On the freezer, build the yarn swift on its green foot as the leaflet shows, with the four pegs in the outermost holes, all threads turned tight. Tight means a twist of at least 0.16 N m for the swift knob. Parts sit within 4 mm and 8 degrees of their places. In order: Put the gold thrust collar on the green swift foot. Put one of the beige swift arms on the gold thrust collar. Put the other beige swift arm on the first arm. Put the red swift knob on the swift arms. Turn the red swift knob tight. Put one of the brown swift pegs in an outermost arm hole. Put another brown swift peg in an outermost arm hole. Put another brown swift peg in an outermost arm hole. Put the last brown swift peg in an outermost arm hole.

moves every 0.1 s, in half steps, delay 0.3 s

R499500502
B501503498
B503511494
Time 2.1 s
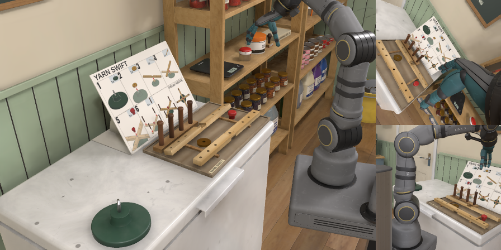C529 R564612589500600500404500528081t513490603i518589604m503590605e613592515

B505522488
B508534481
B511544476
B514552471
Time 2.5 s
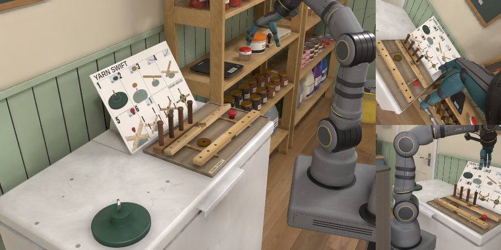C529 R563612586500600500405500530081t513490603i518589604m503590605e611592511

B516558467
B517562465
R496500499 B517564464
B517565463
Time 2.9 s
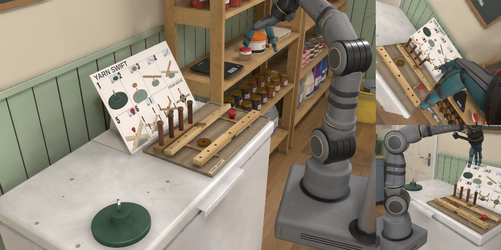C529 R557612570500600500408500539081t513490603i518589604m503590605e599592494

B517563464
B516560467
B514554470
B512546474
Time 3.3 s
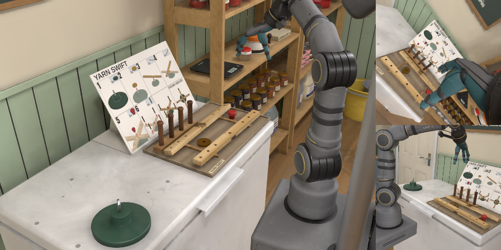C529 R548611553500600500413500549081t513490603i518589604m503590605e582592473

B509536479
B507526485
B504515492
hold
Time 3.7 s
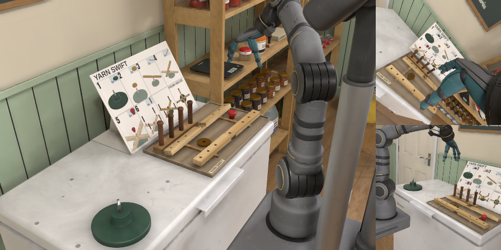C529 R541612544500600500416500554081t513490603i518589604m503590605e568592459

hold
hold
hold
hold
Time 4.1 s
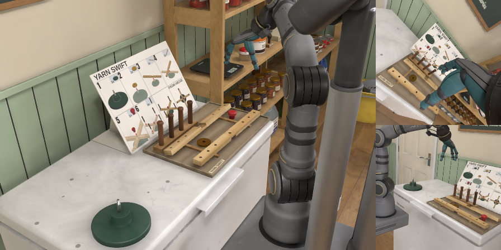C529 R540612542500600500417500556081t513490603i518589604m503590605e565592457

hold
hold
hold
R499500502
hold
R499500504
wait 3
R484530509500512500500t500502501i500498501m500497500
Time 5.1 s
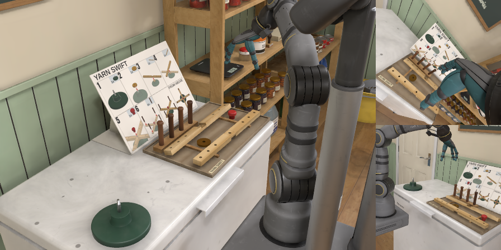C529 R540612542500600500417500556081t513490603i518589604m503590605e565592457

R470562517500522500500t500508501i500492501m500492500
R455594524500534500500t500511501i500489501m500488500
R449610528500540500500t500507500i500495500m500490500
R447618529500544500500t500505500i500496500m500495500
R447622529500546500500t500503500m500499500
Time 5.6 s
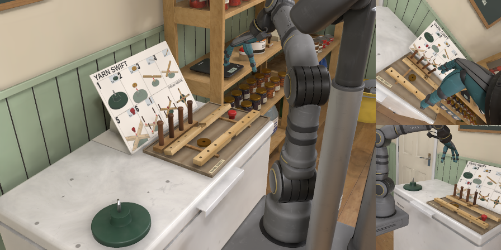C529 R537617544500600500421500561078t513494604i518584606m503585605e565592455

R445624529502546501500t500511501i500492501m500497500
R444626531502544501500t500502500i500499500m500499500
R444626531503544499500t500507500i500497500m500497500
R444626531501544498500t500496499i500502499m500501500
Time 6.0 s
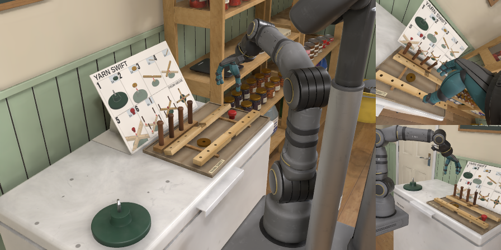C529 R528639549500600499441501581063t513503605i518577606m503577605e564593454

R444626531500544500500t500497500
R445622529502542501500m500501500
R451610524503536503500
R458598521503530503500t500499500
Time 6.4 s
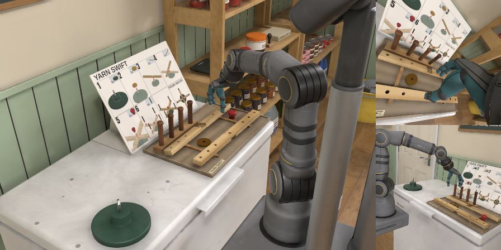C529 R519659554501600499463501593060t513504604i518576605m503576605e562593462

R469582514501522503500
R481568510502516501500
R490544505500510500500
R495524502
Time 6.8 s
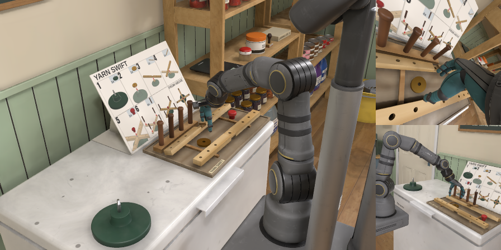C529 R512676557500600499481501598062t513502605i518577605m503577605e559594474

hold
hold
hold
hold
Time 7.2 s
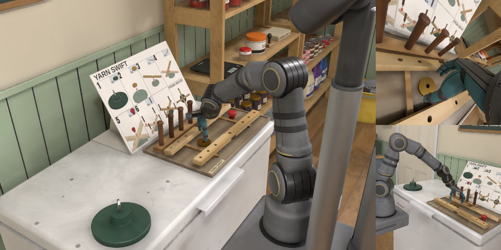C529 R511682558500600499485501599062t513502605i518577605m503577605e557596477

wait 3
R502502501
R504504500503500499500
R506508500
R506512500
R504514501500502500500
R502516501
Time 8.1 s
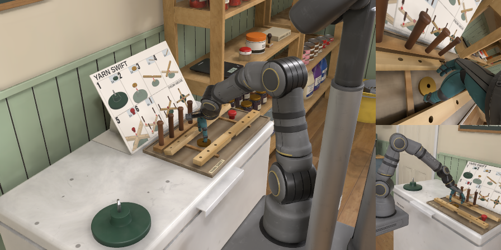C529 R512683558500600500485500599062t513502605i518577605m503577605e557596477

R500514500
R500516500
R500516500
R499516502
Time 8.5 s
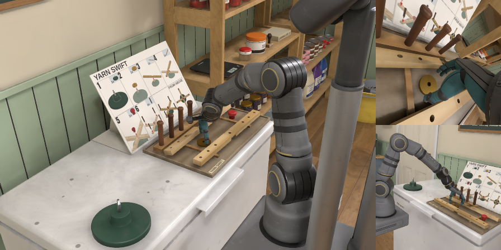C529 R512685558500600500486500599062t513502605i518577605m503577605e557596478

R499514502
R499514502
R500512500
R500510500
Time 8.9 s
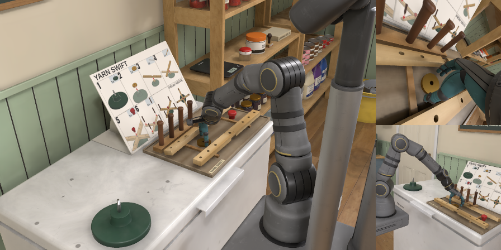C529 R512687558500600500486500599062t513502605i518577605m503577605e556596479

hold
hold
R499500502
hold
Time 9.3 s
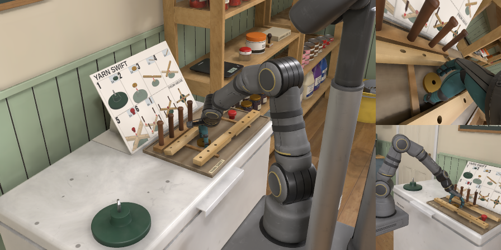C529 R512689558500600501486499599062t513502605i518577605m503577605e556597480

hold
R500500500
hold
hold
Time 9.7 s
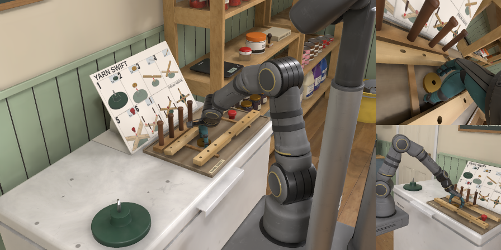C529 R512689558500600501486499599062t513502605i518577605m503577605e556597480

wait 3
R500502500t500505500i500493500m500494500
R500504500t500511500i500488500m500489500
Rt500511500i500487500m500488500
Rt500511500i500493500m500488500
Rt500510500i500501500m500495500
Rt500499500i500499500
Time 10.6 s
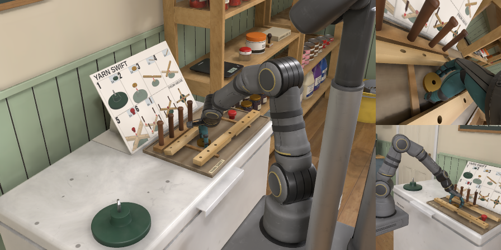C529 R512689558500600501486499599048t512507605i518567605m503568605e556597480

Rt501503500i500496500m500501500
Rt501507499i500492499m500500499
Rt501511499i500492499m500499499
R499498502m500498499
R498466499t501512499i499492499m500496500
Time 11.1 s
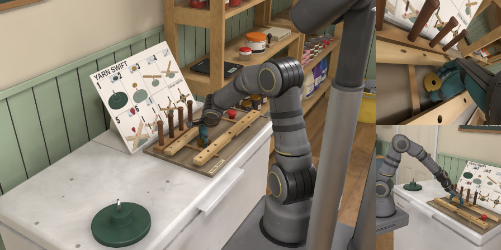C529 R512689558500600500486500599045t512508605i518566605m503564605e556597480

R494430493500498500500i499491499
R481400470500490500500
R464396442500480500500
R446420414500470500500
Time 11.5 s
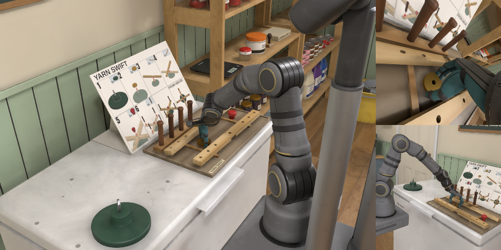C529 R512683557500600500486500599042t513509604i518565605m503563605e557596478

R432446394500464500500
R426468381500460500500
R424480376498458499500
R423486374497458501500
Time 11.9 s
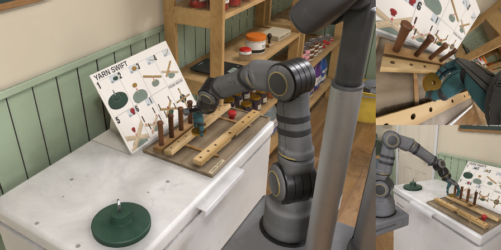C529 R503670543500600501470499595042t513509604i518565605m503562605e560593465

R423488374498458499500
R423488374497460501500
R423486374498460499500
R423486374498460499500
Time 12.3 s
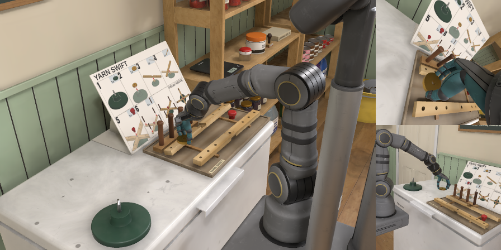C529 R493668525500600501451499587042t513509604i518565605m503562605e562593455

R421486373500458500500
R422488375499458502500
R422488375499460502500
R424486376497460501500
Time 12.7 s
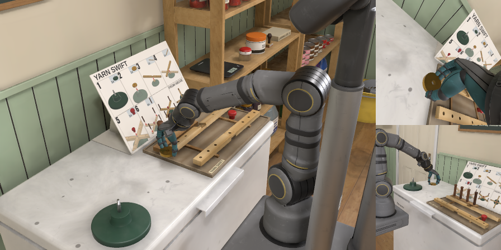C529 R480666505500600501433500574042t513509604i518565605m503562605e564593450

R422486375498462499500t499512499
R424486376498462499500
R425488379499462502500
R431492387499464502500
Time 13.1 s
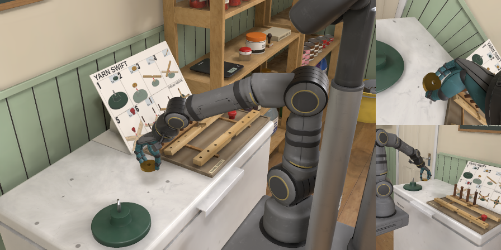C529 R468664484500600501418500557042t513509604i518565605m503562605e563593452

R440500403499466502500
R454516428499472502500
R469528450499478502500
R483526472497486501500
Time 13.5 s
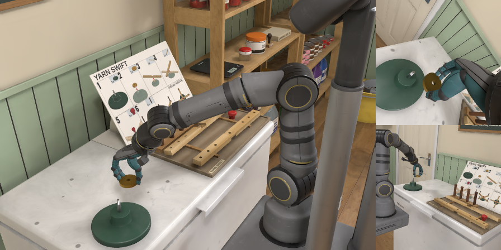C529 R456662465500600501408500539042t511509604i518565605m503563605e557593458

Rt502512499m500496499
hold
hold
hold
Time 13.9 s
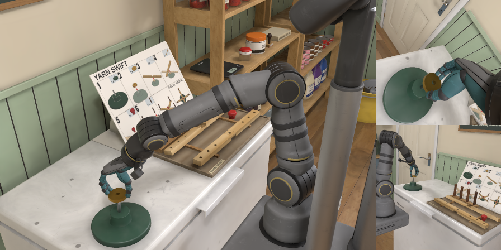C529 R452666459499600500405499530042t511509604i518565605m503563605e552594462

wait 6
R501498503
hold
hold
hold
R500498504
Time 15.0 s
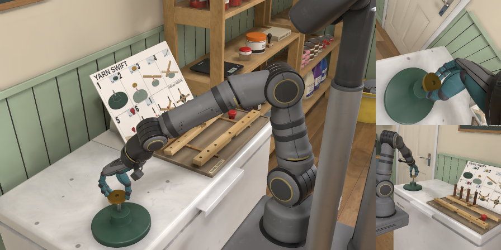C529 R452666459499600500405499530042t513509605i518565605m503562605e552594462

R502500505502500501500
R502502505
R503508503
R501510503t500512499
R501512503
R499512502
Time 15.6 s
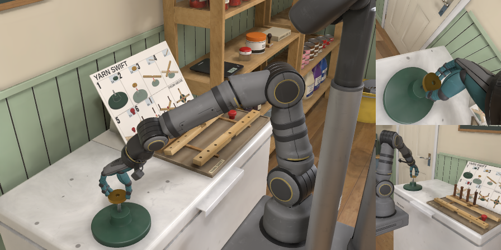C529 R453667459499600501405499530042t513509605i518565605m503562605e553594462

R499514502
R500514500
R500514500
R502512501
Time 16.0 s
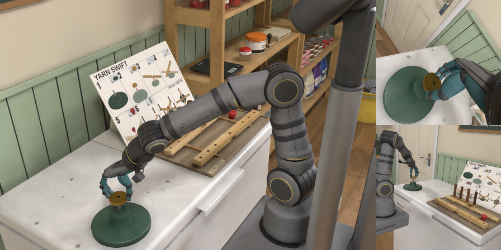C529 R453669459499600501405499530042t512509605i518565605m503562605e552594462

R501512503
R501512503
R499514502
R501514503
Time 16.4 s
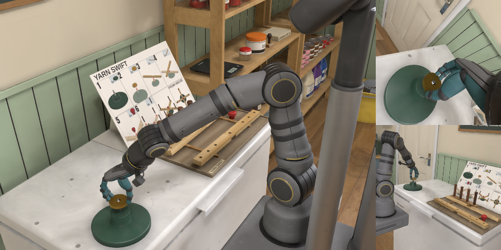C529 R453671459499600501405499530042t512509605i518565605m503562605e551594463

R501514503
R501514503
R501514503
R501512503
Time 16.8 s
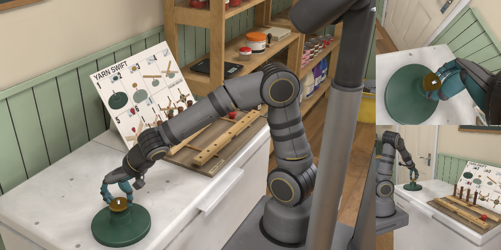C529 R453674459499600501405499530042t512509605i518565605m503562605e550594464

R501512503
R501512503
R501514503
R501512503
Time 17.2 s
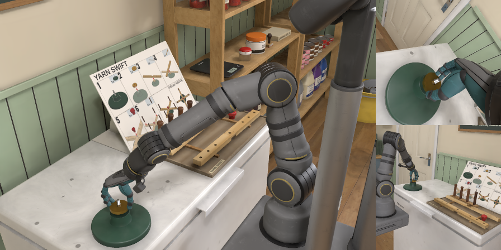C529 R453676459499600501405499530042t513510605i518565605m503562605e549595464

hold
hold
Rt499511499i500491499
hold
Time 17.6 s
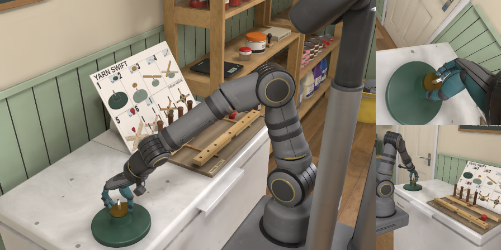C529 R453678459499600501405499530042t513509605i518565605m503562605e548595465

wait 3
Rt500506499i500495499m500498499
Rt501500500i499500500m500500501
Rt500499500i500501500m500501500
R501494503t500498500i500502500m500502500
R499462502t500498500i500502500m500503499
R500426504t500497500i500503500m500503500
R504390508t500498500i500503500m500504500
R512374515t500501500m500505500
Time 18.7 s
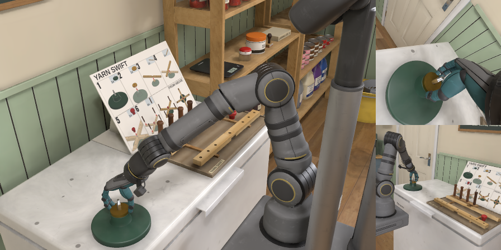C529 R453678459499600501405499530045t512508604i518567606m503564605e548595464

R533382538499502497500t500502500
R554402562498504495500
R573434586496506494500t500502500e558500436
R584464601494506493500e550504446
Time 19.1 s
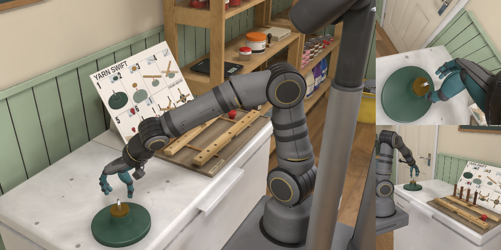C529 R454661461499600501405499530051t512506604i518570606m503568605e557593458

R592484610495508492500
R595494614496508492500
R594498616496508492500
R593500617496508492500
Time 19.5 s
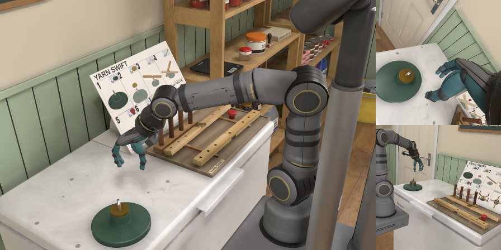C529 R465651474502600499406502533050t513508604i518570606m503570605e566593448

R590502620495508492500
R585500623495508490500
R579500627497508490500
R573500631497508490500
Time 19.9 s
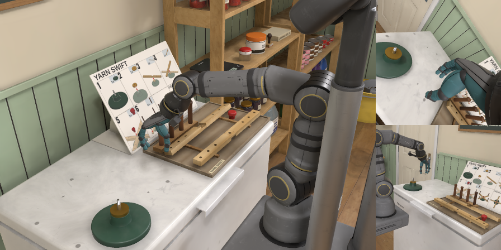C529 R481650493506600496407507537049t513509604i518570606m503570605e569594447

R568502634496510492500
R563502636496510492500
R555500640496508492500
R550500642497508490500
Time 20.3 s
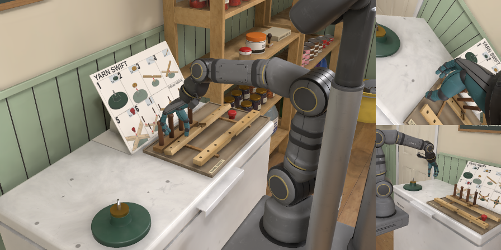C529 R493650513510599493410512541049t513509604i518570606m503570605e566593453

R543500644499508491500
R539502644498508493500
R532502646498508493500
R527502646498508493500
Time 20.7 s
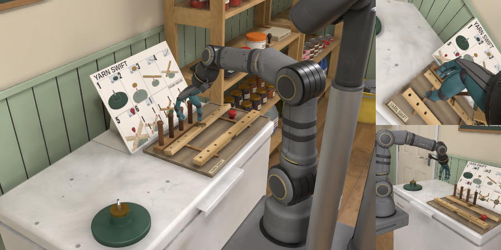C529 R503650539515598490413518545049t513509604i518570606m503570605e560593467

R525502648498508493500
R523502645498508493500
R522510636498508493500
R520520627500506494500
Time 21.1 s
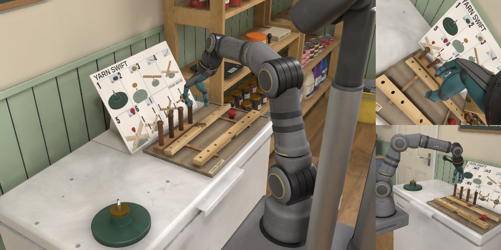C529 R507650560518598488415521548049t513509604i518570606m503570605e553600486

R516546606500506494500
R514580584500506496500
R509602557
R505610532501502498500
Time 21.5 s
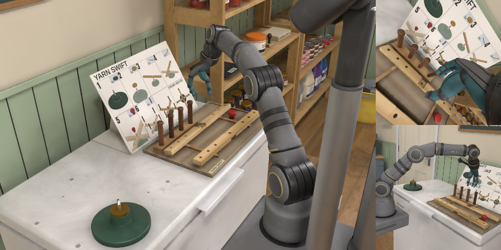C529 R511652581521597486418526551049t513509604i518570606m503570605e548617507

R501600513
R499586504
R497562501
hold
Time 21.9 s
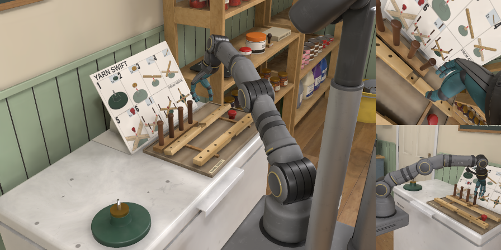C529 R513668591523596484420527553049t513509604i518570606m503570605e547625512

R500514500500502500500
hold
hold
hold
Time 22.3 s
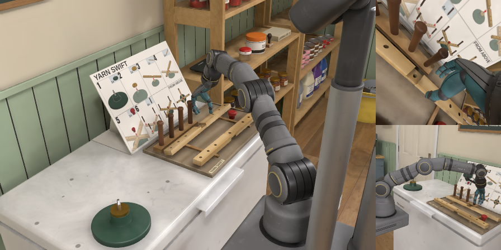C529 R513678591523596485420527553049t513509604i518570606m503570605e547624512

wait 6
R499500497
hold
hold
hold
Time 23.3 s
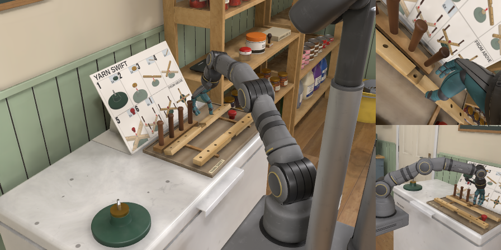C529 R513678591523596485420528553049t513509604i518570606m503570605e547624512

hold
R503518497i500499500m501499500
R507536494t501508500i499495500m501498500
R510546491t500502500i500498500
R509542493t500506500i500497500m500498500
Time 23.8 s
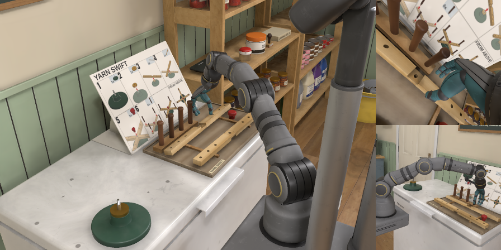C529 R513680590523596484420528553049t513509604i518570606m503570605e547624511

R507528494t501515497i500490498m500494499
Rt500501500i500498500m499500500
Rt500497500i500501500m500499500
Rt499492501m500501501
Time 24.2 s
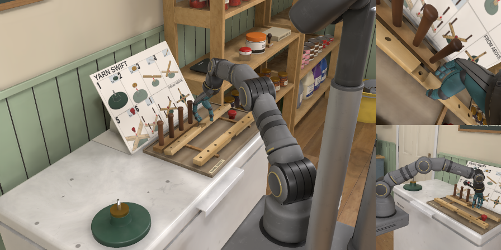C529 R514685589523596485420528554038t513516604i518565605m504567605e548622511

hold
Rt500498500
hold
hold
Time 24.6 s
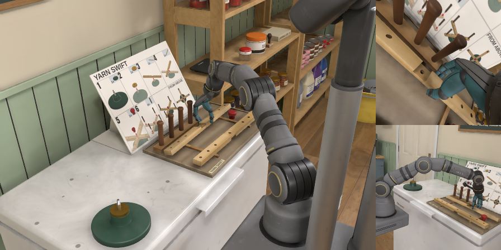C529 R514686589523596485420528553042t513512604i518566605m504566605e548622511

R497500501t500507500i500494500m500494500
Rt500512500i500489500m500489500
Rt500512500i500488500m500488500
Rt500505500i500494500m500495500
Rt501508498i500495498m500499498
Rt502519494i499490496m500496497
Rt503527490i499485494m500493496
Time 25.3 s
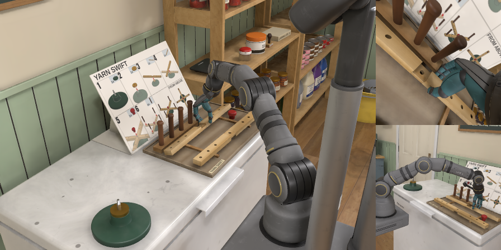C529 R514686589523596485420527553029t513518605i518559606m504559606e548622511

R500494500t502525491
R503468499502500511500t502526491i499482495m500490497
R507438498504502523500
R515418493507502534500
R521416489505502538500
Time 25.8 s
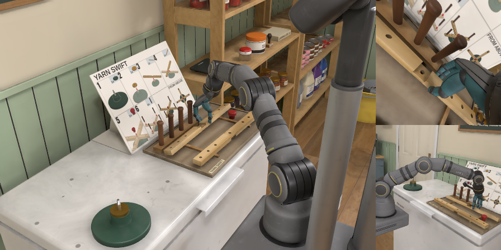C529 R514685589522596485420527553027t513521604i517559605m503560605e548622511

R522424487505502538500
R521436489503502531500
R514456492502502522500
hold
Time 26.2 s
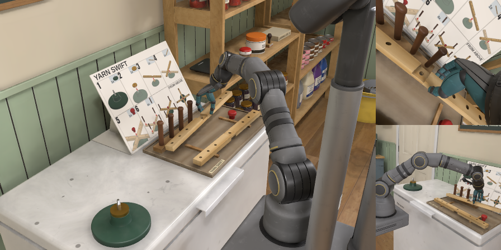C529 R516673588502599488417509555027t513520604i517559605m503559605e556614506

hold
hold
hold
hold
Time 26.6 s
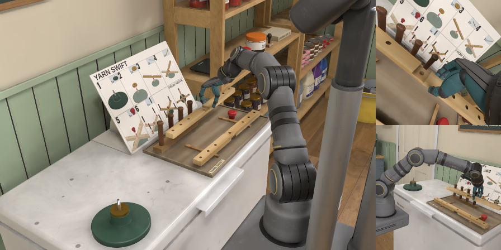C529 R517667587493599489417500556027t513520604i517559605m503559605e559611504

hold
hold
hold
R499464497
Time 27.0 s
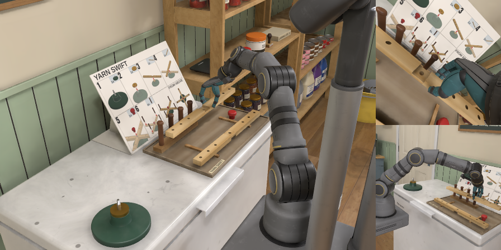C529 R517667587493599489417500556027t513520604i517559605m503559605e559611504

R496428492
R486400474
R474396448
R460418417
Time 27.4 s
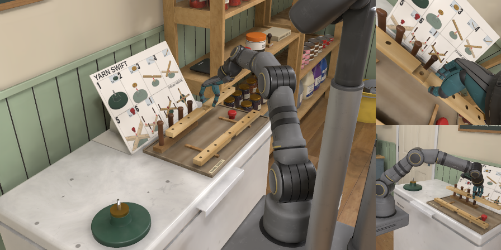C529 R517663587493599489417500556027t513520604i517559605m503559605e559610503

R446448393
R440474378
R436488372
R437496370499498502500
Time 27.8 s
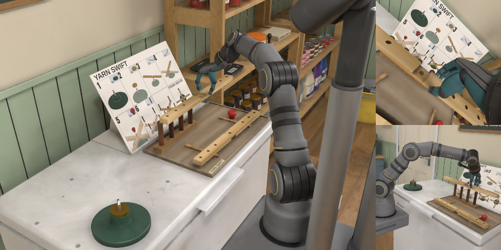C529 R511649573493599489417500556027t512520604i517559605m503559605e558602493

R435500370
R435502370
R435502370
R437504370
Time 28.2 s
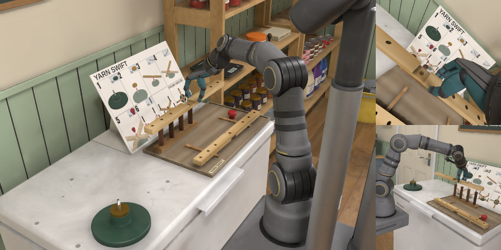C529 R500648552492599490417499555027t512520604i517559605m503559605e559595476

R437506370t501525491i500482494m501491498
R436510372
R436512372
R436514372
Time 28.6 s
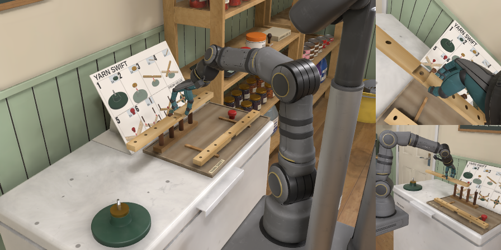C529 R491649533492599490417499555027t512520604i517559605m503559605e562593462

R436514372497498501500e511504447
R436516372
R436518374
R436522372
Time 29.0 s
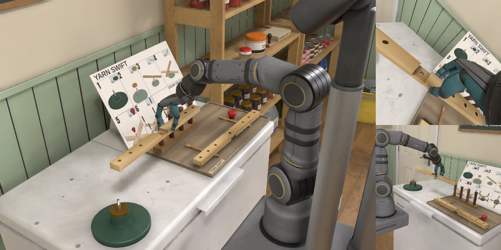C529 R479651509492599489417499555027t511520604i517559605m504560605e564593452

R436522372499500502500
R438522373
R439522377
R445526388
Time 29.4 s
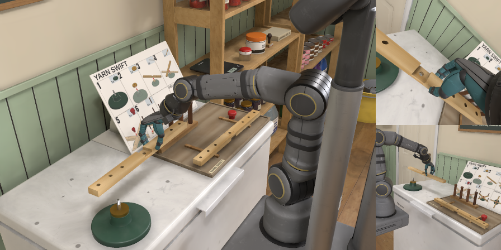C529 R469655488492599489416499555027t511520604i517559605m504560605e565593446

R452530405t504525491i500482494m500490497
R464538429e475502497
R476540455
R487530476
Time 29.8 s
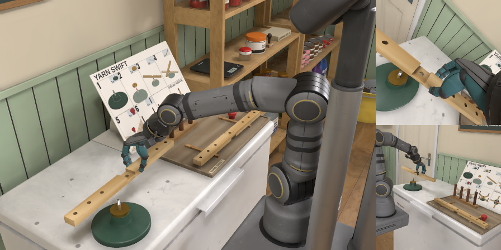C529 R461659472491599489416499555027t511520604i517559605m503560605e562594445

hold
hold
R499500502499498502500
R499500502
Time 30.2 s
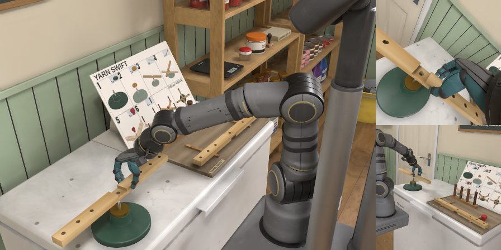C529 R458664466491599489416499555027t511520604i518559605m503560605e559594444

hold
hold
hold
hold
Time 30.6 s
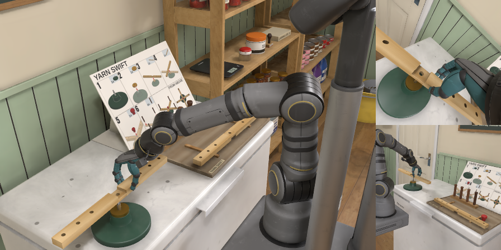C529 R458665466491599489416498554027t511520604i518559605m503560605e559594445

hold
hold
R500498504t505526491
hold
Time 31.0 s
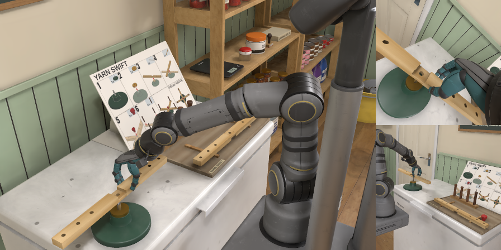C529 R458665466490599489416498554027t511520604i518559605m503560605e559594445

hold
hold
hold
R500502504503500497500
R500506504508500496500
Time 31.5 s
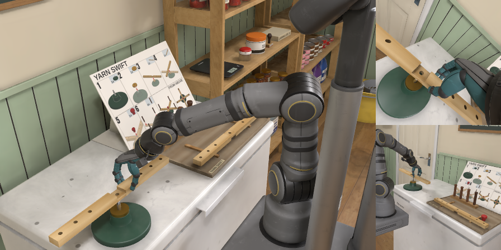C529 R458665466490599489416498554027t513520604i518559605m503559605e559594445

R500508504
R499510502
R499512502
R499514502t502526491
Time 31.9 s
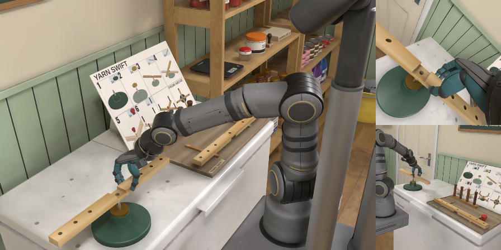C529 R458665466492599491416498554027t513520604i518559605m503559605e558594444

R501514503
R499514502
R499512502
R499514502
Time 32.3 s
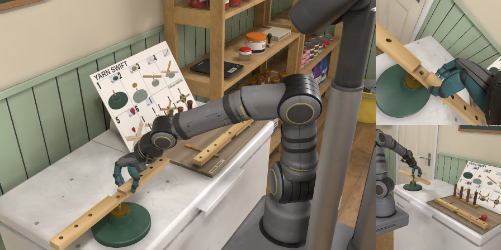C529 R458668466492599493416497554027t513520604i518559605m503559605e558594444

R501514503
R501514503
R499512502
R499512502
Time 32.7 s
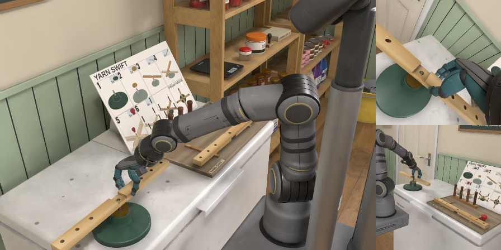C529 R458670466492599493416497554027t513520604i518559605m503559605e557595444

R499514502
R501514503
R501514503
R501512503t501526491
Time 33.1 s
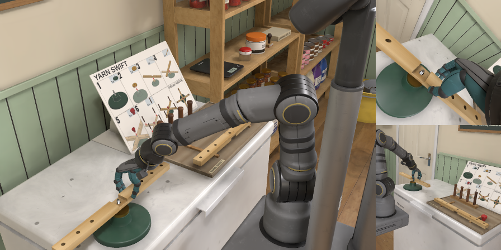C529 R458673466492599493416497554027t513520604i518559605m503559605e556595444

R499510502
hold
hold
hold
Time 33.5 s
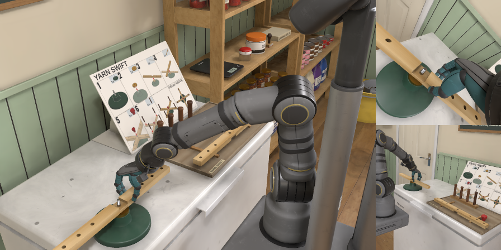C529 R458675466492599493416497554027t513520604i518559605m503559605e555595443

R501500503
hold
hold
hold
Rt501520494i500486496m500493498
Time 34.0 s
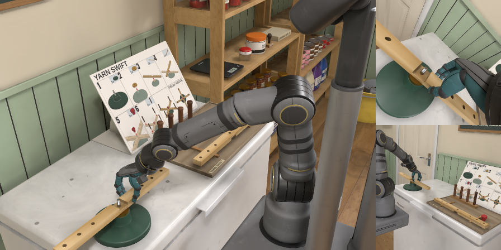C529 R458675466492599492416497554027t513520604i518559605m503559605e555595443

Rt500507499i500495499m500498500
Rt500499500i500501500m500501500
R500494504t500499500m500501500
R504468512t500499500i500502500m500502500
R514442526t500498500i500502500m500502500
R532438557501502498500t500494500i500506500m500505500
R550452589t500489500i500510500m500510500
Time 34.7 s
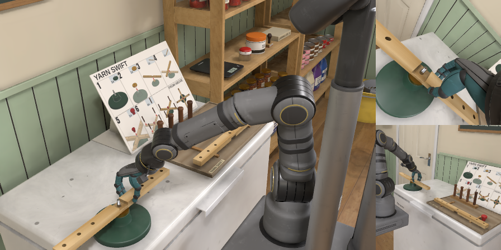C529 R458675467492599492416497554031t513518605i518560605m503561606e555595444

R563476613503502497500t500489500i500511500m500511500
R571492626i500507500
R574502629503502497500
R574508629
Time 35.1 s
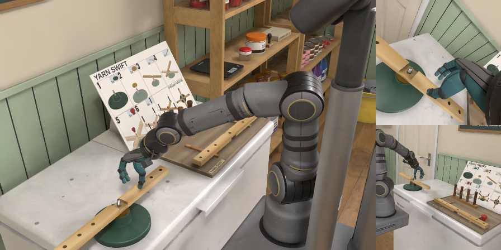C529 R465666478493600493416498555048t513509605i518570606m503569606e562594446

R576510628503502497500
R579510627503502497500
R582510626504502495500
R585510623
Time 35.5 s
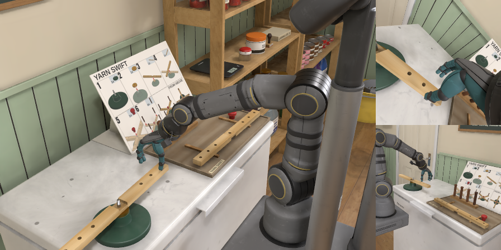C529 R475666496494600494417498555055t513505605i518572606m503573606e565593450

R588510620503502497500
R591510617503502497500
R592510615503502497500
R595510612503502497500
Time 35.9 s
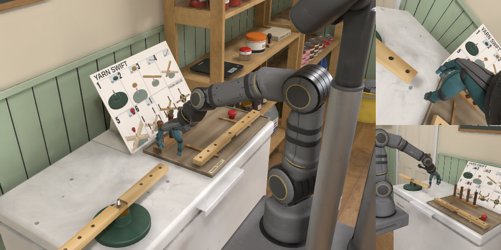C529 R488668517495600496417499556055t513505605i518572606m503573606e565593455

R599510609503502497500
R602510606503502497500
R604508604503502497500
R605508603503502497500
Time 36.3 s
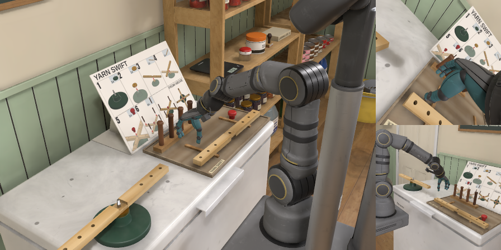C529 R503669535496600497418499557055t513505605i518572606m503573606e563593462

R606510601503502497500
R605512598503502497500
R595514588503502497500e504518570
R582518577
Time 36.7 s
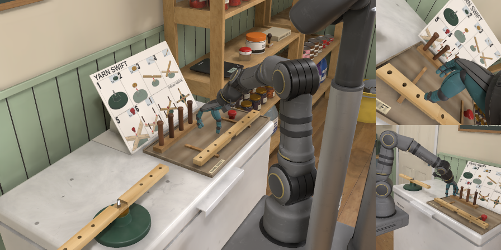C529 R520671552498600498418499557055t513505605i518572606m503573606e561594472

R561528559
R542536541501502498500
R522530521
hold
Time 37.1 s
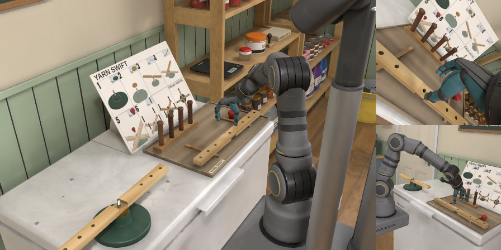C529 R535673566499600499418500558055t513505605i518572606m503573606e562597483

R503506503503500499500
hold
hold
hold
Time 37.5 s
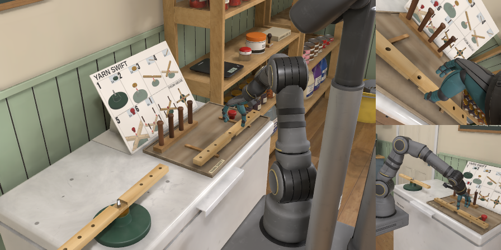C529 R539678570500600500419500558055t513505605i518572606m503573606e562599486

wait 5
R498498499
hold
hold
R498500499
hold
hold
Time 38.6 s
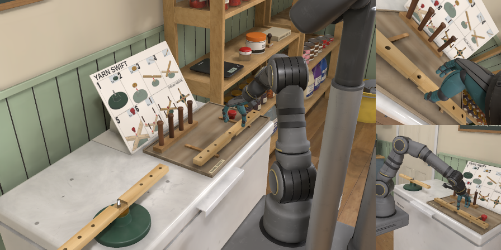C529 R539677570500600501419500558055t513505605i518572606m503573606e562598486

R498520499498500499500t500501500m500499500
R498540499t500509500i500495500m500497500
R498550499t500503500i500498500m500498500
R498546499t500505500i500497500m500498500
R500530500t501515498i499490499m500493499
R500516500t500502500i500498500m500499500
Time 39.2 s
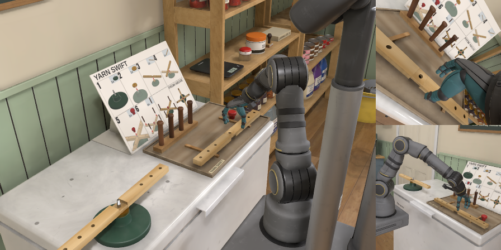C529 R539681570500600500419500558050t513509605i518570606m503572606e562599488

Rt500497500i500501500m500499500
Rt499491500
Rt500495500
Rt500498500
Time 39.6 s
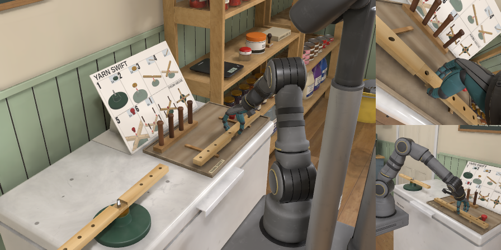C529 R539686570500600500419500558037t513517604i518565605m503568605e562600489

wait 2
Rt500507500i500494500m500494500
Rt500512500i500489500m500488500
Rt500512500i500488500m500488500
Rt500511500i500488500m500488500
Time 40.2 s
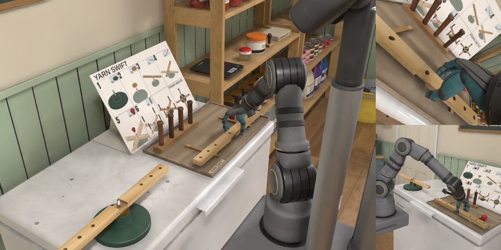C529 R539686570500600500419500558045t513511604i518568605m503568606e562600489

Rt500499500i500499500m500499500
Rt501510497i500494498m501497498
Rt502521493i499488495m501494496
R500496500t503528490i499484494m501491496
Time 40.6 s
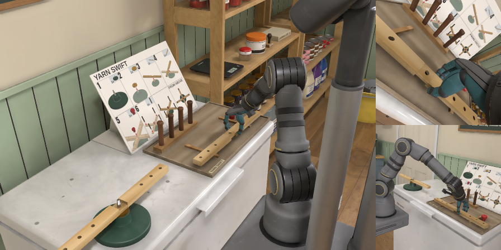C529 R539686570500600500419500558030t513517605i518559606m503559606e562600489

R500464500t502526491i499484495
R498428499t502526491i499482495m500490497
R497392497
R492372486500496500500
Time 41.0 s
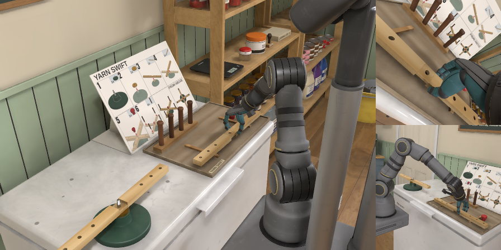C529 R539684570500600500419500558027t513520604i517558605m504559605e562600489

R478376460500490500500
R466396430498482499500
R454432400498476499500
R445464382496470499500
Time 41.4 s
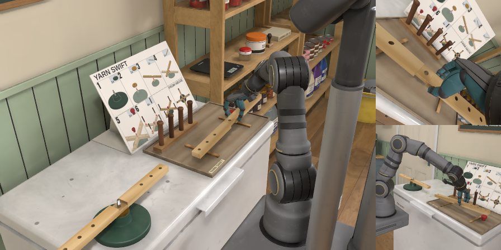C529 R538667568500600500418500557027t513520604i517558606m503558605e562596481

R438486373496468499500
R435496370496468499500
R433498369496466499500
R433500369496466499500
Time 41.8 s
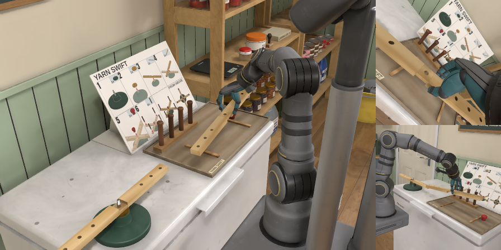C529 R529658548501600500409501542027t513520604i517558606m503558605e564593466

R431502370496464499500
R425502372496462499500
R420504377496460499500
R414504381496458500500
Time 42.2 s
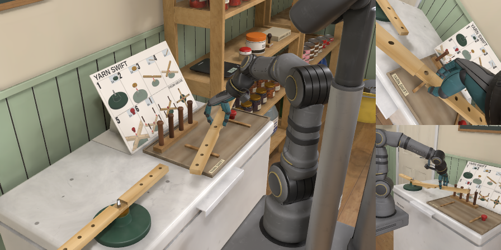C529 R519658529502600499404502527027t513520604i517558606m503558605e567592453

R410504386496454500500
R405504388494452500500
R400506395494450500500
R396506400494450500500
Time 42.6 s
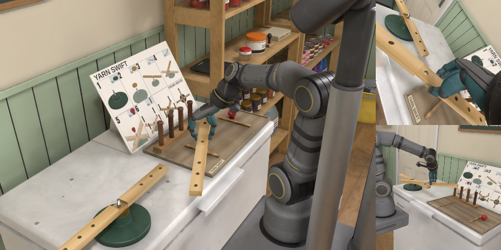C529 R506658509503600498400503504027t513520604i517558606m503558605e570593447

R395506408494450500500
R393506414494450500500
R393508420494450500500
R391508426496450500500
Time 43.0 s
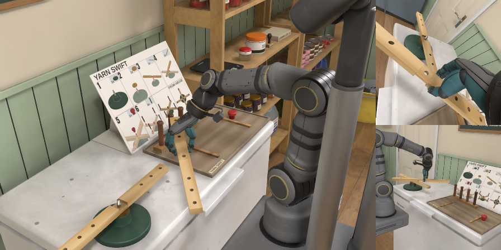C529 R490659493505600497403504477027t513520604i517558606m503558605e568593452

R392508428495450502500
R391508430493450502500
R391508430493450502500
R393510433494450500500e401540572
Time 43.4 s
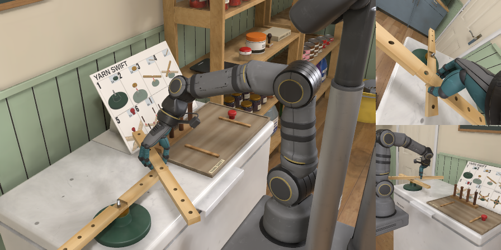C529 R473660480507600496413504450027t513520604i517558606m503558605e558593462

R398514435496452500500
R410520443495456502500
R430530457495462502500
R453538470495470502500
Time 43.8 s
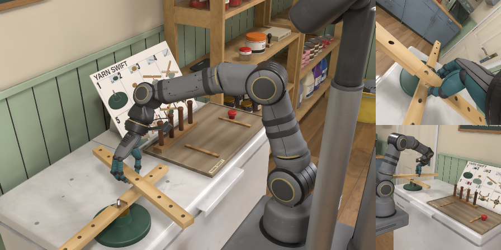C529 R456662469509599495431503428027t513520604i517558606m503558605e542598473

R474530484497480501500
hold
hold
hold
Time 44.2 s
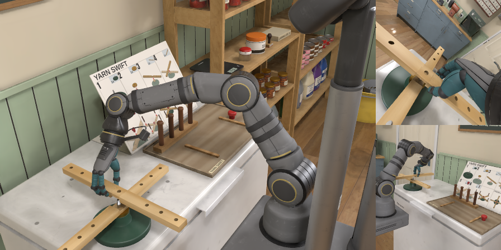C529 R447667462509599494445501416027t513520604i517558606m503558605e530606478

Rt501526491i501482494m500491497
hold
hold
hold
hold
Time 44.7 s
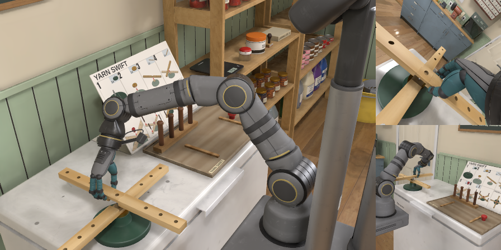C529 R446668462509599495447500415027t512520604i518558606m503559605e530606479

hold
hold
hold
R503498503
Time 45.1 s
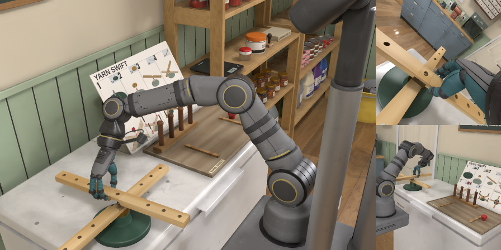C529 R446668462509599495446500416027t511520604i519558606m503559605e530606479

Rt504526491i498483494
hold
hold
R500498500
hold
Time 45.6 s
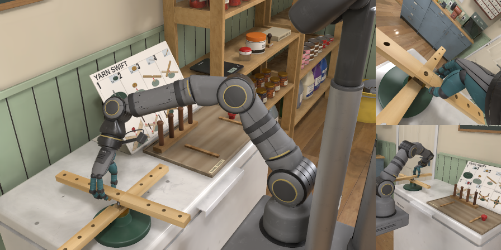C529 R446668462509599495446500416027t511520604i518558605m503559605e530606479

R500500500498502499500
R500506500496504499500
R502510501496506499500
R502512501
R502512501
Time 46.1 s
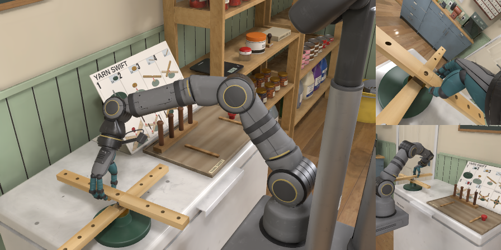C529 R446668462509599494446500416027t512520604i518558605m503559605e530606479

R499512502t505526491
R499512502
R501512503
R502512501
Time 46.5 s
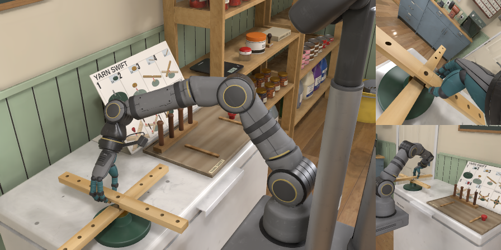C529 R446671462509599493444499417027t512519604i518558605m503559605e530607479

R502510501
R500510500
R499510502
R499512502
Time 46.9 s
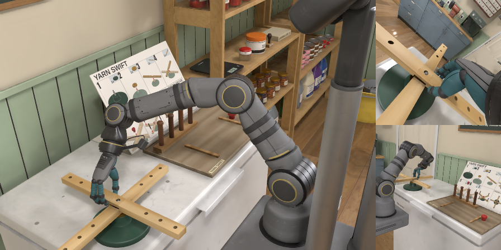C529 R446673462510599493444499417027t514519604i518558605m503558605e529607479

R502514501
R500498500
hold
hold
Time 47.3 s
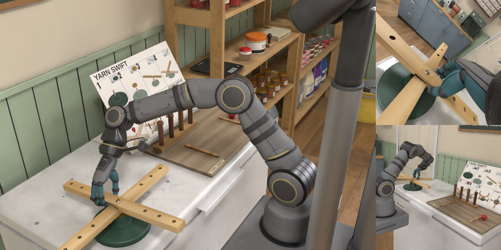C529 R446674462509599493444499417027t514519604i518558605m503558605e529607480

hold
R499500502
hold
Rt502526491
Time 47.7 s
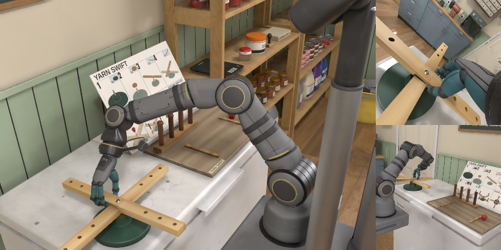C529 R446674462510599493444499417027t514519604i518558605m503558605e529607480

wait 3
R501496503
R499494502
R499490502
R500488500
hold
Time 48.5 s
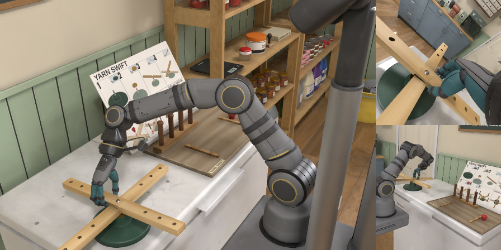C529 R446674462510599493444499417027t514519604i518558605m503558605e529607480

R502494501
hold
hold
hold
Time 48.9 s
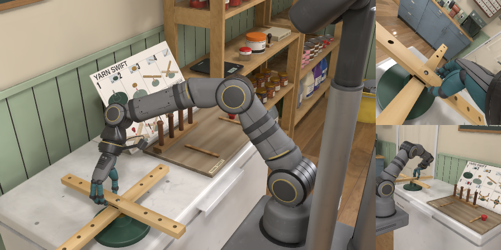C529 R446672462509599493444499417027t513519604i518558605m503558605e529607479

hold
hold
R501498503500498500500
R501498503503496503500
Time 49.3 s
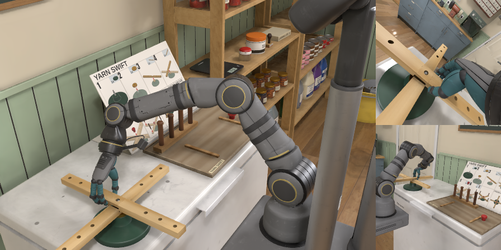C529 R446672462509599493444499417027t513519604i518558605m503558605e529607479

R501502503503494503500
R499506502t501526491
R499510502
R499510502
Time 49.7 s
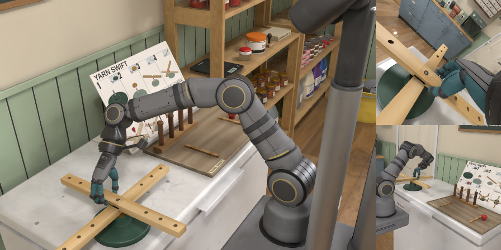C529 R446672462508599494446500416027t513519604i518558605m503558605e529607479

R502512501
R502512501
R499498502
R499496502
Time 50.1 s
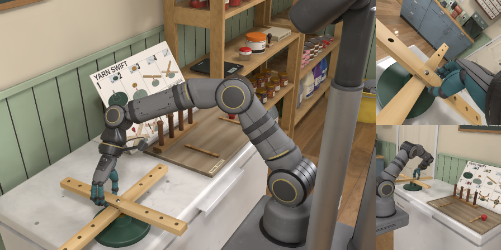C529 R446674462508600495446500416027t513519604i518558605m503558605e529607480

hold
hold
hold
hold
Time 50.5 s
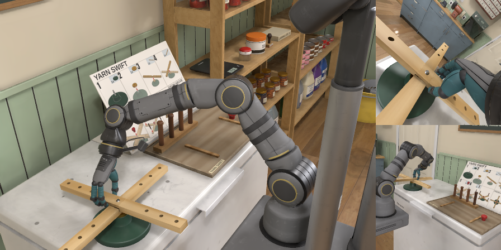C529 R446674462508600495446500416027t512519604i518558605m503559605e529607480

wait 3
R499496502
R499492502
R499490502
R501490503
R502492501
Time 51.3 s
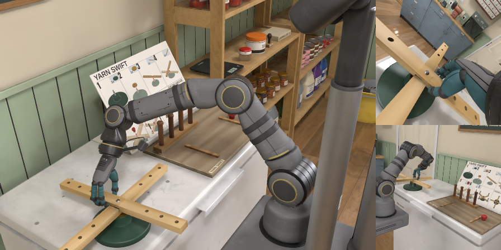C529 R446673462508600495446500416027t512519604i518558605m503559605e529607480

hold
hold
hold
hold
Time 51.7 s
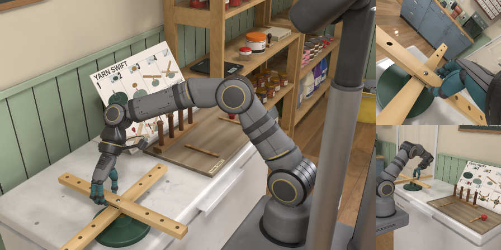C529 R446672462508600495446500416027t512519604i518558605m503559605e529607479

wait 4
R502502501
R502506501
R502510501
R499512502
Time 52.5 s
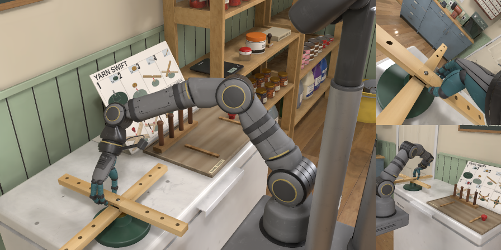C529 R446672462508600495446500416027t512519604i518558605m503559605e529607479

R499512502
R499512502
R501510503
hold
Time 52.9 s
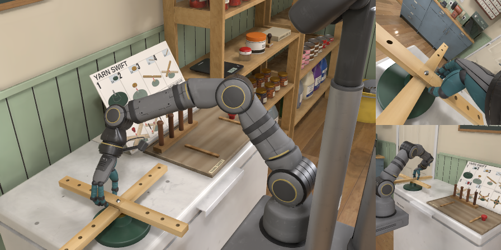C529 R446674462508600494447500416027t512519604i518558605m503559605e529607480

Rt503526491i499482494
hold
hold
R499500502500498500500
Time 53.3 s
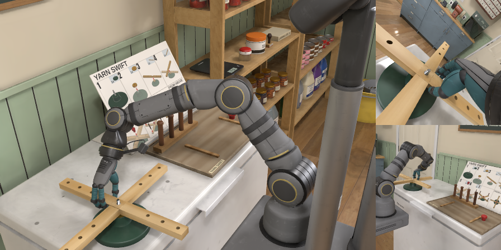C529 R446676462508600495446500416027t512519604i518558605m503559605e528608480

hold
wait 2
Rt501514497i499491498m500496499
Rt499500500i500499500m500499500
Rt500499500i500501500m500501500
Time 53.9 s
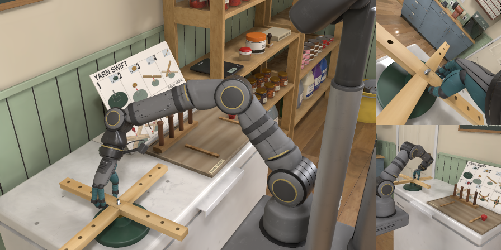C529 R446676462508600495447500415028t513519604i518558606m503559605e528608480

R501494503500502500500t500499500i500502500m500502500
R507468511500504500500t500499500i500502500m500503500
R516440525500508500500t500498500i500503500m500503500
R538434554500518500500t500492500i500508500m500508500
R558446585502530501500t500488500i500513499m500513499
R573472608503538499500t500490500i500510500m500510500
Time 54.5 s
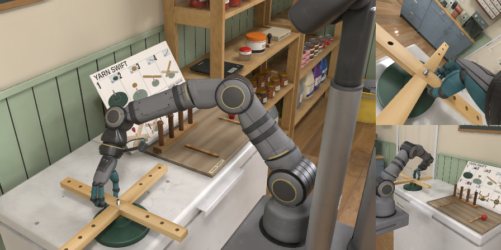C529 R447670464508600495445500417034t513516605i518562606m503563606e530606479

R582490620503542499500
R584500620501542498500t500498500i500501500
R585504623501542498500
R583506622503542499500
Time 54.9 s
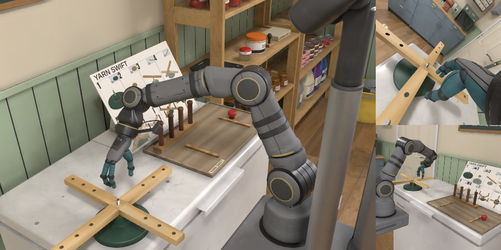C529 R459666481506600494429501430055t513506605i518573606m503573605e541600478

R583506622503542499500
R583506622503542499500
R583506622503542497500
R583504622503542497500
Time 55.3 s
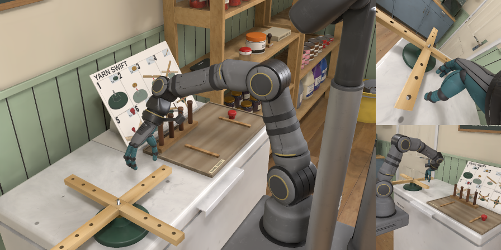C529 R470666499505600494416501446056t513505605i518573605m503574606e550596476

R583506622503542499500
R584506620503542499500
R583506622503542499500
R583506622503542499500
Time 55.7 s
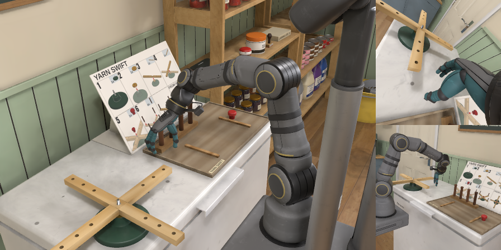C529 R484667519505600494405502468056t513505605i518573605m503574606e554596477

R583506622504542500500
R585506623504542500500
R585506623504540500500
R584506620504540500500
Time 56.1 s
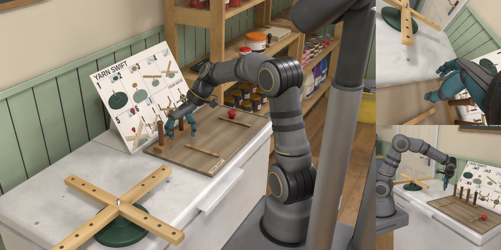C529 R497668538503600494400503491056t513505605i518573605m503574606e556597481

R584506620504540500500
R584506620504542500500
R583506622504542500500
R581506621504540501500
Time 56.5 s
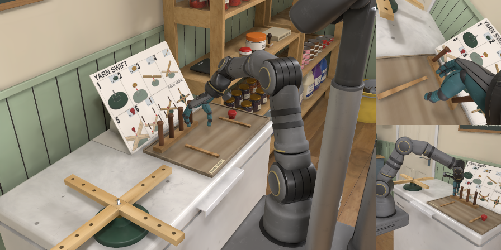C529 R510669558502600495401503514056t513505605i518573605m503574606e557600488

R581506621504540501500
R582506620504540500500
R581508617506540500500
R573510608506538500500
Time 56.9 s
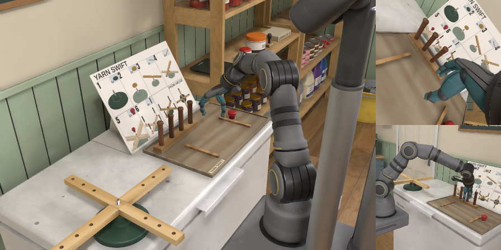C529 R524670578501600496407502536056t513505605i518573605m503574606e559606498

R564516594506534500500
R548526571504530500500
R531534548504526501500
R517528528
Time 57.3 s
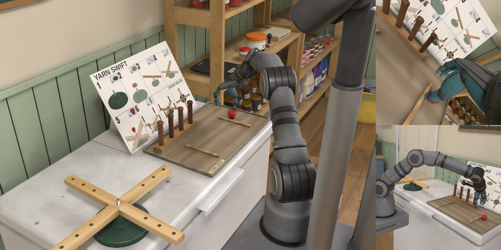C529 R536672596500600499417501555056t513505605i518573605m503574606e561615508

R509516512502510501500
hold
hold
hold
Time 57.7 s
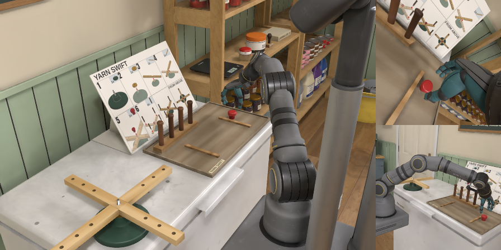C529 R540676603500600500424500564056t513505605i518573605m503574606e562618511

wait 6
R496500499
hold
hold
hold
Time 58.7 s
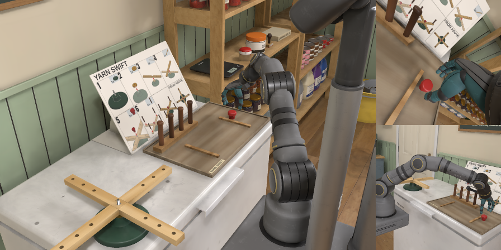C529 R540677603500600500424500565056t513505605i518573605m503574606e562618511

hold
R499518502t500501500m501499500
R497536501501500498500t500508500i500495500m501497500
R497546501t500502500i500498500m500498500
R498542499t500505500i500496500m500498500
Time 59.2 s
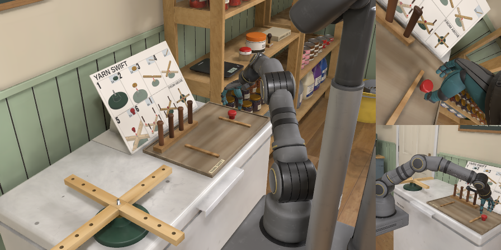C529 R540677603500600500424500565056t513505605i518573605m503573606e562618511

R500528500t501515498i500489499m500493499
Rt500503500i500498500m500499500
R500504500t500497500i500501500m500499500
hold
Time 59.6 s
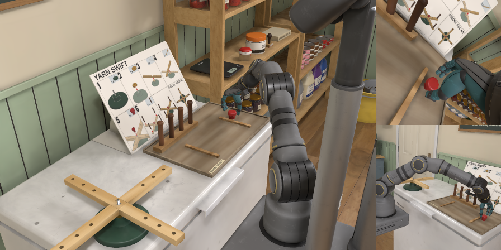C529 R540684603500600500424500565044t513512605i518568605m503570605e562620512

Rt500495500i500503500
hold
hold
Rt500506500i500494500m500494500
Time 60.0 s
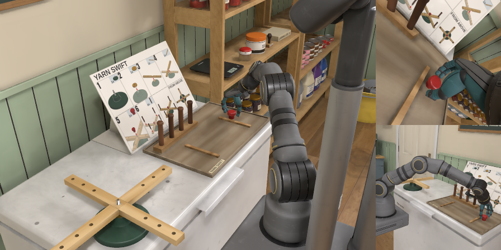C529 R540685603500600500424500565047t513510604i518569605m503569605e562620512

R499500502t500511500i500488500m500489500
Rt500512500i500488500m500488500
Rt500511500i500489500m500489500
R497498501t500506499i500496499m500499499
R497494501t501517495i499490497m500497498
R496464499500498500500t503528490i499484494m500494497
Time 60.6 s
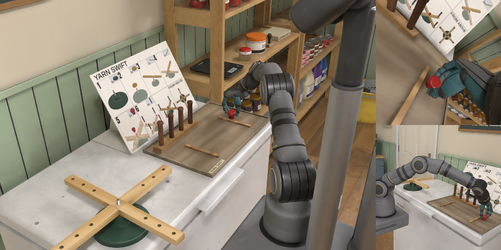C529 R540685603500600500424500565029t513518605i518559606m503559606e562620512

R495430492499494502500t503527490i499483494m500492497
R483408470499484502500t503528489i499479493m501489496
R470406448499472502500
R456426428500462500500t503527490
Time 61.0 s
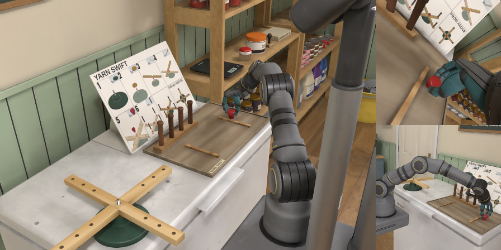C529 R540682603500600500424500565026t513521604i518559605m503559605e562619511

R449450417498454499500
R445472412498450499500
R444486409498450499500
R444492409500450500500
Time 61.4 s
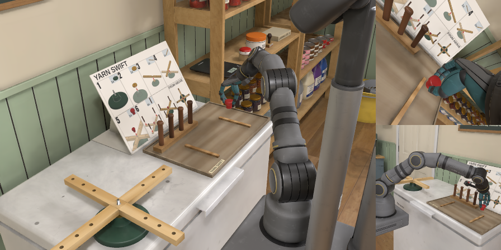C529 R535668595500600501415499552025t513521604i518559605m504558605e561612505

R442494408500450500500
R444494409497448501500
R444492409498448499500
R444492409498448499500
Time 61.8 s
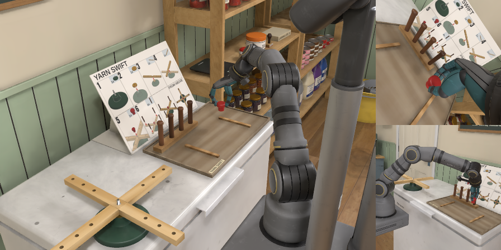C529 R525665578500600501403500523025t513521604i518558605m504558605e561606498

R444492409500450500500
R444494409500450500500
R444494409497450501500
R444494409498450499500
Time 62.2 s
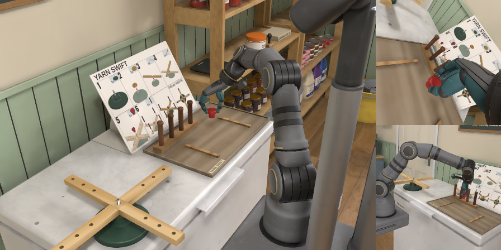C529 R517664565500600500400500498025t513521604i518558605m504558605e559602493

R444492409498450499500
R444492409500450500500
R444492409500450500500
R445492407498450499500
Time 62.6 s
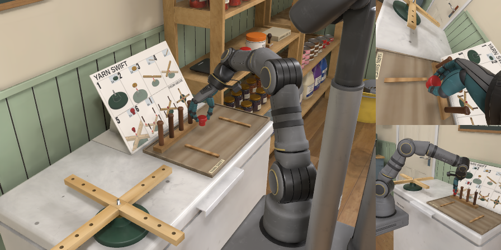C529 R508663550500600500405500470025t513521604i518558605m504558605e558600489

R445492407498450499500
R443494406498450499500
R442494408499450502500
R442492408499450502500
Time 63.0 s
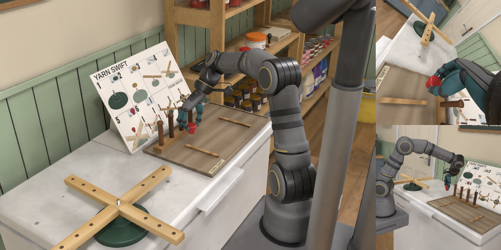C529 R499662535500600500417500445025t513521604i518558605m504558605e555599485

R443492406500450500500
R443492406500450500500
R443492406500450500500t504528489m500490497
R443492406500450500500
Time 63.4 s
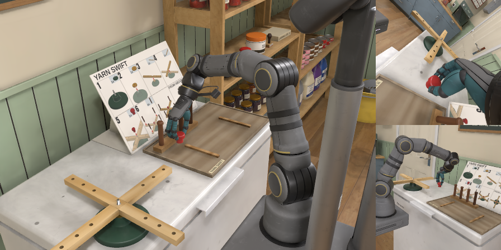C529 R490661520500600500436500424025t513521604i518558605m504558605e553598483

R443492406500450500500
R443494406498450499500
R441494406497450501500
R442492404497450501500
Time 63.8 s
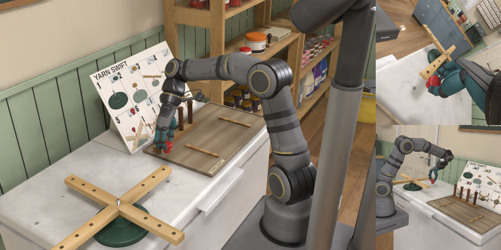C529 R479660503500600501463501407025t513521604i518558605m503558605e548599482

R442492404499450502500
R443492405500450500500
R443492406500452500500
R443494406500452500500
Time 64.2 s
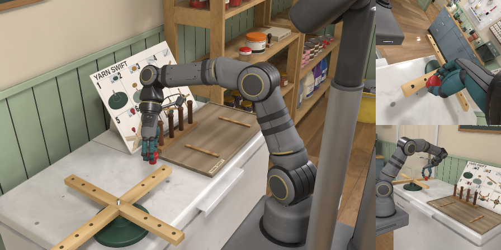C529 R471659489500600500487500401025t513521604i518558605m503558605e540602483

R443494406499452502500
R446500410499450502500
R449506417499452502500
R460520434500456500500
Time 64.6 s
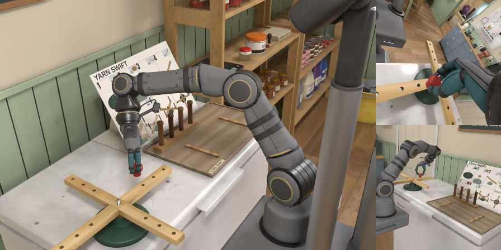C529 R460658471500600500519500402025t513521604i518558605m503558605e529608482

R472530454500462500500
R486526476500474500500
hold
hold
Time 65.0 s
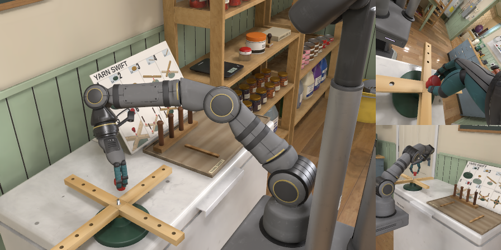C529 R454659460500600500541500409025t513521604i518558605m503558605e517617478

hold
hold
hold
hold
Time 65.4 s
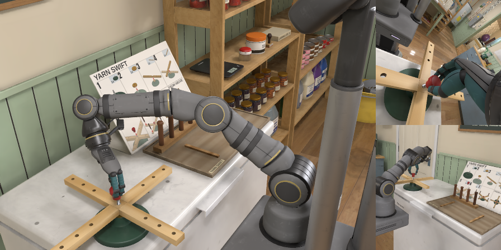C529 R452662458500600500548500413025t513521604i518558605m503558605e515619477

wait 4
R501500503
Rt502528490
hold
R501498503
hold
hold
R503500503
R503500503499498497500
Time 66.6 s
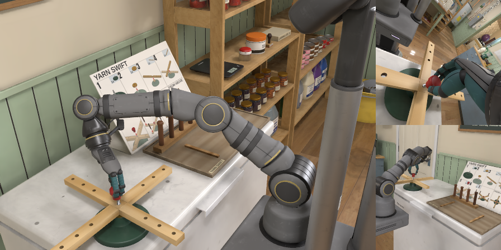C529 R452662458500600500548500412025t513521604i518558605m503558605e515619477

R502502505498498495500
R501506503
R501510503
R502510501
R501512503
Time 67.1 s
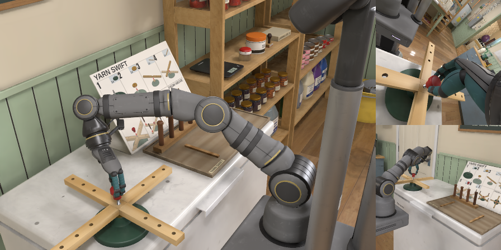C529 R453662459501600499549499413025t513521604i518558605m503558605e514621477

R501510503
R501512503
R502510501
R502508501
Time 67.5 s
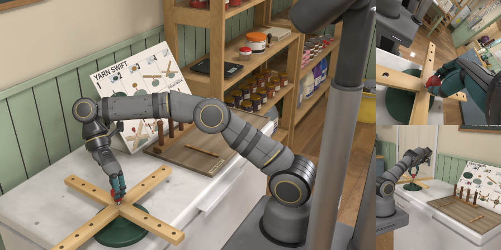C529 R453664459502600499549498413025t513521604i518558605m503558605e514621478

hold
R501502503
hold
hold
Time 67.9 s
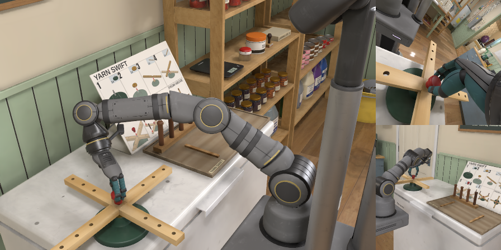C529 R453666458502600499549498413025t513521604i518558605m503558605e514621478

R501498503
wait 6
Rt502527490
hold
hold
R500500500501504503500
R499500497500514504500
R499500497502550505500
R499500497501590503500
R498500499499620502500
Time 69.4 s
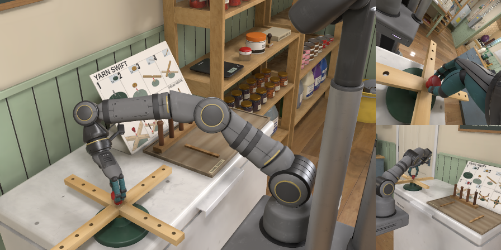C529 R453666458501600500547499412025t512521604i518558605m503558605e515620478

R498500499499636502500
R498500499500640500500
R497500501500638500500i498481493m501492497
R497500501497614501500
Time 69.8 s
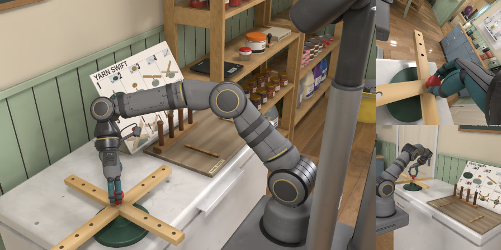C529 R453666458500600500493500400025t513520605i519558605m503557605e529607479

R499500502497584501500
R499500502499562502500t503527490i499483494m501493498
R497498501500552500500
R497498501500548500500
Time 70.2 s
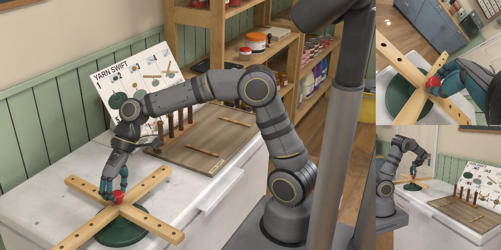C529 R453666458500600500432500427025t512519605i517557605m504557605e543597471

R499498502499550502500
R499500502500562500500
R499500502500580500500
R499500502500592500500
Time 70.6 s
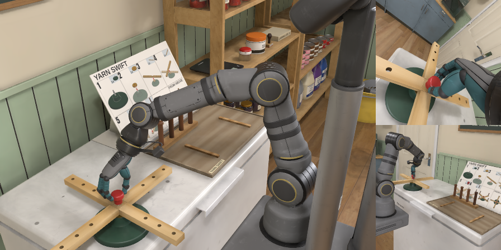C529 R453666458500600500414500449026t512519604i517557605m504557605e548595466

R500500500500596500500
R500500500499594502500
R500500500499598502500
R500500500501608503500t504528490i499481494m500491497
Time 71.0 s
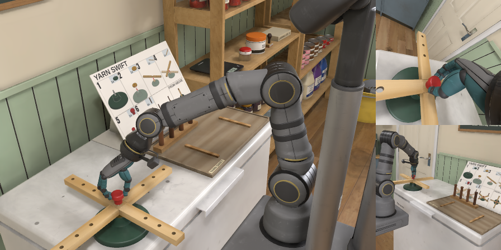C529 R453666458501600500400501494026t512520604i517558605m504558606e552593461

R499500502502620501500
R499498502502630501500
R499498502502636501500
R499498502502640501500
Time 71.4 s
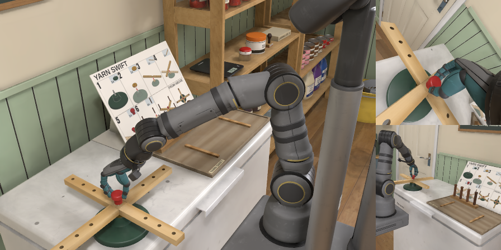C529 R453666458501600499418501557026t512521604i517558605m504558606e550594459

R499498502502642501500
R499500502503644499500
R502500501503644499500
R502500501501644498500
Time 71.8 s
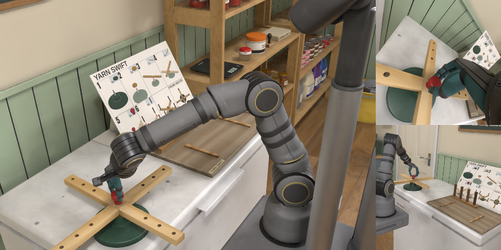C529 R452666458500600499481501598026t511520604i517558605m503558606e535599457

R503500499501634498500t506527491
R503500499499598497500
Rt506526491
hold
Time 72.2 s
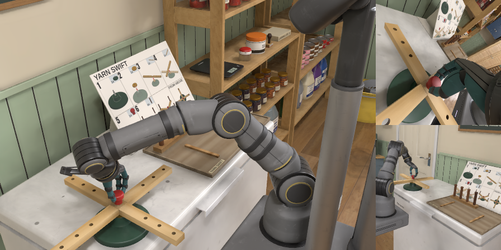C529 R452666458499600500549500587026t511521604i517558605m503558606e518612454

hold
Rt504525491
hold
R500500500498498499500t502513497i500490498m500495499
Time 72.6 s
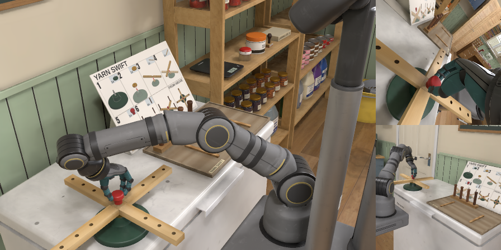C529 R453666458500600501568500573026t513521604i517558606m503558606e513617453

R500500500498496499500t500501500i500499500m500499500
R500500500498470499500t500499500i500501500m500501500
R500500500498430499500t500498500i500501500m500502500
R500500500498392499500t500498500i500502500m500502500
R502500501499370497500t500497500i500502500m500502500
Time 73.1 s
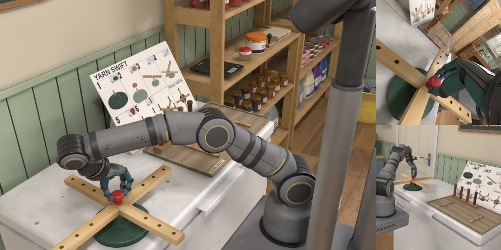C529 R452666458500600501562500579029t513519605i517561606m503560606e514617453

R503498499501362498500t500493500i500507499m501507499
R504498501500360500500t500495500i500505499
R504498500500358500500i501502500m500503500
R504500501500358500500
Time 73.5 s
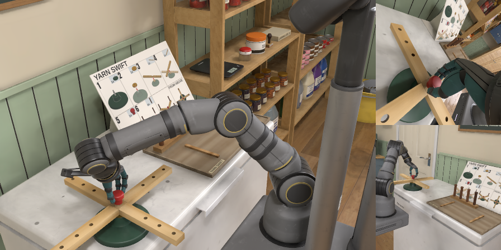C529 R452666458500600500506500600035t513516605i517563606m503563606e527604455

R502500501500362500500m500499500
R502500501500368500500
R501498503499376502500
R501496503499386502500t500501500
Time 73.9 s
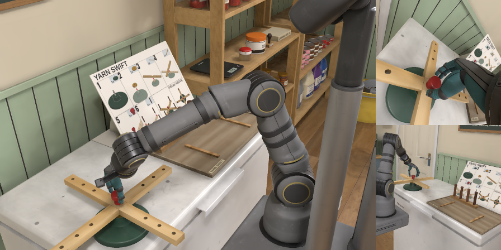C529 R453667458501600500433501574041t513513605i518566606m503566606e545595458

R498496506499396504500
R496496505499402504500
R495496507497402503500
R494496504497400501500
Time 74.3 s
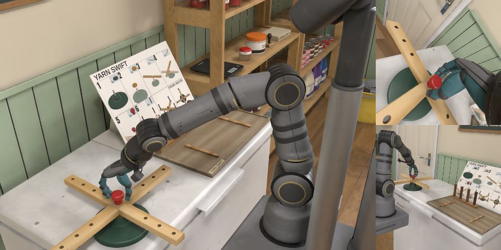C529 R453667458502600501400501509040t513513605i518565606m504566605e553593459

R495496502497388501500
R496496500497376501500
R496496500495366502500e422538578
R497496501496360500500
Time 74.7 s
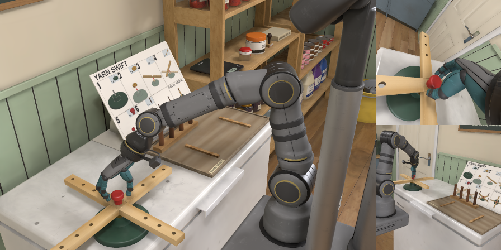C529 R453667458501600502408502461040t513513605i518565606m504566605e549594464

R499498502496358500500
R500498504496358499500
R500500504498358499500
R500500504499360497500
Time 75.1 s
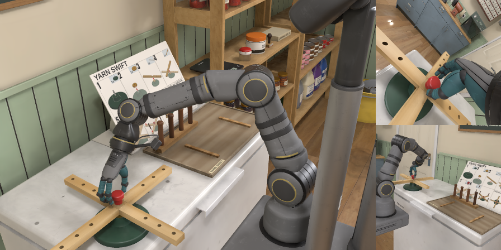C529 R453666458500600501461501408040t513513605i518565606m504566605e536601475

R500502504499388497500
R501502503499430497500
R503502503
hold
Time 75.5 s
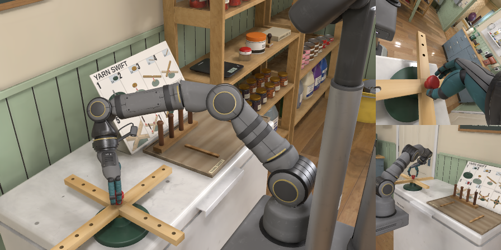C529 R452666458499600499541500409040t513513605i518565606m504566605e519616479

hold
hold
R500500500502504501500t500503500i500495500m500496500
R500500500502514501500t500509500i500490500m500491500
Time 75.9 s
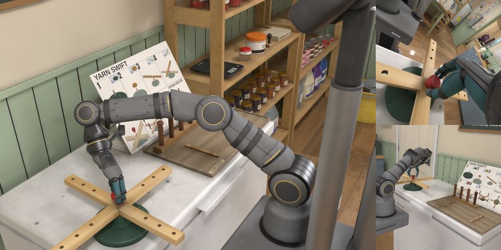C529 R453666458500600499549499413040t513513605i518565606m504566605e515620478

R502498501500550500500t500512500i500493500m500488500
R501498503500590500500t500507500i500492500m500495500
R501498503500622500500t500499499i500498499m500495499
R501498503500636500500t502512497i499489497m500497498
R501498503498640499500t503524492i499483494m500494497
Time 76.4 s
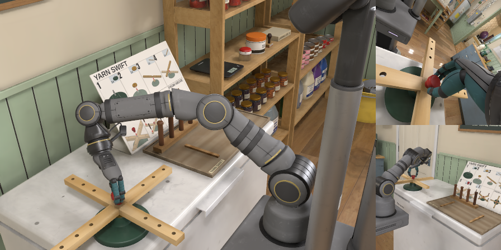C529 R452666458500600500535500406028t512518605i518560606m504557606e520615480

R503498503497642501500t505533488i499479492m500492496
R503498503499642502500i499480493m500492497
R504498501499640502500i498480493
R502498501499630502500t508530489
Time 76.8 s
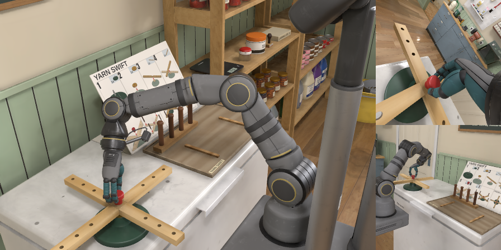C529 R452667458500600500454501411025t510519604i519557605m503555604e537601475

R502498501499618502500
R502498501500606500500t509528490i498480493
R503498499500600500500t508527491m501493498
R501498496499596502500t507526492i499481494
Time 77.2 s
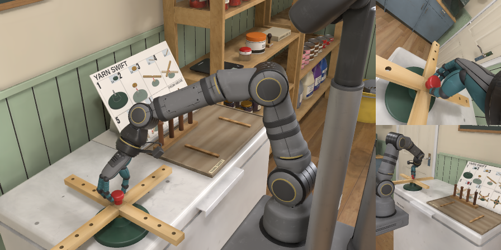C529 R453667458501600500409501459025t509520604i519557606m503556605e550594464

R501498496501598503500t506525492m501494498
R500498496501606503500
R499498497502618501500t507523492
R497498497504628501500t507523493
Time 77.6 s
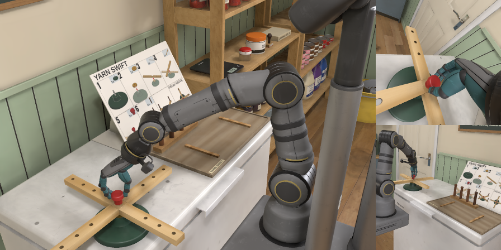C529 R453667459501600499402501521025t511520604i519558606m503556605e553593460

R497498497504636501500t507522493i498481494
R497498497504640501500
R497498497504642501500
R496498499502642501500
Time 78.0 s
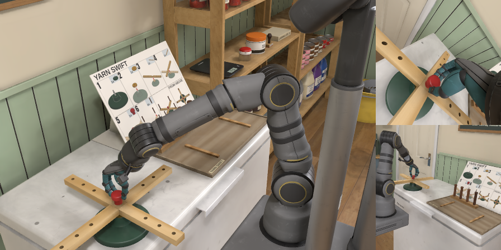C529 R453667459501600499430502572025t511520604i519558606m504556605e544596459

R496498499502642501500
R496498499503642499500
R496498499503634499500
R496498499503596499500
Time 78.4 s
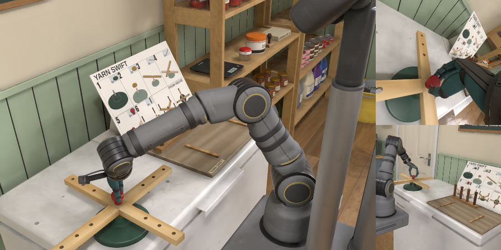C529 R453667458500600499512501599025t511520604i519558606m504556605e526605456

R497498501501554498500t508522493i498482494m500494498
R497498501
hold
hold
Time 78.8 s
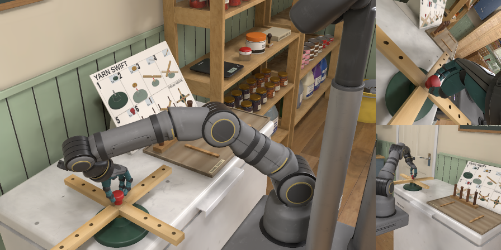C529 R453667458500600500564500577025t511520604i519558606m504557605e514616454

Rt507524492i500480493
R499500502
hold
hold
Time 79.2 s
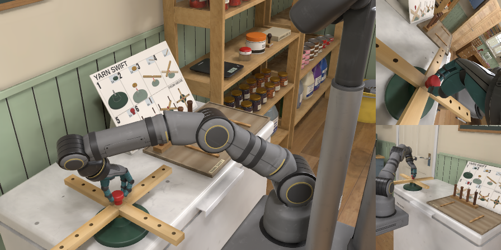C529 R453667458501600500568500573025t513520604i517559606m503556605e513617454

hold
R497498503500496500500t503515496i499488497m500496499
R497498503500486500500t500503500i500498500m500499500
R497498503499450502500t500499500i500501500m500501500
R497498503499410502500t500498500i500501500m500502500
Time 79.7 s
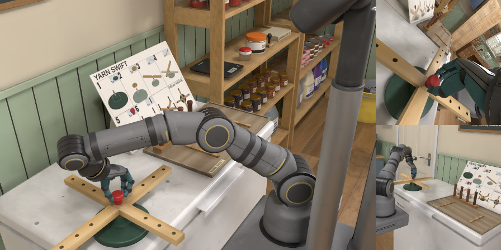C529 R453667458501600500568500573025t514520604i518559606m503556605e514617454

R497498503499378502500t501498500i500501500m500502500
R499498502502364501500t501497500i500502500m500502500
R500498500502360501500t500494499i500506499m501507499
R503498499502358501500t499495499i500505499m501508499
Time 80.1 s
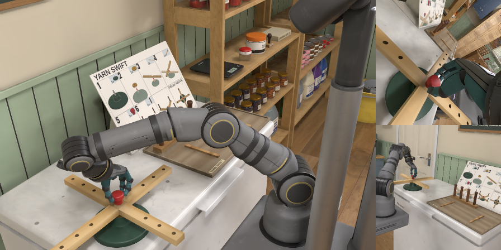C529 R453667458500600499543501590030t514518605i518561606m502558605e521609454

R502498501500358500500t499497500m501506500
R502498501500360500500i499500500m500502501
R502498501500364500500
R502498501500370500500m500499500
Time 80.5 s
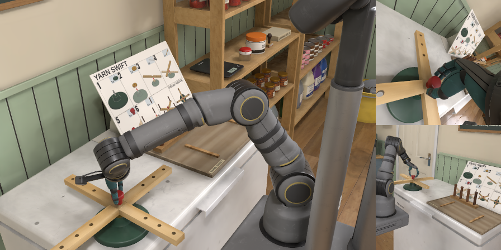C529 R453667458500600500467500594040t514513604i518566605m503565605e539598457

R501498503499382502500
R499496504499394504500
R498496506499402504500
R495496507499404504500
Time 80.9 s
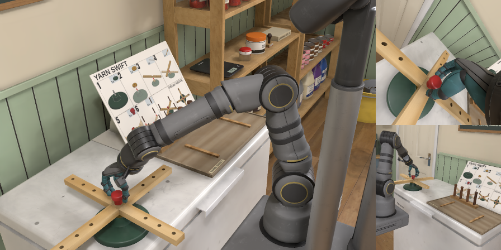C529 R453667458502600500411502545041t513513605i517565605m503566605e551594459

R496496505499402502500
R495496502497396503500
R496496500497384501500
R496496500497370501500
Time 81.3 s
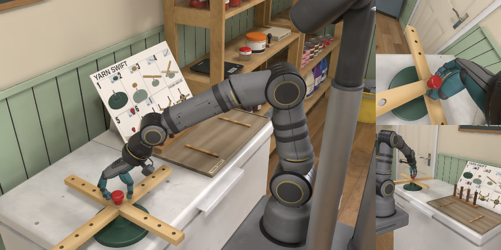C529 R454667458501600501400502490041t513513605i517565605m503566605e552593461

R497496501497362501500
R499498502496358500500
R500498504496358500500
R500500504496358499500
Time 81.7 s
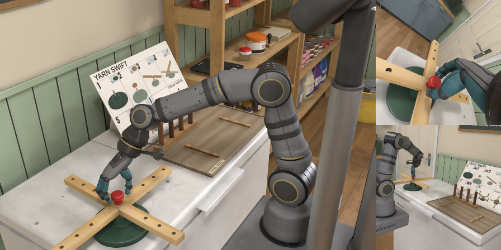C529 R453667458500600502434502425041t513513605i517565605m503566605e542597470

R500500504498358499500
R500502504501366498500
R501502503501404498500
R503502503501446496500
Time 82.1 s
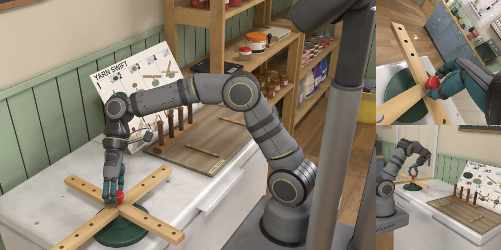C529 R453666458499600500498500400041t513513605i517565605m503566605e525609479

R503502503
hold
hold
hold
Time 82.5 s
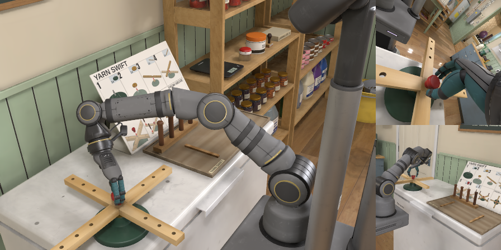C529 R453666458500600500547500412041t513513605i517565605m503565605e516619477

R502500501500504500500t500506500i500494500m500494500
R500498500500514500500t500511500i500488500m500489500
R500498500499550502500t499512500m500489500
R499498502499590502500t500507499i500495499m500498499
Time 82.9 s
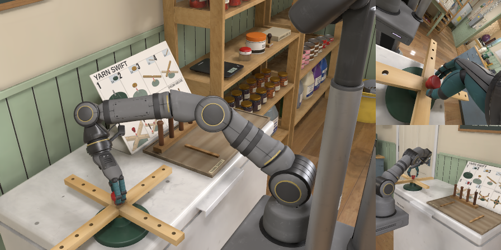C529 R453667458500600500548500412039t513513605i517564606m503565605e515619477

R501498503500622500500t501517495i500490496m500498498
R501498503500636500500t503527490i499484494m500496497
R501498503500640500500t503520493i499488496m500497498
R502498501499640502500t504522493i499487496m500496499
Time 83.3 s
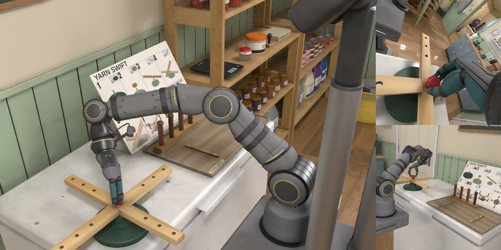C529 R453667458500600500501500400027t512519605i518558605m503557604e524610479

R502498501499640502500t505525492i499485495
R502498501499640502500t506528490i499483494m500495498
R502498501499628502500
R502498501499616502500t506530489i499480493m501492498
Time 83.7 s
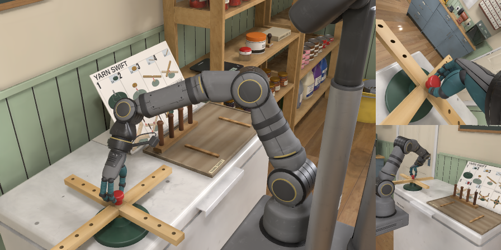C529 R453667458500600501437501422026t511520604i518558605m503557604e541598471

R500498500499604502500t506529489i500479493
R501498498499598502500
R499498497500594500500
R500498496500596500500
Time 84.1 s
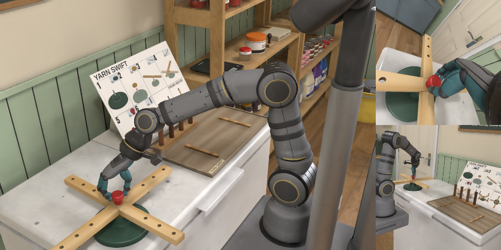C529 R453667459501600500401501487025t512521604i518559605m503557605e551594462

R499498497502606501500
R499498497504618501500
R498496499504630501500t508528490i497478493m500490497
R496496499504636501500
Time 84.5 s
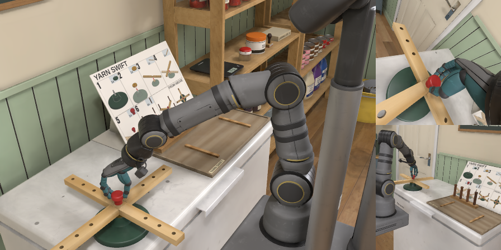C529 R453667458502600499406502534025t511521604i520559605m504558605e552593459

R496496499504640501500
R496498499504642500500
R498498499504642500500
R498498499503642499500t507529489i499480493m501493498
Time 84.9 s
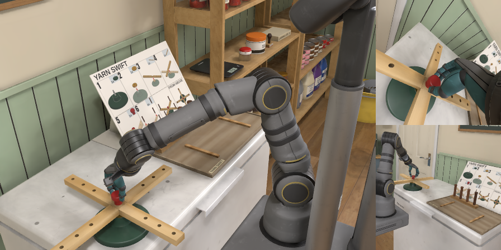C529 R453667458500600498454502589025t512520604i518558605m503556605e540597458

R498498499503642499500
R498498499501634498500
R498498499501596498500
R498498499501554498500
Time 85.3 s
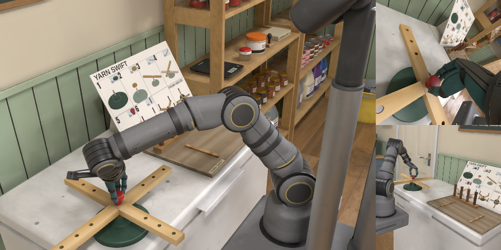C529 R453667458499600499532501595025t513520604i517558605m503556605e522608454

hold
Rt505527490m500493497
hold
hold
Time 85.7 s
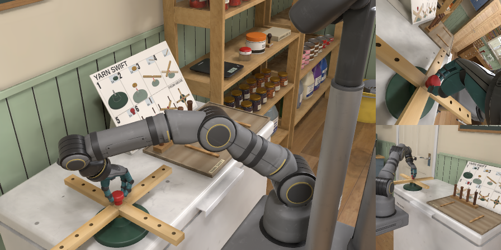C529 R453667458500600500568500574025t514521604i516559605m503557605e514617453

R499500502
hold
hold
Rt503528490i501479493
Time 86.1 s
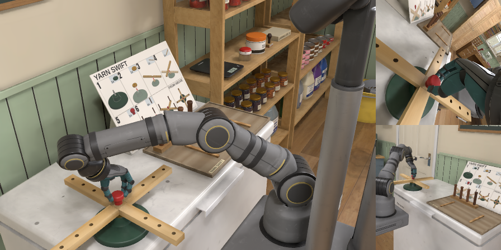C529 R453667458500600500568500573025t515521604i516559605m503556605e514617453

R499500502500500500500
hold
hold
Rt502528490m501494498
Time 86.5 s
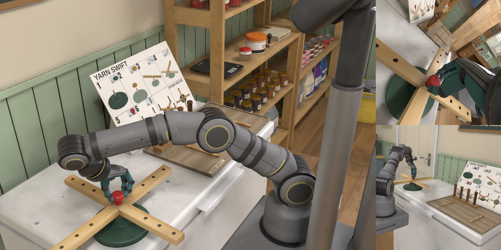C529 R453667458500600500568500573025t515521605i517559605m503556605e514617453

Rt501520494i499485496m501496499
R499498504501494498500t500506499i500496499m500499500
R497498503501482498500t500499500i500501500m500501500
R497498503500444500500i500501500
R499498502500404500500t501498500i500502500m500502500
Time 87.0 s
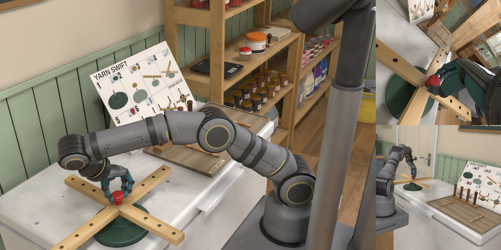C529 R453667458500600500569501573025t515520605i517559606m503556605e514617453

R499498502500376500500t501498500i500502500m500502500
R499498502502362501500t500493500i500506500m500506500
R502498501502358501500t499494500m500508500
R502498501502358501500t498496500i500502500m501506500
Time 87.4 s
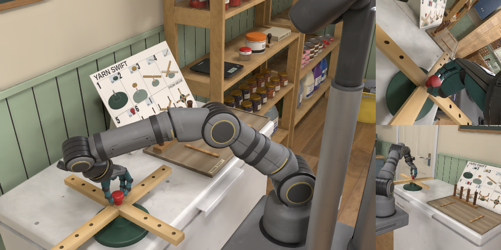C529 R453667458500600499533501594031t515518605i517562606m503559605e522609453

R504498501502358501500m501502500
R502498501500360500500
R503498499500366500500
R502498501500372500500
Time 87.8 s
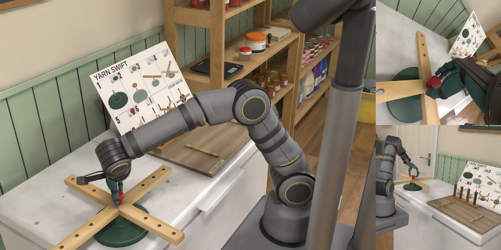C529 R453667458500600500465500594041t514513605i517566606m503566605e539597457

R501498503499382502500
R499498504499392502500t500501500
R496496505499402504500
R495496507499404504500
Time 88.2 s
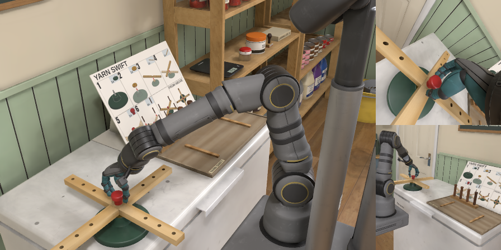C529 R453667458502600500410502544041t513512605i517566606m504565605e552593459

R496496505499402504500
R495496502497394503500
R496496500497382501500
R496496500497370501500
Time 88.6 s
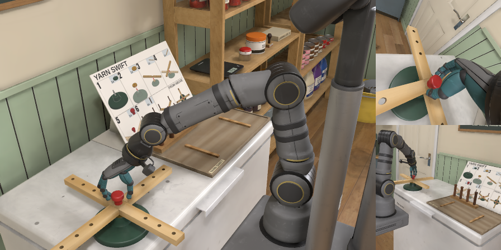C529 R454667458501600501401502489040t513513605i517566606m504565605e552593461

R497498501497362501500
R499498502496358500500
R499500502496358499500
R500500504498358499500
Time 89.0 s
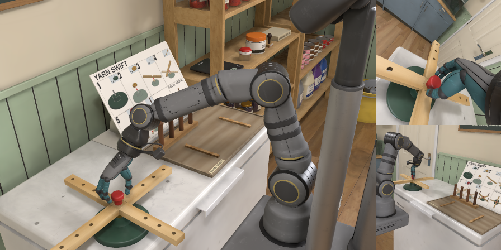C529 R453667458500600502436501423040t513513605i517566606m504565605e542597469

R500502504498358499500
R502502505501368498500
R500502504501408498500
R501502503501450498500
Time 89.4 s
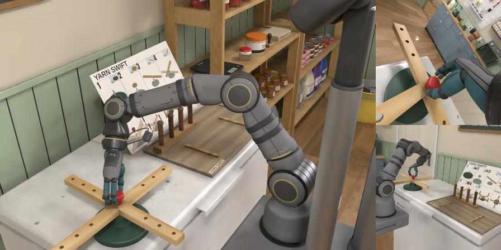C529 R453666458499600500500500400040t513513605i517566606m504565605e525609478

hold
hold
hold
Rt499501500i500498500
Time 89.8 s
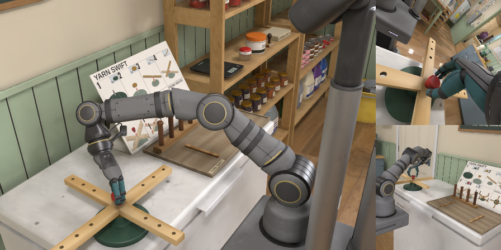C529 R453667458499600500549500413040t513513605i517566606m504565605e516618477

R501498503500504500500t499507500i500493500m500494500
R501500503500514500500t500512500i500488500m500488500
R502498501500550500500t500504499i500498499m500496500
R502498501500590500500t501508498i500495498
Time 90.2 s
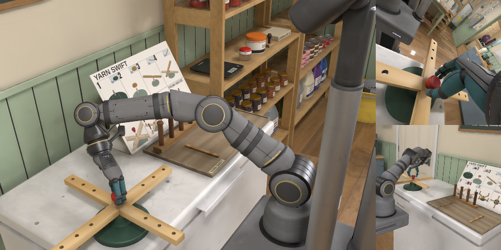C529 R453667458500600500549500413037t513515605i517564606m504564605e515619477

R502498501500622500500t502519494i500489496m500499498
R501498503500636500500t504529490i499482495m500494497
R504498501498640499500t505528490i499483495m500493497
R502498501497642501500t506529489i499481494m500493498
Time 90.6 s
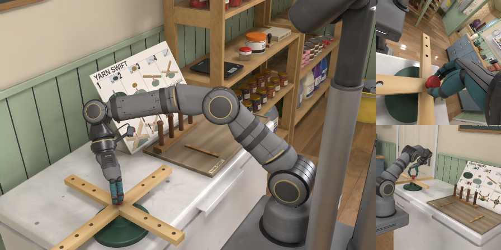C529 R453667458500600501512501401028t511519604i518559605m504559605e524610478

R502498501499642502500
R502498501499640502500t507529490i499481494
R503498499500630500500
R503500499500618500500
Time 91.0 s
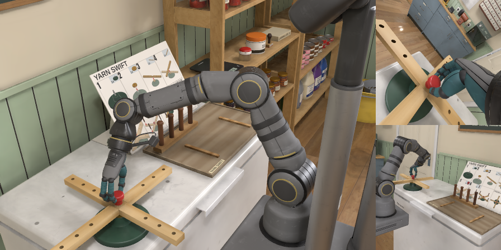C529 R453667458500600501430501428025t509521604i519558605m503557604e541598471

R503500499499606502500t509528489
R503500499499600502500
R501500496499596502500
R501500496500598500500
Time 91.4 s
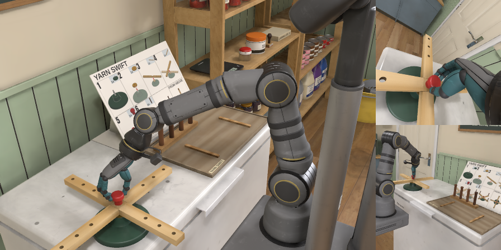C529 R453667458501600500402501480025t510521604i518559605m503557604e551594462

R499500497502608501500t507527490i499478493
R499498497504618501500
R497498497503630503500
R496498499503636503500
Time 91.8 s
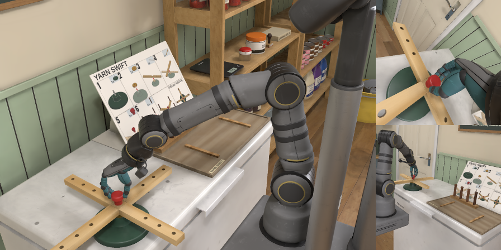C529 R453667458502600499409502542025t511522604i518560605m503558604e552593459

R496498499504640501500
R498498499502642501500
R498498499503642499500
R498498499503642499500
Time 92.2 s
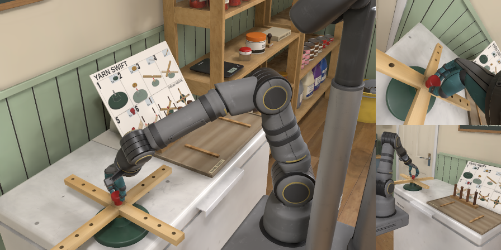C529 R453667458500600499454501589025t511521604i518559605m503557604e540597457

R497498501503642499500
R499498502503634499500t508528489i499479493
R499498502503598499500
hold
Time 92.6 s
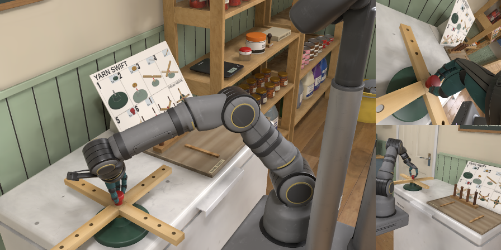C529 R453667458500600499531501595025t511521604i518559605m503557604e522608453

R499498502500522500500
hold
hold
hold
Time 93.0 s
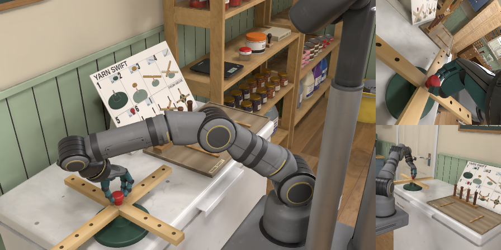C529 R453667458500600500568500574025t513521604i517559605m503557604e514617452

R499498504500496500500t503515496i500489497m500497499
R499500504500486500500t499500500i500499500m500499500
R499500504500450500500t500499500i500501500m500501500
R499500502500410500500t500498500i500501500m500502500
R499498502500378500500t501499500i500502500m500503500
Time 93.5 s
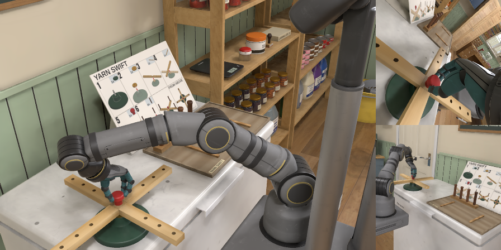C529 R453667458500600500566500575026t513520604i517560606m503557604e514616452

R502498501500364500500t501498500i500502500m500503500
R502498501500360500500t500493500i500506500m501507500
R504498501500360500500t500494500i500504500m501507501
R502498501502360501500t500496500i501502500m501504501
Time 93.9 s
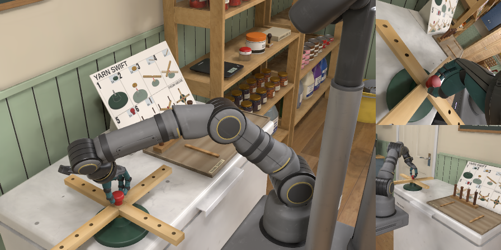C529 R453667458500600500525500597031t513518604i517562606m503560605e525605453

R502498501502360501500t500499500
R502498501500364500500m500499500
R504498501498370499500
R501498503497382501500
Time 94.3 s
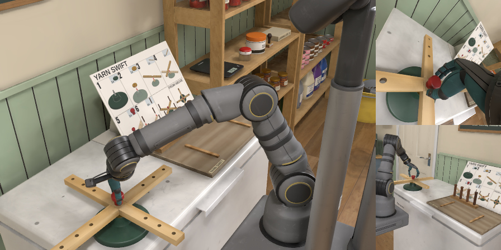C529 R453667458501600500440500580041t513513604i518566606m504566605e543596457

R499496504499394504500
R496496505499402504500
R495496507499404504500
R496496505499402504500
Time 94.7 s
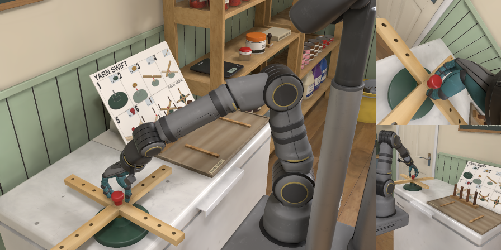C529 R454667457502600500405502530041t513513604i518566606m504566605e553593459

R495496502499396504500
R496496500497384503500
R496496500497372501500
R497496501497362501500e415542575
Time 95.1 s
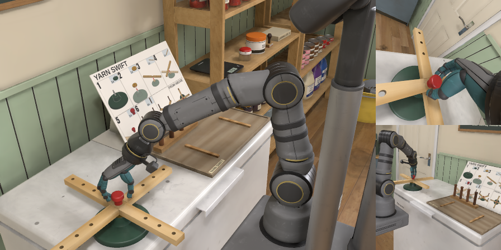C529 R454667458501600501403501477041t513513604i518566606m504566605e551594462

R499498502497358501500
R500498504496358499500
R500500504496358499500
R500502504499358497500
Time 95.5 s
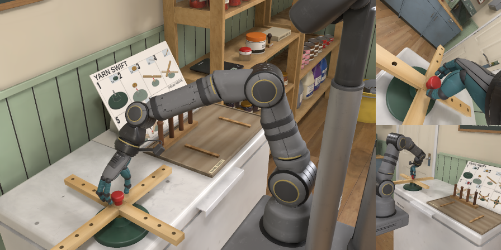C529 R453667457500600502442501419041t513513604i518566606m504566605e539599472

R500502504501366498500
R502502505501404498500
hold
R503500503501480498500
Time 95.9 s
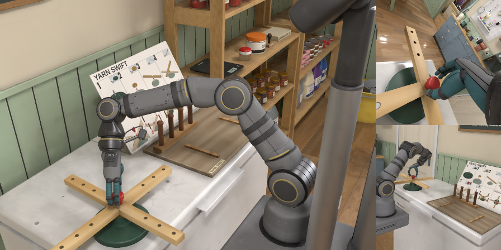C529 R453667458499600500527500404041t513513604i518566606m504566605e521613478

hold
hold
hold
R499500502500504500500t500506500i500493500m500494500
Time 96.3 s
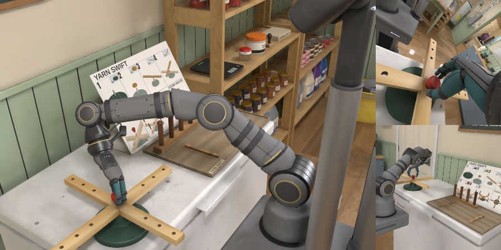C529 R453667458500600500548500412041t513513604i518566606m504566605e516618477

R499500502500512500500t500511500i500488500m500489500
R499500502500550500500t500509500i500491500m500491500
R502498501500590500500t500507499i499495499m500498499
R502498501500622500500t502518495i499490496m500498498
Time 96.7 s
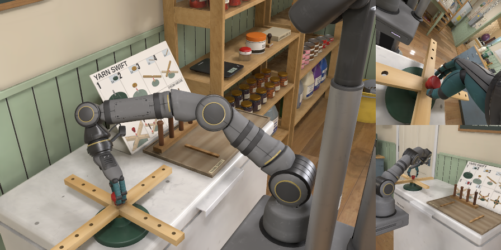C529 R453667458500600500546500411032t513517605i518561606m504561605e516618478

R502500501500634500500t503528490i499484494m500494497
R502498501499640502500t504529489i499483494
R502498501499640502500t504530489i499481494m500491498
R502498501499642502500
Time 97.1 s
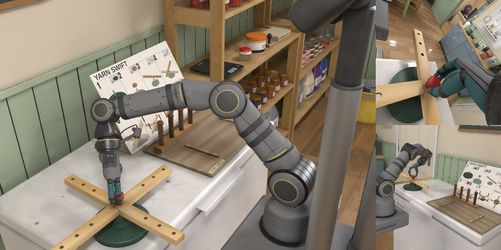C529 R453667458500600501491501400026t512519604i518558605m504558604e529607478

R502498501499638502500t506529489
R502498501499628502500m501492497
R502500501499616502500
R502500501499606502500
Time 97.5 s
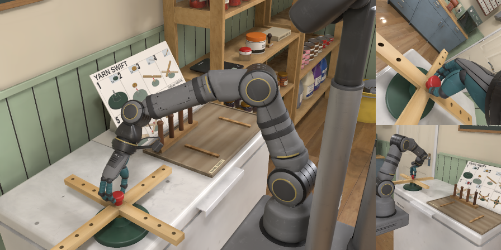C529 R453667458501600501423501436025t510520604i519558605m503557605e545596468

R503498499499598502500
R501498498500594500500
R501498498500596500500
R501498498502606501500t506527490i498479493m500490497
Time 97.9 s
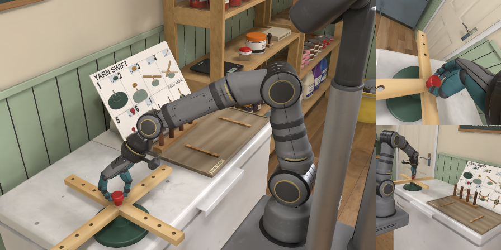C529 R453667458501600500400501494025t511521604i519559606m504558605e553593461

R500498500502618501500
R498498499504628501500
R498498499504636501500
R500498500504640501500
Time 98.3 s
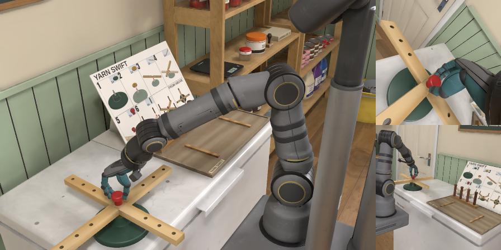C529 R453667458501600499413502549025t512522604i519559606m503559605e550594459

R500498500504642500500
R500498500503642499500
R500498500503642499500
R500498500501642498500
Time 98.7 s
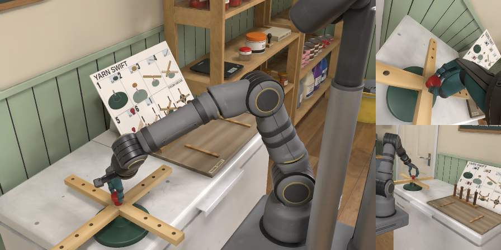C529 R453667458500600499482501598025t513521604i519559606m503558605e536599457

R500498500501634498500
R502498501501596498500
R502498501501554496500t506527490i498480493m501492497
hold
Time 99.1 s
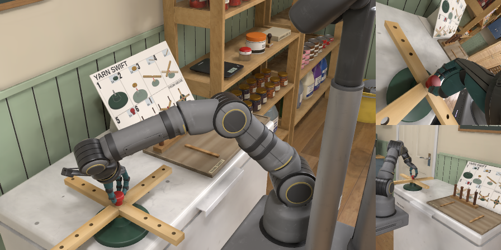C529 R453667458499600499549501587025t512521604i518559606m503558605e519611454

Rt505524492i499482494m500493497
Rt503519494i500485495m500495498
hold
R501498503500498500500t501510497i499492498m501498499
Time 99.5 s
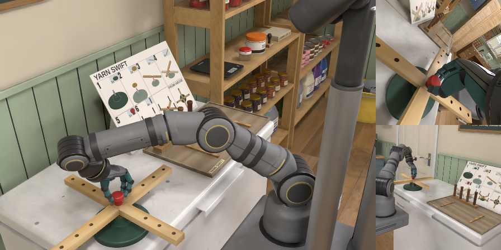C529 R453667458501600500568500574025t515521604i517559606m503557605e514617453

R501498503499494502500t499500500i499500500m501500500
R501498503499470502500t500499500i499501500m500501500
R499498502500430500500t500499500i500501500m500502500
R499498502500392500500t500499500i500502500m500502500
R502498501500370500500t500498500i500502500m500503500
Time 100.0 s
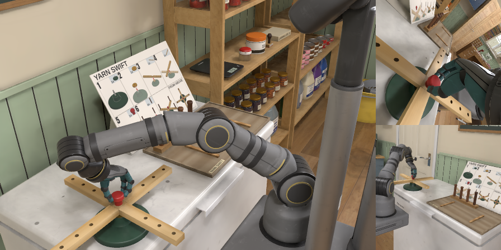C529 R453667458500600500566500575028t515519604i517560606m504558605e515616453

R502498501500362500500t499493500i500506500m500507500
R502498501500360500500t498495500i500504500m500507500
R502498501502360501500i500502500m500504500
R502498501500360500500
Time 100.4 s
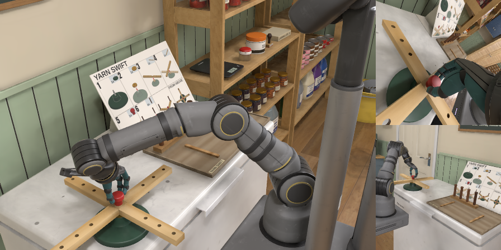C529 R453667458500600500515500599032t515517604i517563606m503561605e528604454

R504498501500362500500t499500500m500499500
R504500501499368502500
R502498501499376502500
R499498502499388502500
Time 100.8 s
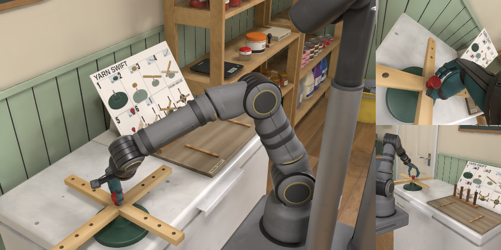C529 R453667458501600500432501574041t513513604i517566606m503566605e545595458

R498496506499398502500
R495496507499404504500
R495496507497404503500
R494496504497400503500
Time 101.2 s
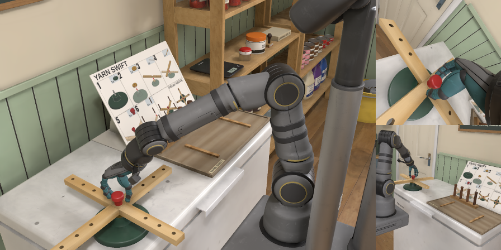C529 R454668457502600501403502523040t513513604i517566606m503566605e553593459

R495496502497390501500
R496496500497376501500
R498496499496366500500
R498496499496360500500
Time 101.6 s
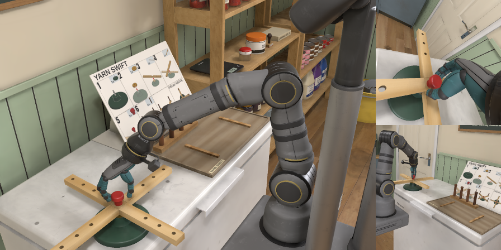C529 R454668458501600501405502469040t513513604i517566606m503566605e550594463

R499498502496358500500
R499500502496358500500
R500500504498360499500
R500500504498360499500
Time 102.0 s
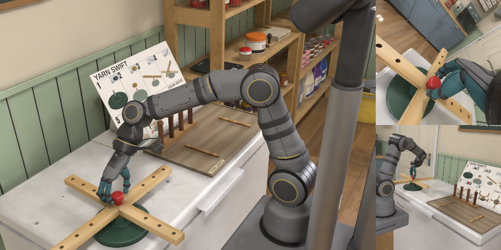C529 R453667458500600501450501413040t513513604i517566606m503566605e536601473

R502502505501384498500
R502502505501426498500
hold
R501500503501488498500
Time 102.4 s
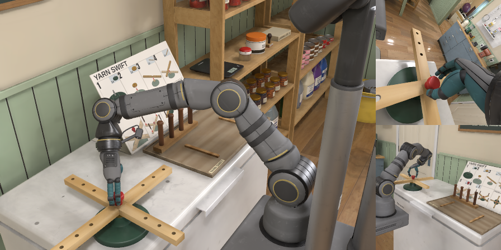C529 R453667458499600500535500406040t513513604i517566606m503566605e519615478

hold
hold
hold
R502498501500504500500t500503500i500496500m500498500
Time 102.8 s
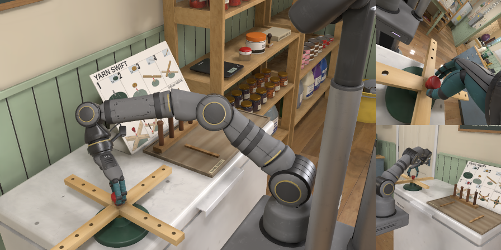C529 R453667458500600500548500413040t513513604i517566606m503566605e516618477

R502498501500514500500t500508500i500491500m500492500
R502498501500552500500t500512500i500488500m500488500
R502498501500594500500i500494500
R502498501500626500500t500498500i500499499m500495500
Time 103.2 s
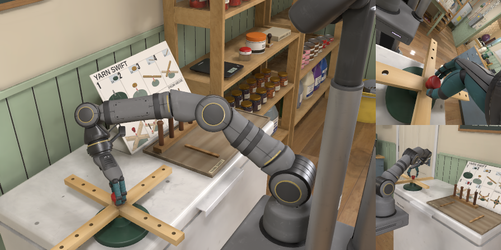C529 R453667458500600500547500412035t513515605i517562606m503563605e516618477

R501500503500642500500t501507498i500493498m500500499
R501500503499648502500t503519495i500486496m500496498
R500500504499648502500t504531490i499481494m500493497
R503500503499648502500t505532489i499480493m501492497
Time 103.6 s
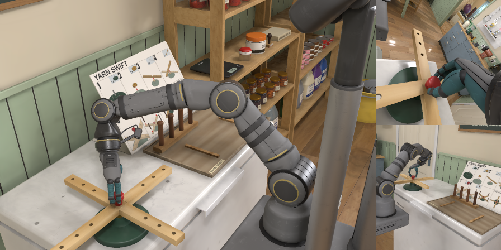C529 R453667458500600501490501401029t511516605i518558605m503556606e529606477

R503500503499646502500i499479493m501491497
R503500503499632502500
R503500503499616502500t507530488
R502500501499602502500t507528490m500490496
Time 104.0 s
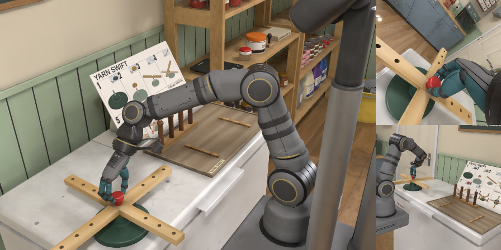C529 R453667458501600501419501441025t510520604i519557606m503557605e546596467

R503500499499596502500t507525491i497480493m500490496
R503500499500592500500t506524492i497480493
R503500499500592500500t506522493i497481494m500491497
R503500499502604501500t506522493
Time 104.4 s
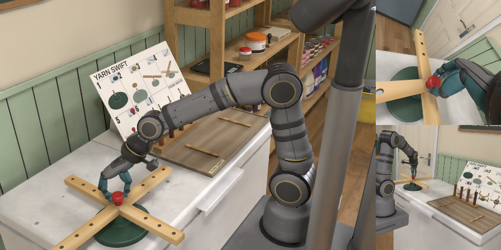C529 R453667458501600500400501505025t511521604i520558606m503557605e553593460

R500500500502622501500t506522493
R500500500504616501500i498481494m501492497
R500498500504596501500t505521493
R501498498504572501500
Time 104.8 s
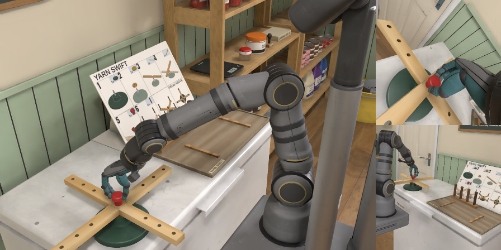C529 R453667458501600499415502553025t513521604i518559606m503557605e550594459

R501500498502560501500
R501500498500554500500
R501500498500552500500t502522493i500480494
R501500498500552500500
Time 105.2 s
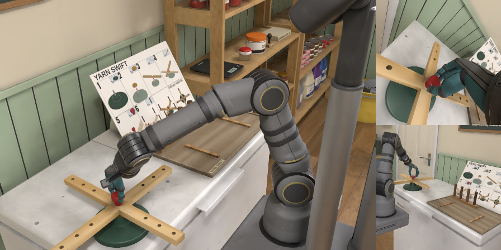C529 R453667458500600500449500586025t515520604i517559606m503557605e541597457

R501498498501552498500
R498498499501552498500
R498498499501552498500
R498500499500552500500
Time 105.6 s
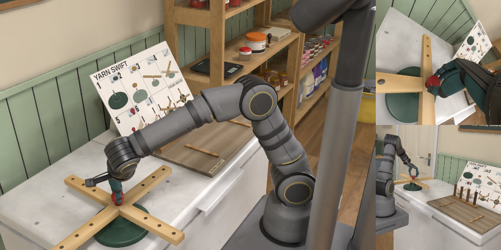C529 R453667458500600500476500597025t514520604i519558606m503557605e535599456

R500500500500552500500
R501500498500552500500
R501498498500552500500
R500498500500552500500
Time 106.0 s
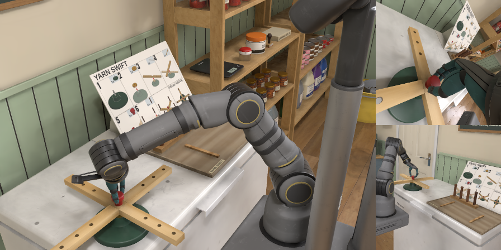C529 R453667458500600500505500600025t512520604i519558606m504557605e528604454

R500500500500552500500
R503500499498546499500
R503500499498534499500t509521494i497482494
R503498499498526499500
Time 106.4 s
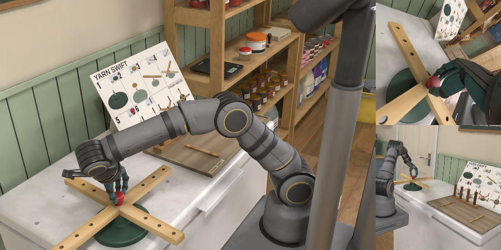C529 R453667458500600500537500593025t509520604i520557606m504557605e522609453

R501500498500520500500
R502498501500500500500t511522493
hold
hold
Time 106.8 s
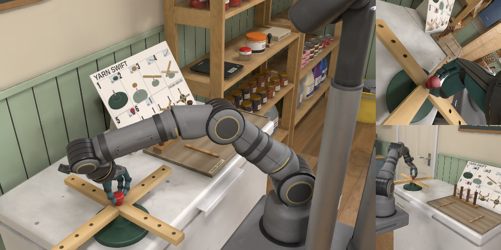C529 R453667458500600500549500587025t509520604i519557606m504557605e518612453

hold
hold
Rt511521493i498483494
Rt505510498i499492498m500497499
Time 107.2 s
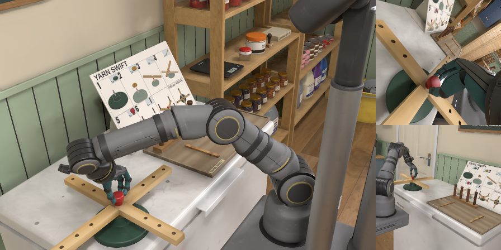C529 R453667458500600500546500589025t510520604i518557606m504557605e519611453

Rt499500500i501500500m500501500
Rt500499500i500501500
R501494503t500499500i500502500m500502500
R504470512500496500500t501498500i499502500m500502500
R507444528500488500500t501497500i500503500m500503500
R513436556500476500500t502493500i499507499m500507500
R520446580500464500500t502495500i499506499m500505500
R524466596500456500500t502497500i499503499
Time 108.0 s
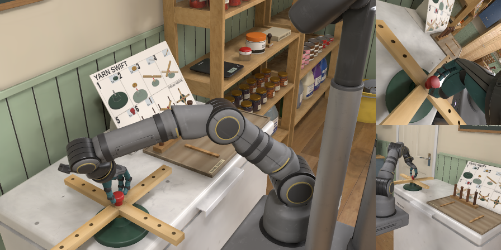C529 R453665459500600500546500589031t510517605i519560606m504560605e520610453

R526480603500454500500t501500500
R527488606500452500500t501501500
R527492606500452500500
R527494606500452500500
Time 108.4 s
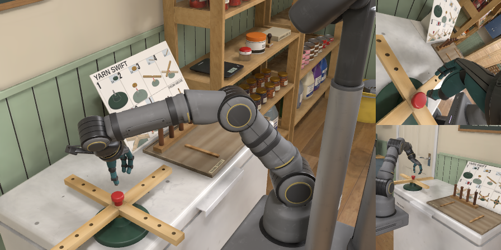C529 R456657473500600500524500597041t512512605i518566605m504565605e530602458

R527494606500452500500
R528494608500452500500
R528494608502452501500
R528494608502454501500
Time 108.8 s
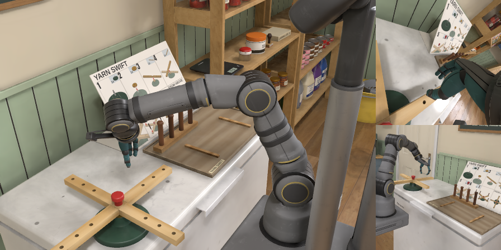C529 R460656490500600499497501600040t512513604i518566605m504565605e542596462

R528494610502454501500
R528494610500452500500
R528494610500452500500
R528494610500452500500
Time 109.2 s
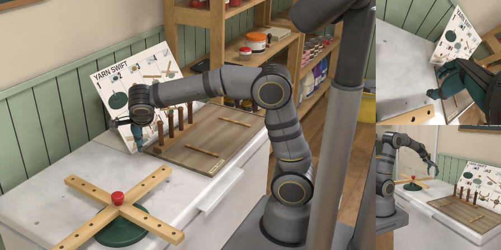C529 R464655506500600500474500597040t512513604i518566605m504565605e550594463

R527494612500452500500
R527494612500452500500
R527494612502452501500
R526498608502454501500
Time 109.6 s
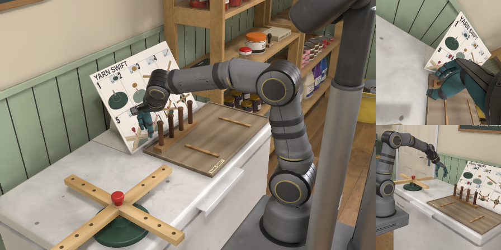C529 R469654523501600499449501586040t512513604i518566605m504565605e552594466

R524506598502456501500
R519518577501462503500
R514528554501468503500
R508524531
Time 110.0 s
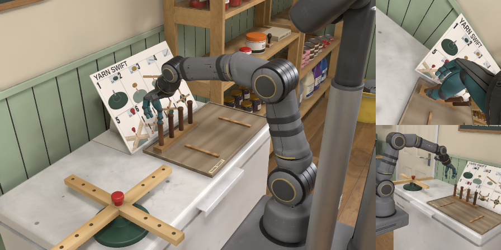C529 R473654543501600499426501568040t512513604i518566605m504565605e549596473

hold
R500506504500496500500
hold
R500500500
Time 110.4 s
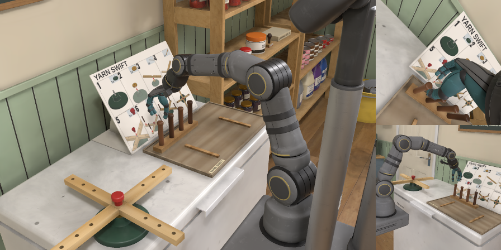C529 R475658550500600500418500557040t512513604i518566605m504565605e548598479

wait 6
R498500499
hold
hold
hold
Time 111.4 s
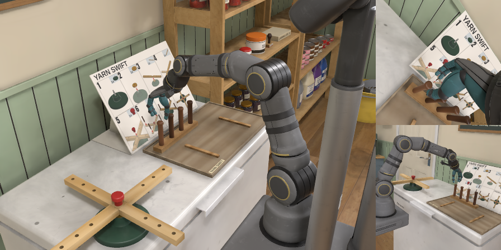C529 R475658550500600500417500556040t512513604i518566605m504565605e548598479

hold
R500524500t500501500i500498500m500499500
R500546500t501508499i500495500m500497500
R500562500t500502500i500498500m500498500
R500562500t500505500i500497500m500498500
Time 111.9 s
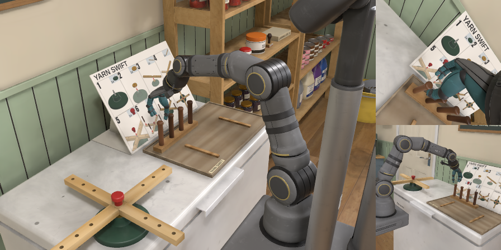C529 R475660549500600500417500556039t512513605i518565605m504565605e548598479

R502556501t501514497i500491498m500494498
R502546501503500499500t500503500i500498500m500499500
R502530501t500498500i500501500
Rm500502501
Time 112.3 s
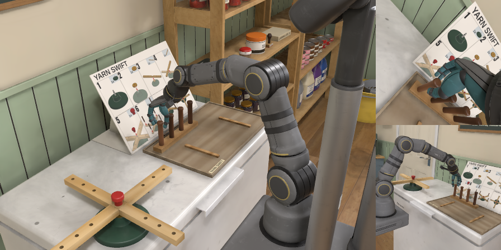C529 R475668549500600500417500556029t513520604i518560605m504562605e547599481

R500504500500500500500
hold
hold
hold
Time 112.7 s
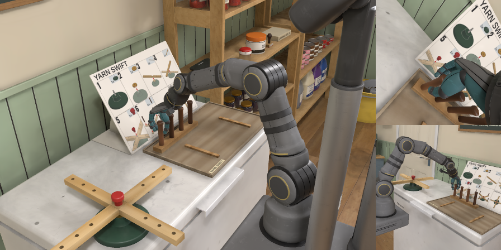C529 R475672549501600500417500556031t513518604i518561605m504562605e547599481

hold
R499500502t500504500i500496500m500495500
hold
Rt500504500m500495500
Rt500504500i500496500m500495500
Rm500495500
Rt500503500i500497500m500495500
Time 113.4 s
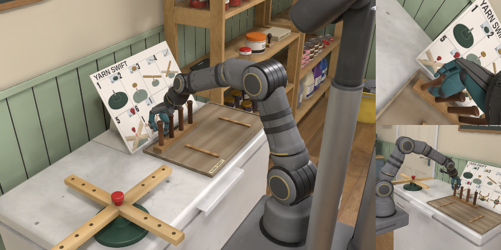C529 R475672549501600500417500556023t513522604i518557605m504557605e546599482

Rt500503500i500496500m500495500
R500494500t500503500m500495500
R499466497t500501500i500496500m500499500
R491436490t500498500i500496500
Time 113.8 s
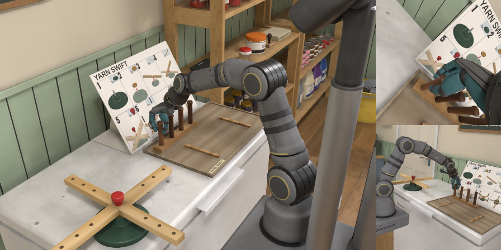C529 R475672549501600500417500556016t513524604i518554605m504552605e546599482

R471418470499496502500i500496500
R449418447499494502500i500496500
R428436424499490502500i500495500
R416454409499490502500t500503500i500499500m500499500
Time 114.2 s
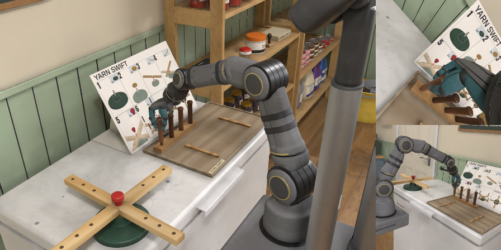C529 R473664548500600500417500556015t513523604i518550605m504551606e547598479

R410470403500488500500t500508499i500497499m500497499
R407478400500488500500t500509498
R407480400500488500500t500508498i500496499m500496499
R407482400499488502500t501507498i500496498m500497499
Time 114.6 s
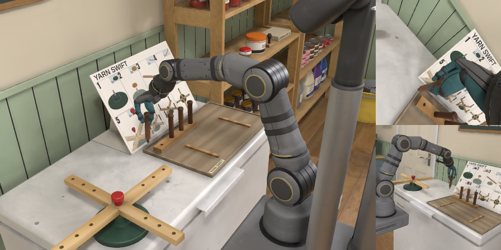C529 R459655532500600500414500551009t513526604i518546605m504549605e546597475

R420484415499490502500t500500502i500498501m500497501
R448490445i500499501m500497501
Rt499500502m500497501
Rt500504500i500498500m500496500
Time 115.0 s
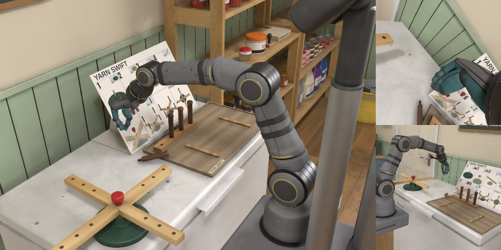C529 R446653518499600500411499546000t513533603i518543604m504546604e540599473

Rt500506500
Rt500505498i500497499m500498499
Rt501511496i499492497m500496498
Rt501513495i499491497m500496498
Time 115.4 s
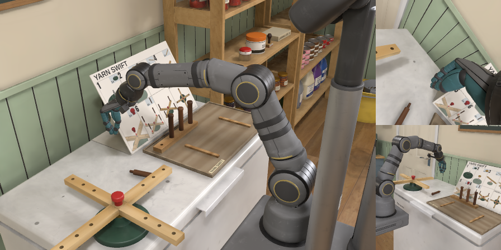C529 R443652515499600500410499545000t513534605i518543606m504542605e539599473

Rt501505499i499497499m500499500
Rt501503499
Rt501503499
Rt501503499i500499500
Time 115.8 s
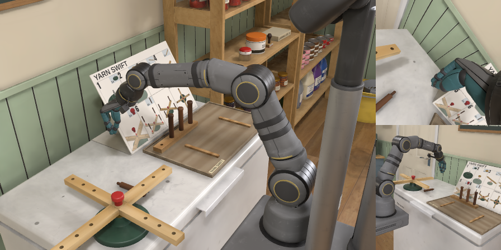C529 R443652515499600500410499545000t512536604i518541605m503541605e539599473

hold
hold
Rt501504498i500498499
hold
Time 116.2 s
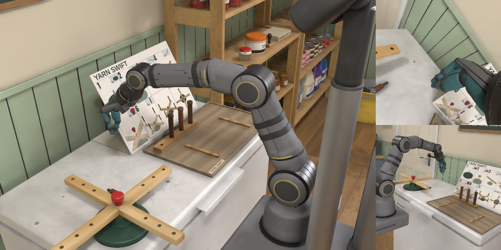C529 R443652515499600500410499545000t512534604i518542606m504541605e539599473

hold
hold
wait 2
R504508489504486501500t500502500i500499500m500502500
R506516477508470501500t500492501i501509501m500511501
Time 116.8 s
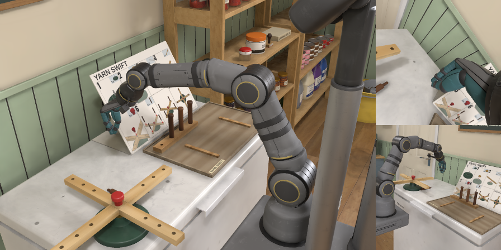C529 R443652515499600500410499545000t512535604i518542605m504541605e539599473

R510524467510458502500t500482501i501520501m500519501
R509526465510454502500t500479500i500520500m500522500
R511526466511454504500i499516499m500514499
R511526466511454504500t500492499i499509498m500508499
R511526466512454502500t501497500
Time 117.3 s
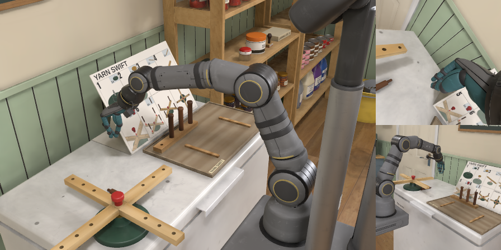C529 R444655511498600504405497530016t512525605i519553608m504553606e542598472

R509528463510452502500i500501499
R509528463511452500500
R509528463511452500500
R511528464513452500500
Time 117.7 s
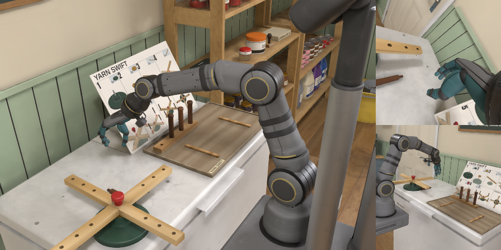C529 R445660505494599510400494500039t513513604i518565605m503565605e545597473

R511528464513454500500
R511528464513454499500
R510528461513454499500
R510530461514454497500
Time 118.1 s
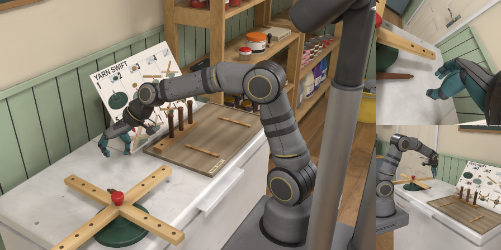C529 R447664499490598515404495473039t513513604i518565605m503565605e546597474

R510530461514454497500
R512530462514454497500
R509530463514454497500
R511534464514454497500
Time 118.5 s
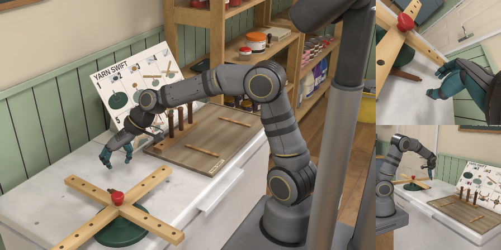C529 R448669493488597520412498452039t513513604i518565605m503565605e546597475

R511538466515454495500
R508544471514458497500
R506546477512466496500
R505536487507478498500
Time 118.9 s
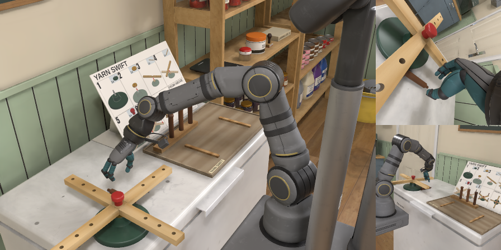C529 R450674487484596524428505431039t513513604i518565605m503565605e544598477

hold
hold
hold
hold
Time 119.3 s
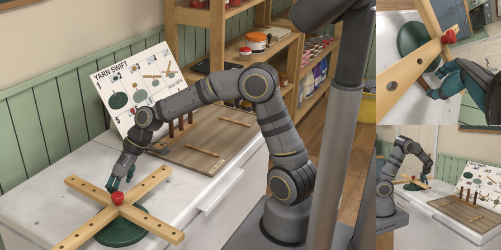C529 R451681483481594527442511419039t513513604i518565605m503565605e542600479

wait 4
R495520507t500502500i500499500m500498500
R493538512t500508499i500495500
R492550516t500503500i500498500
R493546514t500505500i500497500m500499500
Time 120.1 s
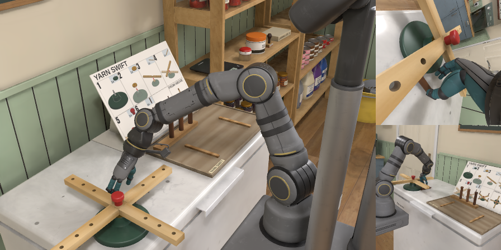C529 R451681484480594527442511419039t513513604i518565605m503565605e542600479

R495530509502500501500t501514497i500491498m500494499
Rt500501500i500498500m500499500
Rt500508498i500494499m500496499
Rt499493501i500504501m500501501
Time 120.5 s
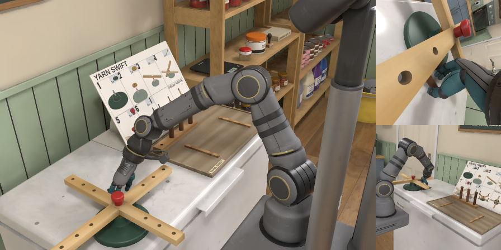C529 R449689486480594527442511419028t513520604i518560605m504562605e539603483

hold
hold
hold
R499500502t500504501i500496500m500495500
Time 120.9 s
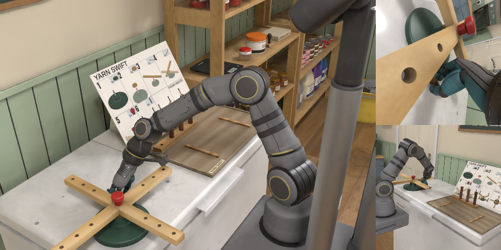C529 R449689486480594527442511419026t513521604i518559605m504560605e538603483

R499502502
Ri500495500m500495500
Rt500505500i500495500m500495500
Rt500506500i500495500m500495500
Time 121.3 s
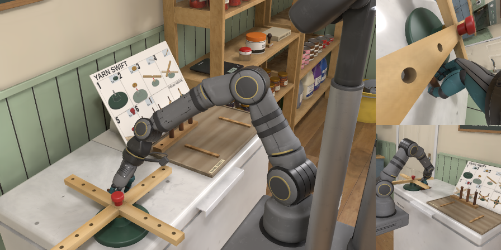C529 R449690486480594527442511419024t512521605i518557605m504558605e538603483

Ri500495500m500495500
Rt500501500i500499500m500494500
R499496502t501506498i500497499m500498499
R497474503t501513496i500493498m500497498
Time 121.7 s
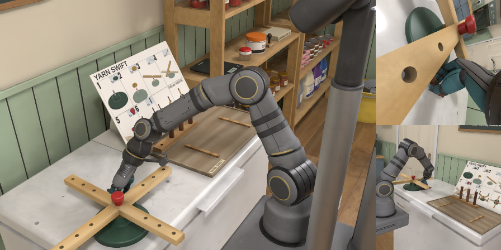C529 R449690486480594527442511419015t513525605i518553606m504553606e538603483

R493448508t502521492i499489496m500496497
R485434512i499488496m500494497
R479434516t502520493i499487495m500493497
R477442517t502519493
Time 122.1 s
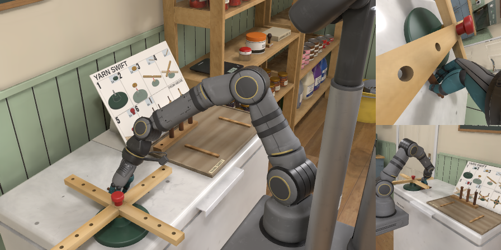C529 R449686486480594527442511419013t513527605i518552605m503552605e539602482

R477450515
R485466512
hold
hold
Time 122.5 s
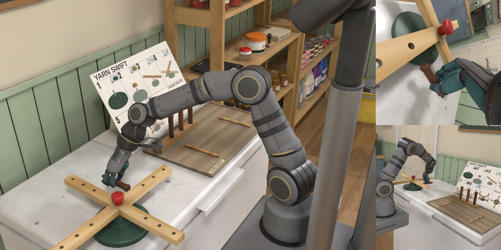C529 R445677489480594527442511419013t513527604i518552605m503552605e539602481

hold
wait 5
R487488500495512509500
R473476499489526517500
R462464499487536523500
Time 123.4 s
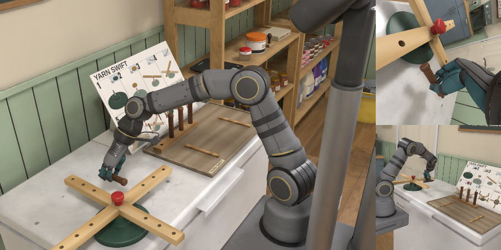C529 R444674489480594527442511419013t513527604i518552605m503552605e538602481

R458462497487540525500
R461464496482542525500t501519493m501493497
R465466498478540524500
R468470499473540520500
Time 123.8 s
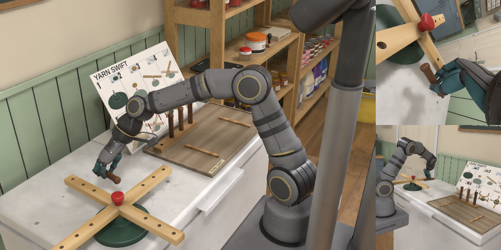C529 R438669489474593525427498432012t513527604i518552605m503552605e540601480

R474474501472538519500
R476478502468536518500
R478480502466534517500
R480482503465534515500
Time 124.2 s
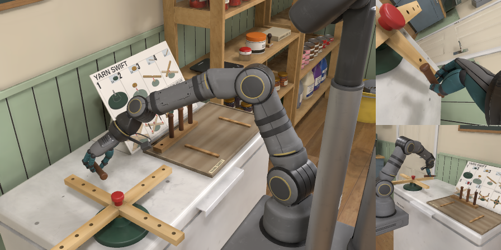C529 R433665488469593519416482449012t512527604i518552605m504552605e541600479

R482484502463532514500
R484484503463532514500
R486484503463532514500
R486484503463532514500
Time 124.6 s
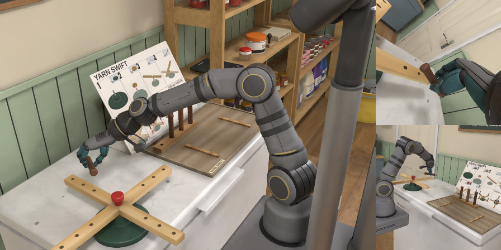C529 R429662488463593507410467471012t512527604i518552605m504552605e542600481

R487488501461530513500
R487488501461530513500
R489490502459530513500
R490488503459530513500
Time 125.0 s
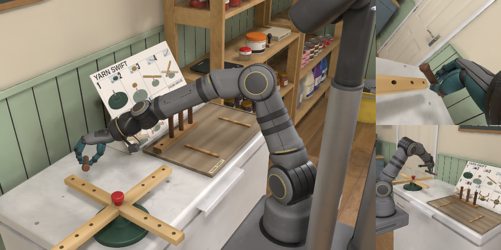C529 R427660487456589493410456498012t512527604i518552605m504552605e544602486

R490486505458530515500
R490486505460528515500e512584594
R490486505460528515500e504584580
R490486503460528515500
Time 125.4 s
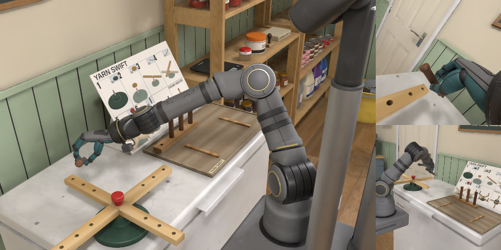C529 R424658487448583482415452524012t512527604i518552605m504552605e546610499

R490488503458528515500
R491492501458528515500
R491492501459528513500
R489494500459528513500
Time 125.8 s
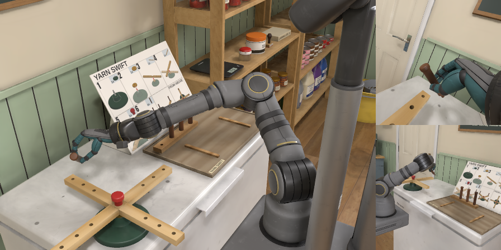C529 R423656487439575474424454545012t512527604i518552605m504552605e547622511

R489494500459528513500
R490496498459528513500e479554516
R491498501459528513500
R492498499459528513500
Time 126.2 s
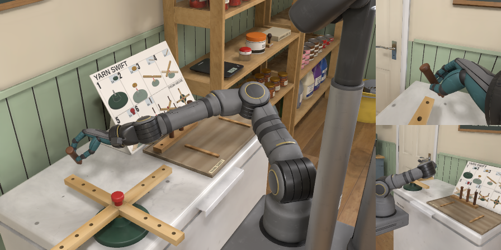C529 R420654487429562468437463568012t512527604i518552605m504552605e544631515

R492498499458528515500
R490500498458528515500
R490506498459526513500
R492516499459524513500e476550502
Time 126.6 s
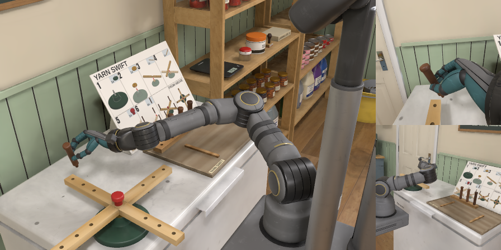C529 R419654487420551467449475583012t512527604i518552605m504552605e541639517

R494522500462520511500
R497520501473514509500
hold
hold
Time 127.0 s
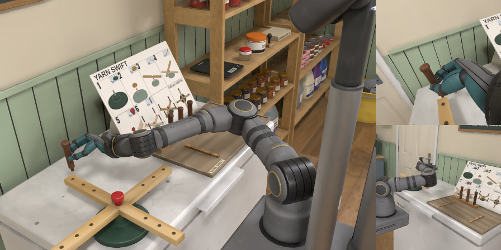C529 R417655487413537468463492593012t512527604i518552605m504552605e537646517

hold
hold
hold
hold
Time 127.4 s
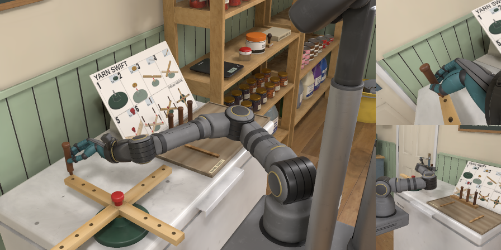C529 R417657487411533469466497594012t512527604i518552605m504552605e536649517

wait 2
R500500500498500499500
R500504500497500497500
R502506501495500496500t503518493
R502508501496500494500
R501510503
R501512503497500497500
R500512500
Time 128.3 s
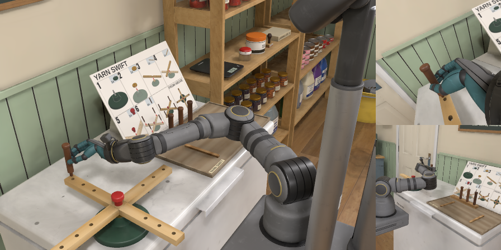C529 R417658486412534468466500594013t513527604i518552605m504552605e536649517

R502512501
R500512500
R502514501
R499514502
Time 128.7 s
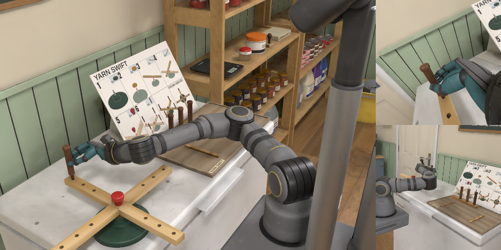C529 R417660486412535467466502594013t513527604i518552605m504552605e536649517

R500514500
R500514500
R502514501
R502512501
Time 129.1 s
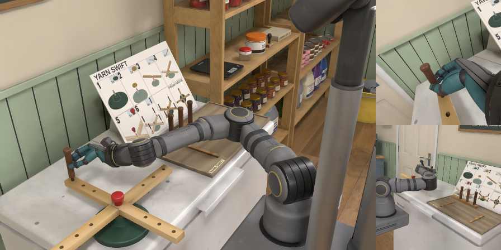C529 R417662486412535467466502594013t513527604i518552605m504552605e536650517

hold
hold
hold
hold
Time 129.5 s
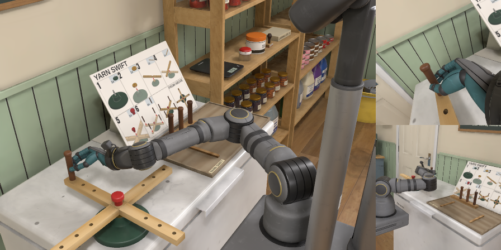C529 R417664486412535467466502594013t513527604i518552605m504552605e536651517

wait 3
Rt501510498i500493498m500496499
Rt499500500i500499500m500499500
R499500502500498500500t500499500i500501500m500501500
Rt500499500i500502500m500502500
Rt500499500i500503500m500503500
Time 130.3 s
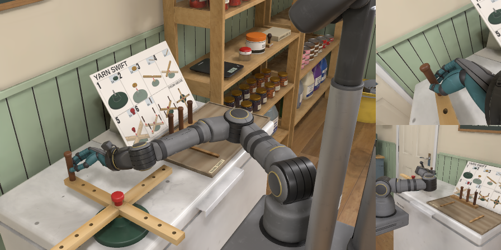C529 R417664486412535467466502594014t512526605i518552605m504552605e536651517

R502492501500500500500t500498500i500503500m500503500
R506462502501500498500t500492500i500508500m500508500e504482500
R516430508503498497500t500489500i500510500m500510500e516464502
R546416525510494489500m500509500e551446512
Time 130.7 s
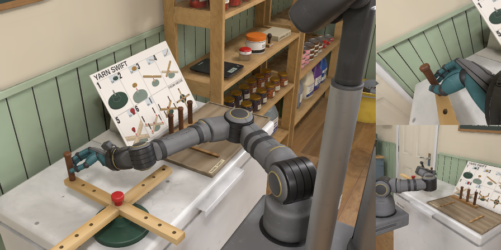C529 R417664487412535467465502594019t512524605i518555605m504555606e536651517

R578424542520488480500e586432517
R605448556527484472500e615434519
R618472561530480466500e629444513
R623488565530480464500e633454504
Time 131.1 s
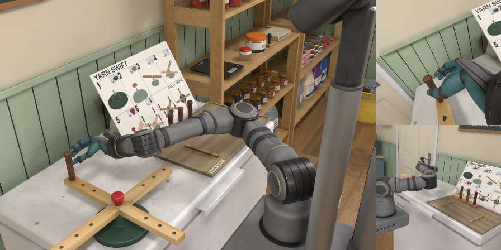C529 R425652491416543467462498592039t512514605i518565605m504565606e542644519

R622496568530480464500e629466496
R618500573530480464500e621476489
R611500579531480462500e605486486
R604500589529480462500e589494484
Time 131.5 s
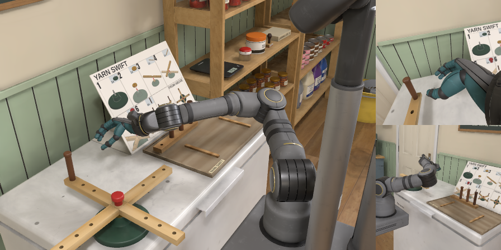C529 R445650502430564468451490587040t512513605i518565605m504565606e563636520

R594500597530480460500e569500485
R586502608528482459500e548504490
R577502616528484459500e528504493
R567502625526484458500
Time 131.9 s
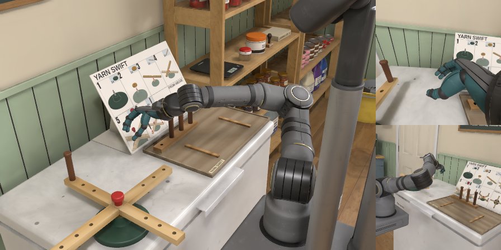C529 R461651514446580473441488580040t512513605i518565605m504565606e579634518

R557502630526484458500
R551502634526486458500
R545504632525486460500
R541508621525488462500
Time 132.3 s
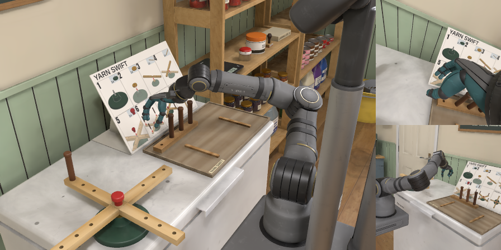C529 R473652534468593482432491573040t512513605i518565605m504565606e582635517

R535514607521490465500
R526524580519492471500
R518532556515494476500
R510528531
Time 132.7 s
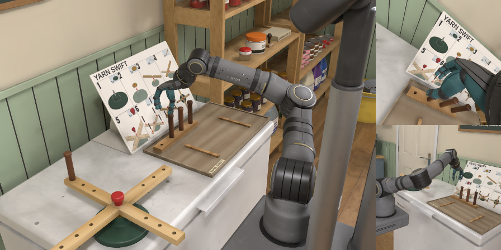C529 R481654557491599494425497566040t512513605i518565605m504565606e577633518

hold
hold
hold
hold
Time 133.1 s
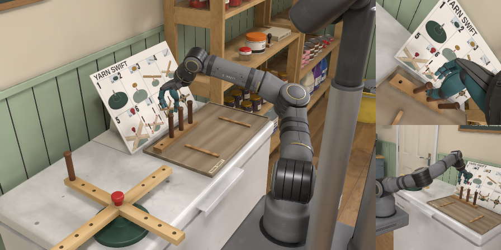C529 R483658562500600499423500564040t512513605i518565605m504565606e574633518

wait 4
R498522499501502498500t501504500i500499500m500499500
R499544497t501509498i500495499m500497499
R499560497t500504500i500498500m500497500
R500562500t500505499i500497499m500498499
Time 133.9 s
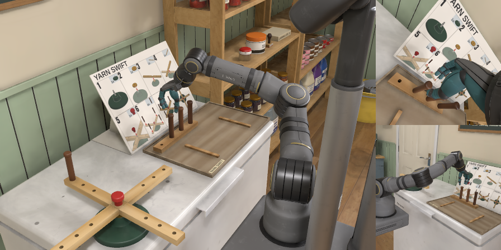C529 R483658562500600500424500565039t512514605i518565605m504565606e574633518

R500554500t501510498i500494499m500496499
R500544500t500498500i500499500m500499500e511522506
R500528500
hold
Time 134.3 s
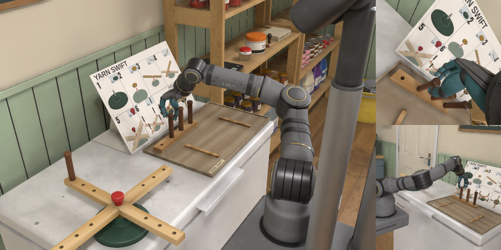C529 R483669562501600500424500565024t513523603i518559604m504561604e576636519

hold
hold
hold
hold
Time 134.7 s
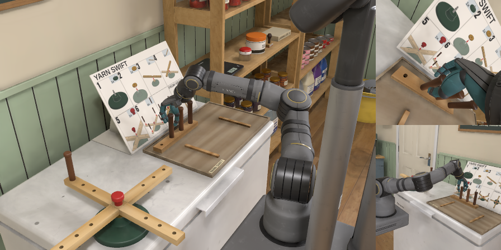C529 R483672562501600500424501565032t513517604i518561605m504562605e577638520

hold
Rt500504500i500496500m500495500
hold
Rt500504500i500496500m500495500
Rt500504500i500496500m500495500
Ri500496500m500495500
Rt500503500i500496500m500495500
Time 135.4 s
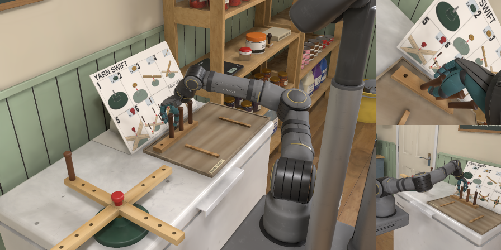C529 R483672562501600500424501565024t513521604i518557605m504557605e577638520

Rt500503500i500496500m500495500
R500494500t500503500i500496500m500495500
R498466495t500504500i500496500m500495500
R493434485501498503500t500499500i500496500m500500499
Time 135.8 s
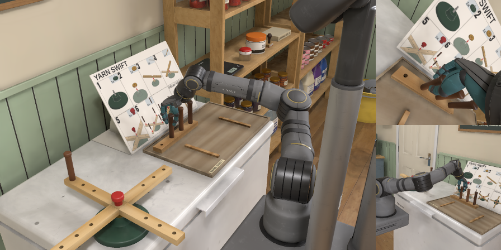C529 R483672562501600500424501565016t513524604i518553605m504552605e577638520

R481418454501492503500t500501500i500498500m500499499
R467422422501488503500t500507498i499497499m500497499
R455442392500482500500t501514497i499495498m500495499
R447462376500480500500e479476492
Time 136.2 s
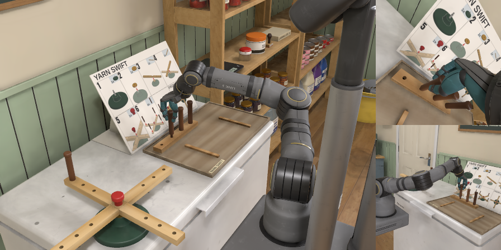C529 R482664560500600500423500564015t513523605i518550606m504550605e576635519

R446480369500480500500t501512497i500494498e474482495
R445486367500480500500t501512496i500492497m500494497
R443488364500478500500t501514495i500491496
R443488364500478500500i499490496
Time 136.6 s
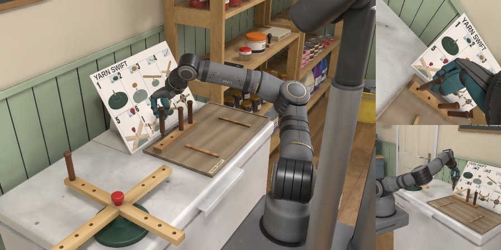C529 R473656538499600501416499555011t513526605i518550605m503550606e573630517

R445488365498478499500
R445488367497478501500i499491497
R445488367497480501500
R445488367499480502500
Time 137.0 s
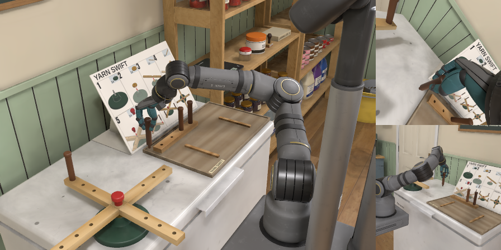C529 R464654516499600501410499545011t513526604i518549605m503549605e566626516

R445488365500480500500
R445488365500478500500e422482474
R445488365500478500500
R445488367499480502500
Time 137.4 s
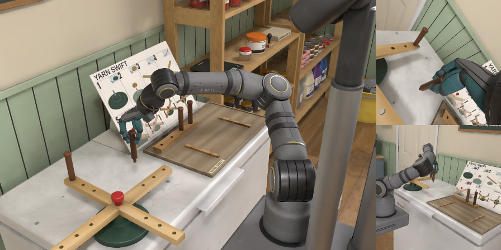C529 R456652497499600501406499535011t513526604i518550605m503549605e556622513

R445488367499480502500
R445488367499480502500
R445488367499480502500
R445488367499480502500
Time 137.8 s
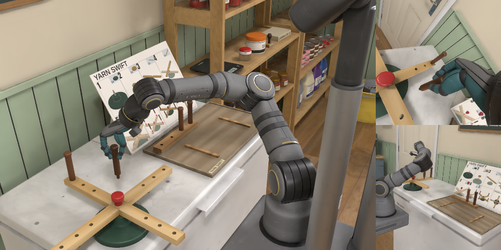C529 R447651475499600501403499524011t513526604i518550605m503549605e542619506

R445488367499480502500
R445488365499480502500
R446488367499480502500t500514496
R448490370499480502500
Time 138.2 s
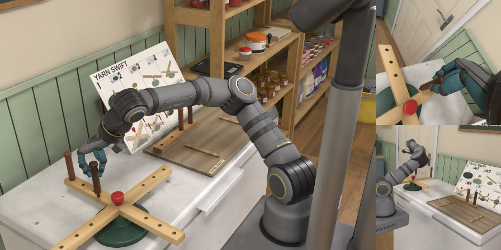C529 R438649453499600500401499513011t513526604i518550605m503549605e529617496

R452494382499482502500
R457504397499482502500
R468518424501486503500
R478528449501488503500
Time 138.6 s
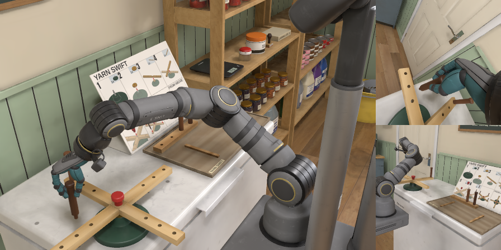C529 R429647431499600500400499502011t513526604i518549605m503549605e517619481

R489524472499492502500
R496514488t499510497i499494498m501496499
hold
hold
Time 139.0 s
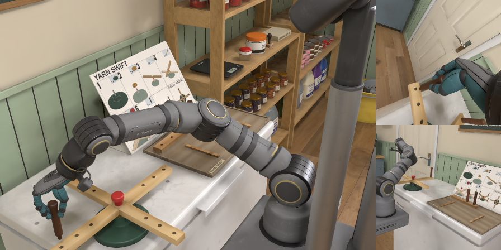C529 R425651421498600501400498495011t513526604i518549605m503549605e511622473

hold
hold
hold
hold
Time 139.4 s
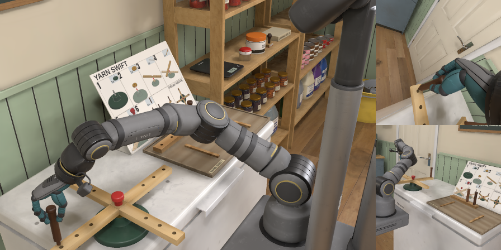C529 R425652420498600500400498494011t512526604i517550605m503550606e511623473

hold
hold
hold
R502498505
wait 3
Rt501510497i500494498
hold
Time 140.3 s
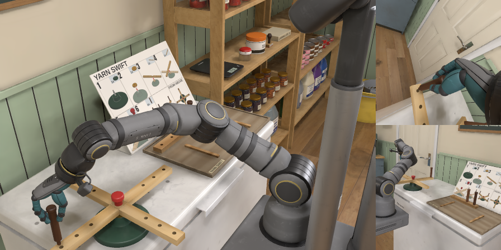C529 R425652420498600500400498494011t512526604i518550605m503550606e511623474

hold
R501500503503500499500
R501502503
R501506503504500500500e494508498
R501508503506500500500
R502510501
R502510501
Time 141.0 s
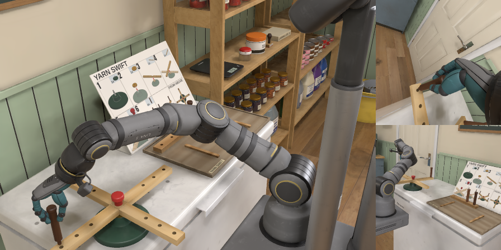C529 R425652421498600501400498494011t512526604i518550605m503550606e511623473

R501512503
R501512503
R501512503
R501514503
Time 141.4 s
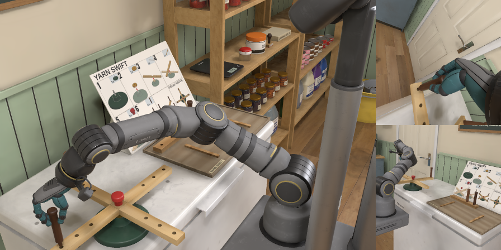C529 R425654421498600504400498494011t512526604i518550605m503550606e511624473

R501514503
R501514503
R501512503t502510497m500495497
R502512501
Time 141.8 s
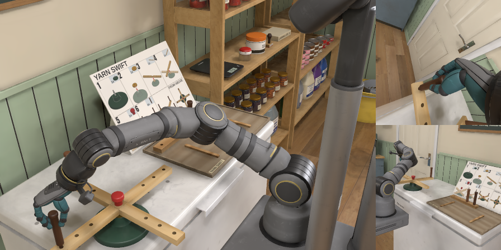C529 R425657421498600504400498494011t512526604i518550605m503550606e511624474

R500510500
hold
hold
R501500503
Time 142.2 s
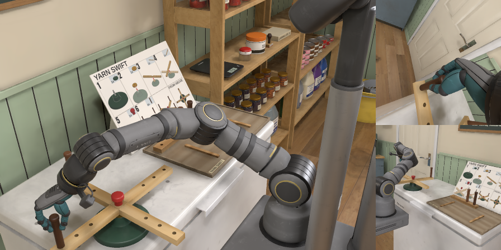C529 R425659421498600504400498494011t513526604i518550605m503549605e510625475

hold
hold
R501498503
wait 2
Rt500505499i500497499m500498500
Rt499500500i500499500m500499500
Rt500499500i500501500m500501500
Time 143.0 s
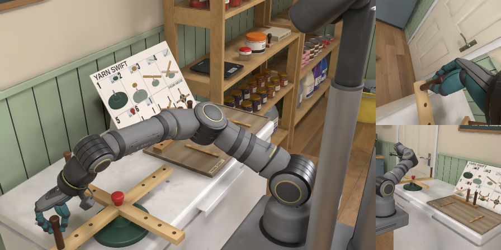C529 R425659421498600504400498494011t513526604i518550605m503549605e510625475

Rt500498500i500502500m500502500
Rt500498500i500503500m500503500
R501492503t500498500i500503500m500503500
R502462507t500493500i500509500m500510500
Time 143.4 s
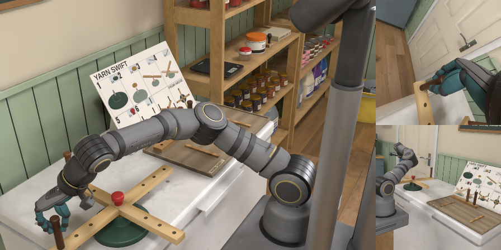C529 R425659421498600504400498494015t513524605i518551605m503550606e510625475

R505430517500502500500t500489500i500512500m500513500
R514416548500508500500t500492500i500511500
R527420582500512500500t500495500
R536446618500518500500
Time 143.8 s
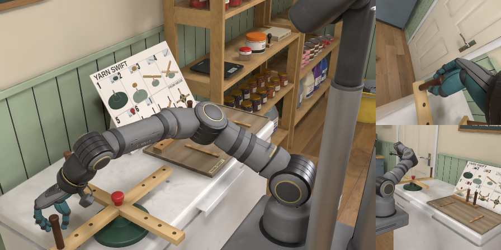C529 R425653422498600504400498495033t513516605i518561605m503561606e511624474

R540470634500520500500m501501500
R544488642498522499500
R545496644498522499500e567492584
R545498644498522499500
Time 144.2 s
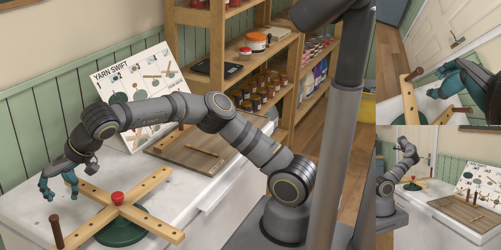C529 R431644440498600504400498504040t513513605i518565605m503565606e518618483

R545500644501522498500
R546500643501522498500
R547500643501522498500
R550502642498522499500
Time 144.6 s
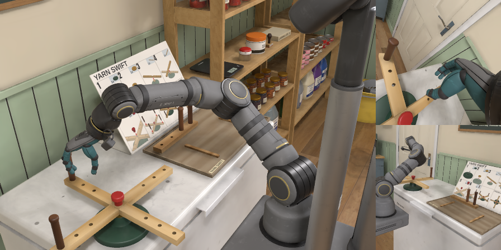C529 R438644463498600503401498516040t513513605i518565605m504565606e530617496

R552502643498522499500
R555504640498522499500
R558506638498522499500
R560506637500522500500
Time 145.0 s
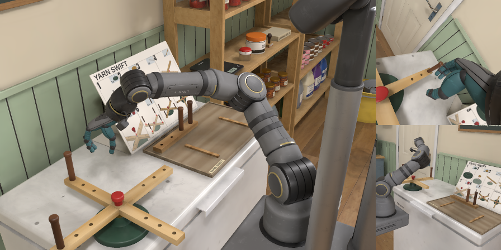C529 R444644483499600503404498527040t513513605i518565605m504565606e542618505

R562508638501522498500e565522532
R563508636501522498500
R565510635498522499500
R568512634498522499500
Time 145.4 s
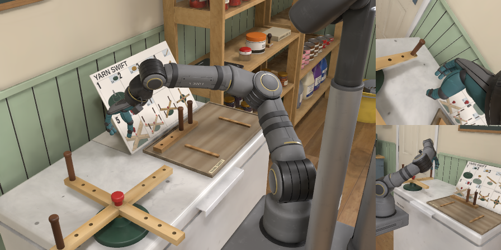C529 R454645506499600502408498539040t513513605i518565605m504565606e554620511

R571512633500522500500
R571512631500522500500
R574514629501520498500
R574514629499520497500
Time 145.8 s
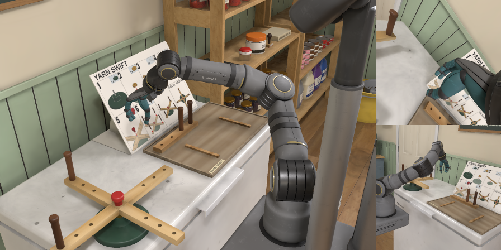C529 R466647530499600501414499551040t513513605i518565605m504565606e564624515

R574516629498520499500
R575516628500522500500
R573516625500522500500
R569518615501520498500
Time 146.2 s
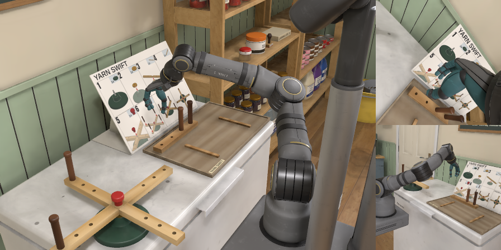C529 R476650549500600500419500559040t513513605i518565605m504565606e571627516

R559522601500518500500
R544532576500516500500
R530536552500514500500
R516530527
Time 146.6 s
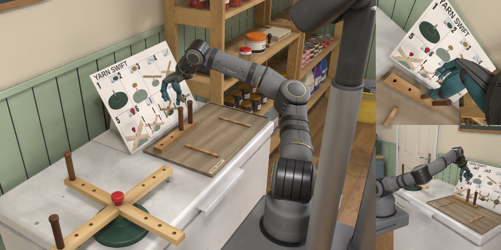C529 R487653568500600500427500568040t513513605i518565605m504565606e574630517

hold
hold
hold
hold
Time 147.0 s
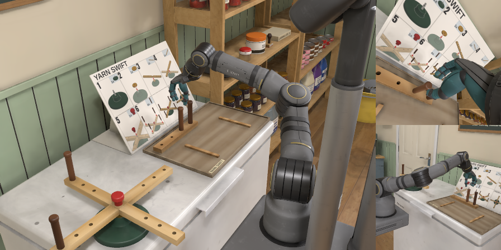C529 R491657575500600500431500572040t513513605i518565605m504565606e575633518

R500500500
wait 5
R498500499
Re499506504
hold
R498500499
hold
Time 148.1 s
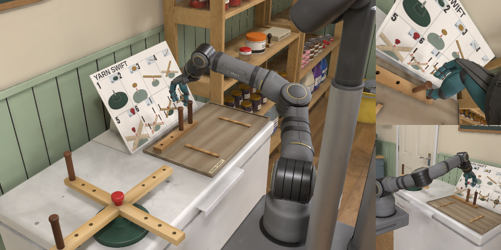C529 R491658575500600500431500572040t513513605i518565605m504565606e575633518

hold
R499522497t500502500i500499500m500499500
R499546497t500509499i500495499m500497499
R499562497t500503500i500498500
R500562500t500506499i500496500m500497499
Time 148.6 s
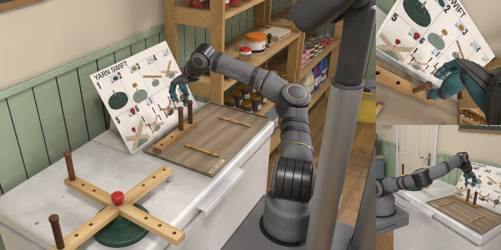C529 R491658575500600500431500572040t513513605i518565605m504565606e575634519

R500556500t501514497i499491499m500494499
R500544500t500502500i500499500m499500500
R500530500t500496501m500500501
R500514500
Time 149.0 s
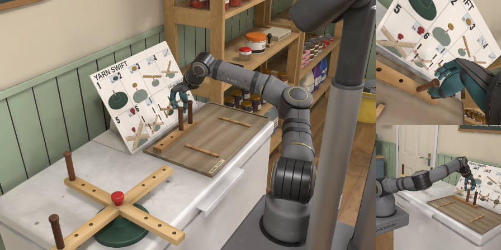C529 R491667574500600500431500572031t513519604i518562605m504562605e578637519

hold
hold
hold
hold
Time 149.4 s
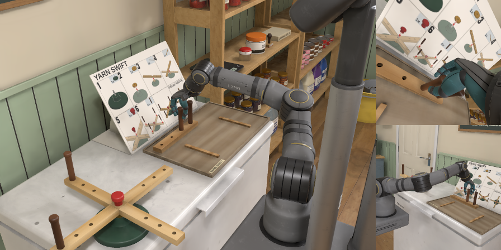C529 R491672574500600500431500572030t513519605i518561605m504561605e579638520

hold
Rt500506500i500496500m500494500
R499500502
Rt500506500i500496500m500494500
Rt500505499i500496500m500494499
Rt500505500i500496500m500494500
Rt500505500i500496500m500495500
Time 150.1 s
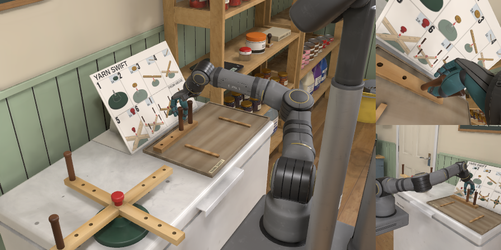C529 R491672574500600500431500572023t513522605i518558605m504557606e579638520

Ri500495500m500495500
R500494500t500499499i500495500m500500499
R500466494t500498499i500495500
R497434484502502501500i500495500m500501499
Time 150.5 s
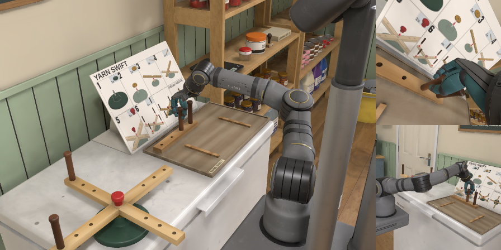C529 R491672575500600500431500572014t513526605i518553605m504552606e579638520

R492414452502504501500t500509498i500498499m500496499
R487414419502508501500t501515497i499497498m500495499e508454479
R484434388500510500500t500510498
R481454372500512500500t500508498i499497498m500494498
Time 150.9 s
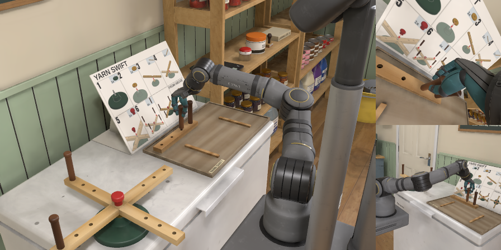C529 R491666573500600500431500573014t513524604i518549606m504552605e578634518

R480470363500512500500t500508497i500495498m500493497
R480476358500512500500t500510497i500494498m500492497
R478478356500512500500t500512496
R478480356500512500500t500514496i500494498m501492497
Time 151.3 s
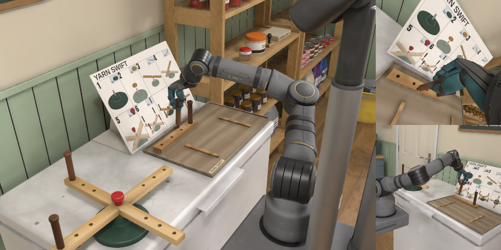C529 R488655556500600501436499576010t513528604i517549604m503552606e581627514

R478480358500512500500t500515495
R480480358500512500500
R479478360500512500500m501491496
R480480363500512500500
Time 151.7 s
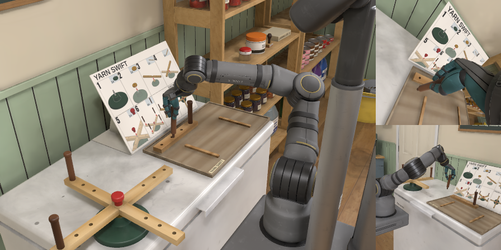C529 R485652532499600502441498581009t514528604i518547604m503551606e580618509

R480486373500512500500
R483496389500510500500
R488512417499508502500
R493524444
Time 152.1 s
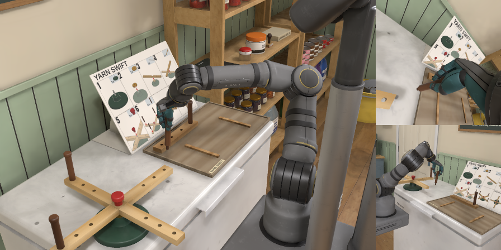C529 R482648509499600503447497585008t514529604i518547604m503552606e574611504

R497524469
R499514487498502499500t498509497i499499500m500492496
hold
hold
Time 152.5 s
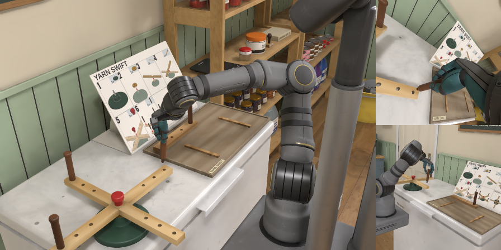C529 R480650496499600503451497587008t514529604i518547604m503552606e570607500

R499500502
hold
hold
hold
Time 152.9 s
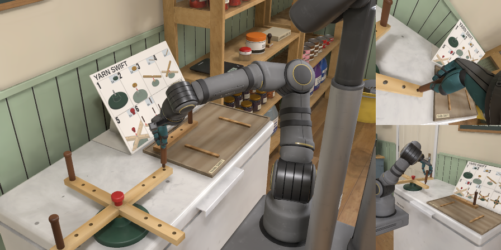C529 R480651495499600502451497587009t513528604i517548604m502552606e569607500

hold
R498502499503500499500
R498504499507500498500
R496508499510500497500
R496510500512500496500
R496512500510500495500m501491496
R497512501
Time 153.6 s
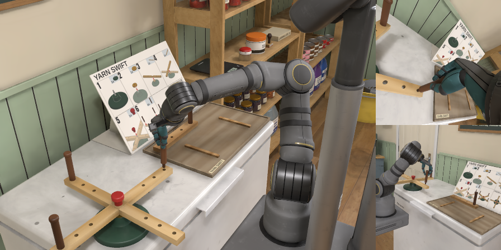C529 R480652495500600505451496587009t513528604i517548604m502552606e568606499

R500514500
R500514500
R499514502
R499514502
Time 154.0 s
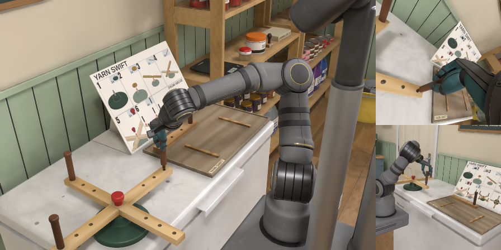C529 R479654495502600510451492587009t513528604i517547604m502552606e567605498

R499514502
R500514500
R500514500
R499514502
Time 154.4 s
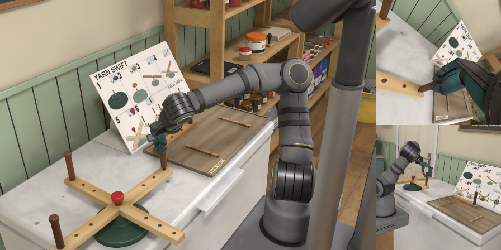C529 R479657495502599510451492587009t513528604i517547604m502552606e566605498

R499512502
Rt497509497
hold
hold
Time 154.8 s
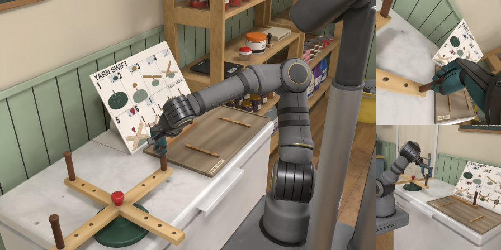C529 R479659495502599510451492587009t513528604i517547604m502552606e566605498

hold
hold
hold
hold
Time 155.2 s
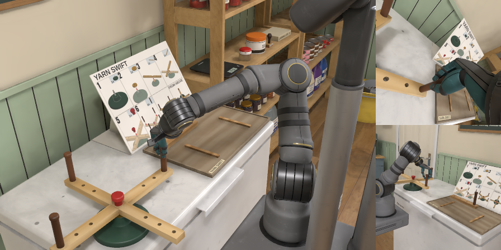C529 R479659495502599510451492587009t512528604i517547604m502552606e566605498

Rt499505499i500499500m501495498
Rt501500500i500499500m500499500
Rt500499500i500501500m500501500
Rt500499500i500502500m500502500
Rt500498500i500503500m500502500
R500494500t500498500i500504500m500503500
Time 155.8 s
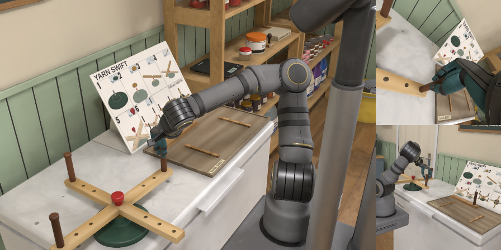C529 R479659495502599510451492587011t512527605i517547604m503552606e566605498

R500464500t500492500i500510501m500508500
R504432506t501488500i500515501m500511499
R519416528500498500500t501490500
R539420557498498499500i500508500m501505500
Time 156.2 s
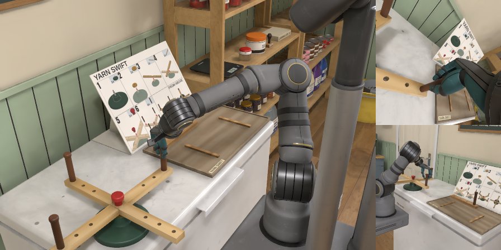C529 R479658495502599510451492587018t512524605i517552605m502556606e566605498

R560444586497496501500m501502500
R574470606496494500500
R581490615496494500500i500501500
R580498619496494499500
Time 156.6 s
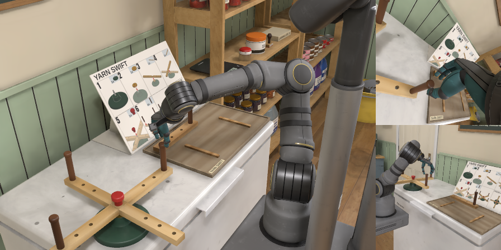C529 R484645502501600509450493586039t513514605i517564605m503565605e573608501

R574502623498494499500
R566504629498494499500
R555508633497494501500
R543512637496494500500
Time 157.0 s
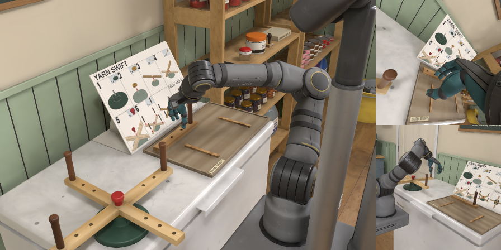C529 R495644518501600507447495585040t513514605i518565605m503565605e588619507

R527516640496494499500
R513518643496494499500
R499522642498494499500
R488522643497494501500
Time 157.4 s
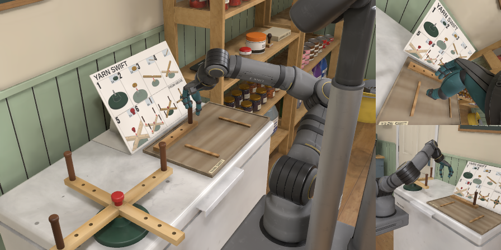C529 R504645540500600504444496583040t513513605i518565605m503565605e594627509

R480524642497496501500
R477524638497496501500
R476526623497496501500
R478528605500496500500
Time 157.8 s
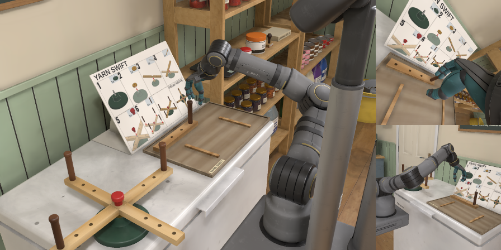C529 R504649563500600502441499581040t513513605i518565605m503565605e587631514

R482536577500496500500
R488540551
R493532525
R496518511
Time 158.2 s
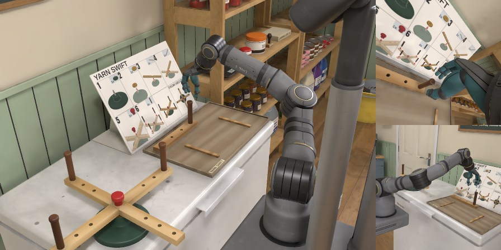C529 R501654584500600500439501579040t513513605i518565605m503565605e576635519

hold
hold
hold
hold
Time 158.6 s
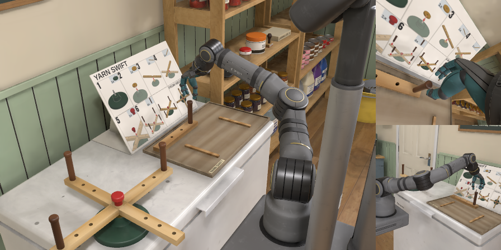C529 R500658587500600500438500579040t513513605i518565605m503565605e574637520

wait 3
R498522499t500501500i500499500m500499500
R498544499500498500500t500508499i500495500m500497500
R498560499t500503500i500498500m500498500
R500560500t500505500i500497500m500498500e517534506
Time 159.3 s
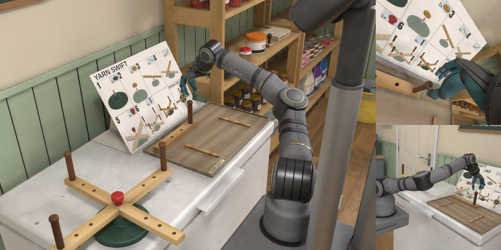C529 R500659587500600500438500579040t513514605i518565605m503565605e574637520

R500554500t501514497i500491498m500494499
R498544499t500502500i500498500m500499500
R500528500t500497500i500501500m500499500
hold
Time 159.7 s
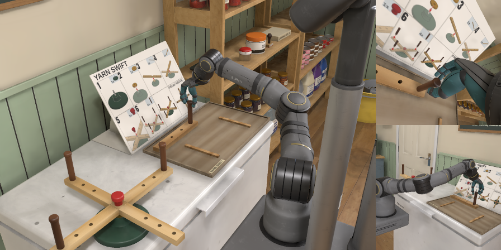C529 R499668587500600500438500578029t513520604i518560605m503562605e577642521

hold
hold
hold
hold
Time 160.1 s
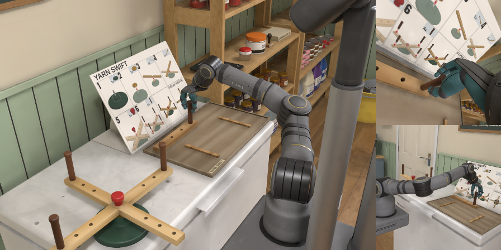C529 R499672587500600500438500578031t513518604i518561605m503561605e578644521

hold
Rt500504500i500496500m500495500
hold
Ri500496500
Rt500503500i500496500m500495500
Rt500503500i500496500m500495500
Ri500496500m500495500
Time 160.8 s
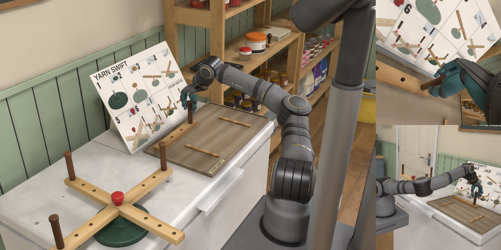C529 R499672587500600500438500578023t513521604i518557605m503556605e578644521

Rt500503500i500496500m500495500
R498494499t500503500i500496500m500495500
R498464493t500503500i500496500m500495500
R499432480t500499500i500496500m500500499
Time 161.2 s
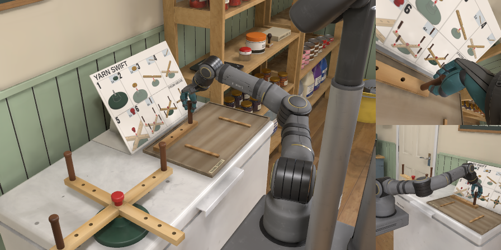C529 R499672587500600500438500578016t513524604i517553605m504551605e578644521

R496416447i500495500m500501499
R495422411500498500500t500502500i500499500m500498500
R491444380t500509498i500497499m500496499
R491466362500498500500t501516496i500494497m500494498e552474474
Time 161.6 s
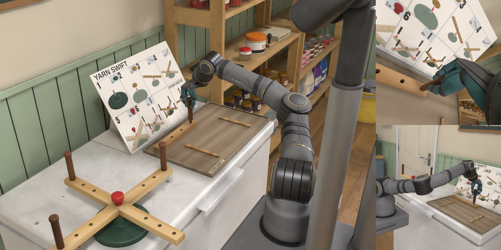C529 R499664584500600500438500578015t513523605i518550606m503550605e578640520

R490480354500498500500t501518494i500491496m500494497e549480476
R489486351500496500500t501516495
R489488349m501493497
R489490349
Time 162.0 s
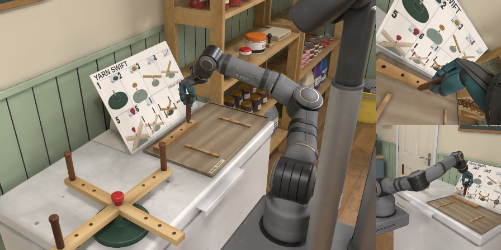C529 R498656561500600501437499577010t513526604i518548605m503549605e585634516

R489490349498496499500
R489490349
R489490351
R489490351497498501500
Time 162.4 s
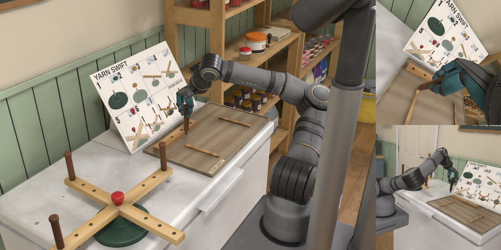C529 R496654536499600502435498576010t513526604i519548605m504549605e590630512

R489490351499496502500
R489488349
R489488349
R489488349498496499500
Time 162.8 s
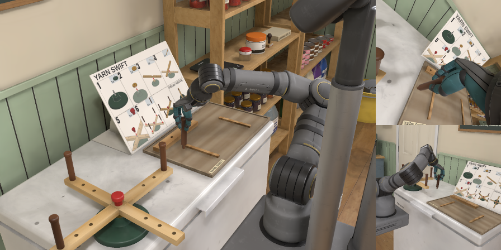C529 R495652512499600502434498575010t513526604i519548605m504549605e590625510

R489490351
R489488351
R489488349498496499500
R489488349
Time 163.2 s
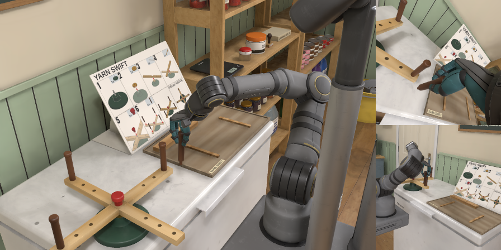C529 R493651491499600502433498574010t513526604i519548605m504549605e583617507

R489488349
R489488349499496502500e419444436
R489488349e414452432
R490490354e418458423
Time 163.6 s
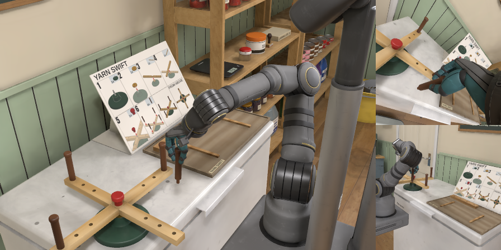C529 R491649463499600502432498573010t513526604i519548605m504549605e571607500

R492494365
R492502382498498499500
R495516411e467476434
R496528441497496501500
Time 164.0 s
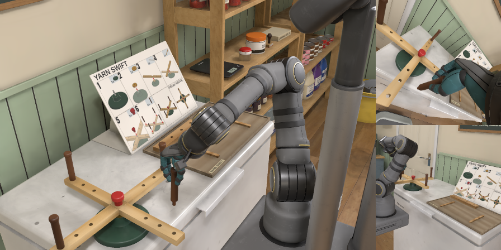C529 R490648440499600502431497572010t513526604i519548605m504549605e558599487

R498524470
R499514487499498502500
Rt501511497i498495498
hold
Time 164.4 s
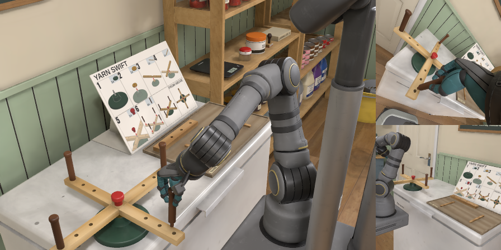C529 R489651430498600502430497571010t513526604i519548605m504549605e554596478

hold
Rm500494498
hold
hold
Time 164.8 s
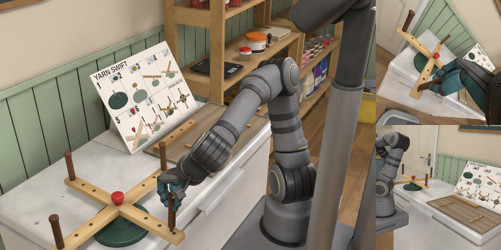C529 R489651430498600502430497571011t514525604i517549605m504548605e553596477

hold
hold
R500500504
hold
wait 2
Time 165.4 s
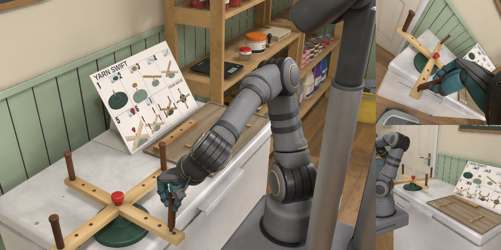C529 R489651430498600502430497571011t514525604i517549605m503548606e553596477

hold
R499504502502500494500
R499508504506500489500
R497510503509500486500t499511497i500495499m501494497
R497510503509500486500
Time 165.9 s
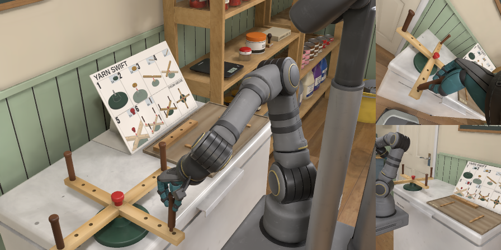C529 R489652430499600502430497571011t514525604i517549605m503548606e553596477

R499506504506500489500
hold
hold
R499500502
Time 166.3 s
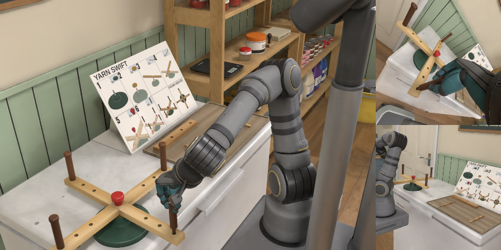C529 R489653430506600507430499571011t514525604i517549605m504548605e553595473

hold
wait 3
R499500502500500504500
R500502500499500508500
R500504500
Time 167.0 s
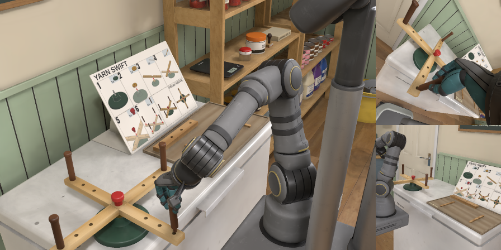C529 R489654430507599507430500571011t514525604i517549605m504548605e553595472

R502508501
R501512503
R501512503t498511497
R499512504
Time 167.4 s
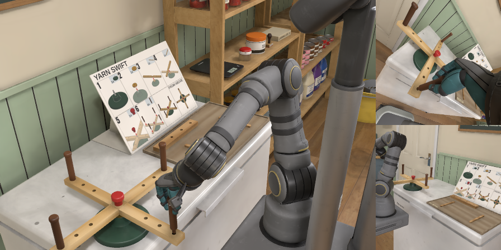C529 R489654430503600507430497571011t514525604i517549605m504548605e553595473

R499512502
R499512502
R499512502
R499512502
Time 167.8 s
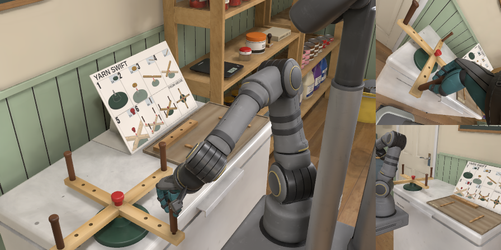C529 R489657430503600507430497571011t513525605i517549605m504548606e553595473

R499512502
Rt499512496i500495498
R501504503t499513496m500493497
hold
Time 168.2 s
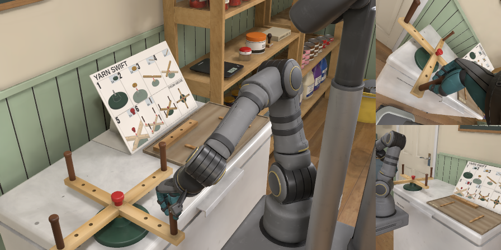C529 R489659430503600507430497571011t513525605i517549605m504548606e553594472

hold
R499500502
hold
hold
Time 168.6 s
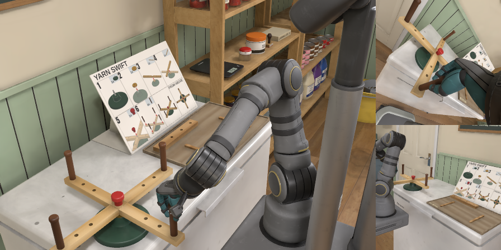C529 R489659430503600507430497571011t513525604i518548605m503548606e553594472

hold
Rt500506498i500497499m500496498
Rt501500500i500499500m500499500
Rt500499500i500501500m500501500
Rt500499500i500502500m500502500
Rt499498500i500503500m500503500
R501494503t500498500i500503500m500503500
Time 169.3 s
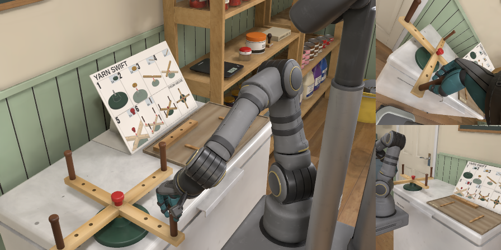C529 R489659430503600507430497571014t513523605i518549605m503549606e553594472

R501464503t500492500i500510500m500511500
R503430503t500488500i500515500m500515499
R516402508t500484500i500519500m501519499e503508533
R537394516t500484500i500518500m501515500
R559410524t500490500m501512500
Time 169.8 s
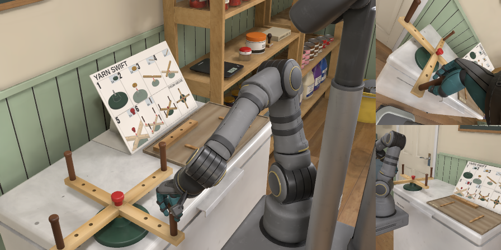C529 R489657430503600507430497571024t513519605i518555605m503556606e553595473

R574434529
R574456531m500503500
R564470528
R544482520
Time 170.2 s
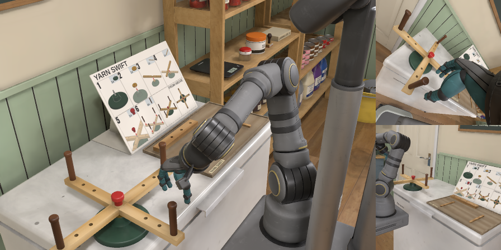C529 R495641432503600507430497571059t513503605i518575605m504574605e553598482

hold
hold
hold
hold
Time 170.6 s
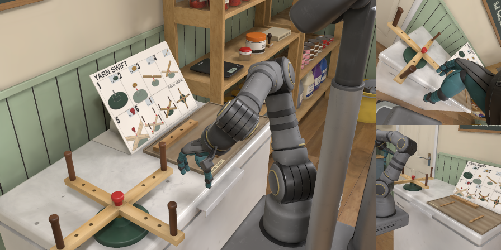C529 R505636436503600507430497571061t513502605i518576605m504576605e554600488

hold
hold
hold
hold
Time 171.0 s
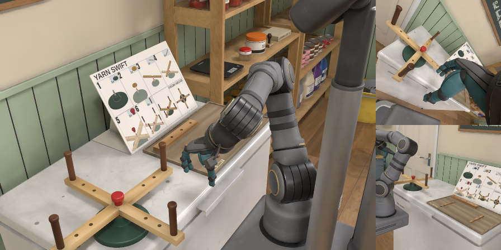C529 R506636436503600507430497571061t513502605i518576605m504576605e554600488

hold
hold
hold
hold
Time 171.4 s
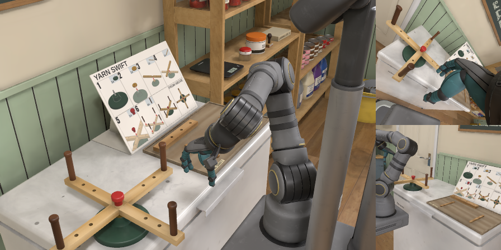C529 R506636436503600507430497571061t513502605i518576605m504576605e554600488

done
